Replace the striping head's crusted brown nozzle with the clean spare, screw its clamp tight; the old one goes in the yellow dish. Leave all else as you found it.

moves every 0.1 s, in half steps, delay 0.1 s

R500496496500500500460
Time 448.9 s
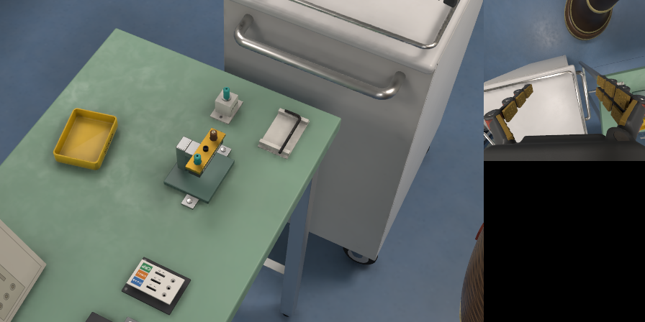C556 R595734501500600500440500420132e618590430

R488498490500490500460
R469500479500474500460
R439502464500454500500
R411504451500434500500
R396508443500420500460
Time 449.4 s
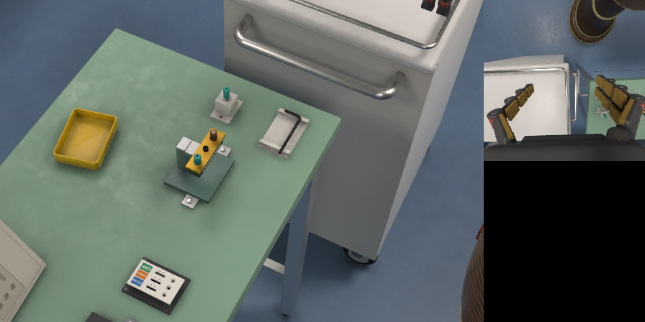C556 R583735494500600500468500405122e613590428

R394508441500418502460
R394508441500418502460
R396506441500416502460
R396512441498416502460
R396522443498420502460
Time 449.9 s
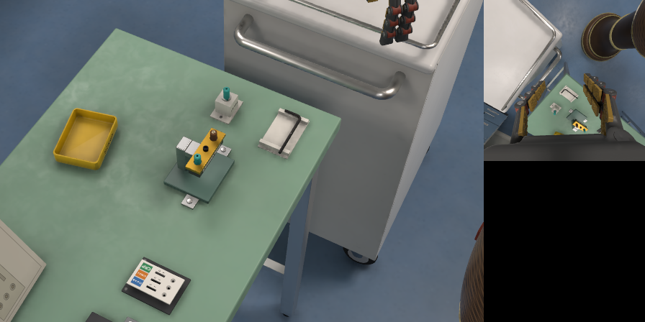C556 R558738480501600501536501407081e602592424

R401540447498424502460
R409556451498428502460
R425578458498440502466
R443594468500454502500
R465608479500470504500
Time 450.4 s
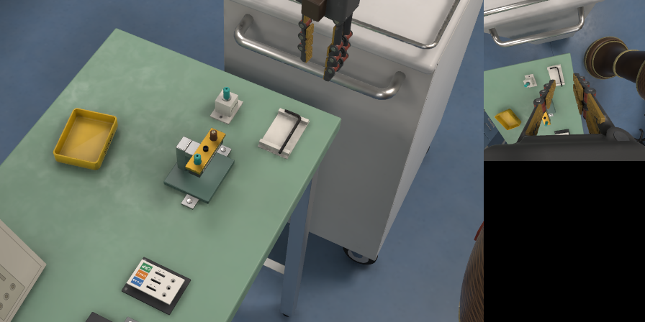C556 R533753468501600500584499446036e585601424

R484614490500484504500
R498600496
R502568500
R504534502
R506510500500500502500
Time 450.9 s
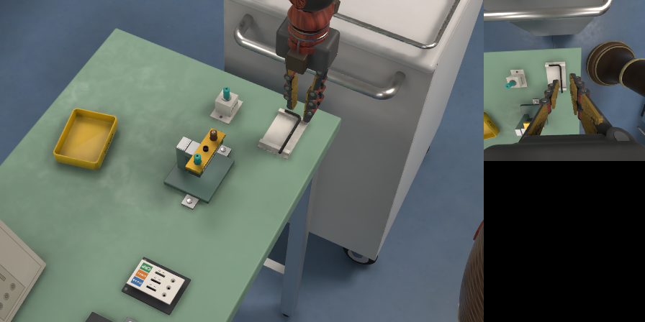C556 R529777465501600500590499456024e572618431

hold
hold
hold
hold
hold
R504494500
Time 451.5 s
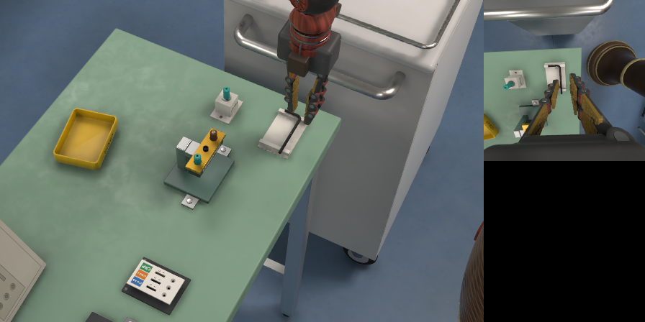C556 R530778466500600500590500456024e572619431

hold
R504496500
hold
hold
hold
hold
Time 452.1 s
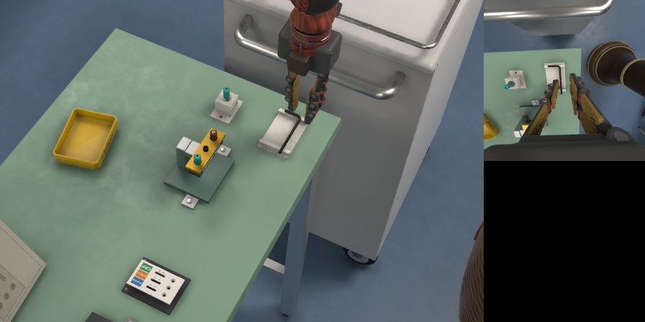C556 R530778466500600500590500456024e572619431

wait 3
R498516504500500500492
R492536506
R490554506
R490556506
R496550504
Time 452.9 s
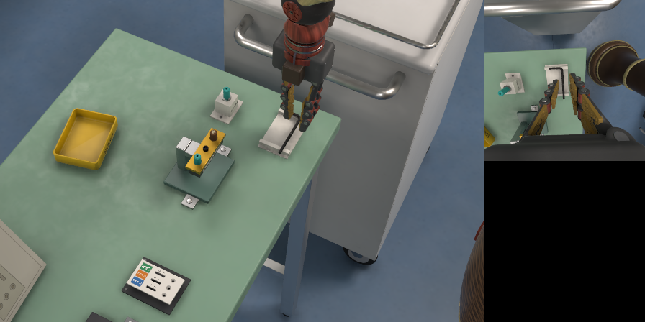C556 R528787467501600500590499456024e569625434

R500536502
R504522500
R502512498
R500504500
R502500500
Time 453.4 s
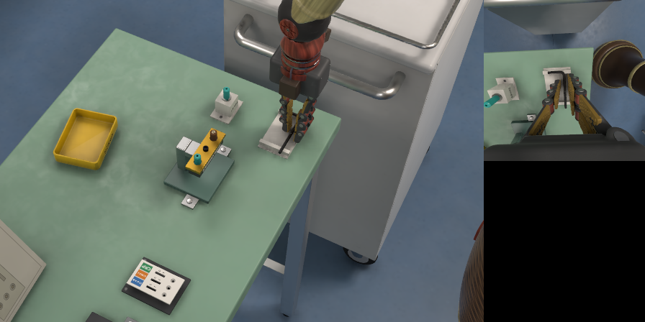C556 R527795467500600500590500456016e565632436

hold
R504498500500500502484
hold
R502498498500500500500
hold
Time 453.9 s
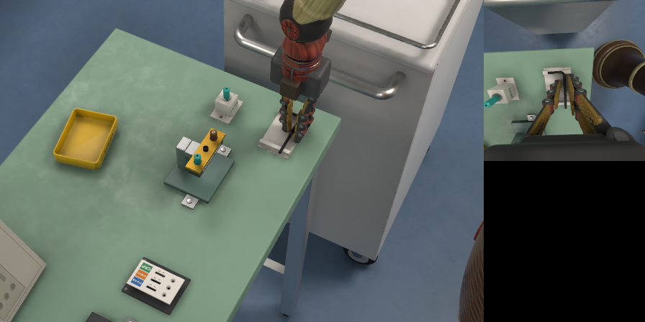C556 R527795467500600500590501456016e566633437

R502498500
hold
hold
hold
hold
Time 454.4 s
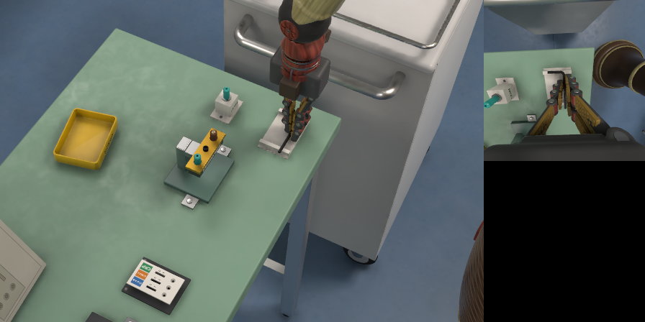C556 R527795467500600500590500456005e565633437

hold
hold
hold
R504482498494500490500
R510470494489500478500
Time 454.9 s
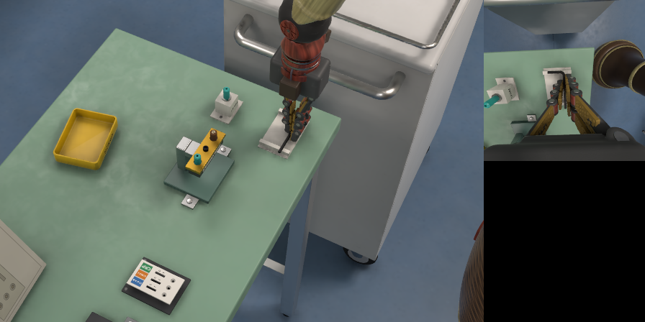C556 R527795467501600500590499456004e565633437

R526468489483500466500
R545476479479500457500
R551484475477500451500
R547492479475500449500
R528504489475500449500
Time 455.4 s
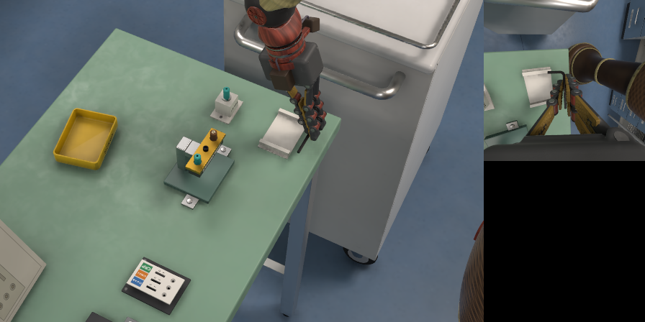C556 R536789463534592483583462459004e560637438

R506512498477500455500
R494512504485500468500
R492506506491500482500
R490496506498500496500
R490492506504500506500
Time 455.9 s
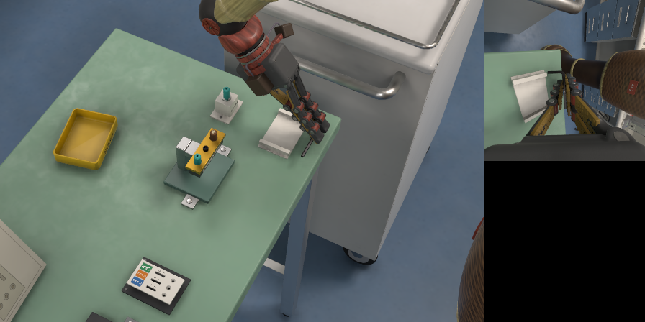C556 R536792463559575471567434467004e551659442

R490486506511500520500
R488484506515498532500
R490484506519498541500
R492486506521500545500
R488486508523500547500
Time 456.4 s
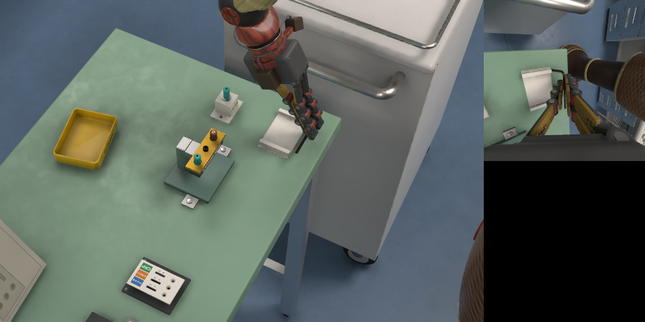C556 R533790464540590481580456460004e555646440

R488486508523500547500
R492492504523500547500
R498492502521500543500
R504486498513500526500
R506474500504506510500
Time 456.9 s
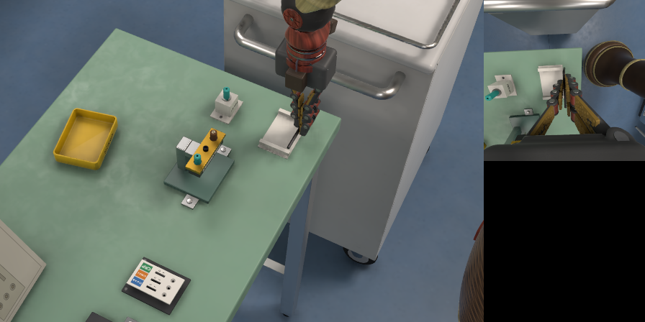C556 R531788465501600500590499456004e568627434

R496444506500536500500
R486412512500572498500
R480396515500598500500
R478400513500608500500
R470420511498612500500
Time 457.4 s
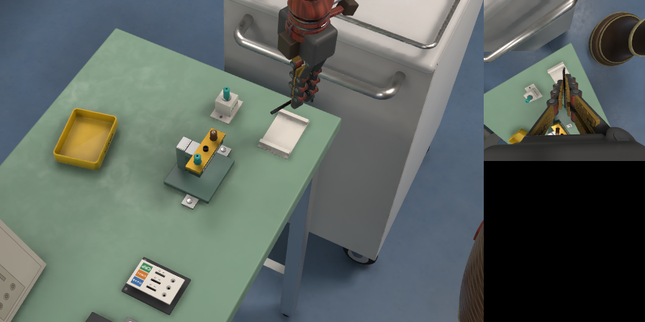C556 R528769468499600501553501415004e574615430

R462442507498612498500
R458464501498612498500
R454476497500612500500
R458488489502612500500
R458494483502612500500
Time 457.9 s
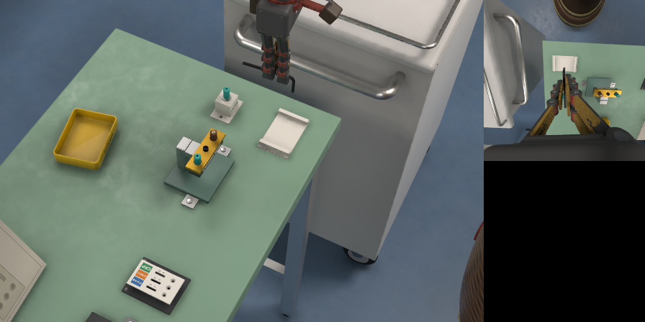C556 R517758468500600500455500411004e574610426

R463498477502610502500
R465500475500612502500
R467500469500612502500
R467500465500612502500
R467500459502612502500
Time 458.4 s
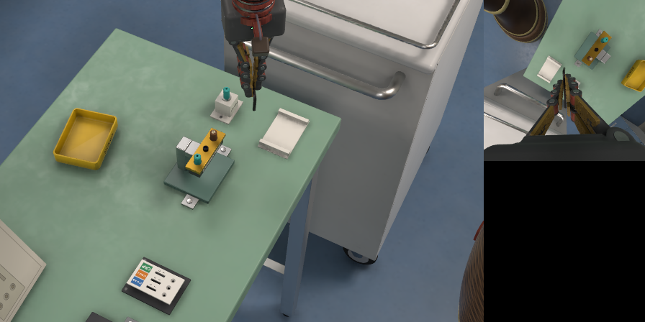C556 R506758461500600500400500491004e568612423

R467500453500612502500
R465500447500612502500
R465504447500606500500
R477514463500572500500
R490522484500536502500
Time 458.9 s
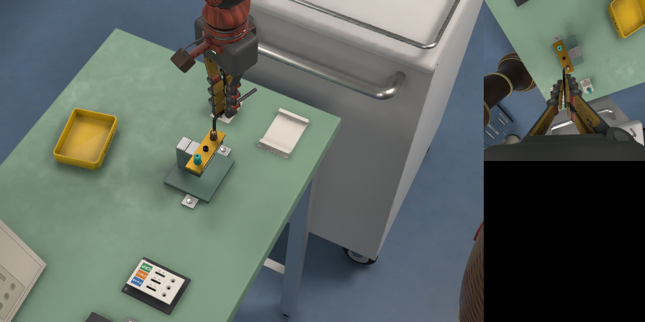C556 R496761448501600501440500580004e561615416

R500520496
R504510500
R504502500
R504498500500500500500
hold
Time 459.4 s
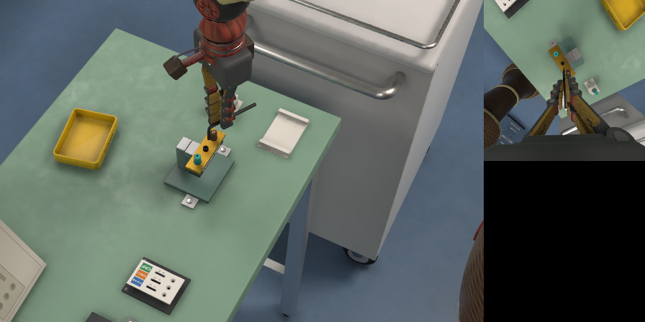C556 R496764447500600500444499583004e560617416

hold
R502496500
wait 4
R498502492500502500500
R494508486500504500500
R494510488500504500500
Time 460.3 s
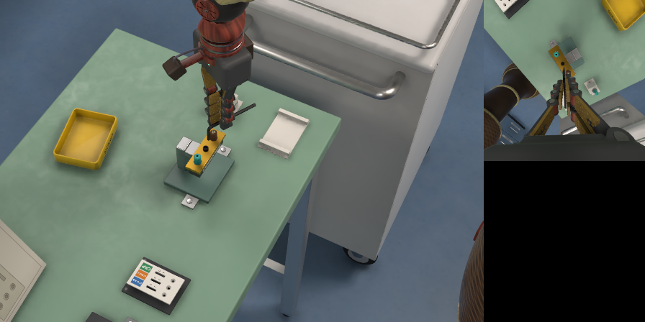C556 R495765446500600500445500583004e560617416

R500508494500504500500
R504506498
R504504500
R504502502
R504502502
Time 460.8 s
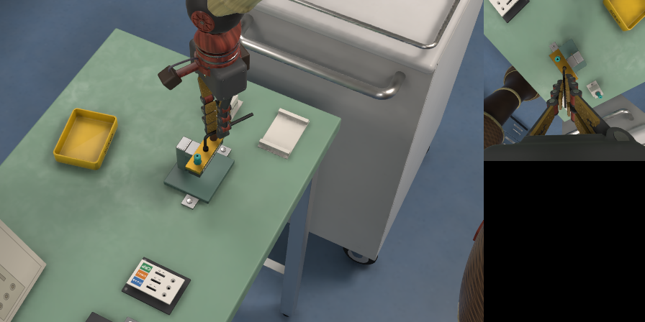C556 R494768445500600500447500585004e558619415

R502502500
hold
hold
R496496508500454500500
R487496518498406500500
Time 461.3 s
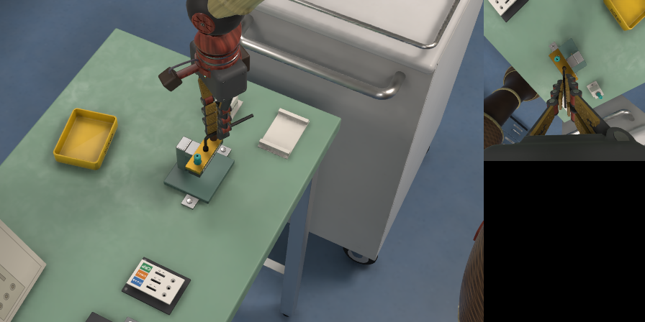C556 R494768445500600500444500583004e557620416

R479496517498386500500
R478496513498384502500
R476496505500384502500
R476496501500386502500
R476496493500384502500
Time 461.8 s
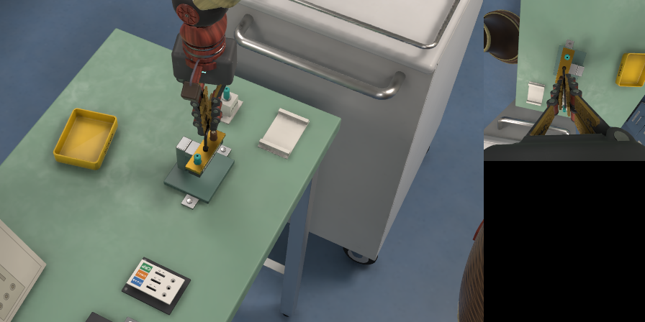C556 R489768448501600500400501505004e555623417

R478496489498384502500
R480496483498384500500
R485496480498384500500
R489496476498384500500
R495496474498386500500
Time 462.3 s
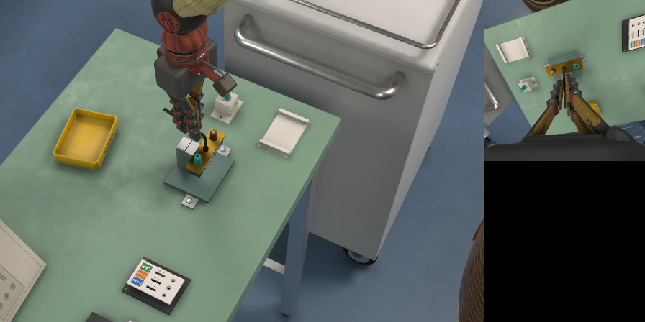C556 R482768444500600501456501410004e552625414

R501496474498386500500
R507496474498384500500
R513496474498384500500
R517496476498384498500
R523496481498384498500
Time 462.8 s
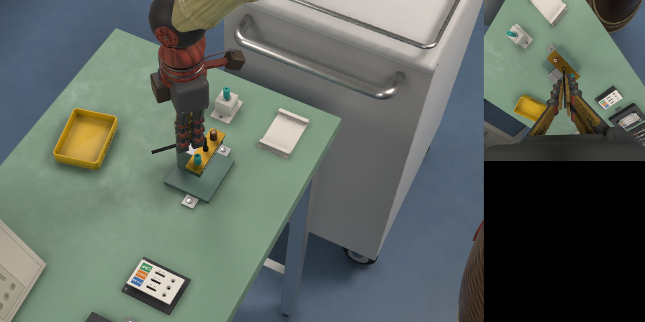C556 R482768438499600501547501412004e552624411

R526496485500384498500
R528496491500386498500
R530496495500386498500
R530496503498384498500
R530496507500384500500
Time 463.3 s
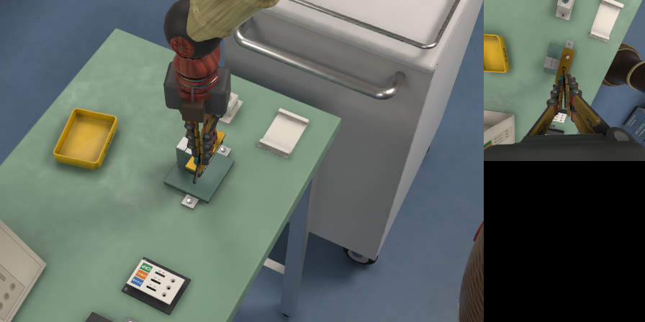C556 R488768434500600500600500498004e554620410

R528496513500384500500
R524496515500392500500
R516496512500432498500
R508496504502474500500
hold
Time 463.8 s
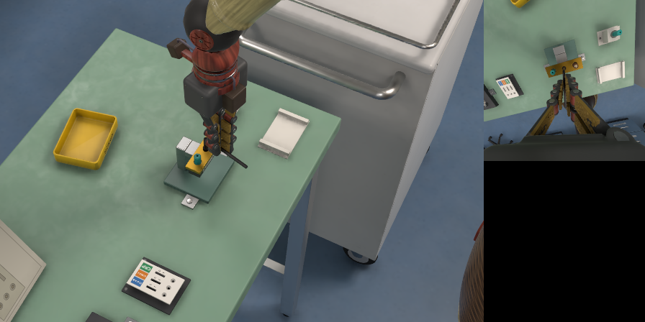C556 R494768437500600500562500578004e557619411

R502496500
R502496500498502500500
R502492500498508500500
R500488498500514500500
R500486498502514502500
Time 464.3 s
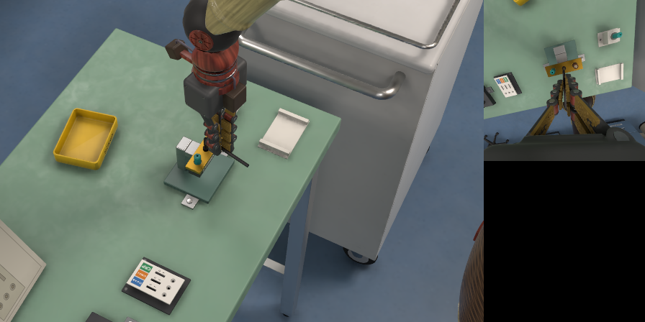C556 R494768437500600500562500578004e557618411

R500488498502518502500
R494494494500552500500
R484496490500592500500
R476498489500614500500
R472496493500618500500
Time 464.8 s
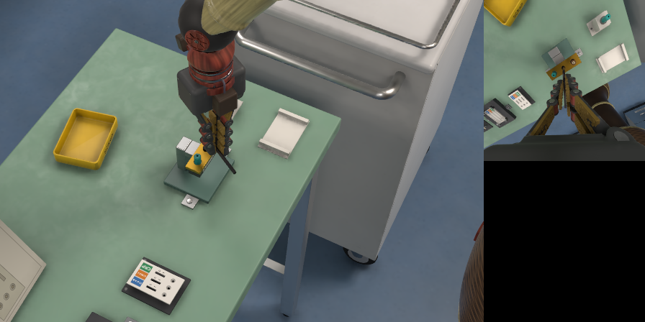C556 R492767435500600500588500547004e557618410

R476496499500620500500
R476496507502620502500
R480498513502620502500
R479496519502618502500
R485494524500618502500
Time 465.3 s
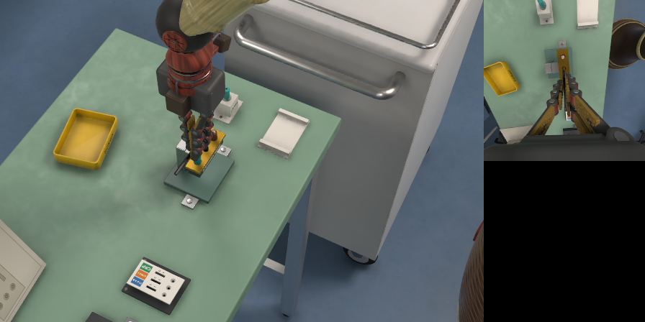C556 R484767435500600500582500443003e553622410

R489496526500620500500
R497498528500620500500
R503496528502620500500
R511496528502620502500
R515494526502618502500
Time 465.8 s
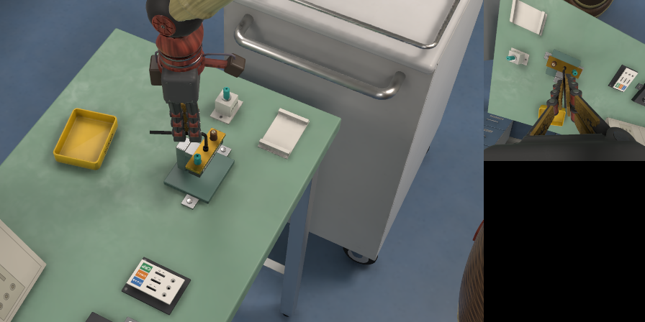C556 R481767442500600500488500401003e552624414

R519496523500618500500
R523496519500620500500
R528498513502620500500
R532496507502618500500
R532496501500618500500
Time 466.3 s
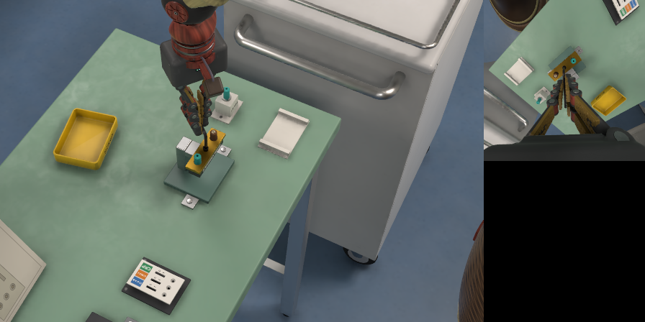C556 R487767448500600500403500475003e555622417

R532494497500620500500
R530496491502620500500
R526496485502620500500
R523498479500618500500
R517496476500610500500
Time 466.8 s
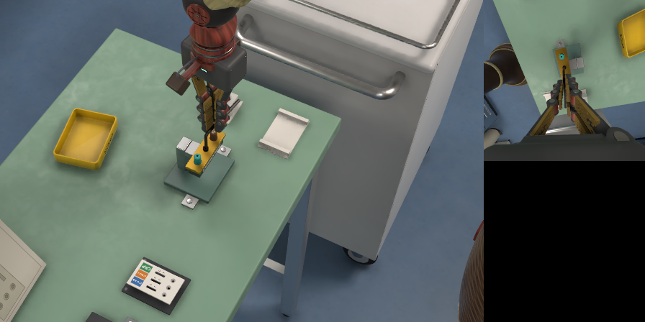C556 R493767446500600500426500567004e558620416

R510498484500572500500
R506500494500528500500
R504504500
R502506502
R504504500
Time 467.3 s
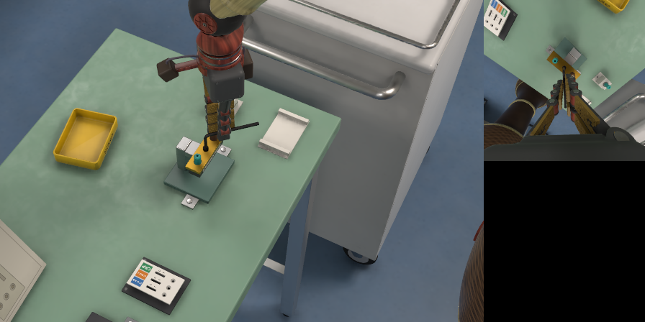C556 R495767443500600500470500595004e559619415

hold
hold
hold
hold
R504496498500500500500
hold
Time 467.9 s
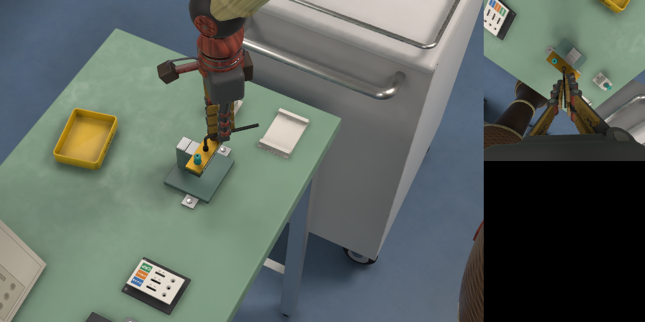C556 R495768443500600500470500595003e558619415

hold
R500496510498450500500
R491496520498402500500
R485496524498380500500
R479496519500378500500
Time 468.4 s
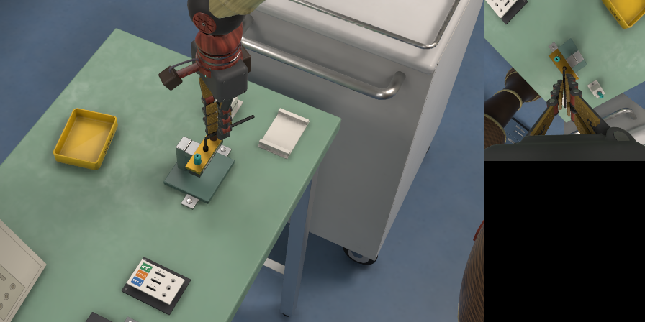C556 R494768445500600500440500580004e558620416

R476496513500378500500
R474496507500378502500
R474496499498378502500
R474496493498376502500
R476496485498376500500
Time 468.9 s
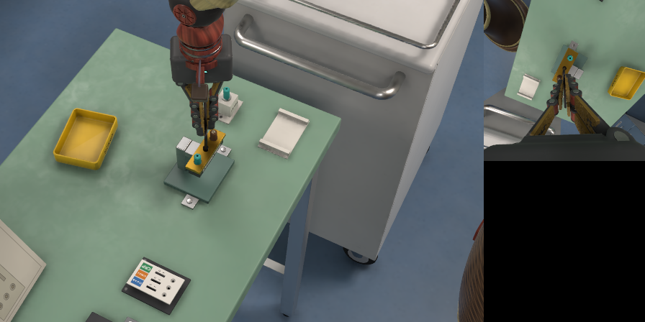C556 R487768448500600501402500482004e555623417

R481496479498378500500
R487496474498378500500
R493496472498378500500
R499496470498378498500
R505496470498378498500
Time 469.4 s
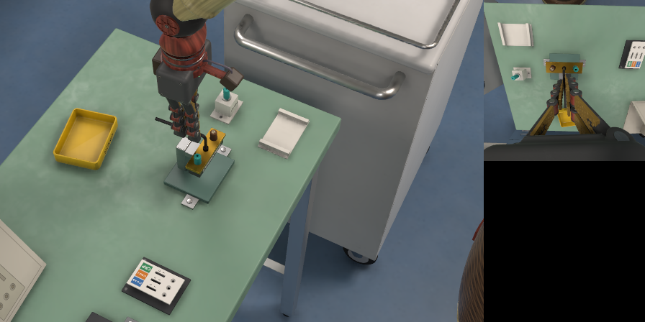C556 R481768443499600501473501404004e552625414

R513496470496378498500
R519496473498378498500
R525496477498378498500
R529496483498378496500
R530496489498378496500
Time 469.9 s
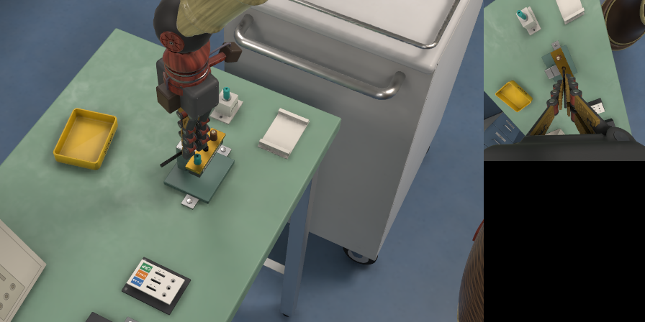C556 R484768436499600500574501433004e553622410

R532496493500378498500
R534496501500380500500
R532496507500380498500
R530496513500378498500
R526496515500386498500
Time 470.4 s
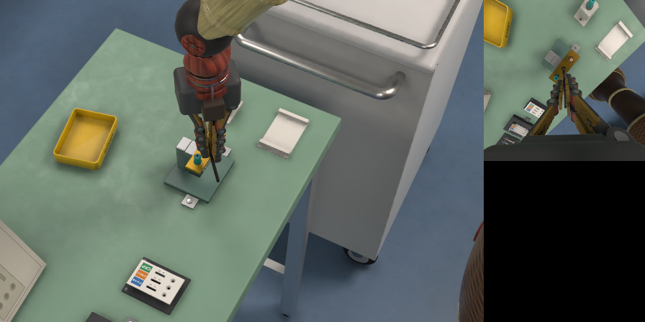C556 R491768434499600500593501537003e556619410

R518496511500428498500
hold
hold
hold
R504492498498508500500
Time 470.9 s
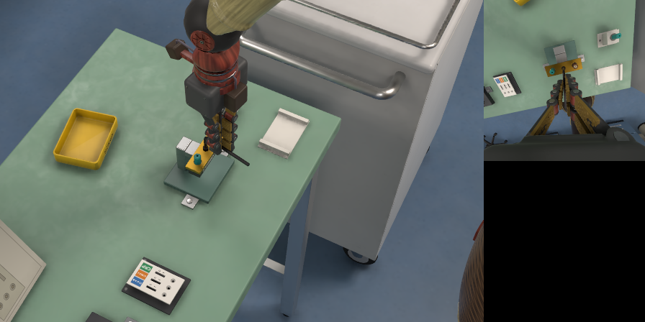C556 R494768437500600501561499579003e558618411

R502488498498514500500
R502486498500514500500
R500490496500518500500
R492494492500554500500
R482496489500594500500
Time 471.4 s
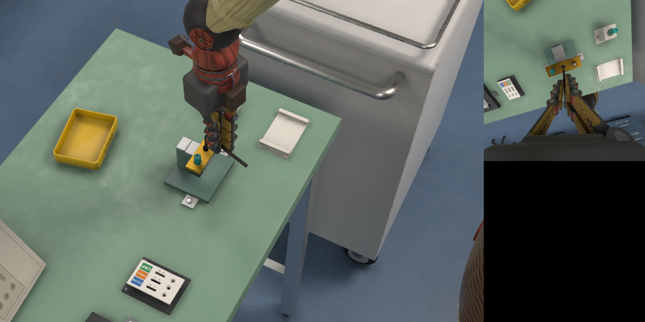C556 R494766436500600500569500573003e558617410

R474496491502614502500
R474496493502618502500
R476496499500620502500
R476496505500620502500
R478496513500620500500
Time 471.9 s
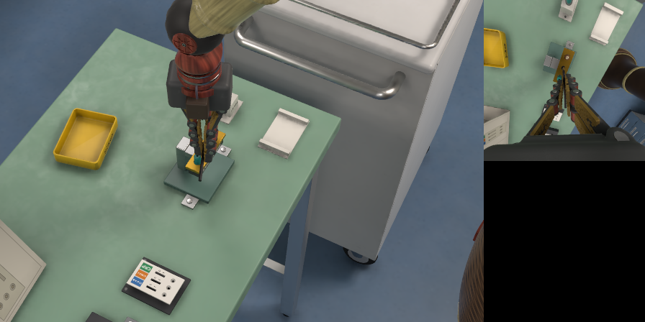C556 R487766434500600500599500483003e555620409

R479496517500618500500
R483496524502618500500
R489496526502620502500
R497496526502620502500
R501494528502620502500
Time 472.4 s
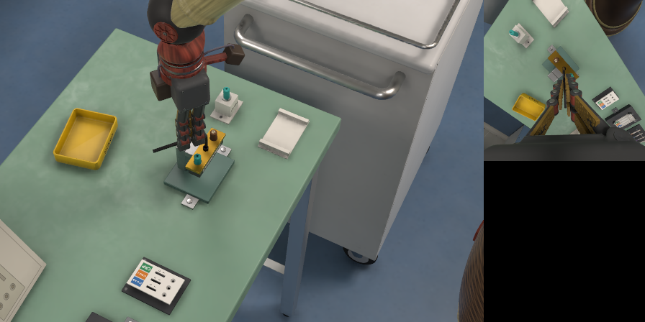C556 R482766439500600500531500405003e552623412

R509494528500620500500
R515498526500618500500
R519498525500618500500
R523496521502620500500
R528496515502620500500
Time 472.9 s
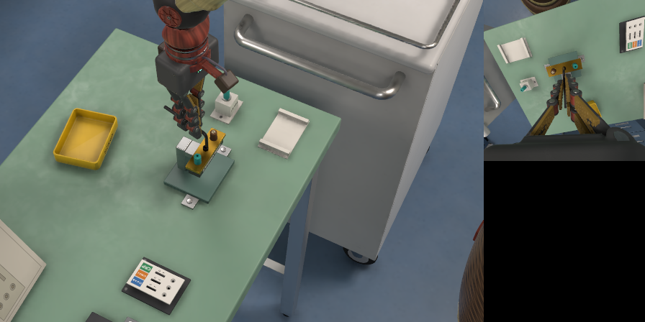C556 R483766446500600500430500428003e554624415

R530496507502618500500
R532496501500618500500
R532496497500620500500
R530496491502620500500
R526496485502620500500
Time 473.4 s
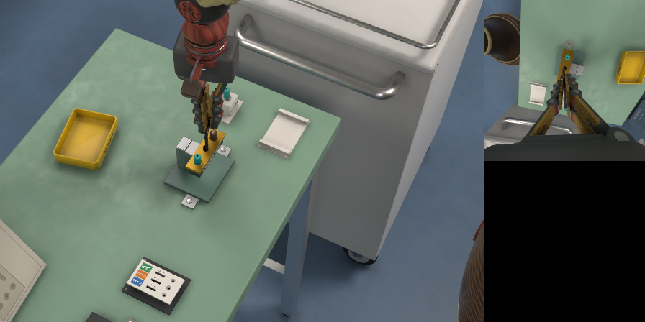C556 R491766448500600500404500529003e557621417

R523496479502618500500
R517496478500610500500
R512498486500572500500
hold
R504502500
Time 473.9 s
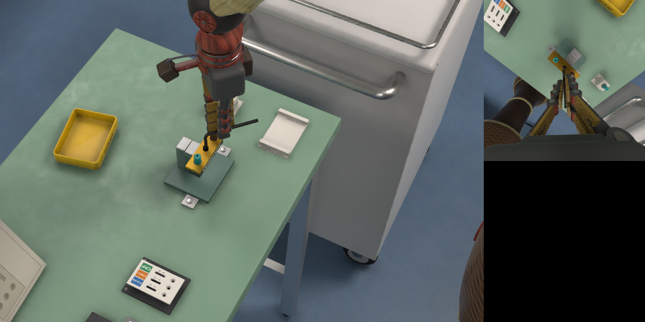C556 R495766443500600500468500595003e559618414

R502508500500500500500
hold
hold
hold
hold
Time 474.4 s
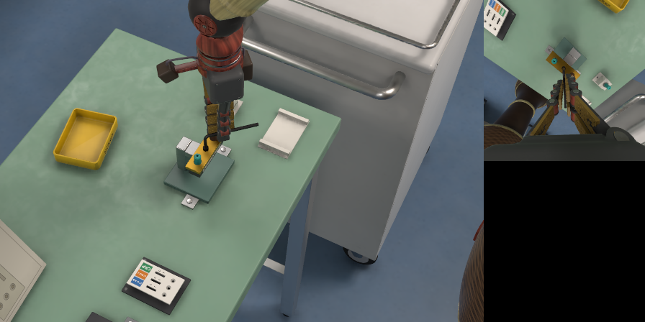C556 R495768443500600500470500596003e558619415

R500496510500450500500
R491496520498402500500
R483496522498380500500
R479496519498378500500
R476496511500378502500
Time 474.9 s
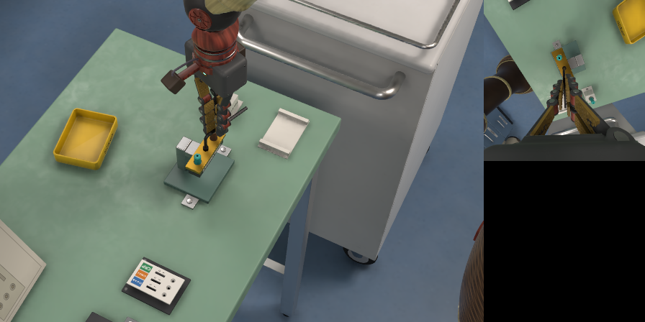C556 R493768447501600500424501565004e557621416

R474496505500378502500
R474496497498378502500
R474496491498378502500
R478496485498378502500
R481496479498378500500
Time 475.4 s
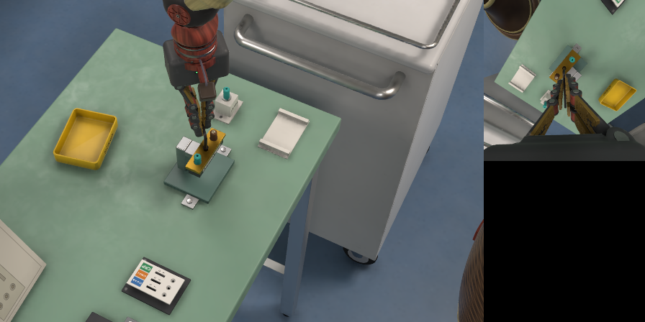C556 R486768448500600501408501460004e554624416

R487496474498380500500
R493496472498380500500
R501496470498378500500
R507496470498378498500
R513496470498378498500
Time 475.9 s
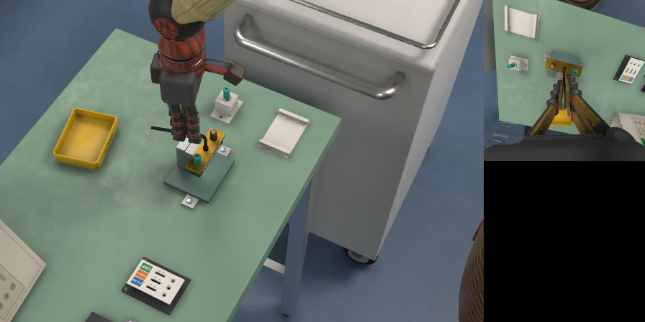C556 R481768441499600501495501400004e552624413

R519496473498380496500
R525496477498380496500
R529496483498378498500
R532496489498378498500
R534496495500380498500
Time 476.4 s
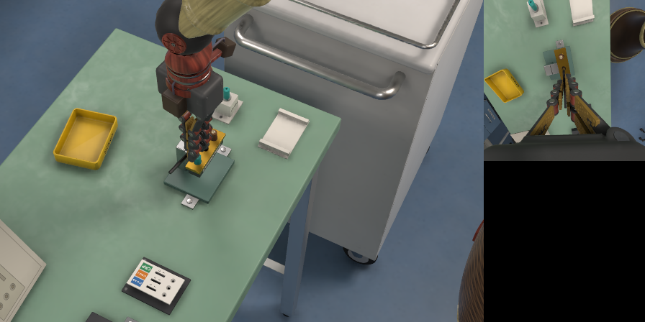C556 R485768435499600500587501451004e554621410

R534496501500380498500
R534496507500378498500
R530496513500378498500
R526496517500386498500
R518496513500428498500
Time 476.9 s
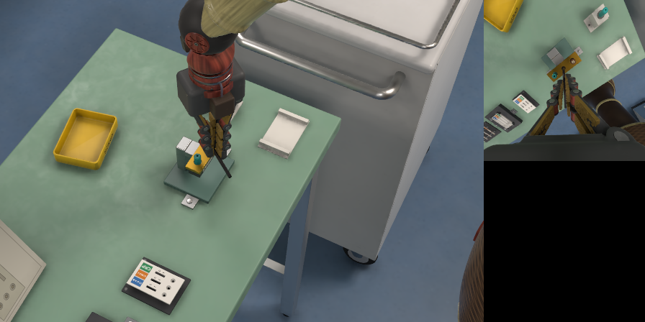C556 R493768435499600500582501557003e557619410

hold
hold
hold
R502492498500508500500
R502488496500514500500
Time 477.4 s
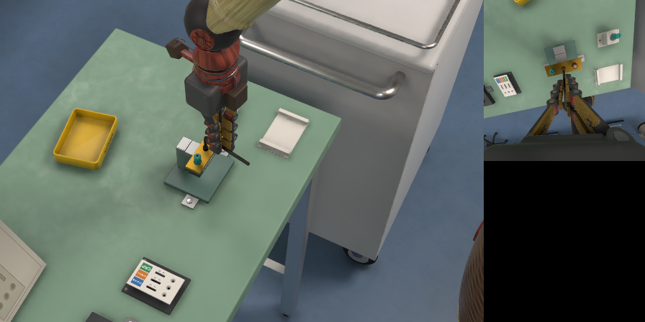C556 R494768437500600500561500579003e558618411

R502486496500514500500
R500490498500518500500
R492494494500554500500
R482496489500594500500
R476496489502614502500
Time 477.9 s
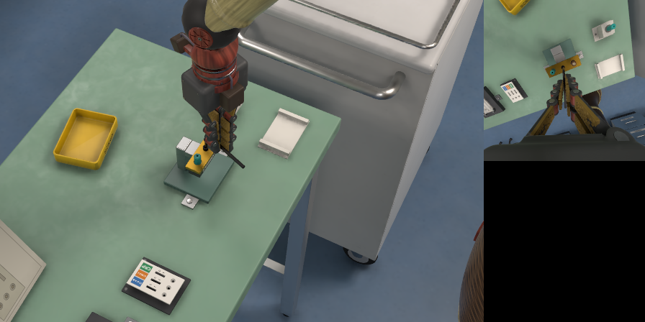C556 R493766436500600500578500563004e558618410

R474496493502618502500
R474496499502618502500
R474496505500620500500
R478496511500620502500
R481496517500620502500
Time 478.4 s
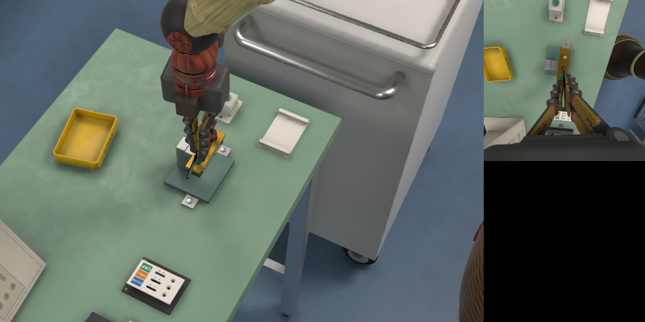C556 R485766435500600500588500452003e554621410

R485496524500618502500
R487496526500618500500
R495496526502620500500
R501496528502620500500
R509496528502620502500
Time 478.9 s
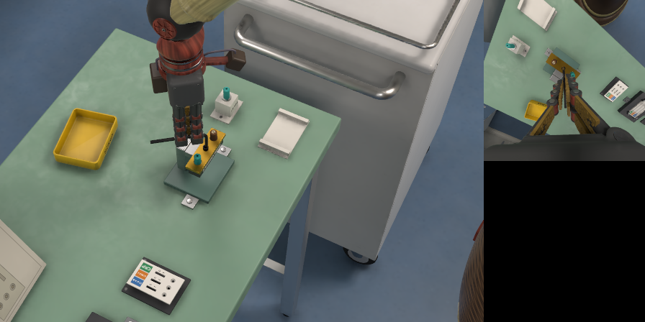C556 R481766441500600500499500400003e553624413

R515498526500620500500
R519496523500618500500
R523496521502618500500
R528496515502620500500
R532496509502620500500
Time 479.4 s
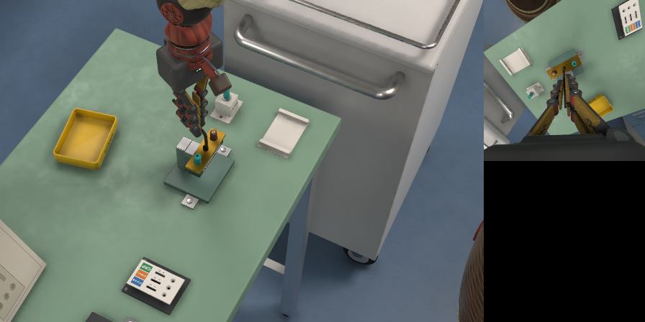C556 R485766447500600500416500445003e554623416

R532494503502618500500
R532496497500618500500
R528496491500620500500
R526496485502620500500
R523498479502620500500
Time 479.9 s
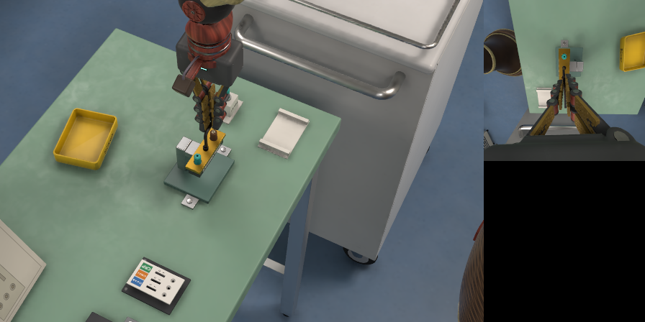C556 R492766447500600500413500549003e558620416

R519496479502612500500
R512498486500570500500
R506498494500526500500
R504504500
R502508500
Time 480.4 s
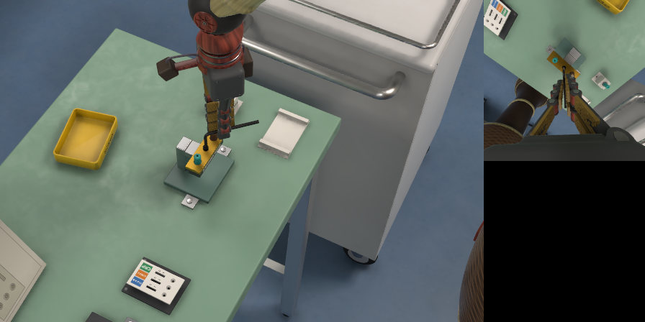C556 R495766443500600500470500595003e559618414

R502504500500500502500
hold
hold
R498496510498450500500
R491496520498402500500
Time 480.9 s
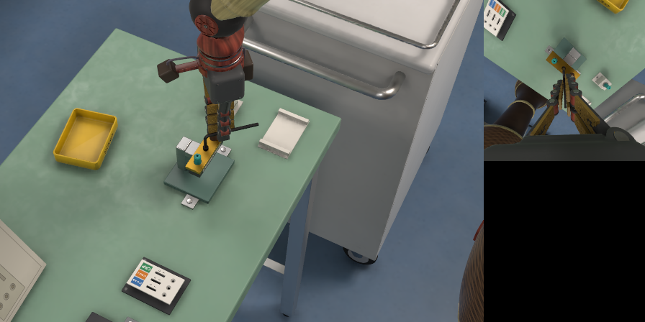C556 R495768443500600501470499596003e559619414

R483496524498380500500
R479496517500378500500
R476496511500378502500
R474496505500380502500
R474496497498378502500
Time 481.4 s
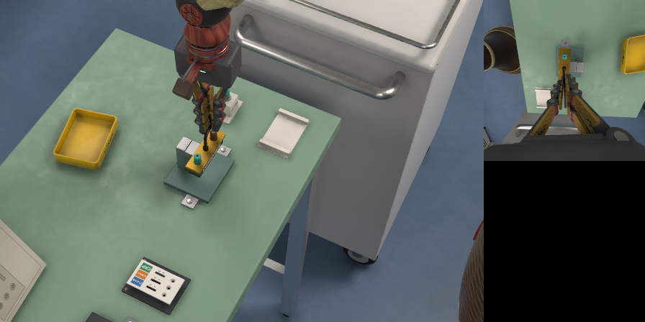C556 R490768448501600500403501525004e556622417

R474496491498378502500
R476496485498378502500
R481496479498378500500
R487496474498378500500
R493496472498380500500
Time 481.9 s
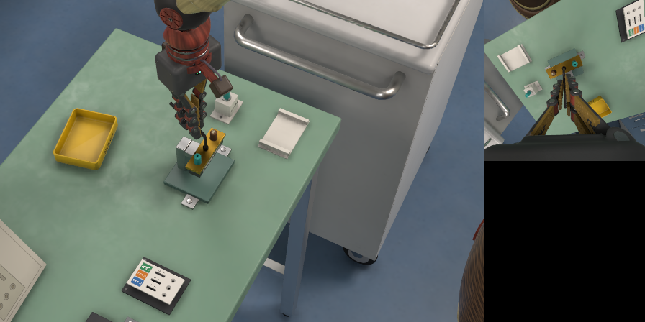C556 R482768445500600501443501418004e552625414

R501496470496380500500
R507496470496378498500
R513496470498378498500
R519496473498380498500
R525496477498380498500
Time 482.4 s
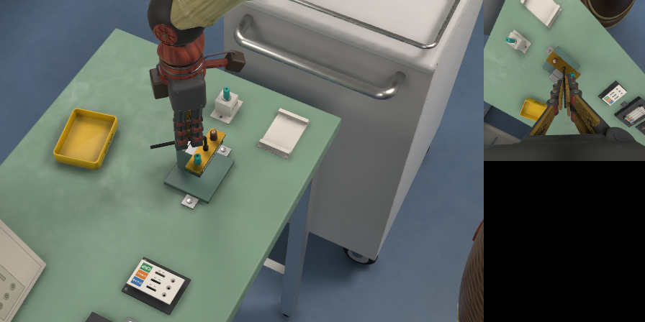C556 R482768438500600501539501408004e552624411

R529496483498378498500
R532496489498378498500
R534496495500380498500
R534496501500380498500
R534496507500378498500
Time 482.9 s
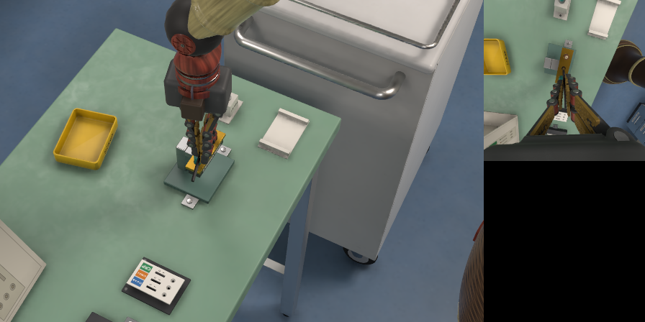C556 R488768434499600500600501493004e555620409

R530496515500378498500
R526496517500388498500
R516496512500428498500
hold
R504498500502496500500
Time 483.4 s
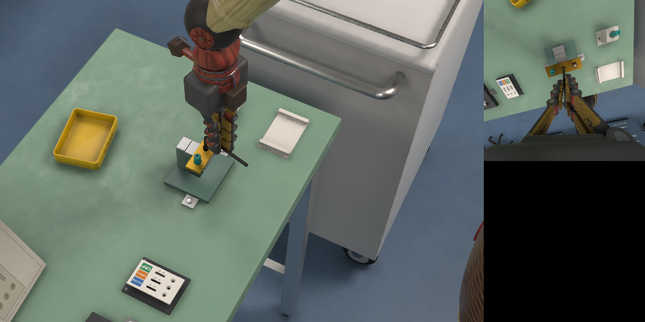C556 R494767437500600500562500578003e558618411

hold
hold
R504496500
hold
R504494500498504500500
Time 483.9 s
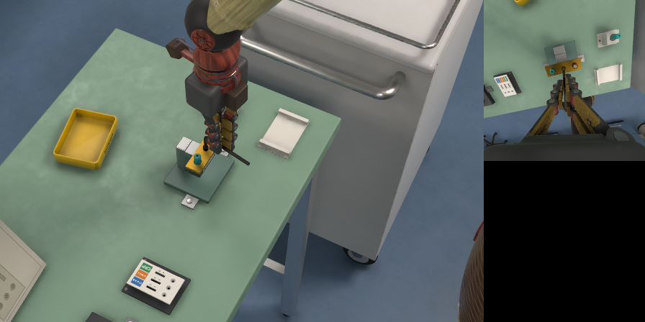C556 R494768437500600501561500580003e558618411

R502490498500512500500
R502488498500516500500
R502486498500512500500
R496490494500532500500
R486494490500576500500
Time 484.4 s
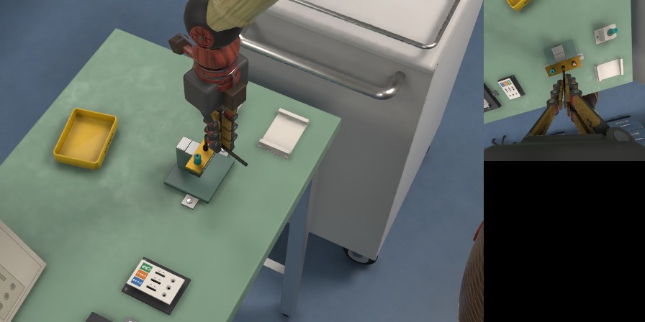C556 R494766436500600500569500573003e558617411

R478498487502608500500
R474498491502618500500
R474496495502618502500
R476496503500618502500
R478496509500618502500
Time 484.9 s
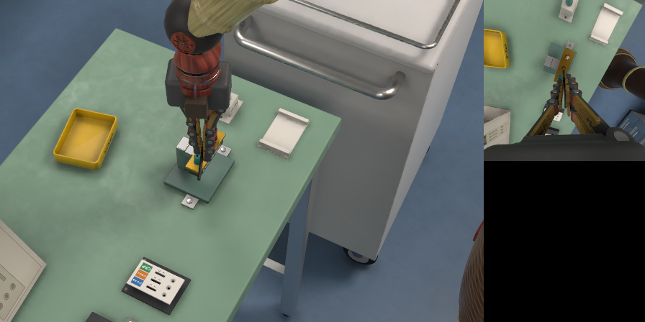C556 R487766434500600501599500483003e555619409

R478496515500620502500
R481496519500620500500
R487496524500620500500
R493494526502618500500
R499496528502618502500
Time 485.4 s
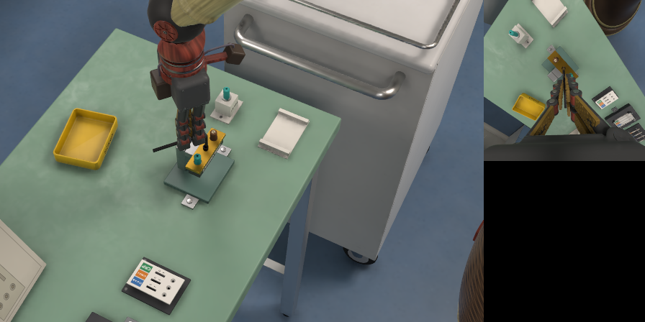C556 R482766439500600500531500405003e553623411

R503496528502620502500
R511496528500620500500
R517496527500620500500
R521496523502620500500
R526496517502618500500
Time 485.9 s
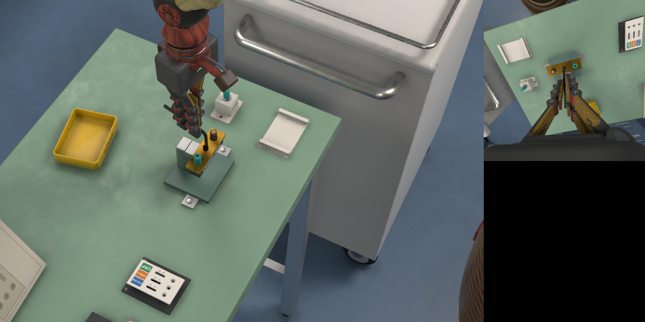C556 R483766446500600500430500429003e554624415

R530496511502618500500
R532496505500620500500
R532496501500620500500
R530496495502618500500
R528496489502618500500
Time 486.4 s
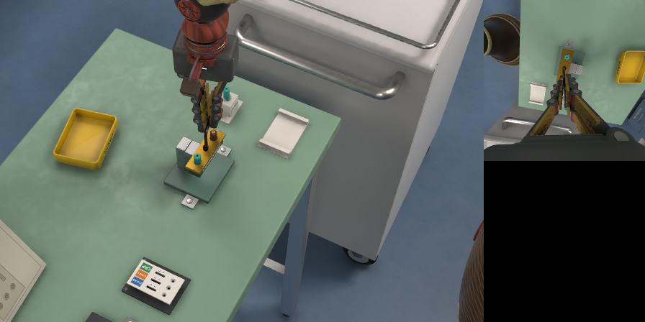C556 R491766448500600500408500539003e558620416

R527498481500620500500
R521496477500620500500
R515496480500594500500
R508498490500546500500
R504502498500512500500
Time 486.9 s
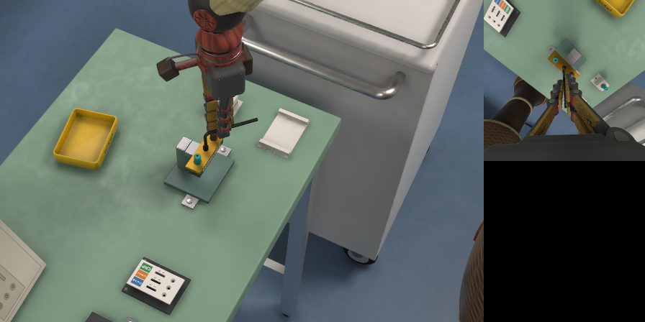C556 R495766443500600500469500595004e559618414

R504506500
R502506500
R504502500500500500500
hold
hold
R498496510500454500500
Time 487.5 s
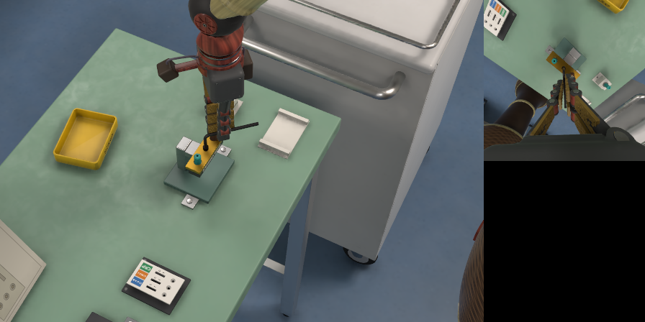C556 R495768443500600500470500596003e559619414

R491496520500406500500
R483496522498386500500
R479498517498386500500
R478496511500384502500
R476496505500384502500
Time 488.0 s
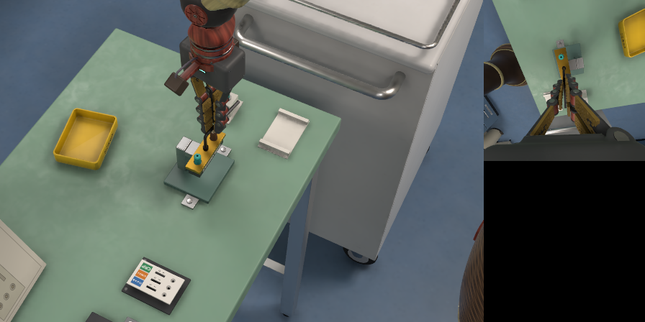C556 R492767447501600500413501550004e557622417

R476496499500384502500
R476496493498384502500
R478496487498384502500
R480496483498384500500
R485496478498386500500
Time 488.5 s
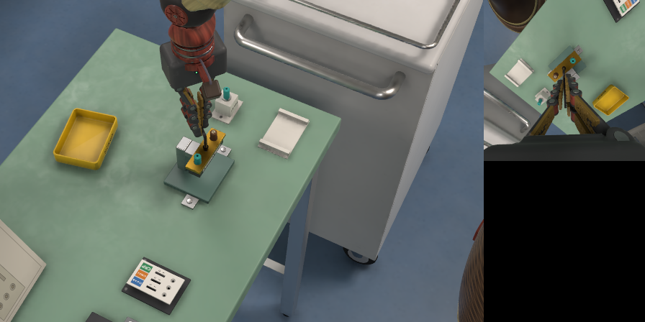C556 R485767447500600501414501449004e554624416

R491496474496386500500
R497496472496384500500
R501496470498384500500
R509496470498384498500
R513496472498386498500
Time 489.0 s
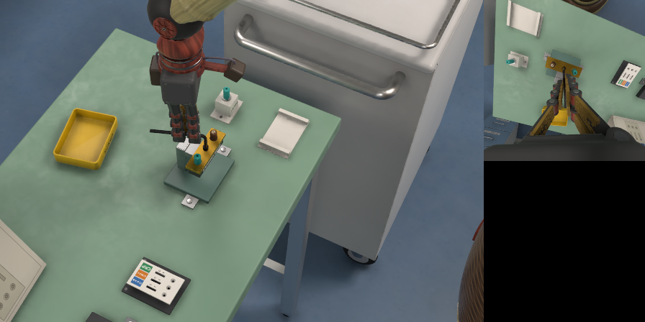C556 R481767441499600501502501400004e552624412

R519496477498386498500
R525496479498384498500
R528496485498384498500
R530496489498386498500
R532496495500386498500
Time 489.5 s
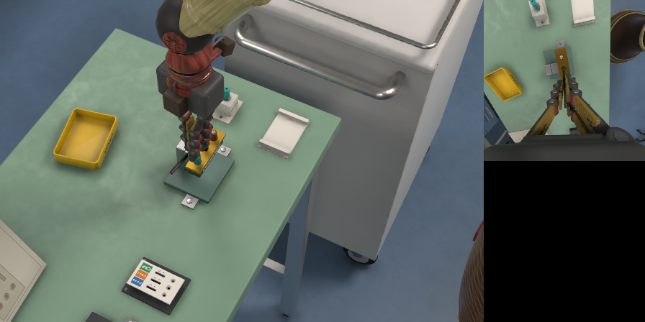C556 R485767435499600500588501453004e554621410

R532496501500384498500
R532496507500384498500
R528496511500394498500
R518496509500432500500
hold
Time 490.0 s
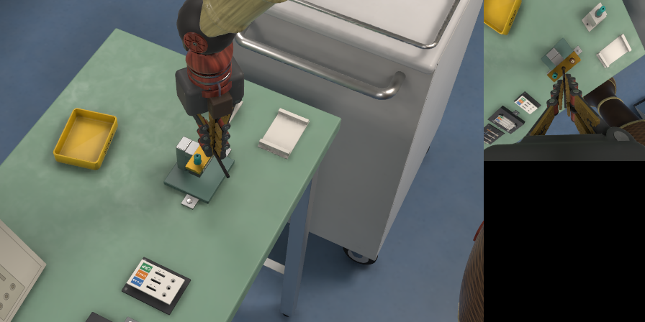C556 R492767435500600500586500552003e557619410

R504496500
hold
R504496500500502500500
R502490498500510500500
R500482498500520500500
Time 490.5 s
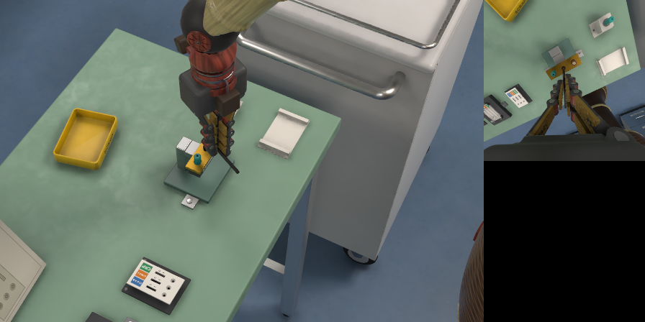C556 R493767435500600500580500560003e557618410

R502464504500526500500
R512454514500530500500
R535462547500542500500
R558484580500558500500
R569496600500566500500
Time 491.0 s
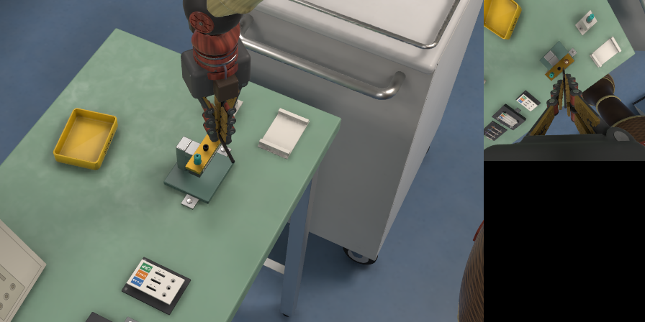C556 R495760439500600500593500538003e562613411

R567500604500566500500
R565508600502566498500
R561528592502564498500
R546564571502556498500
R529594547502544500500
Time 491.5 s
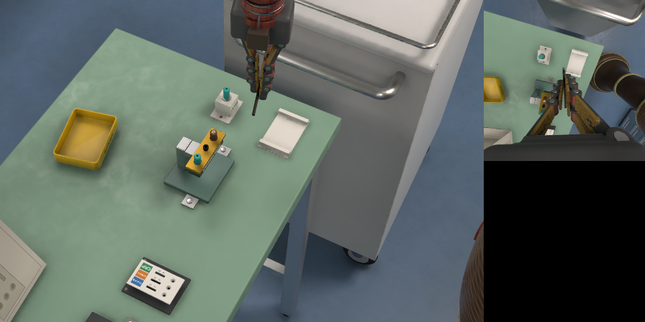C556 R512763466500600499598500479004e569615426

R513590524502528500500
R506560510504514500500
R502526502504506500500
R504506496
hold
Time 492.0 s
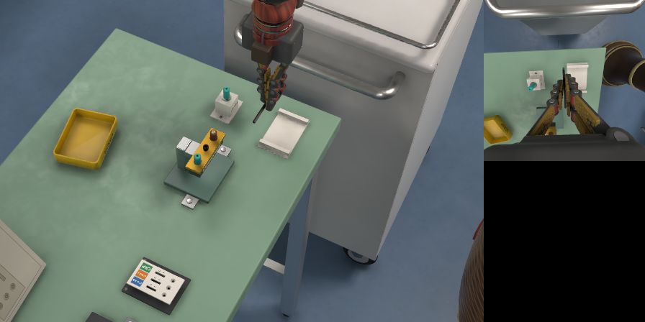C556 R515781473500600500590500456003e565627434

hold
hold
hold
R500498500
R500498500
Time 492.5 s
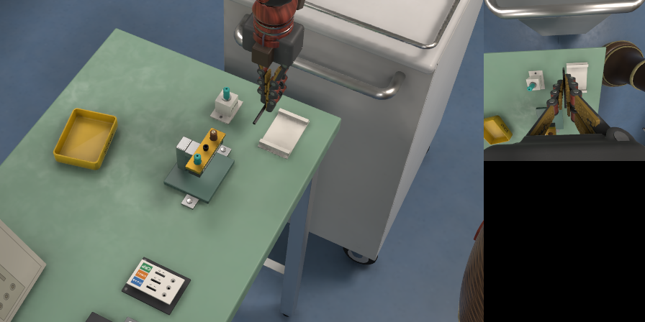C556 R516781473500600501590500456003e565627434

hold
hold
hold
R502512502
R502528502
R504532500498500502500
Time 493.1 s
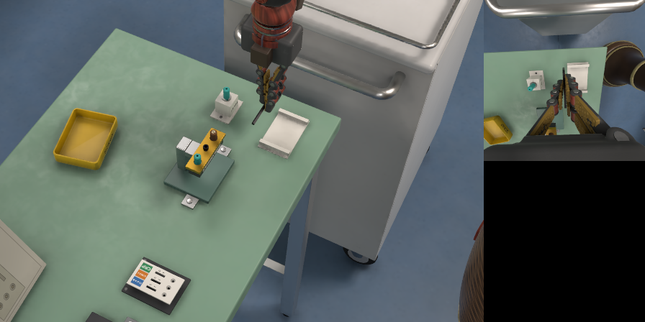C556 R515782473500600501590500456004e565628434

R506522498
R512510494
R516502492
R520498491
R524500489
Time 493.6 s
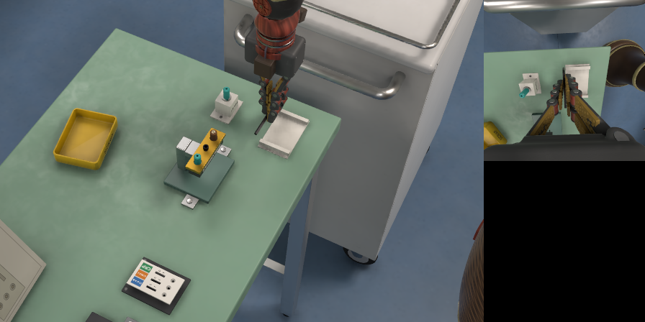C556 R517788472500600500590500456004e564632436

R530506485
R536508483
R534510483
R530512485
R524514489
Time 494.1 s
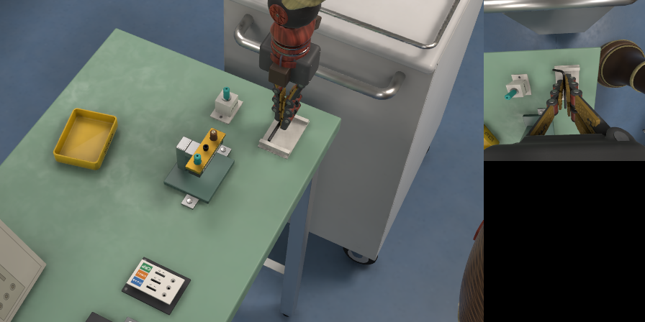C556 R524790469499600500590500456004e566631435

R518514493
R514516492
R510516494500500498510
R506510496
R504504498
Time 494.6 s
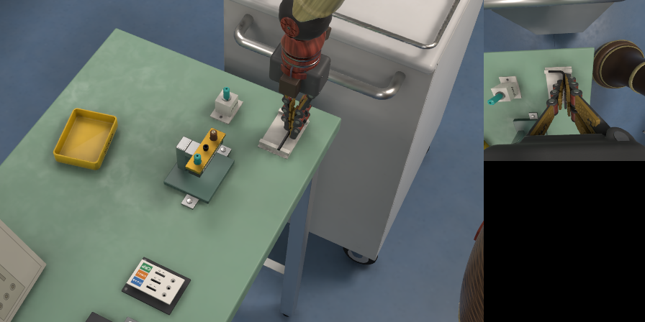C556 R527794467499600501590501456004e566632436

R504500500498500500500
hold
R502496500
hold
hold
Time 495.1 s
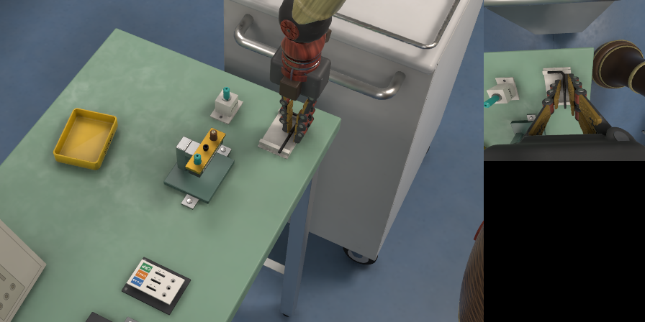C556 R527795467500600500590500456016e566633436

hold
hold
R502494500
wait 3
R502484498
R502466500500500500526
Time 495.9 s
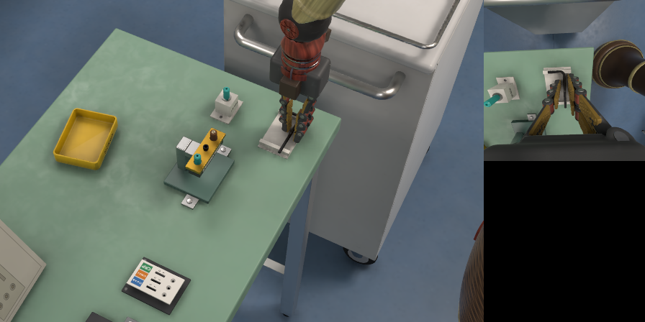C556 R527795467500600500590500456016e566633436

R502432500
R502404498
R488388492
R471392479
R439422460
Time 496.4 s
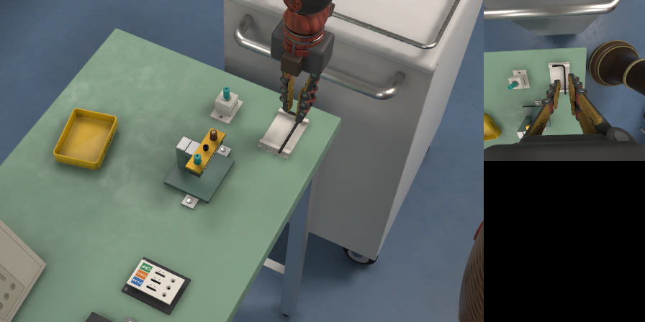C556 R526776466499600501590501456021e572619430

R414456446
R402484435
R398494435
R402498433
R408498435
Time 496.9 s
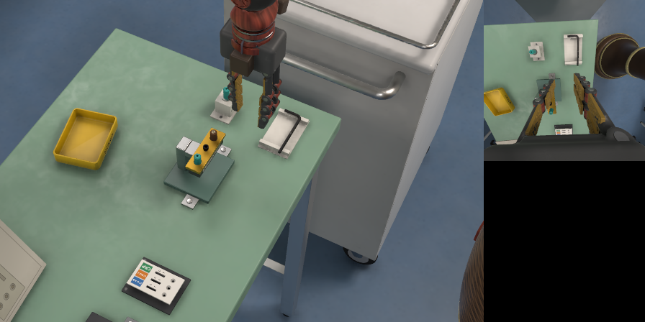C556 R505765452501600500590500456042e564616419

R431496450
R457498469
R482496487
hold
hold
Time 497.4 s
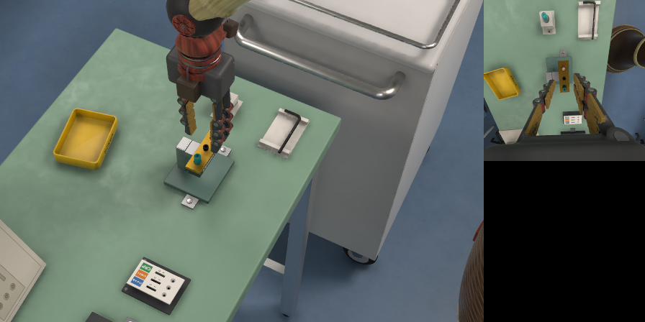C556 R488766441501600500590500456042e556620413

hold
R500516498500500500497
R500532498500500500497
R502542498500500500497
R500536502
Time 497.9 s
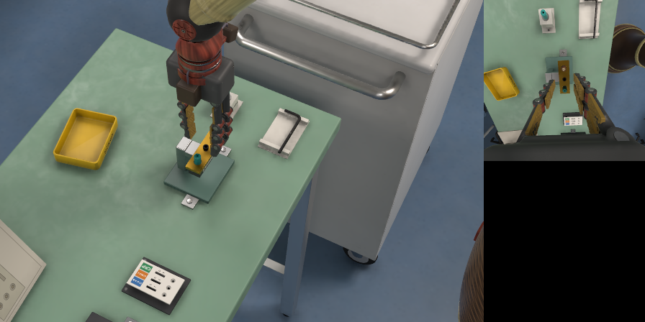C556 R488769441501600500590499456042e554623413

R502526500
R504512500
R504502500
hold
R502496500500500502484
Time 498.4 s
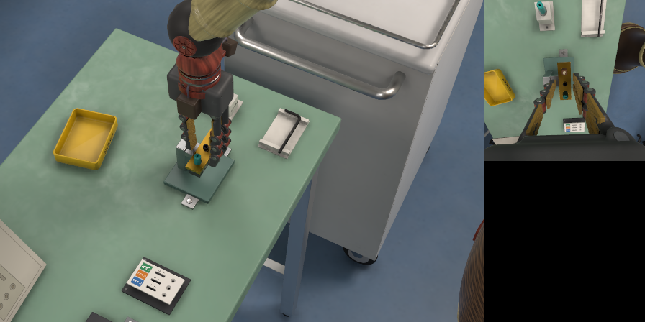C556 R488776441500600500590500456039e552627414

hold
hold
hold
hold
hold
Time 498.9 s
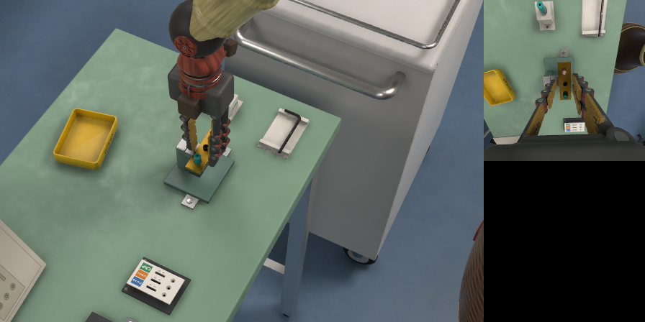C556 R488776441500600500590500456032e552627414

hold
hold
R502496500500500500494
hold
hold
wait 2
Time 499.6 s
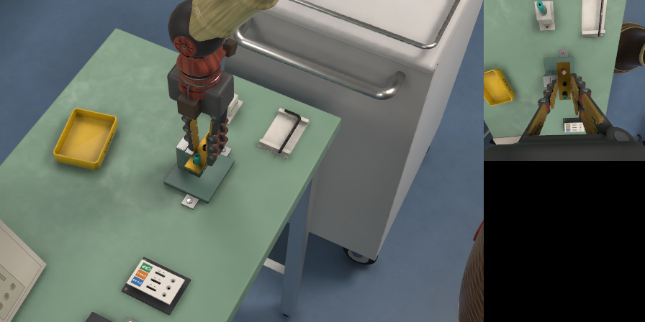C556 R488776441500600500590500456028e552627414

hold
R504494500
R504490500
R504486500
R502484500
R502486500
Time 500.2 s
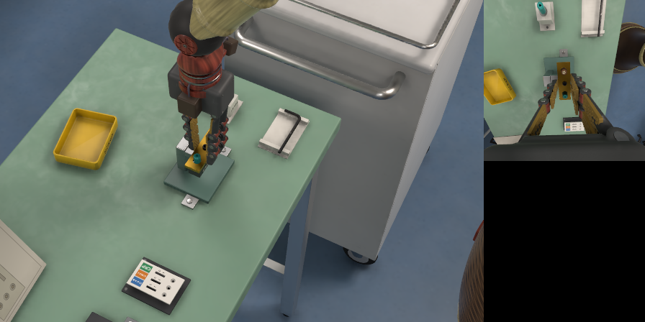C556 R488775441500600500590500456028e553626414

hold
hold
hold
R502482502
R506466500
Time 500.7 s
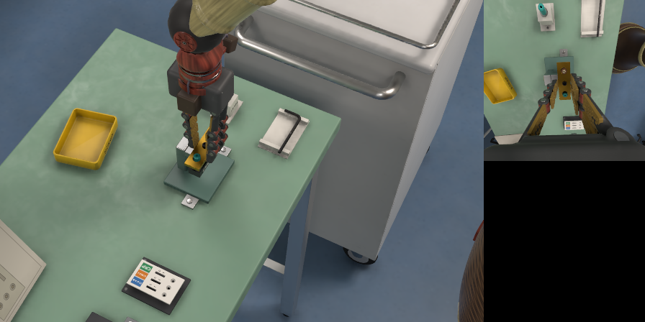C556 R488774441500600500590500456028e553626414

R524442491
R551434475
R581452460
R601488451
R593534455
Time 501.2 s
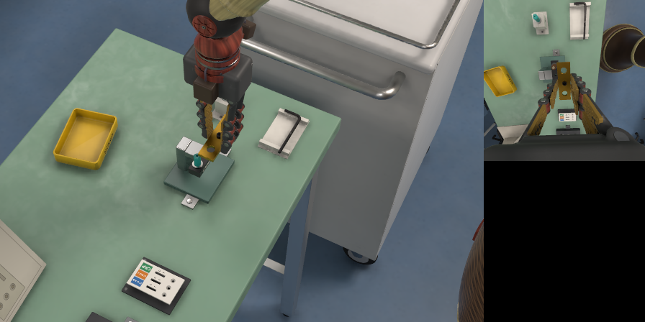C556 R497762436499600500590501456028e562613410

R569568466
R538602483
R514614496
R504604500
R504584500
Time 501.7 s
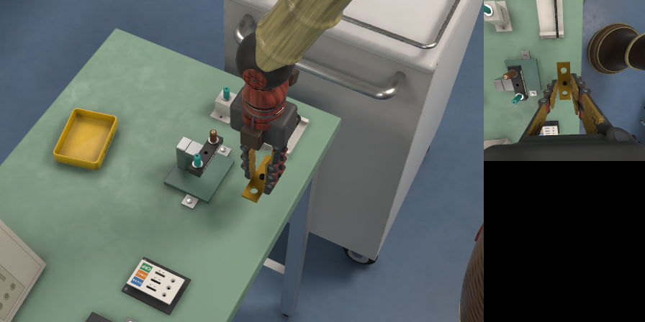C556 R512782429501600500590499456028e559621410

R506550498
R504522498502500502512
R502502500
hold
R502498502
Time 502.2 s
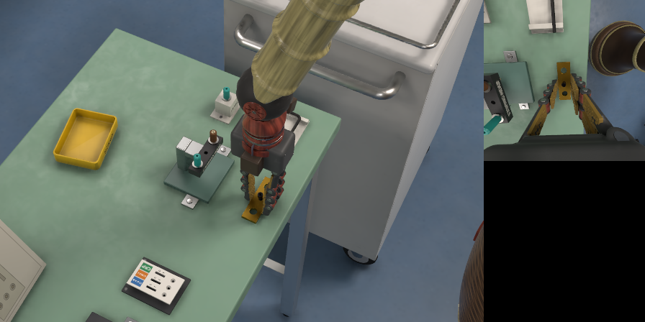C556 R512795429500600500590500456028e554631412

hold
hold
hold
hold
R502484500
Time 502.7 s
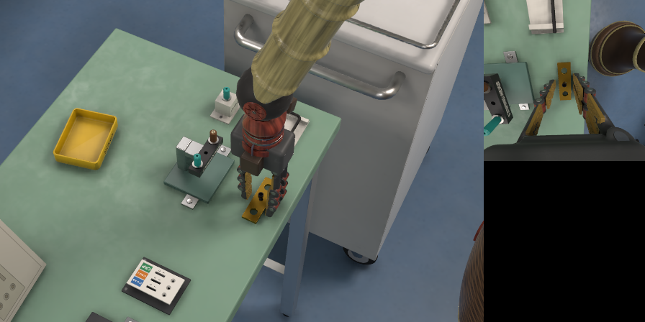C556 R512795429500600500590500456040e554631412

R502466500500500500486
R502436500
R504410500
R502390502
R500384504
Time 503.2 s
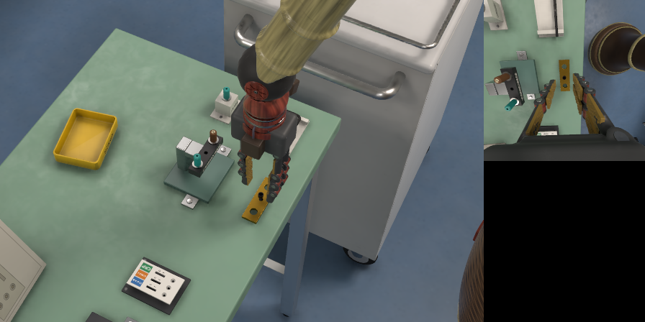C556 R512778429499600501590501456033e562617409

R479394521
R455414541
R430450562
R420486574
R428528568
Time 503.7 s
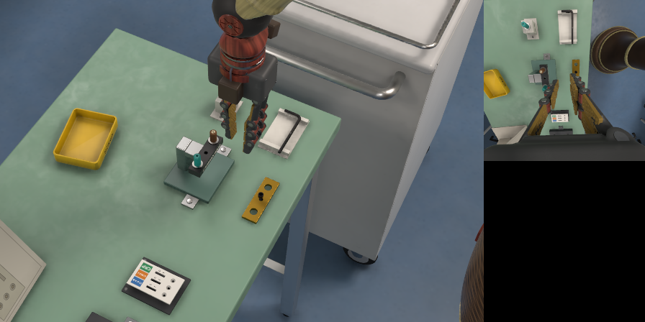C556 R499761441500600500590500456026e563613412

R447556550
R475562525500500502500
R494548508
R504530498
R506516498502500502481
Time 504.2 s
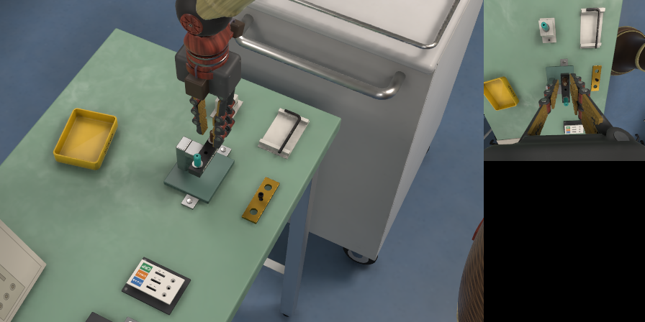C556 R491774447501600499590499456026e555625418

R502506500
hold
hold
hold
hold
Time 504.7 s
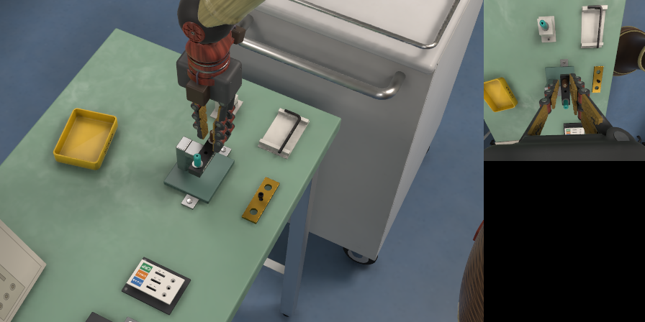C556 R491775447500600500590500456022e554627418

hold
R504496500
hold
R504496500500500502496
R502496500500500502504
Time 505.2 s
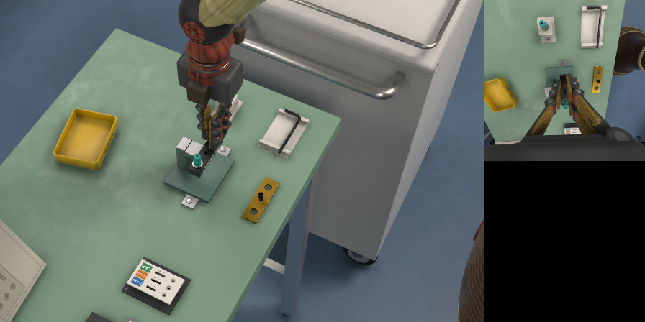C556 R491775447500600500590500456009e554627418

hold
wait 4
R504496500
hold
hold
hold
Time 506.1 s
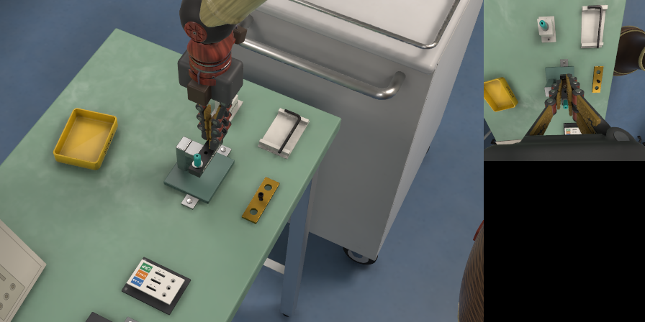C556 R491775447499600500590501456009e554626418

R502484500
R502468500
R502446502
R500432502500502500500
R478422505502514508500
R450428509506528516500
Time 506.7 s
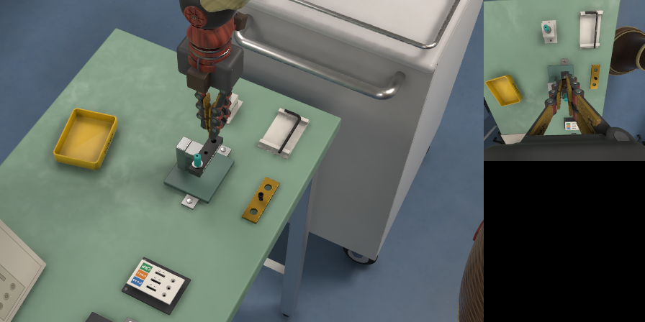C556 R491766448499600501589501455009e558620416

R424454514505542526500
R408486515505552532500
R401502517503554538500
R399502517501554540500
R401502517497554542500
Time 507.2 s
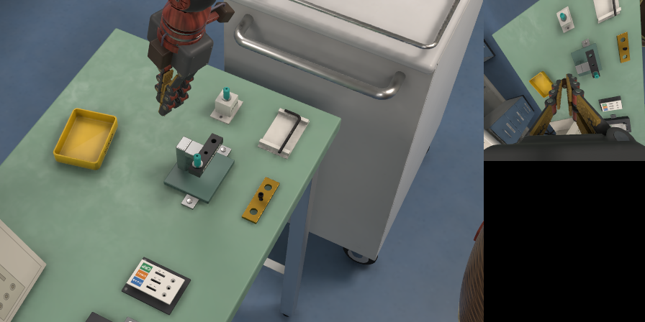C556 R470757451478597509564521426009e558619414

R401502517495552544500
R401512517491550544500
R406524515489546544500
R422554514489538538500
R446578508491526528500
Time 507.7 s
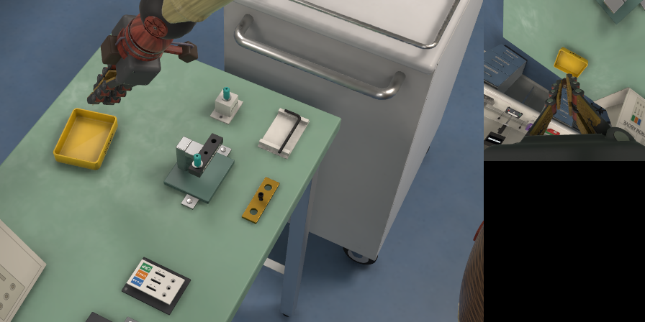C556 R443760455451585519514529405009e550630413

R474574503496514516500
R494548500
R504520498
hold
hold
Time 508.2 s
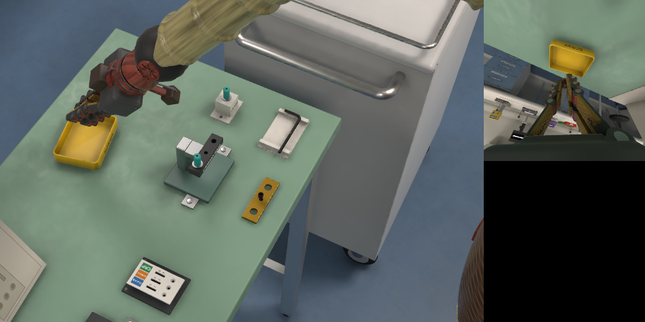C556 R435775456443579522498526403009e544644415

R504498502
R504502502
R508518502
R514538500
R516550500
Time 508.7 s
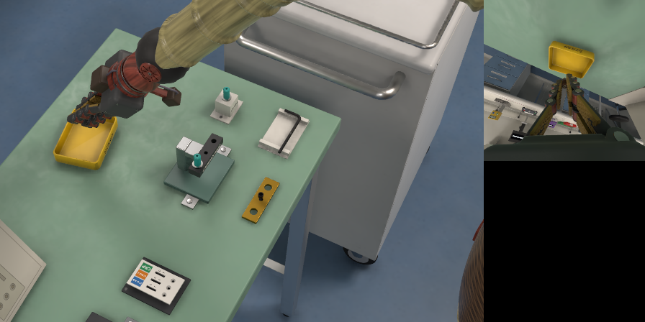C556 R436777457443579522498526403009e543645415

R510548502
R508534502500500502500
R506518500500500502515
hold
R504500500
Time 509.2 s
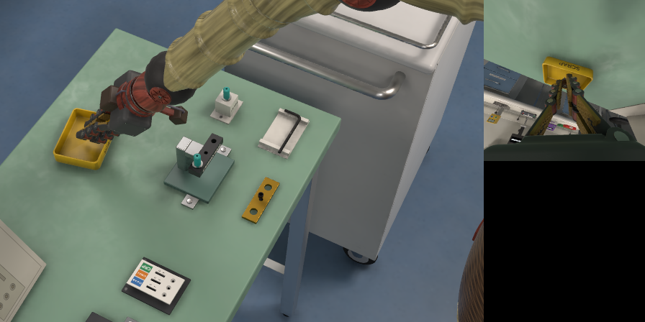C556 R437788457442578523498526404009e542653416

hold
hold
hold
hold
hold
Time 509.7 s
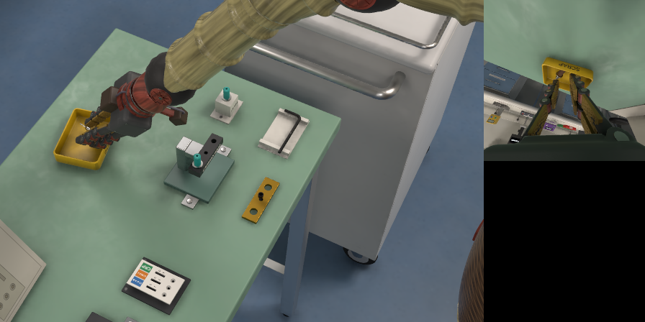C556 R437789457443579523498526404024e542654416

hold
hold
hold
R504482500
R504464500500500500503
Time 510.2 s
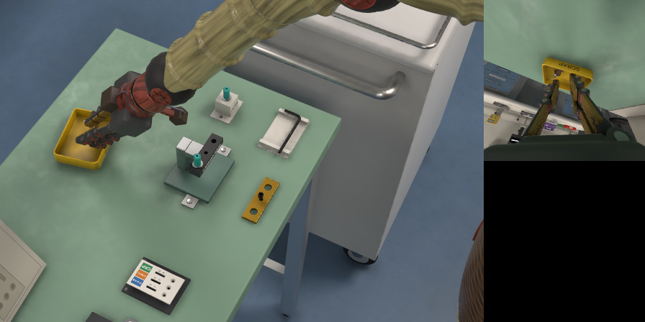C556 R438788457443579523498526404024e542654416

R504434500500500500503
R512414504502496496503
R532416513504488488503
R553434520507480478503
R571454526509470472500
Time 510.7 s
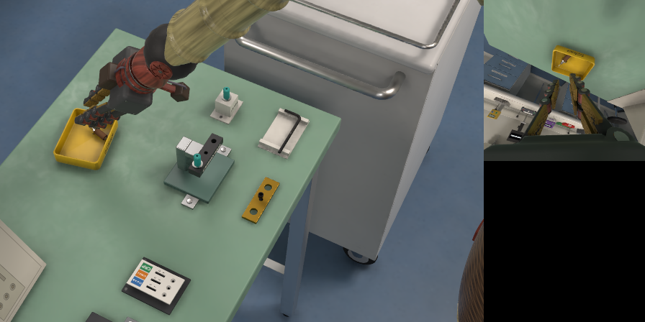C556 R440773458445580523502528404025e546640415

R591474537509458464500
R611492543509450456500
R619498547507444454500
R619500545505444456500
R619498545501442458500
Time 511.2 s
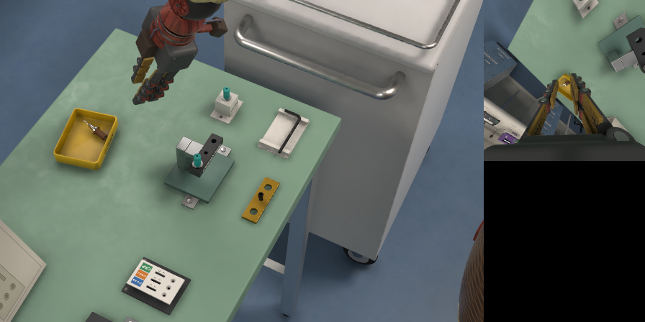C556 R464767467466593513547529416027e555630422

R619500543497442458500
R619508545493442460500
R601520539493450468500
R561530524495470480500
R528530507498488490500
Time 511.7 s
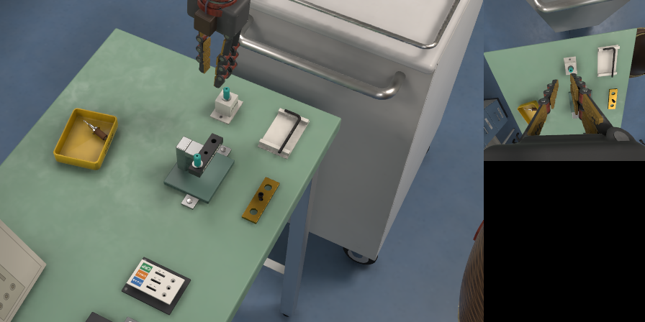C556 R493769479495600501587505451027e560630433

R510516500500496496500
hold
hold
hold
hold
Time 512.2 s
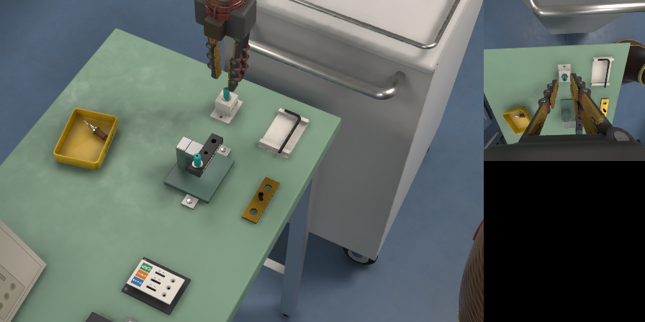C556 R496774480500600500590500456027e560633434

hold
hold
hold
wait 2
R502514498
R500532496
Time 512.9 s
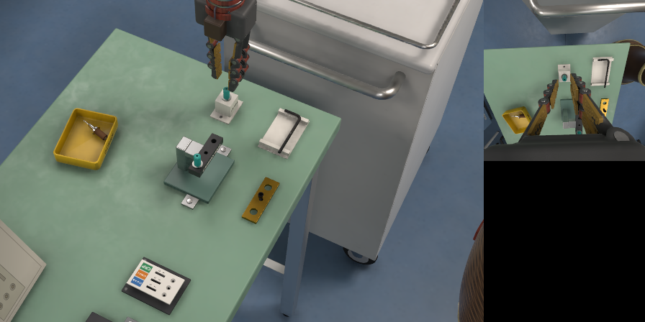C556 R496774480500600500590500456027e559633434

R502544496
R500542500
R502530500
R504516500
hold
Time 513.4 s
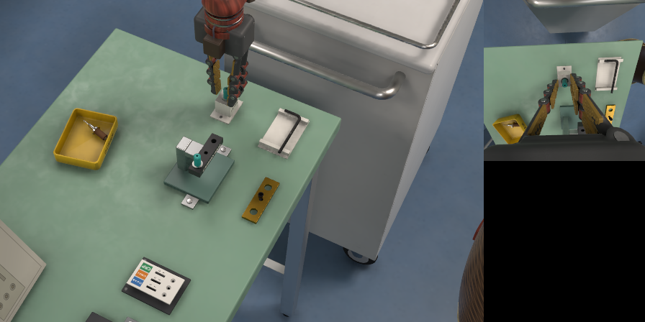C556 R495784479500600500590500456027e557640436

hold
R504496500500500500480
hold
hold
hold
hold
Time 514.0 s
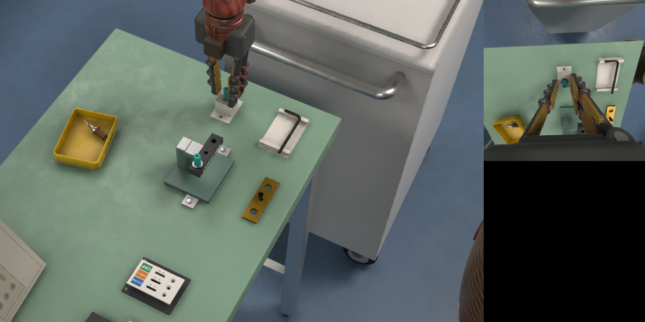C556 R496785479500600500590500456027e557640436

hold
hold
hold
hold
R502496500500500500497
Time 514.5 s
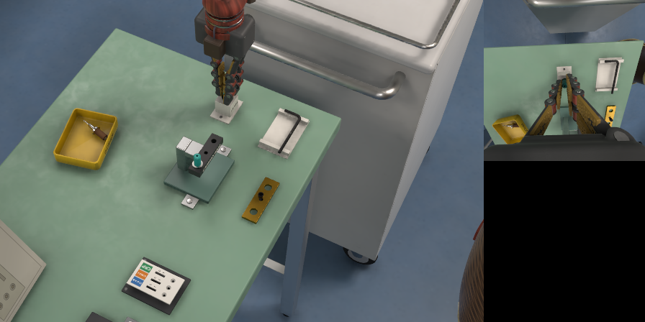C556 R496785479500600500590500456009e557640436

hold
hold
hold
hold
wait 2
R504484500
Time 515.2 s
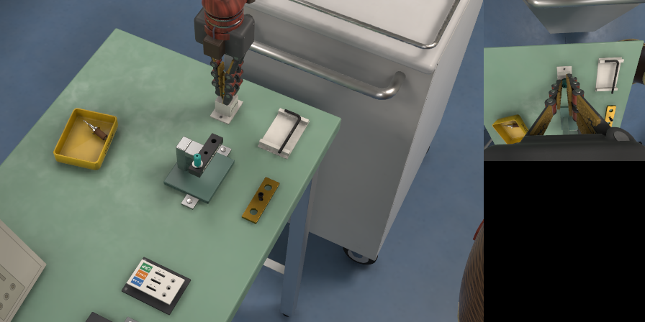C556 R495785479500600500590500456009e556640436

R504466500
R502438500
R502418496
R501398482
R497394458
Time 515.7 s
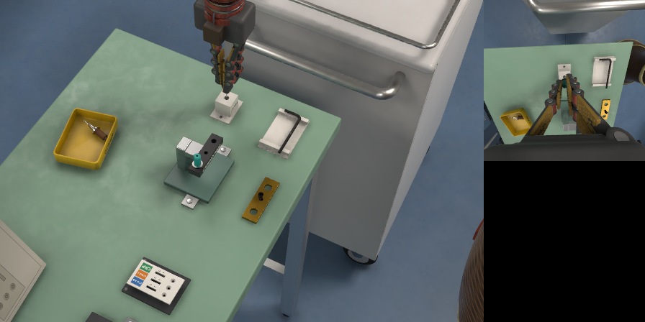C556 R495774479500600500590500456009e559633434

R490420422
R485462390
R484498375
R483516383
R492528426
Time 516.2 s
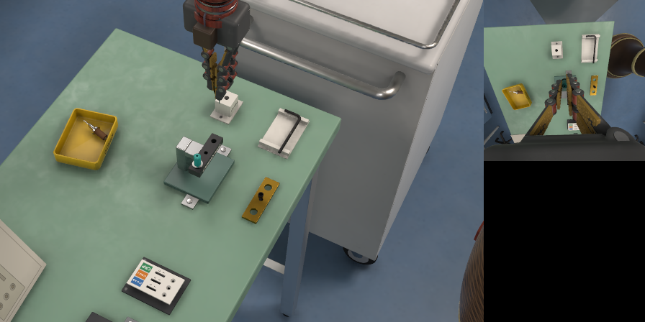C556 R493759457500600501590501456009e561618420

R499532470
R504522496
hold
hold
hold
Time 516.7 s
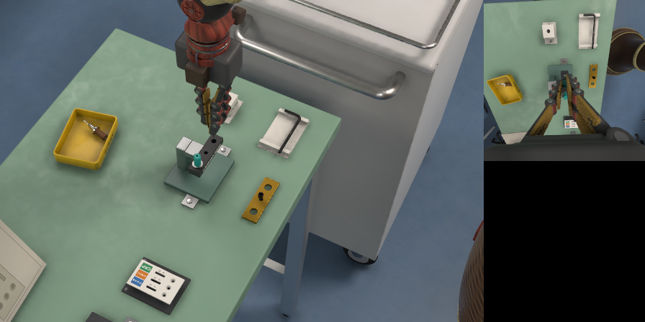C556 R491765448500600500590500456009e558621416

hold
hold
R502498502
hold
hold
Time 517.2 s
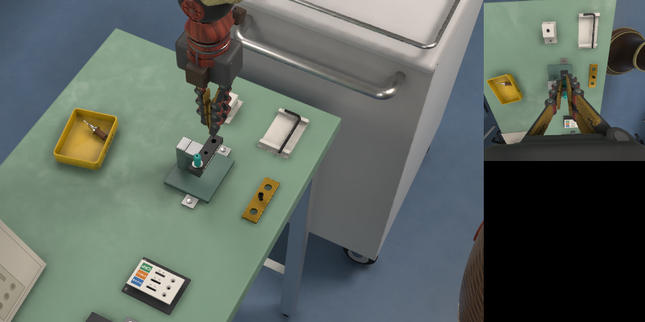C556 R491765447500600500590500456009e558621416

hold
hold
R504498500
R502504500
R502508502
R502508502
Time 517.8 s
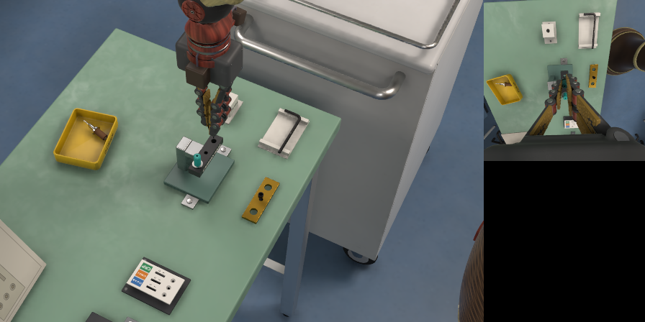C556 R491766447500600500590500456009e558621416

R504506502
R504508500
R504508498
R502508498
R502508500
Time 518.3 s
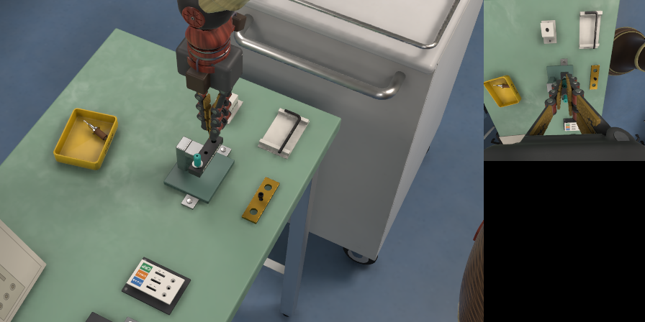C556 R491769448500600500590500456009e557623417

R504508500
R504508502
R504508500
R502508500
R502508500
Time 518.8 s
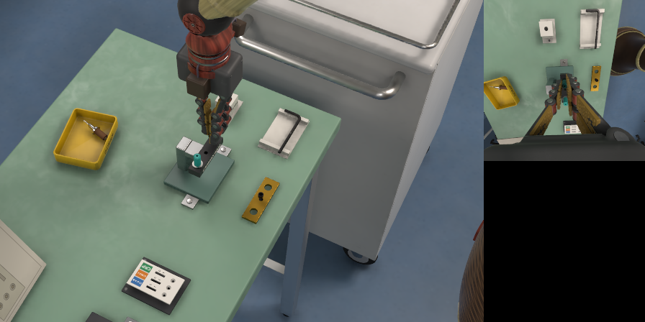C556 R491773448500600500590500456009e556626417

R502508500
R504508500
R504508500
R504508500
R502508500
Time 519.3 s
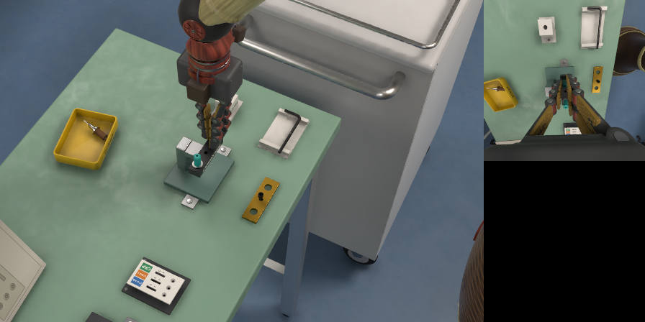C556 R491775448500600500590500456009e555627418

R502496500
hold
hold
hold
hold
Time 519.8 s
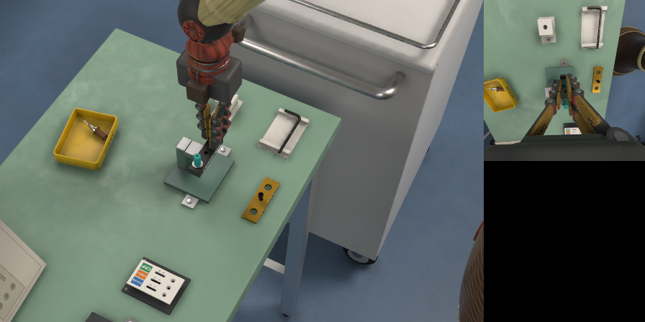C556 R491775448500600500590500456009e555627418

hold
R504496500500500502517
hold
hold
hold
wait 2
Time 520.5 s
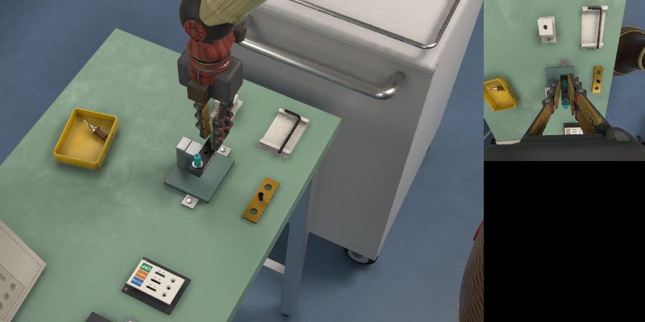C556 R491775448500600500590500456020e555627418

hold
hold
R502484500
R504466500500500500516
R512440492
R527424481
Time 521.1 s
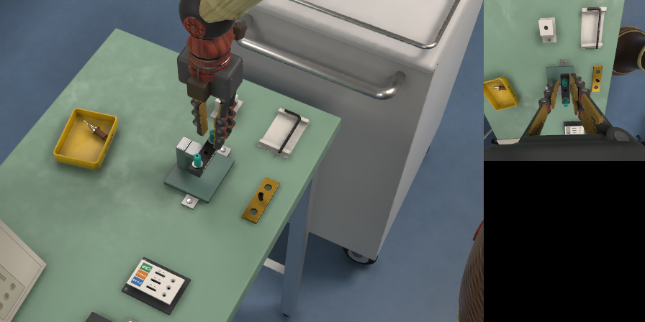C556 R491772448500600500590500456026e556625417

R553440455
R578476432
R588514422
R578538432
R551576457
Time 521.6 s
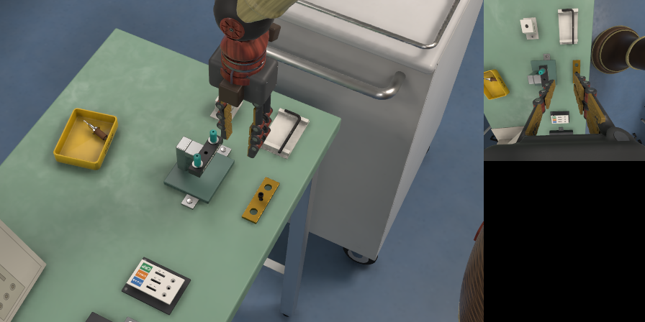C556 R506763435499600501590501456042e566611409

R521598483
R506588498
R502552502
R504518500
hold
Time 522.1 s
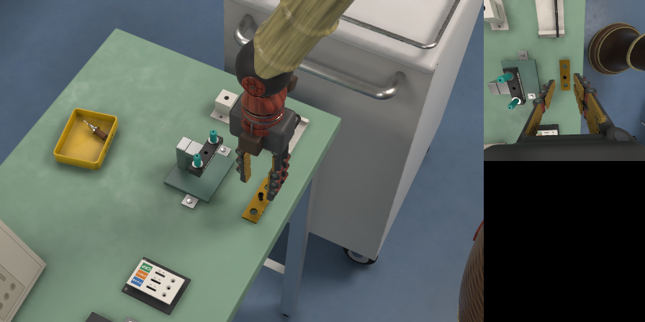C556 R511783430500600500590500456042e560622410

R506496498
hold
R500502502500500500497
R502514500
R506532498
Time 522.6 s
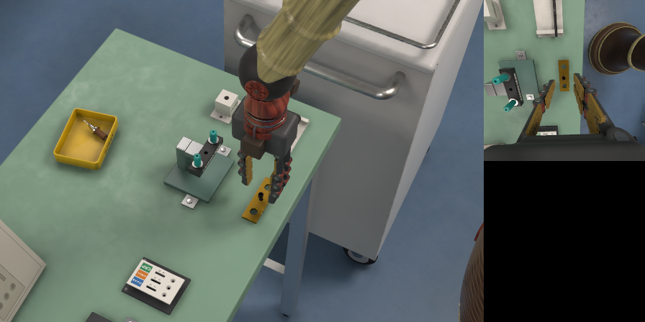C556 R512784429500600500590500456042e559623410

R508544498
R506544498
R504530500
R504514500
R502502500
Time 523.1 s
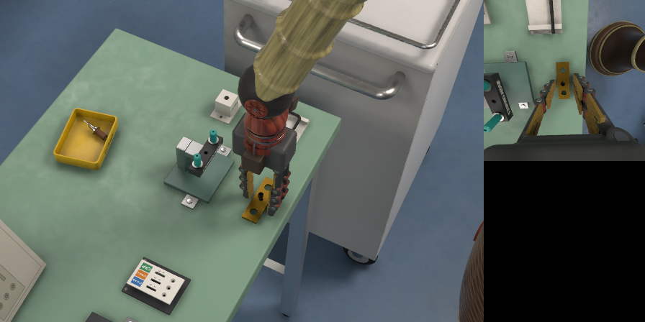C556 R513795429500600500590500456039e555631412

hold
hold
R502496500500500500484
hold
hold
hold
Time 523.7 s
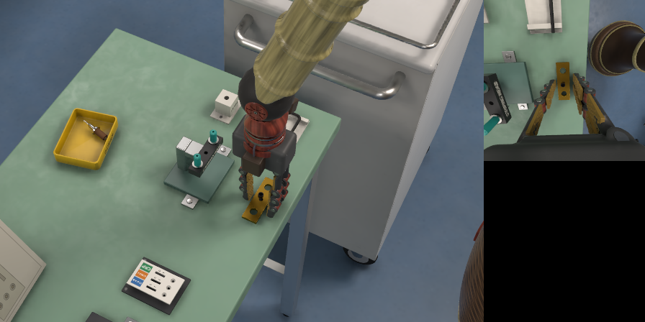C556 R513795429500600500590500456039e555631412

hold
hold
R504498500
hold
R504498500500500500494
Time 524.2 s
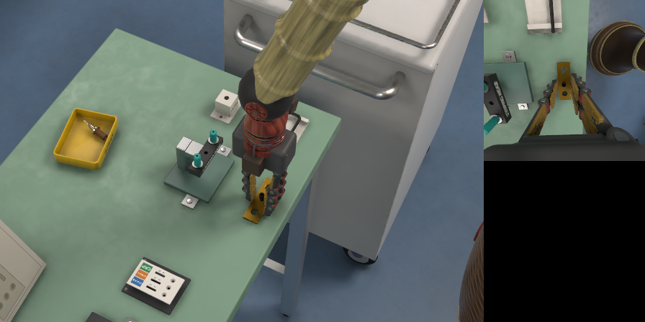C556 R513795429500600500590500456028e555631412

hold
hold
hold
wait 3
R502484500
R502464500
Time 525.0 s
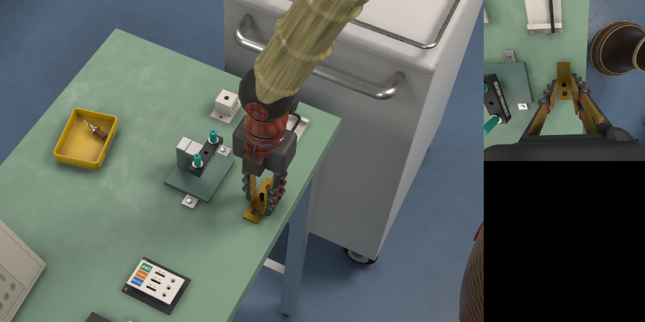C556 R513795429500600500590500456028e555631412

R502426502
R502394502
R496374504
R488376508
R451406527
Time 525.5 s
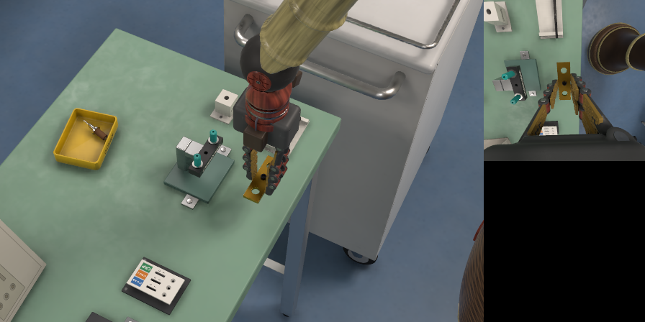C556 R513775429499600500590501456028e564616408

R415446546
R394486557
R396510557
R437526536
R478528513
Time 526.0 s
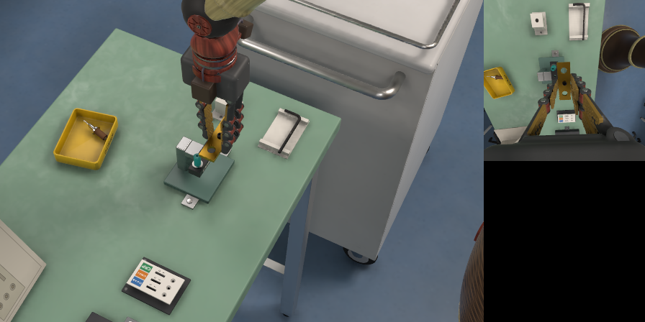C556 R491764440502600499590498456028e558619412

R504516500
hold
R504496500
hold
hold
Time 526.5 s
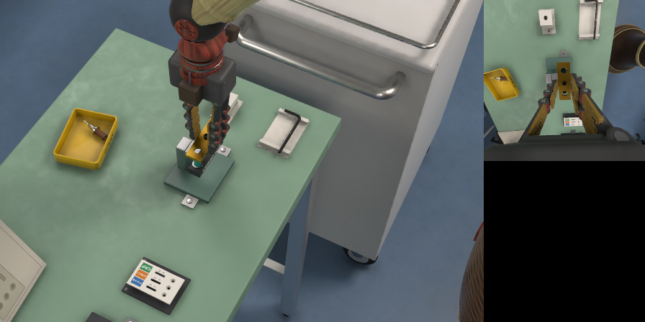C556 R489768441500600500590500456028e556623413

hold
hold
hold
hold
hold
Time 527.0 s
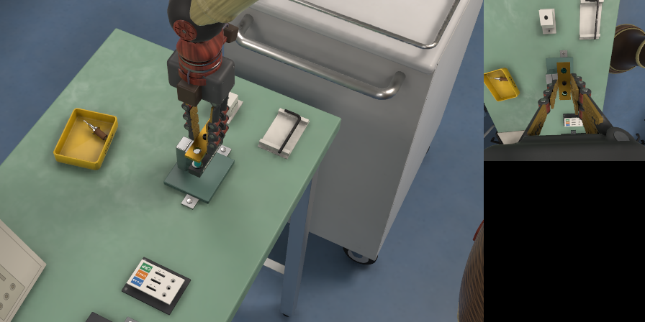C556 R488769442500600500590500456028e556623413

hold
hold
R502498498
R502498496
R504502496
R504504498
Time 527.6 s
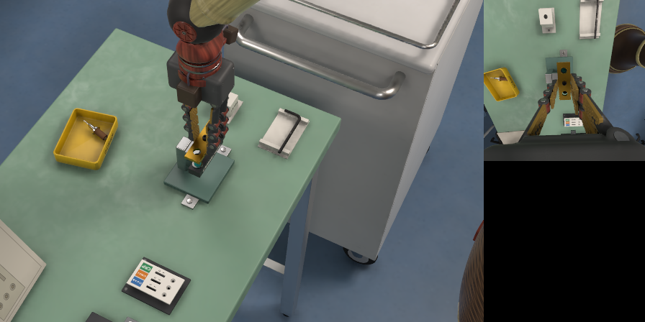C556 R488769441500600500590500456028e555623413

R504508500
R502508500
R502508500
R502508500
R502508500
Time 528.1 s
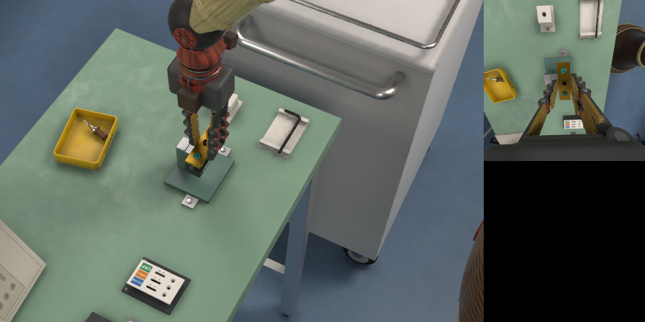C556 R488772441500600500590500456028e554625413

R504508500
R504506500
R504508500
R502508500
R502508500
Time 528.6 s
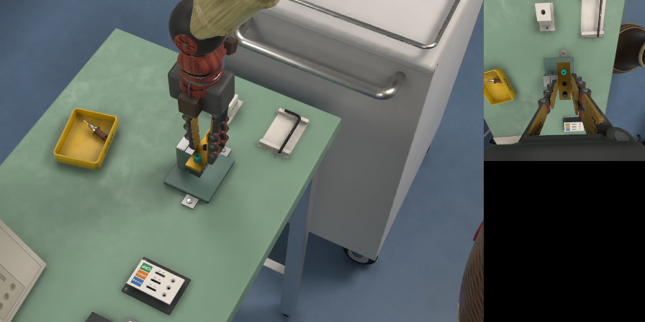C556 R488775441500600500590500456028e553627414

R504506500
R504506500
R504496500
hold
hold
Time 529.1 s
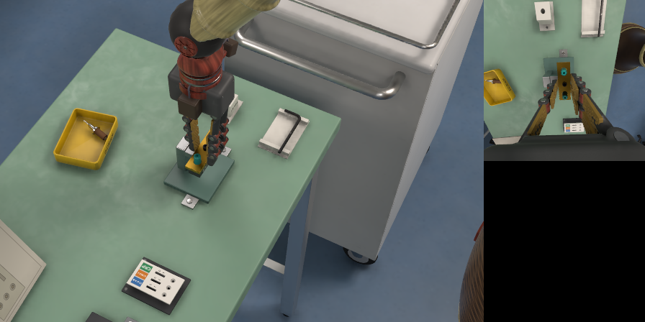C556 R488776441500600500590500456028e553628414

hold
hold
hold
R504496500500500500511
hold
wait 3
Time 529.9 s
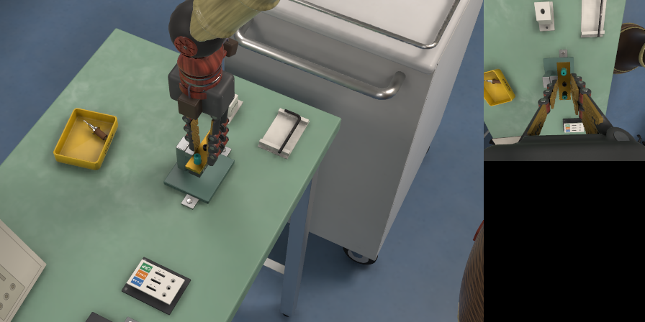C556 R488776441500600500590500456028e553628414

hold
hold
hold
R502484500
R504466500500500502485
R512440506
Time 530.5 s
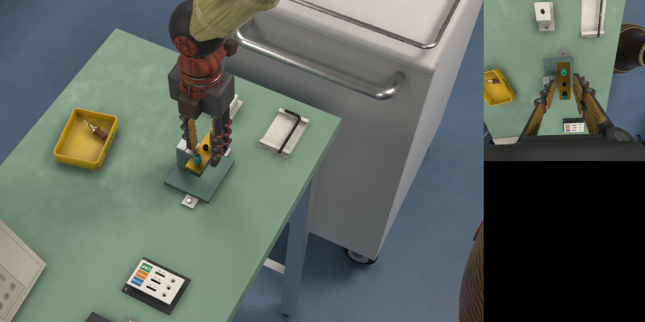C556 R488775441500600500590500456039e553627414

R528426515500500500500
R559440538
R588472557
R604494567
R606498569
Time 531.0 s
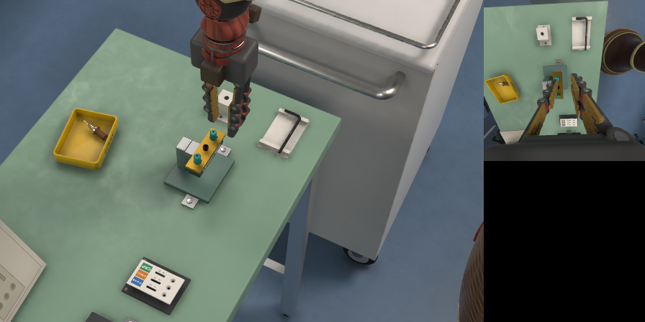C556 R499762448499600500590501456026e564615416

R604500569
R600510563
R579544550
R555578532
R526580515
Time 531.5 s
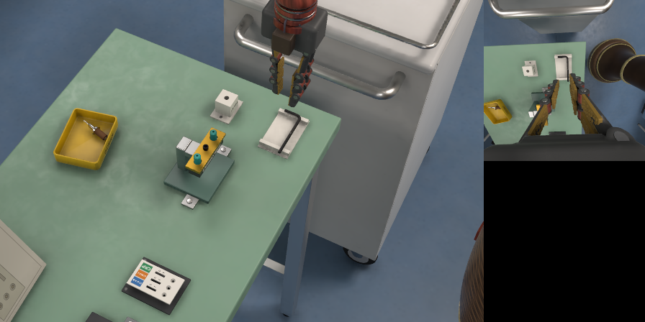C556 R524766465499600500590501456024e575613426

R506554506
R502522500
R504504496
hold
hold
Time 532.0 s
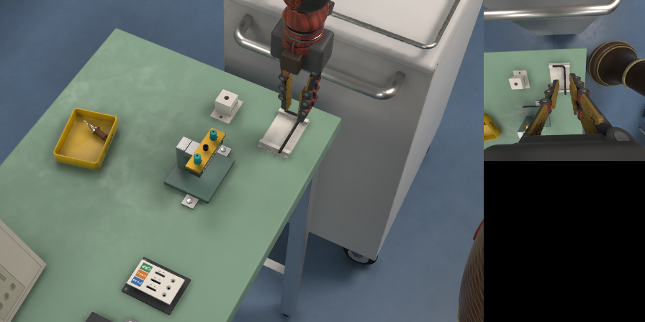C556 R527779467500600500590500456024e572621431

R500496502
hold
hold
hold
hold
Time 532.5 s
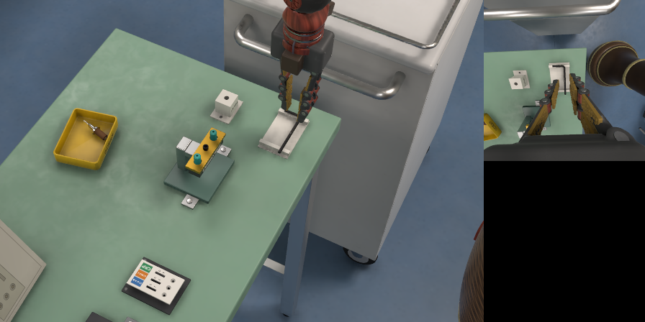C556 R527779467500600500590500456024e572621431

R504520500500500500492
R502544500
R502568500
R500570502500502502500
R504552500
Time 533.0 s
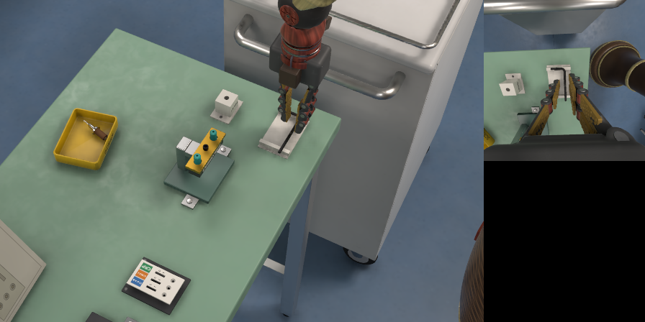C556 R527790467500600500590500456017e569628434

R504524500
hold
R504498498
hold
R500498500500500500484
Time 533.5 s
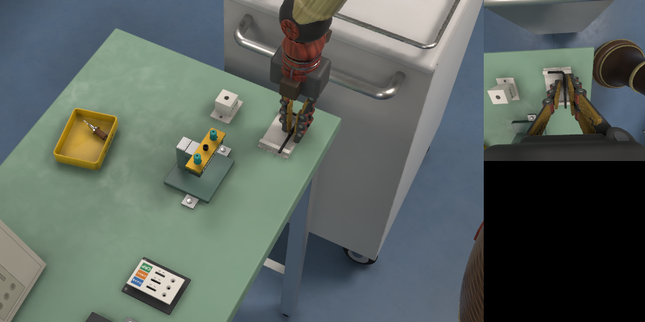C556 R527795467499600500589501455016e567633436

hold
R502498500
hold
hold
hold
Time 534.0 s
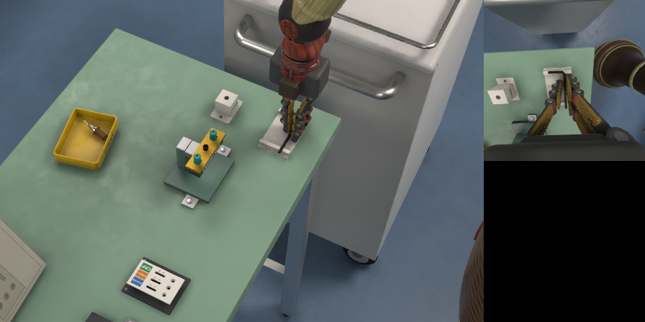C556 R527795467500600500589500455005e567634436

hold
hold
hold
hold
hold
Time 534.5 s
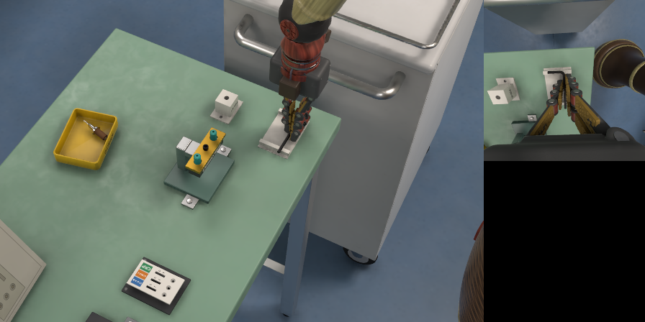C556 R527795467500600500589500455004e567634436

hold
R504482498494498490500
R510470494489498478500
R526468489483498466500
R545476479479500457500
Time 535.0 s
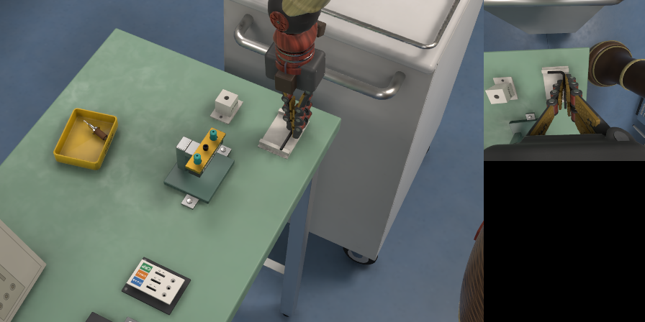C556 R529791466513599493589485457004e564634436

R551484477477500451500
R549492477475500447500
R528504487475500449500
R506514498477500455500
R494512504485500468500
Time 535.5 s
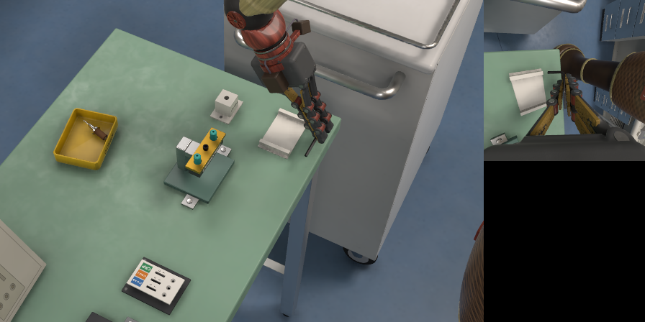C556 R538790462549583476575445463004e556646440

R494506506491500480500
R492496506498500496500
R490492506504500506500
R490486506511500522500
R488484508517498534500
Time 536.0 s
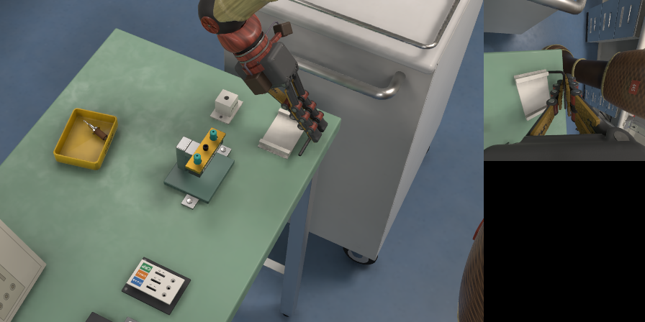C556 R534791463554580473571439465004e552656441

R490484506519498541500
R490486506521500543500
R488486508523500547500
R488486508523498549500
R492490504521500547500
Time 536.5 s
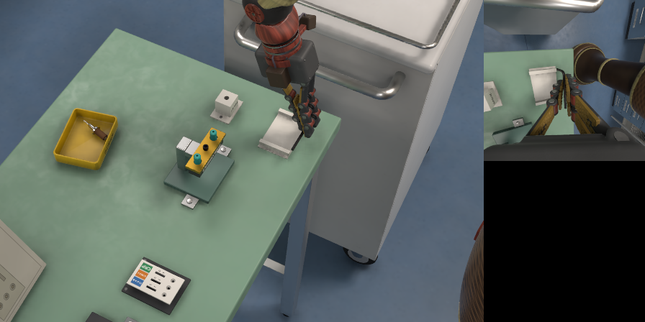C556 R532789465523597489587474458004e561637437

R498492502519500541500
R504488498513500526500
R506474498506498510500
R506440498500490502500
R506406498498478500500
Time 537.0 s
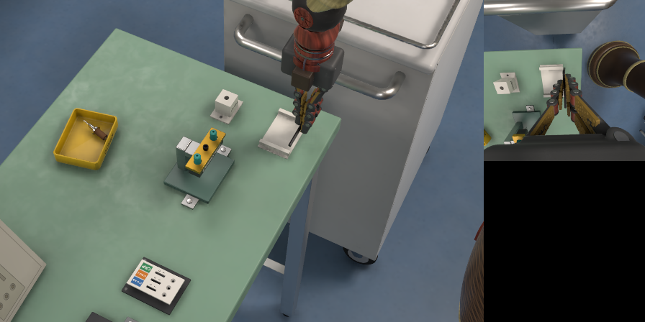C556 R531783465499600501591501459004e573622431

R502384490500466498500
R493382482500458498500
R465406463498450498500
R438440444498444498500
R420476432498442498500
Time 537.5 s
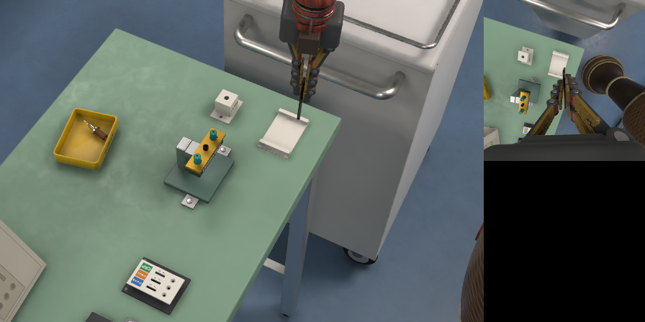C556 R527759459499600501600501492004e579607422

R412494429498444498500
R412502427498446500500
R414500430500446502500
R416502432500446502500
R422508438498450502500
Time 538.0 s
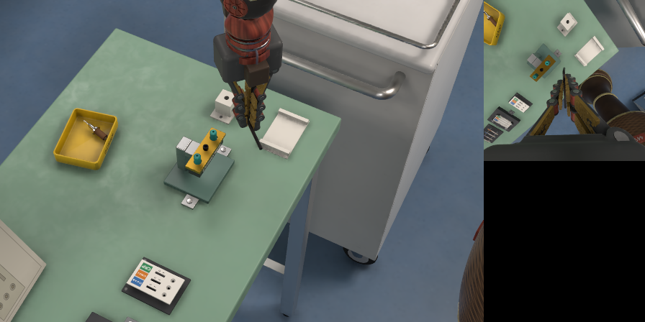C556 R503758441500600501591500541004e568609412

R449518461498468500500
R478522483498486502500
R500518498
R506510502
hold
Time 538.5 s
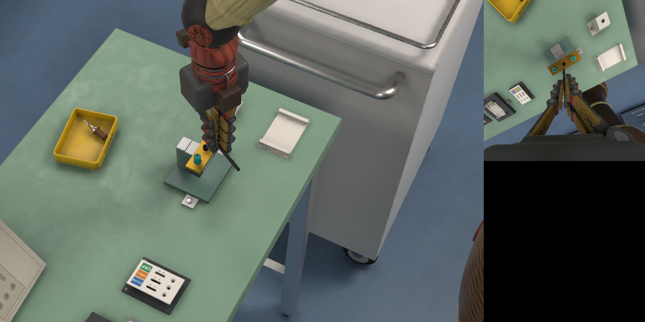C556 R494763434500600500581500559004e560615408

hold
hold
hold
hold
hold
hold
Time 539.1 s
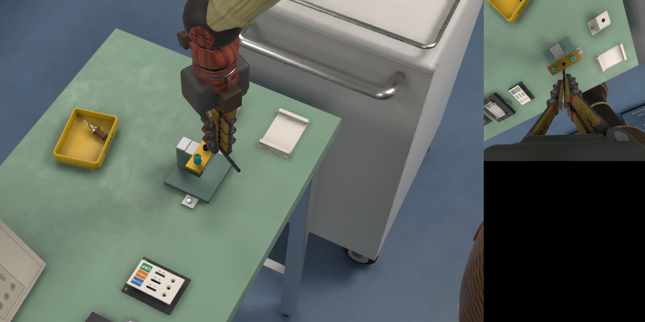C556 R494763434499600500581500559004e560615408

hold
R498504504
R492510510
R494512508500502500500
R500508504
R504504500
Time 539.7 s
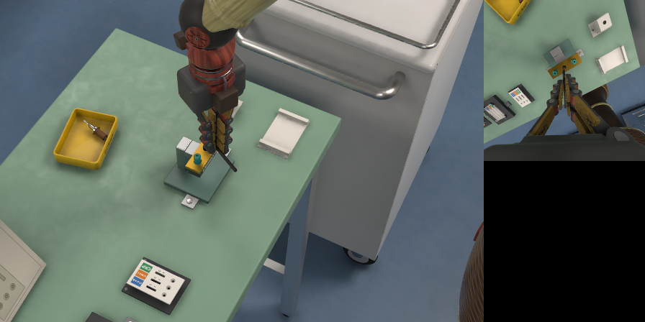C556 R492765435500600500581500558004e558618410

R506502500
R504502500
R502504500
hold
hold
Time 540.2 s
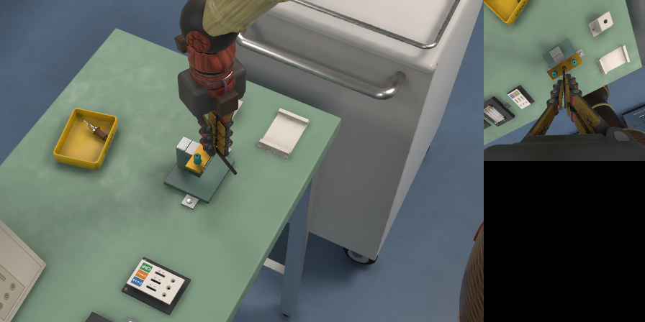C556 R492767435499600500582500558004e558619410

hold
R492498496500548500500
R482496493500594500500
R474496495500614500500
R474496501500614502500
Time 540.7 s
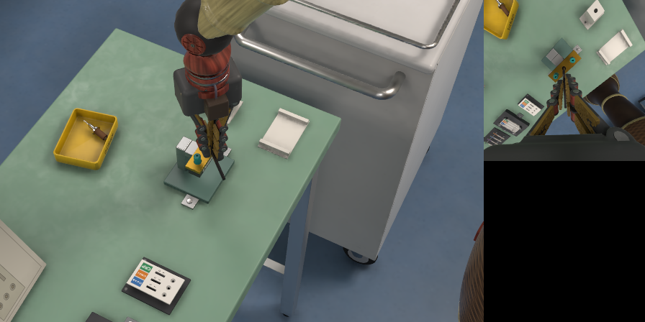C556 R490767434500600500596500528004e556620409

R476496507502616502500
R478496513502616502500
R481496517502614502500
R485496524502614502500
R489496526502616502500
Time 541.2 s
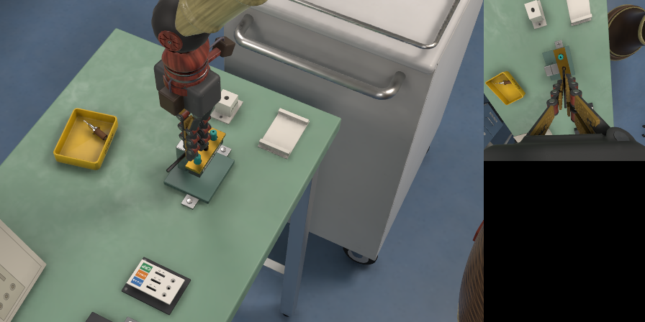C556 R483768436500600500572500431003e553623410

R495496528502616502500
R501496530502614500500
R507496530502614500500
R515496526502616500500
R519496525502616500500
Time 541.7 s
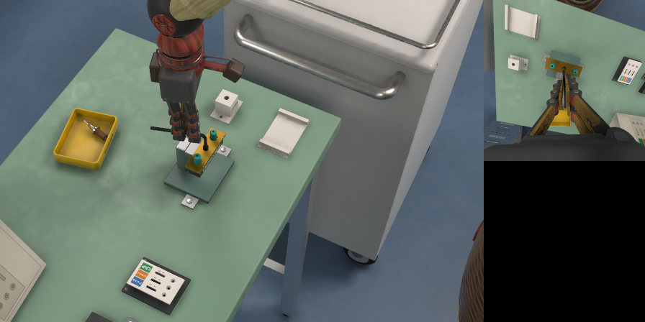C556 R482768444500600500465500406003e553625415

R523496521502614500500
R528496517502614500500
R530496509502614500500
R532498505500616498500
R532498499498616498500
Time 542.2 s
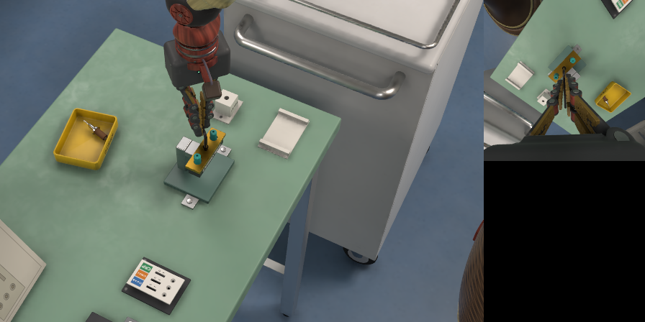C556 R487767448499600501401499484003e556623417

R532498493498616498500
R528498487500614498500
R527496481500614498500
R521496477500614500500
R517498474500616500500
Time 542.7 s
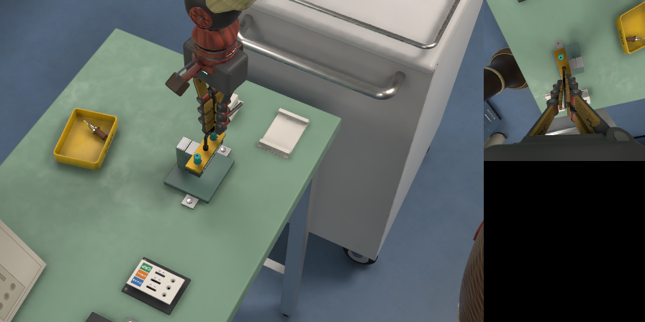C556 R494768446499600501430499571003e559620415

R511498472498616500500
R505498474498608500500
R503496482498568498500
hold
hold
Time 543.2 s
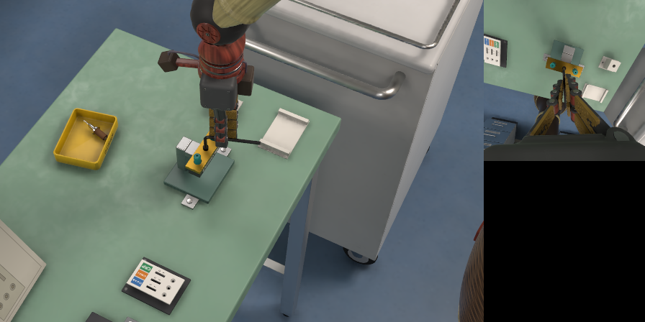C556 R495768440500600501515499599003e559619412

hold
R504492502500492500500
R504488504500484500500
R504486504500486500500
R504488506500482500500
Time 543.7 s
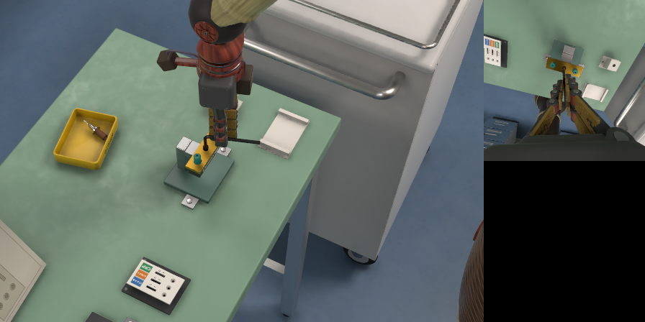C556 R495767440500600500511500599004e559618412

R502492516500446500500
R497496526498406500500
R493498528498386500500
R489498526500382500500
R483496522500382502500
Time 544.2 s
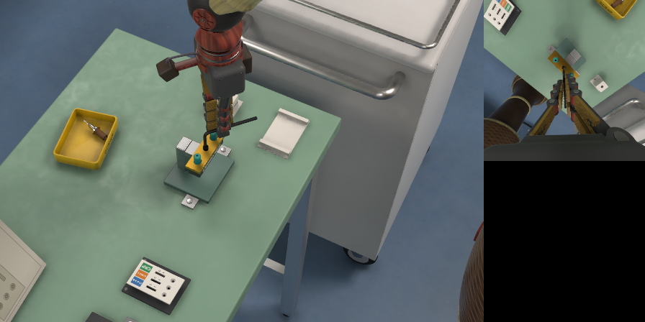C556 R494766445500600500443500582004e559620415

R477494517500380502500
R476496511500380500500
R476498505500380500500
R474496499500382500500
R474496493500382500500
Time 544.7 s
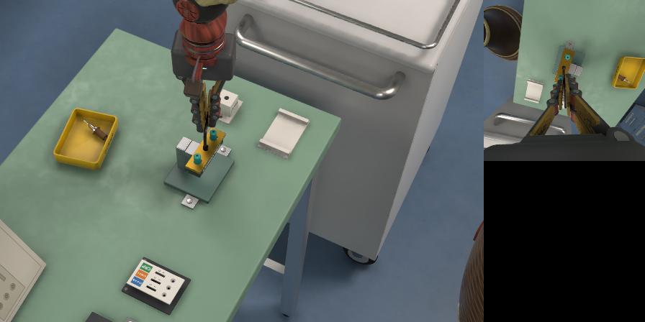C556 R488766448500600500400500499004e556622416

R476494487500380500500
R483496481500380500500
R487496476498380500500
R491496474498382500500
R497496472498382500500
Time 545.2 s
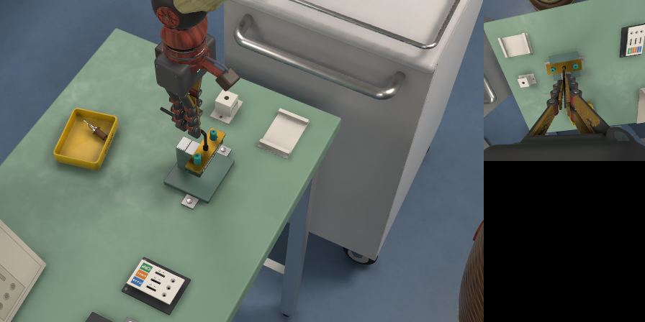C556 R482766444500600500455500411004e553624414

R503496470500380500500
R509496472500380502500
R515496474498380500500
R523496477498382500500
R525496481500382500500
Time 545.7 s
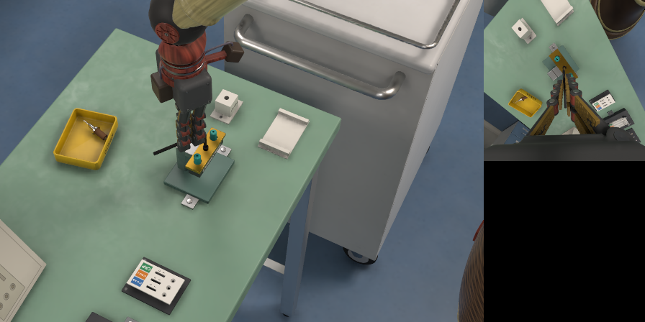C556 R482766437500600500558500419004e553623410

R528496487500380500500
R532498493500380498500
R532496501498380500500
R530496505498388500500
R520496505500430500500
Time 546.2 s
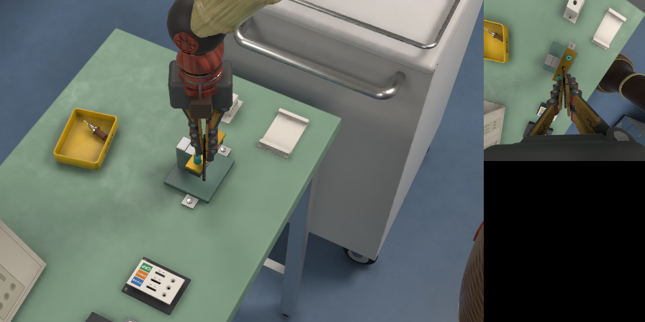C556 R489766434500600500599500514004e557619409

R510500500500474500500
R502504498
R502508500
R502504500500500500500
hold
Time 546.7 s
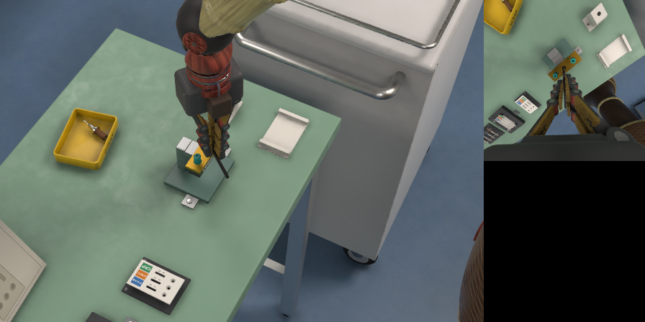C556 R491767435500600500590500544004e557619410

hold
hold
hold
R492496498500548500500
R478496497500598500500
R472496501502620500500
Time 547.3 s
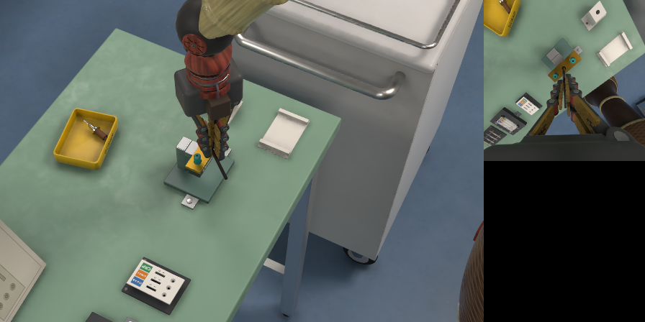C556 R491768434500600500594500533004e557620410

R472496507502622502500
R476496513502622502500
R479496519502620502500
R483496524502620502500
R489496528502622502500
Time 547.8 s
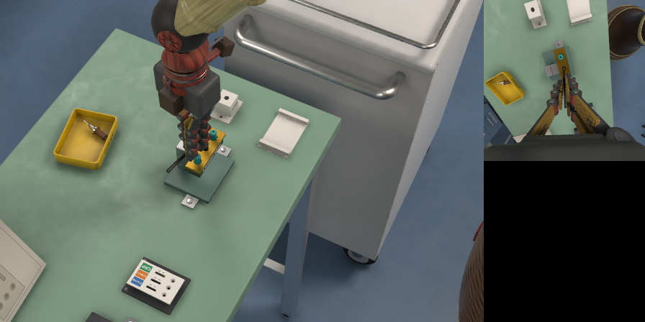C556 R483768437501600500564499423003e552624411

R495496530502622502500
R501496532502622502500
R509496530502620500500
R515496528502620500500
R521496525502620500500
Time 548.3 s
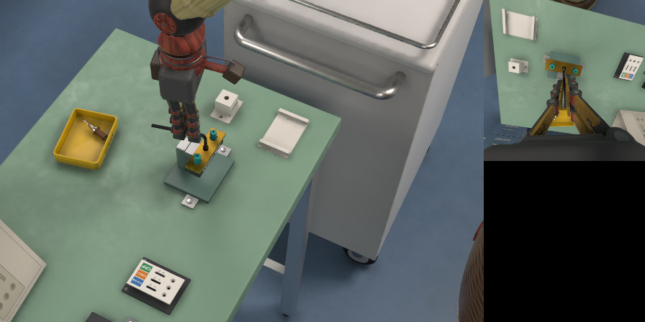C556 R481768444500600499469499405003e553626415

R525496521502622500500
R530496515502622498500
R532496509502620498500
R532496501500620498500
R532496495500622498500
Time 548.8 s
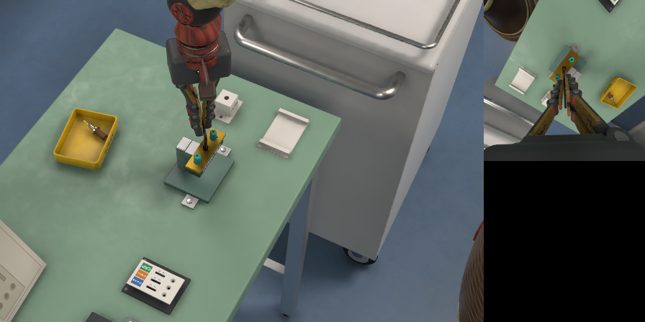C556 R487768448499600500401499485003e556623417

R530496489500622498500
R529496483500620498500
R523496479500620500500
R519496475500622500500
R511496472500622500500
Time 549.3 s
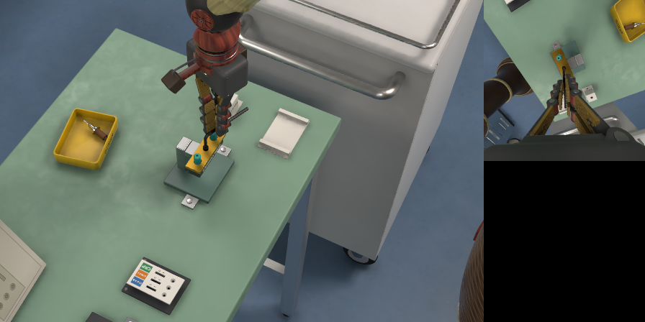C556 R494768445500600501443499582003e559620415

R507496472500614500500
R503496482498572500500
R502496494498528500500
hold
hold
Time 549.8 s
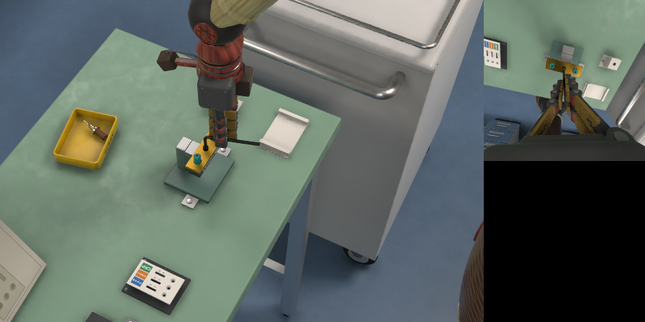C556 R495768440500600500516500599003e559619413

R504492502500492502500
R504488504500486500500
R504488504500486500500
R504490504500482500500
R502494512500446500500
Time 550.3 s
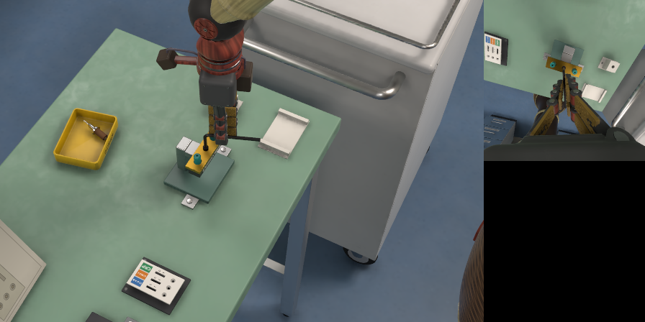C556 R495767441500600500509500600003e559618413

R499494522500406500500
R493496528498386500500
R487496528498382500500
R483496522500382502500
R480496515500382502500
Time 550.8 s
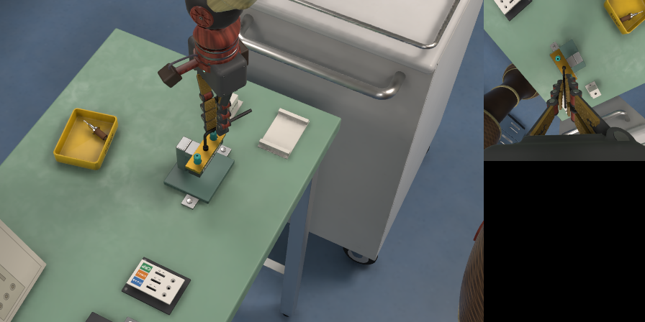C556 R493766447500600500427500568003e558620416

R478496509500380500500
R476496505500380500500
R474496499500382500500
R474496493500382500500
R476496487500380500500
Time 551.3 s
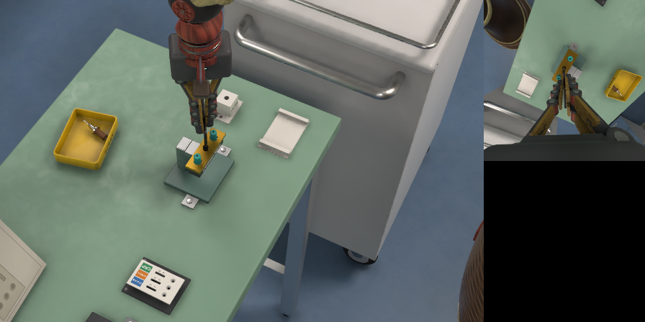C556 R486766448500600500405500468003e555623416

R481498481498380500500
R485496478498380502500
R491496476500380502500
R499496472500382500500
R503494470500382500500
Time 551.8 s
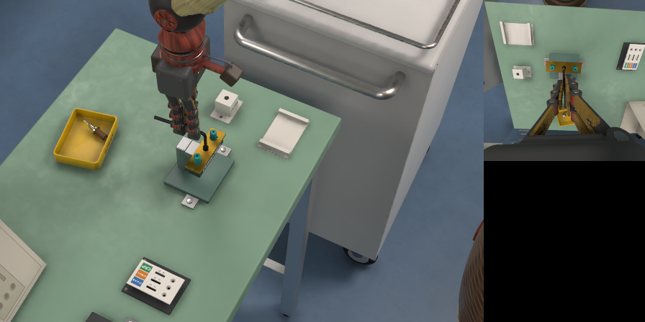C556 R481766443500600500475500403003e553624414

R509494472498380500500
R515496474498380500500
R523498477498380500500
R527498481500382500500
R528496487500382500500
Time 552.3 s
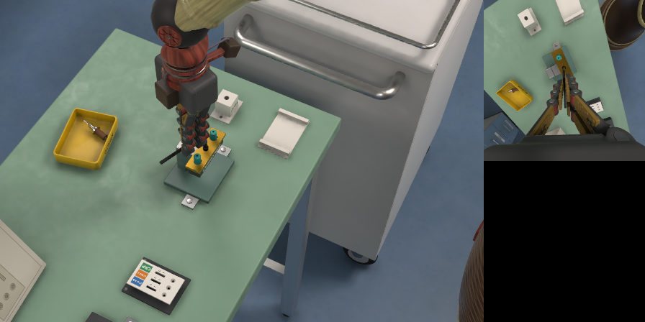C556 R484766436500600500574500433003e554622410

R530496493500380500500
R532496501498380500500
R530496505498388500500
R520498505500430500500
R508498502502474500500
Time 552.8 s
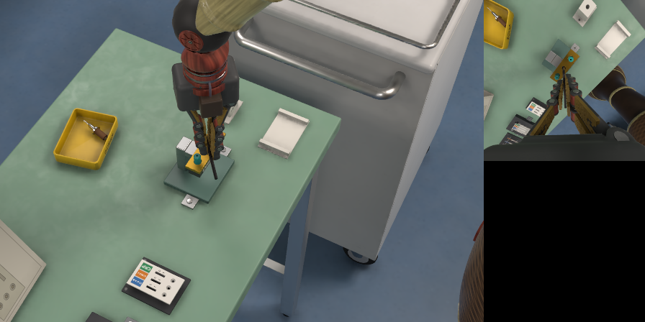C556 R491766434499600500594501533003e557619410

R504504498
R502508498
R502504500500498500500
hold
hold
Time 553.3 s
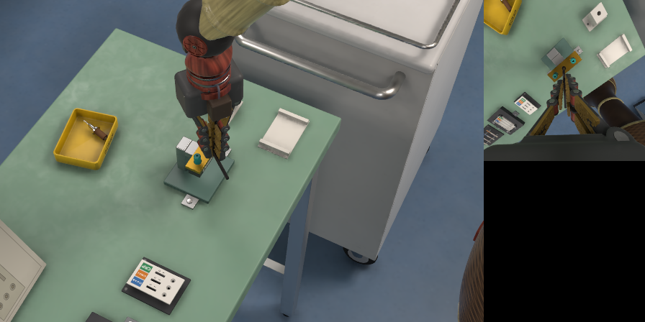C556 R491768434500600501590500544003e557619409

R492496498500550500500
R480496495500600500500
R472496499500620500500
R474496505502620502500
R476496513502622504500
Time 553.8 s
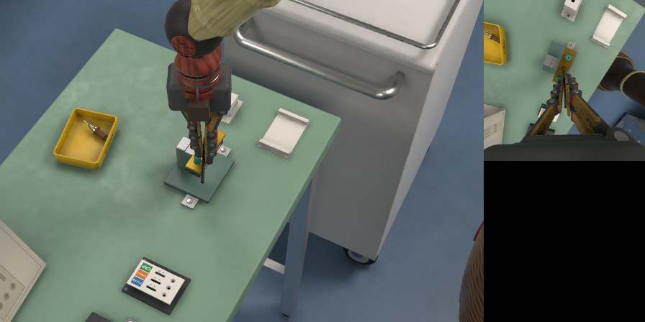C556 R487768434501600500599499489003e554621409

R479496519502622502500
R483496524502622502500
R489496528502622502500
R497496530502620502500
R503496530502620502500
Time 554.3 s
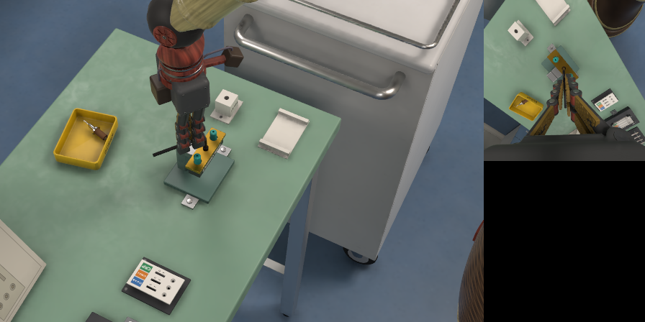C556 R481768439500600500534500406003e552625412

R509496530502622500500
R515496528502622500500
R521496525502620500500
R525496521502620500500
R530498515500622498500
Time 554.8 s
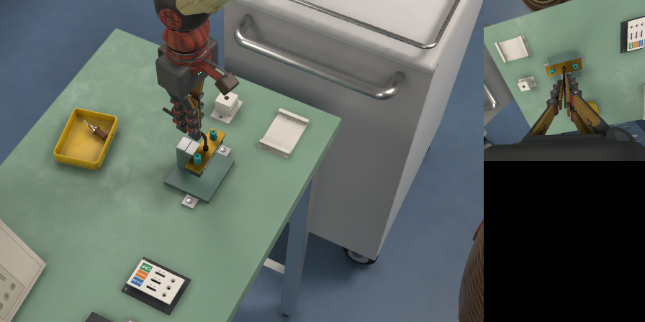C556 R483768446499600500431499427003e554625416

R532498509500622498500
R532498501500620498500
R532496495502620498500
R530496489502620498500
R529498483500622500500
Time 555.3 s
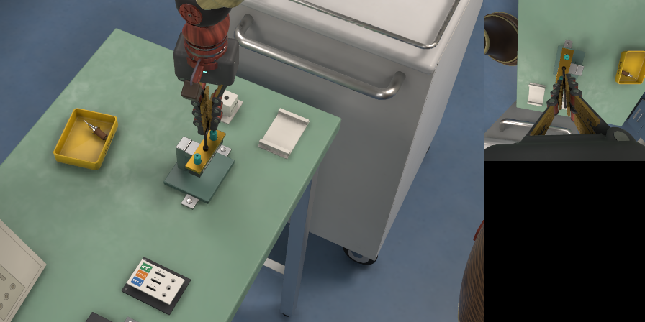C556 R490768448500600500404499529003e557622417

R523498479500622500500
R519498475498622500500
R511496472500620500500
R507496472500614500500
R503496482500572500500
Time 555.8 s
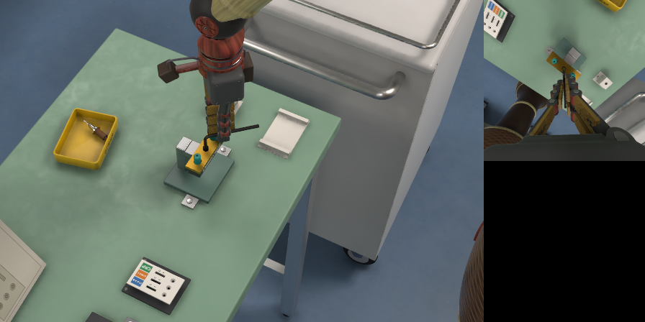C556 R495768442500600501484499599003e559619414

R502496494498528500500
hold
R504496500498500502500
hold
hold
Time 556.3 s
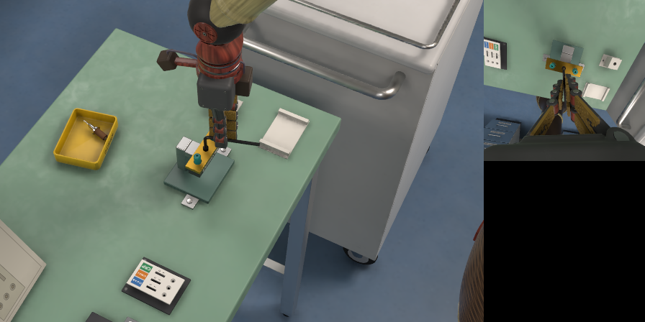C556 R495768440500600500516500599003e559619413

R504492502500492500500
R504488504500486500500
R504486504500486500500
R504490504500482500500
R502494514500446500500
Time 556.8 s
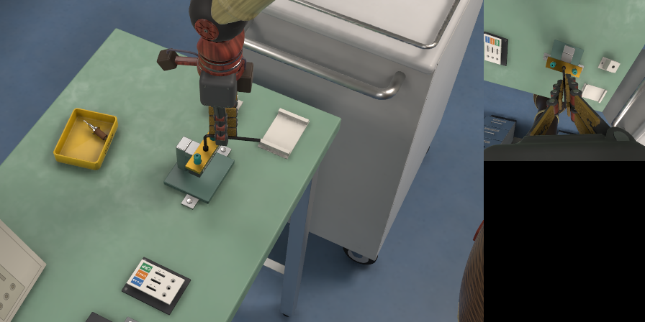C556 R496767441500600500509500600003e559618413

R497496524500406500500
R491496528498386500500
R487496526498382500500
R483496522500382500500
R480496515500382502500
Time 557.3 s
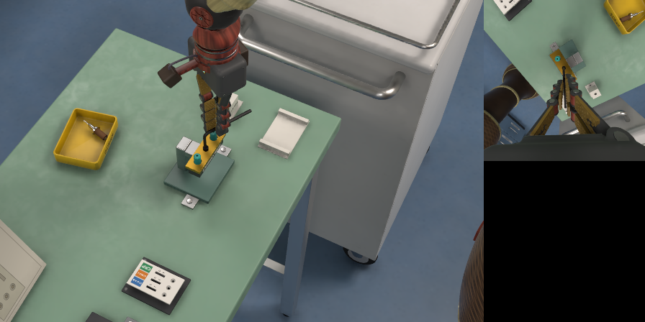C556 R493766446500600500435500576003e559620416

R478496509500380502500
R476496505500380500500
R474496499500382500500
R474496493500382500500
R478496487500380500500
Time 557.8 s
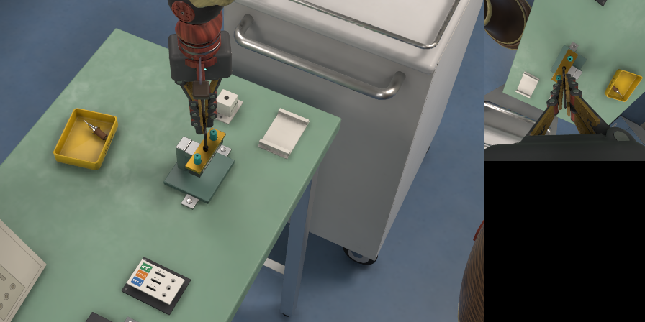C556 R487766448500600500403500478003e555623416

R483496481500380500500
R485494478498380502500
R491496474498380500500
R497496472500382500500
R501496472500382500500
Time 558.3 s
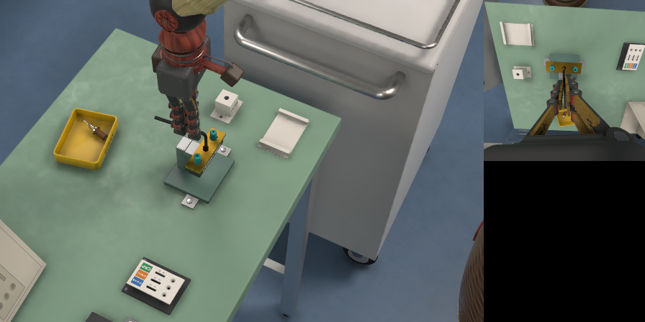C556 R482766443500600500475500403003e553624414

R509496472498380500500
R517496474498380500500
R523496477498380500500
R527496481500382500500
R528496487500382500500
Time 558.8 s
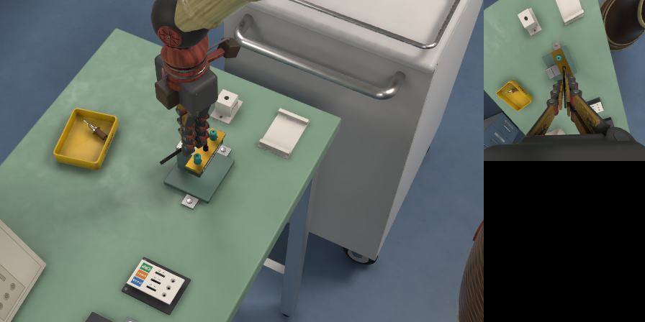C556 R484766436500600500574500433003e554622410

R530496493500380500500
R532498501498380500500
R530498505498388500500
R522498505500430498500
R508498502500474500500
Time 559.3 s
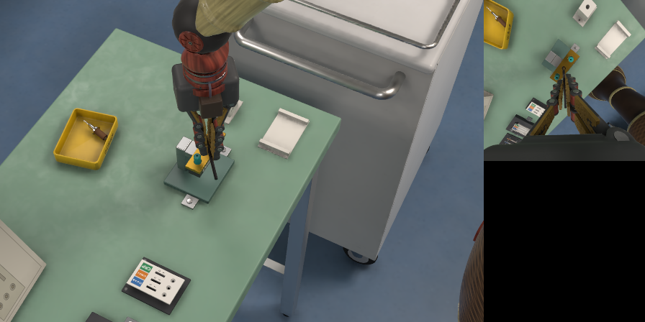C556 R491767434500600500594500533003e557619410

R502502500500496500500
R502506500
R502504500
R504500500
hold
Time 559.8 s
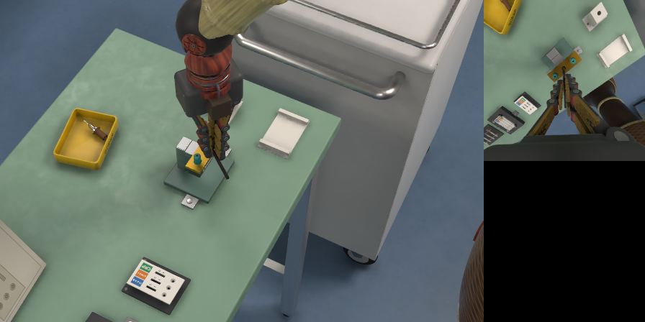C556 R491768435500600500590500544003e557619410

hold
hold
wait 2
R504496500500498500500
hold
R504496500500500500500
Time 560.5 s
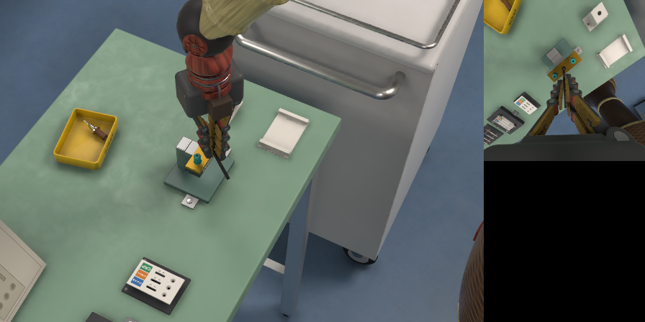C556 R492768435500600500589500545003e557619410

hold
R502496500500508500500
R492496498500550500500
R480496497500594500500
R474496499502616500500
R474496505502622500500
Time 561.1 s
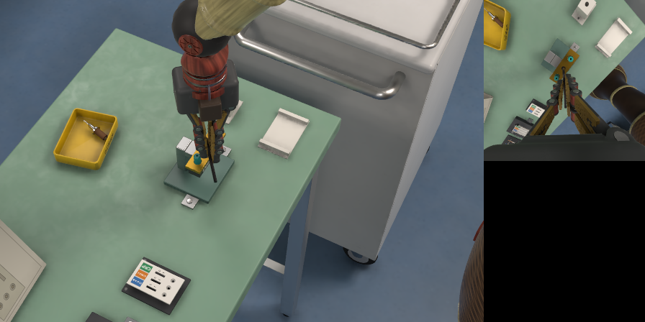C556 R488768434500600500600500501003e555621409

R476496513502622502500
R479496519502622502500
R485496524502622502500
R489496528502622502500
R497496530502622500500
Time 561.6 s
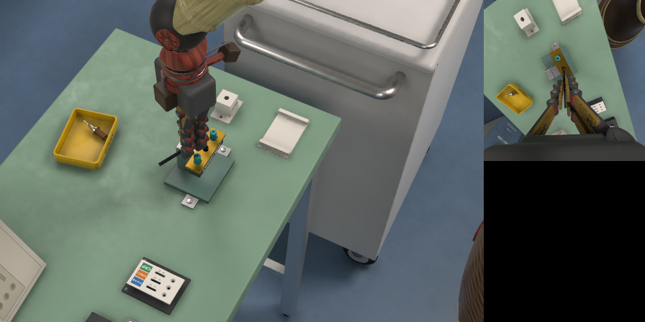C556 R482768438500600499545500410003e552624412

R503496532502620500500
R509496530502620500500
R515496528502622500500
R521496525502622498500
R525496521502622498500
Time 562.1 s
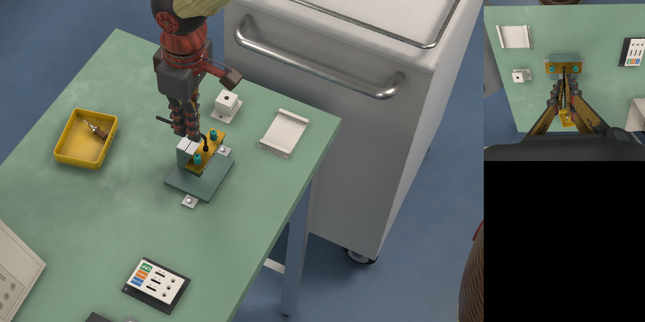C556 R482768445499600500449499414003e553625415

R530496515502620500500
R532496509502620500500
R534498503500620500500
R532498497500622498500
R530498489500622498500
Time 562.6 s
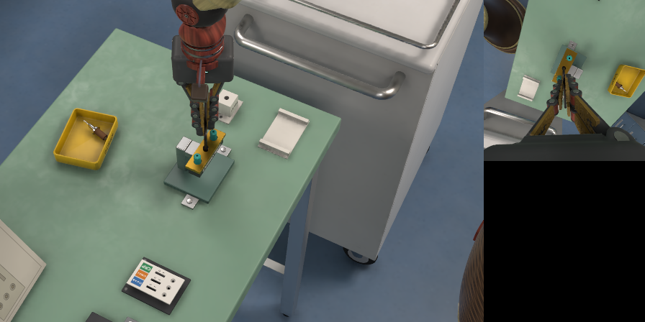C556 R490768448499600500402499518003e557622417

R529496483500620498500
R525498479500620500500
R519498475500622500500
R513496472500622498500
R507496472500614498500
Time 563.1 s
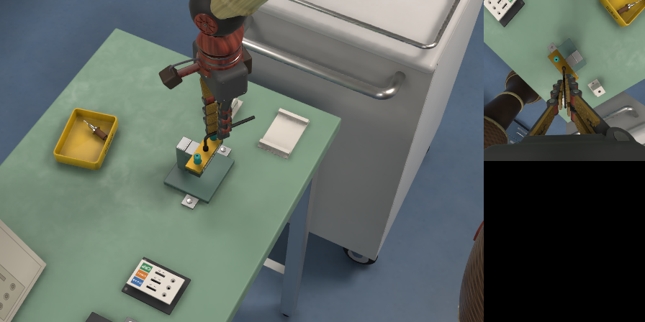C556 R495768444499600501462499593003e559619415

R505496482498572500500
hold
hold
hold
R504492502500494500500
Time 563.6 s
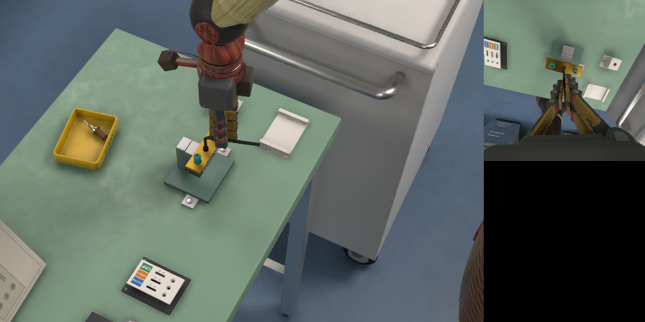C556 R495768440500600500515500599003e559619413

R504490504500486500500
R504488504500486500500
R504490504500482500500
R500492514500446500500
R497496524500406500500
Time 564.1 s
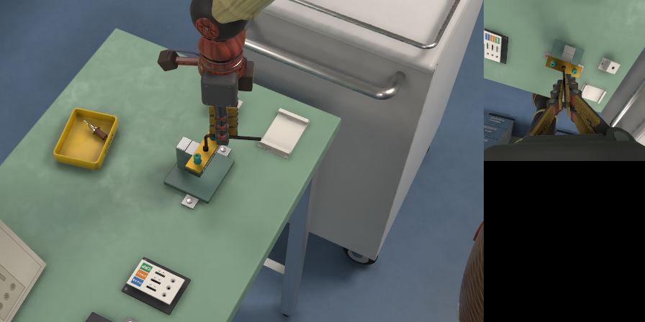C556 R496767441500600500505500600003e559618413

R493496528500386500500
R487496526500382502500
R481494521500382502500
R480496515500382500500
R476496509500382500500
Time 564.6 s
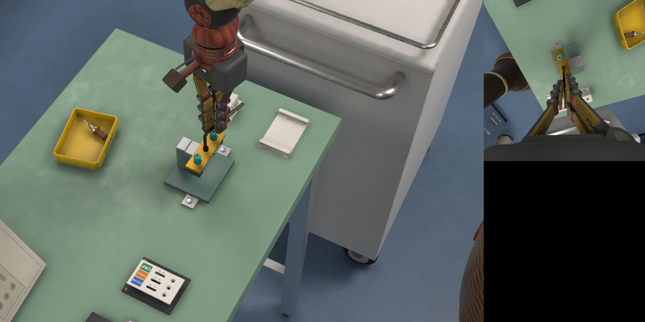C556 R493767447500600500420500560003e558620416

R476496505500380500500
R474496499500380500500
R476496493500380500500
R478496485500382500500
R483496481498382500500
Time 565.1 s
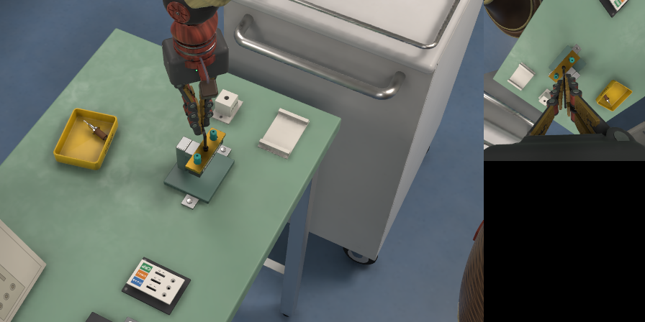C556 R485767448500600500410500457003e555624416

R485494478498380500500
R491496476500380502500
R497498472500380502500
R503496470500382500500
R511496472500382500500
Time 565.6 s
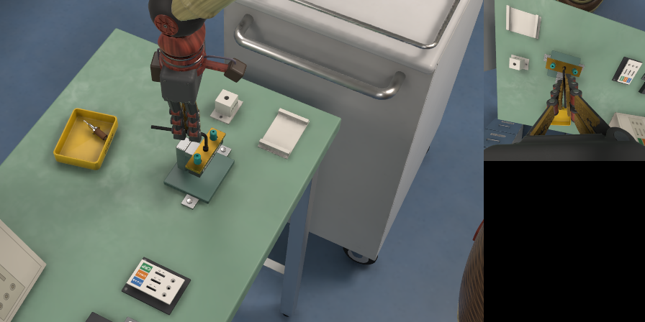C556 R481767441499600500508501400003e553624412

R517496474498380500500
R523498479498380498500
R525496483500380500500
R528496487500382500500
R530494491498382500500
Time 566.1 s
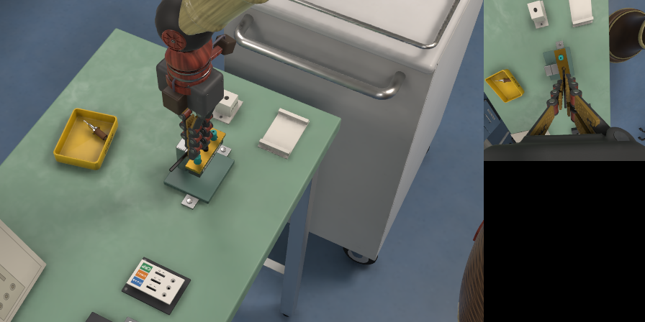C556 R485767435500600500587501451003e554621410

R532496499498380498500
R530498505500388500500
R522500505500430500500
R508498502500472500500
R502502500
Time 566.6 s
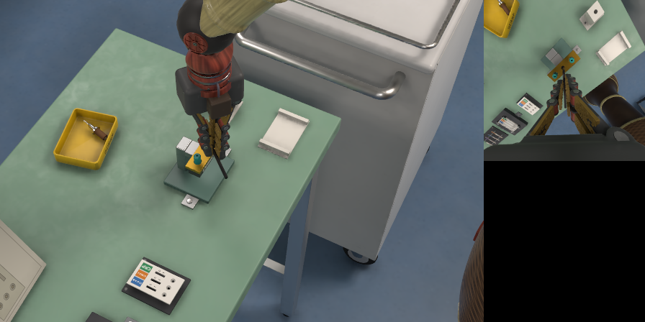C556 R492767435500600500591500542003e557618410

R502506500
R502504500
hold
hold
R492498498500550500500
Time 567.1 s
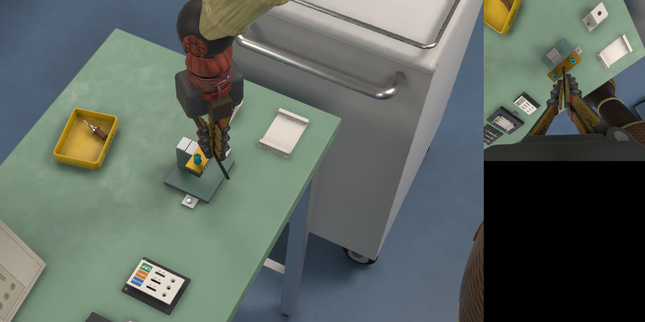C556 R492768435500600500590500544003e557619410

R480498495500600500500
R474498499502620500500
R474498505502622502500
R476496513500622502500
R479496519500622502500
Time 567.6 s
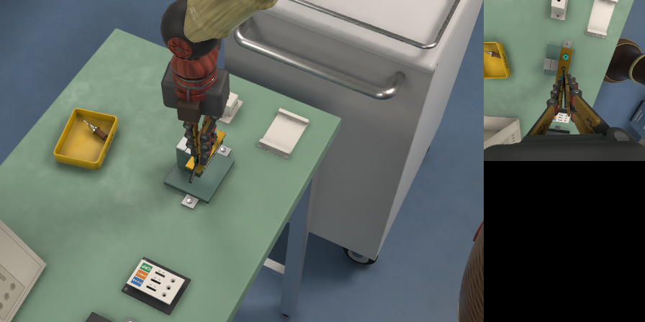C556 R486768434500600501595500467003e554622409

R485496524502622502500
R491498528504620500500
R497496530502620500500
R503496530502622500500
R511496530502622500500
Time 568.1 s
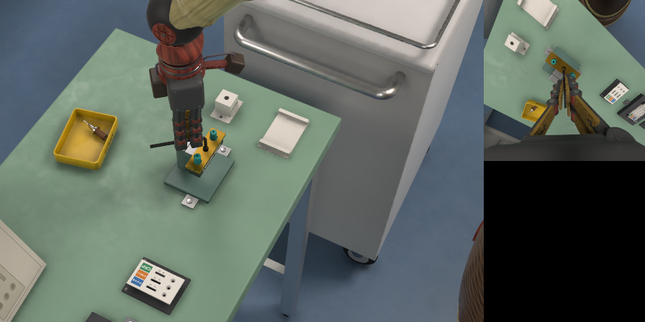C556 R481768440500600500513500401003e552625413

R515496528502620500500
R521498525502620500500
R525498521502622500500
R530498515500622498500
R532498509500622498500
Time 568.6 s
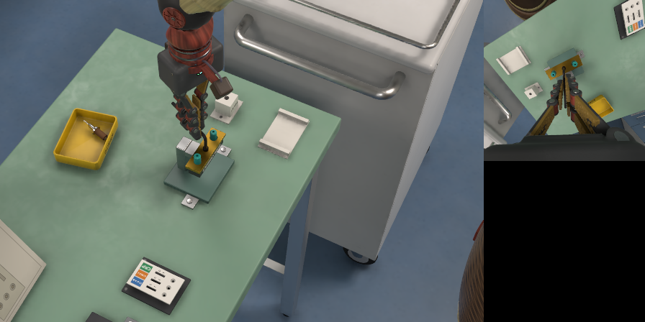C556 R484768447499600500417499445003e554625416

R534498501500622498500
R534496495502620500500
R530498489500620498500
R529498483500622498500
R523498479500622498500
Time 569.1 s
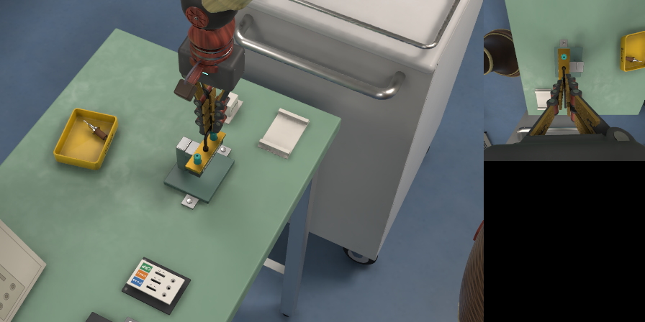C556 R492768447499600501413499550003e557622416

R519498475500622500500
R513498472498622500500
R507498472498614500500
R503498482498572498500
R502498492498530500500
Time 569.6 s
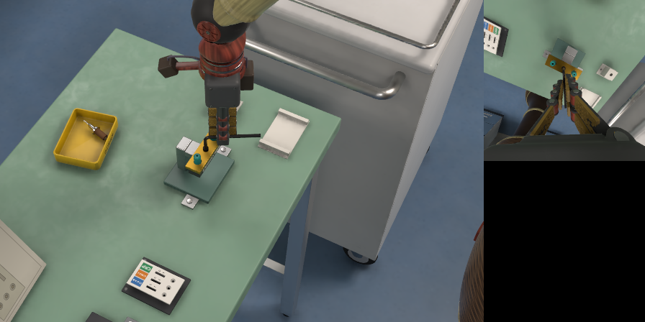C556 R496768441499600501503499600004e559619413

hold
hold
R504492504500490498500
R504488506500480498500
R504486506500482500500
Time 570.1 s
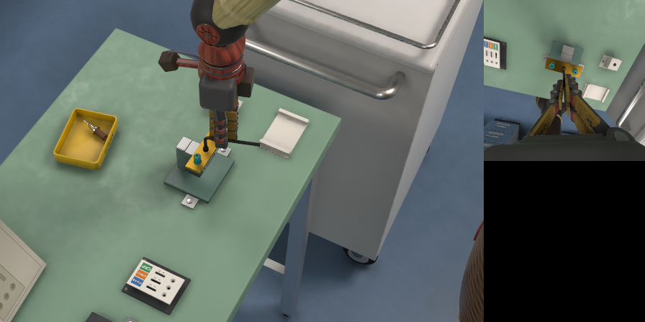C556 R496768440500600501513500599004e559619413

R504486504500482502500
R504490510500456502500
R499496518500424500500
R493498524498408500500
R491498524498406500500
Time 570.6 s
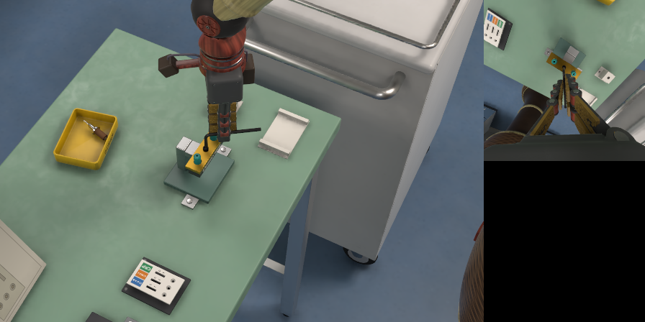C556 R496767443500600501476499597003e559618414

R489496520500406500500
R490496516500412500500
R494496508500444500500
R498498504500478502500
R504502500
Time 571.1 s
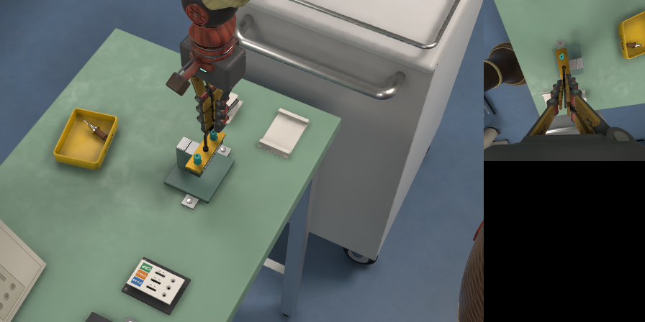C556 R492767447500600500416500554003e558621416

R504506500
R502504500
hold
R504498500
hold
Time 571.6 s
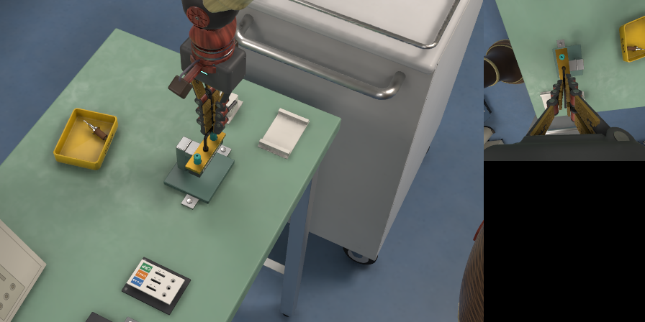C556 R492768447499600500415500553003e557622417

R504496500500504500500
R508498496500526500500
R514498492500550500500
R514498488502562500500
R514498486500566498500
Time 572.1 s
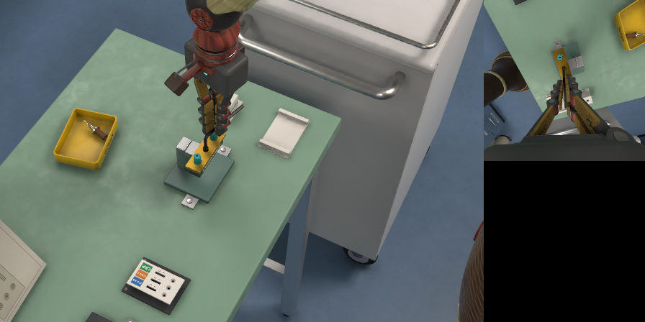C556 R493768446499600500430499571004e558621416

R512498486500566498500
R510498486498564498500
R508498488500550498500
R506498492500534498500
R504498494500526500500
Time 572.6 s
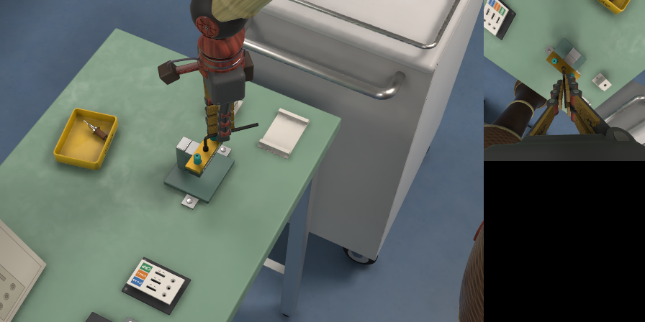C556 R495768443499600501472499596004e559620415

R504498494498526500500
R502496502500494500500
hold
hold
hold
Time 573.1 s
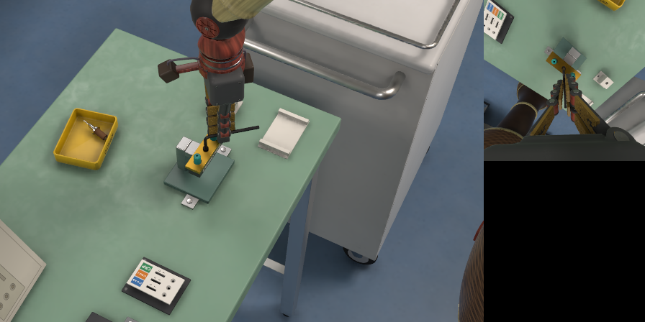C556 R495768443499600501475499597003e559619414

hold
R502492502
R502484502500496498500
R500470506500478498500
R500458514500456500500
R507464532498426500500
R513476550498402500500
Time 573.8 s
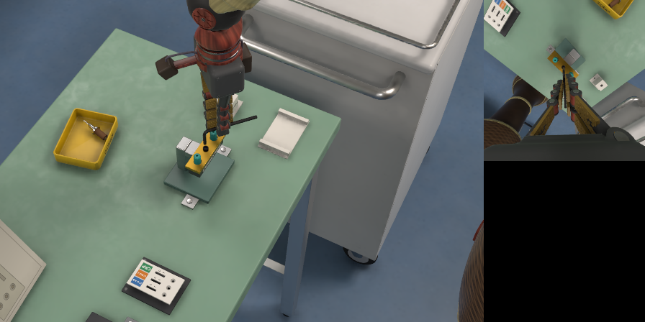C556 R495764444500600501459499591003e560617414

R514490560498392500500
R512494558500388500500
R513498552500388500500
R511494548500388500500
R511494542500388500500
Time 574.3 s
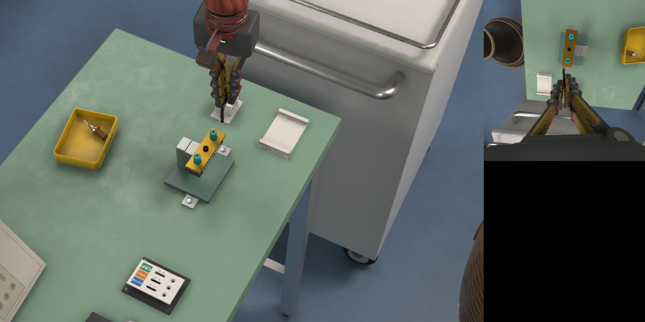C556 R497761459500600500402500519003e563617421

R513496536500388500500
R515498530500388500500
R515496528500388500500
R519496525500388500500
R523498521500388500500
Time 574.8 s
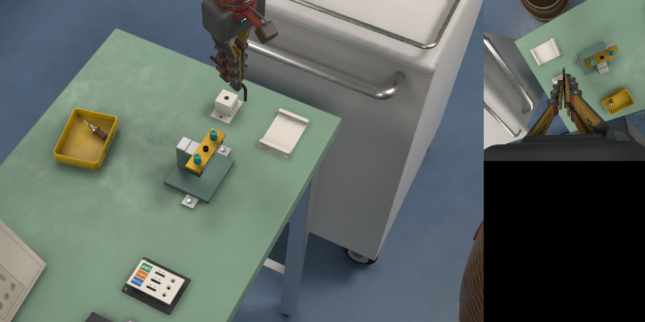C556 R500761469500600500440500420003e565619427

R530502517500388500500
R534508513500388500500
R538520511500388500500
R540536509500388500500
R538560505500388500500
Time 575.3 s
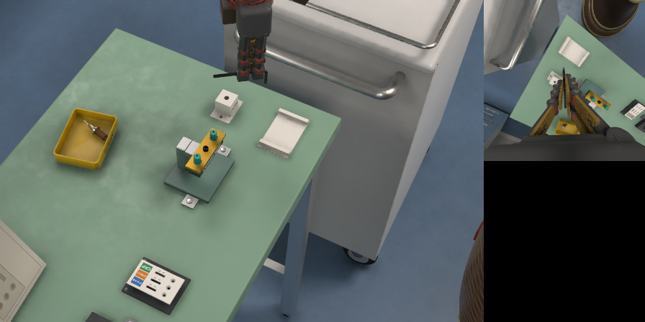C556 R507763472500600500528500404003e567619429

R536580501500394500500
R528572499500420500500
R518548501500450500500
R510520500500476500500
hold
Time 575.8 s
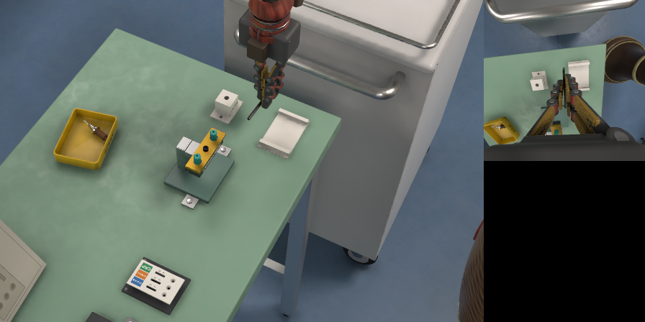C556 R514780474500600500588500453003e565627434

hold
hold
R502512500
R502528500500498502500
R504532498
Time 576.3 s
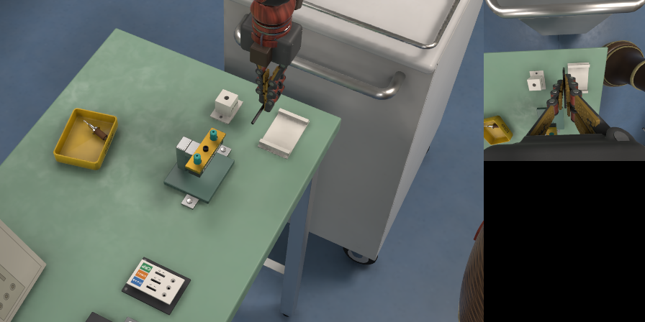C556 R515782473500600500590500456003e565629435

R506522498
R510510496
R516502492
R522500489
R524500489
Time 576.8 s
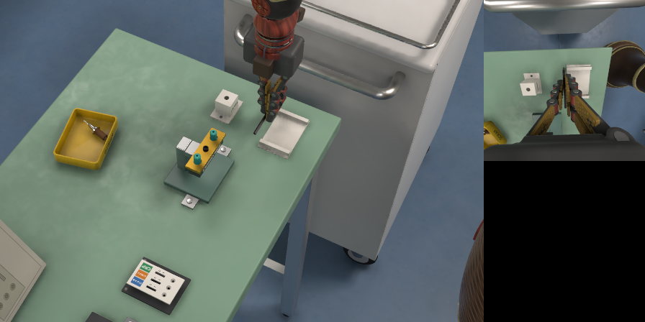C556 R516788472500600500590501457003e564632436

R530504487
R534508483
R536512483
R532512485
R526514487
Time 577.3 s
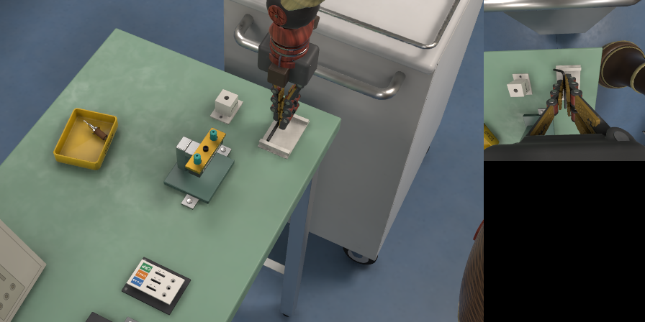C556 R523790469499600501590501457004e566631435

R518514491
R514516494
R510516496498500498510
R506512498
R504504498
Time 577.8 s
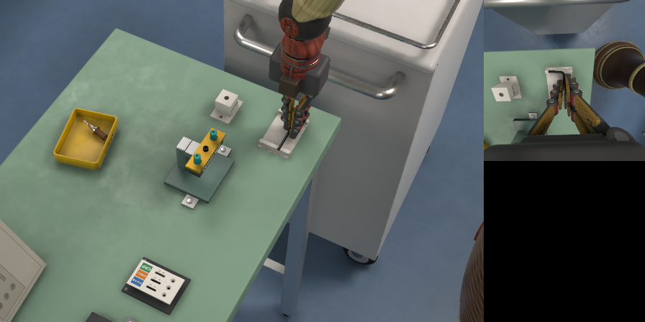C556 R527794467500600501590501457004e566633436

hold
hold
hold
hold
hold
hold
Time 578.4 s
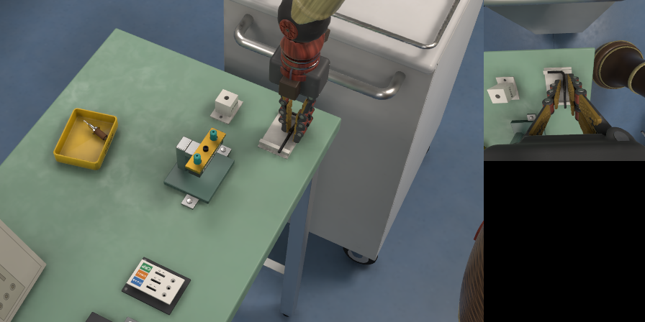C556 R527795467500600500590500457016e566633436

hold
R500498500
hold
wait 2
R502484500
R502466500500500500540
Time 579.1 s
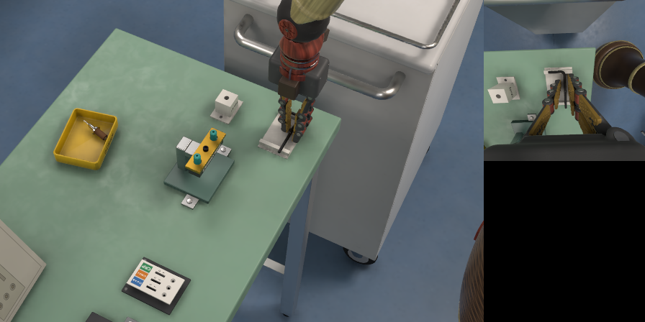C556 R527795467500600500590500457016e566633436

R502430500500500500540
R506404496500500500540
R516384488500500500540
R531382477500500500540
R549390461498500500540
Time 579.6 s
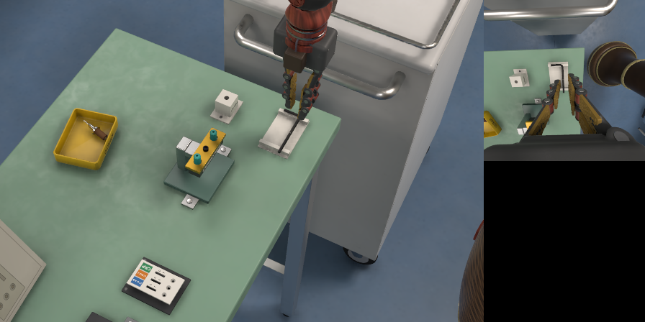C556 R529773466500600501590501457020e572618430

R561406452498500498540
R555434458498500498539
R537458471
R518482487
hold
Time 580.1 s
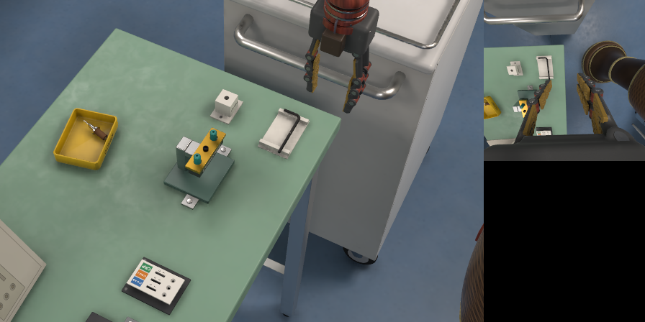C556 R540755456499600501590501457062e587600419

hold
hold
hold
hold
hold
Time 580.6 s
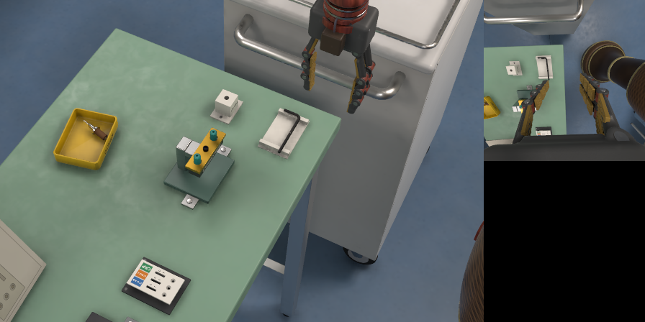C556 R540755456500600500590500457070e587600418

hold
hold
hold
hold
hold
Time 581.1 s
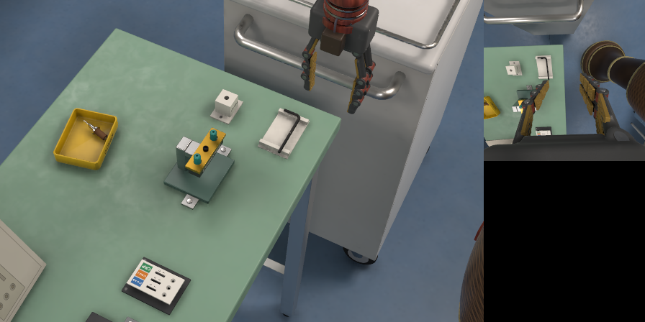C556 R540755456500600500590500457070e587600419

hold
hold
hold
hold
hold
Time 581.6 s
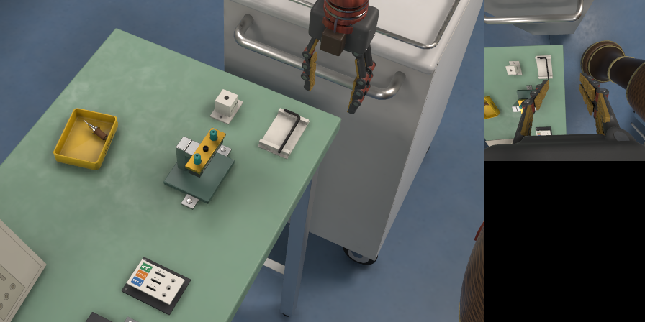C556 R540755456500600500590500457070e587600419

done
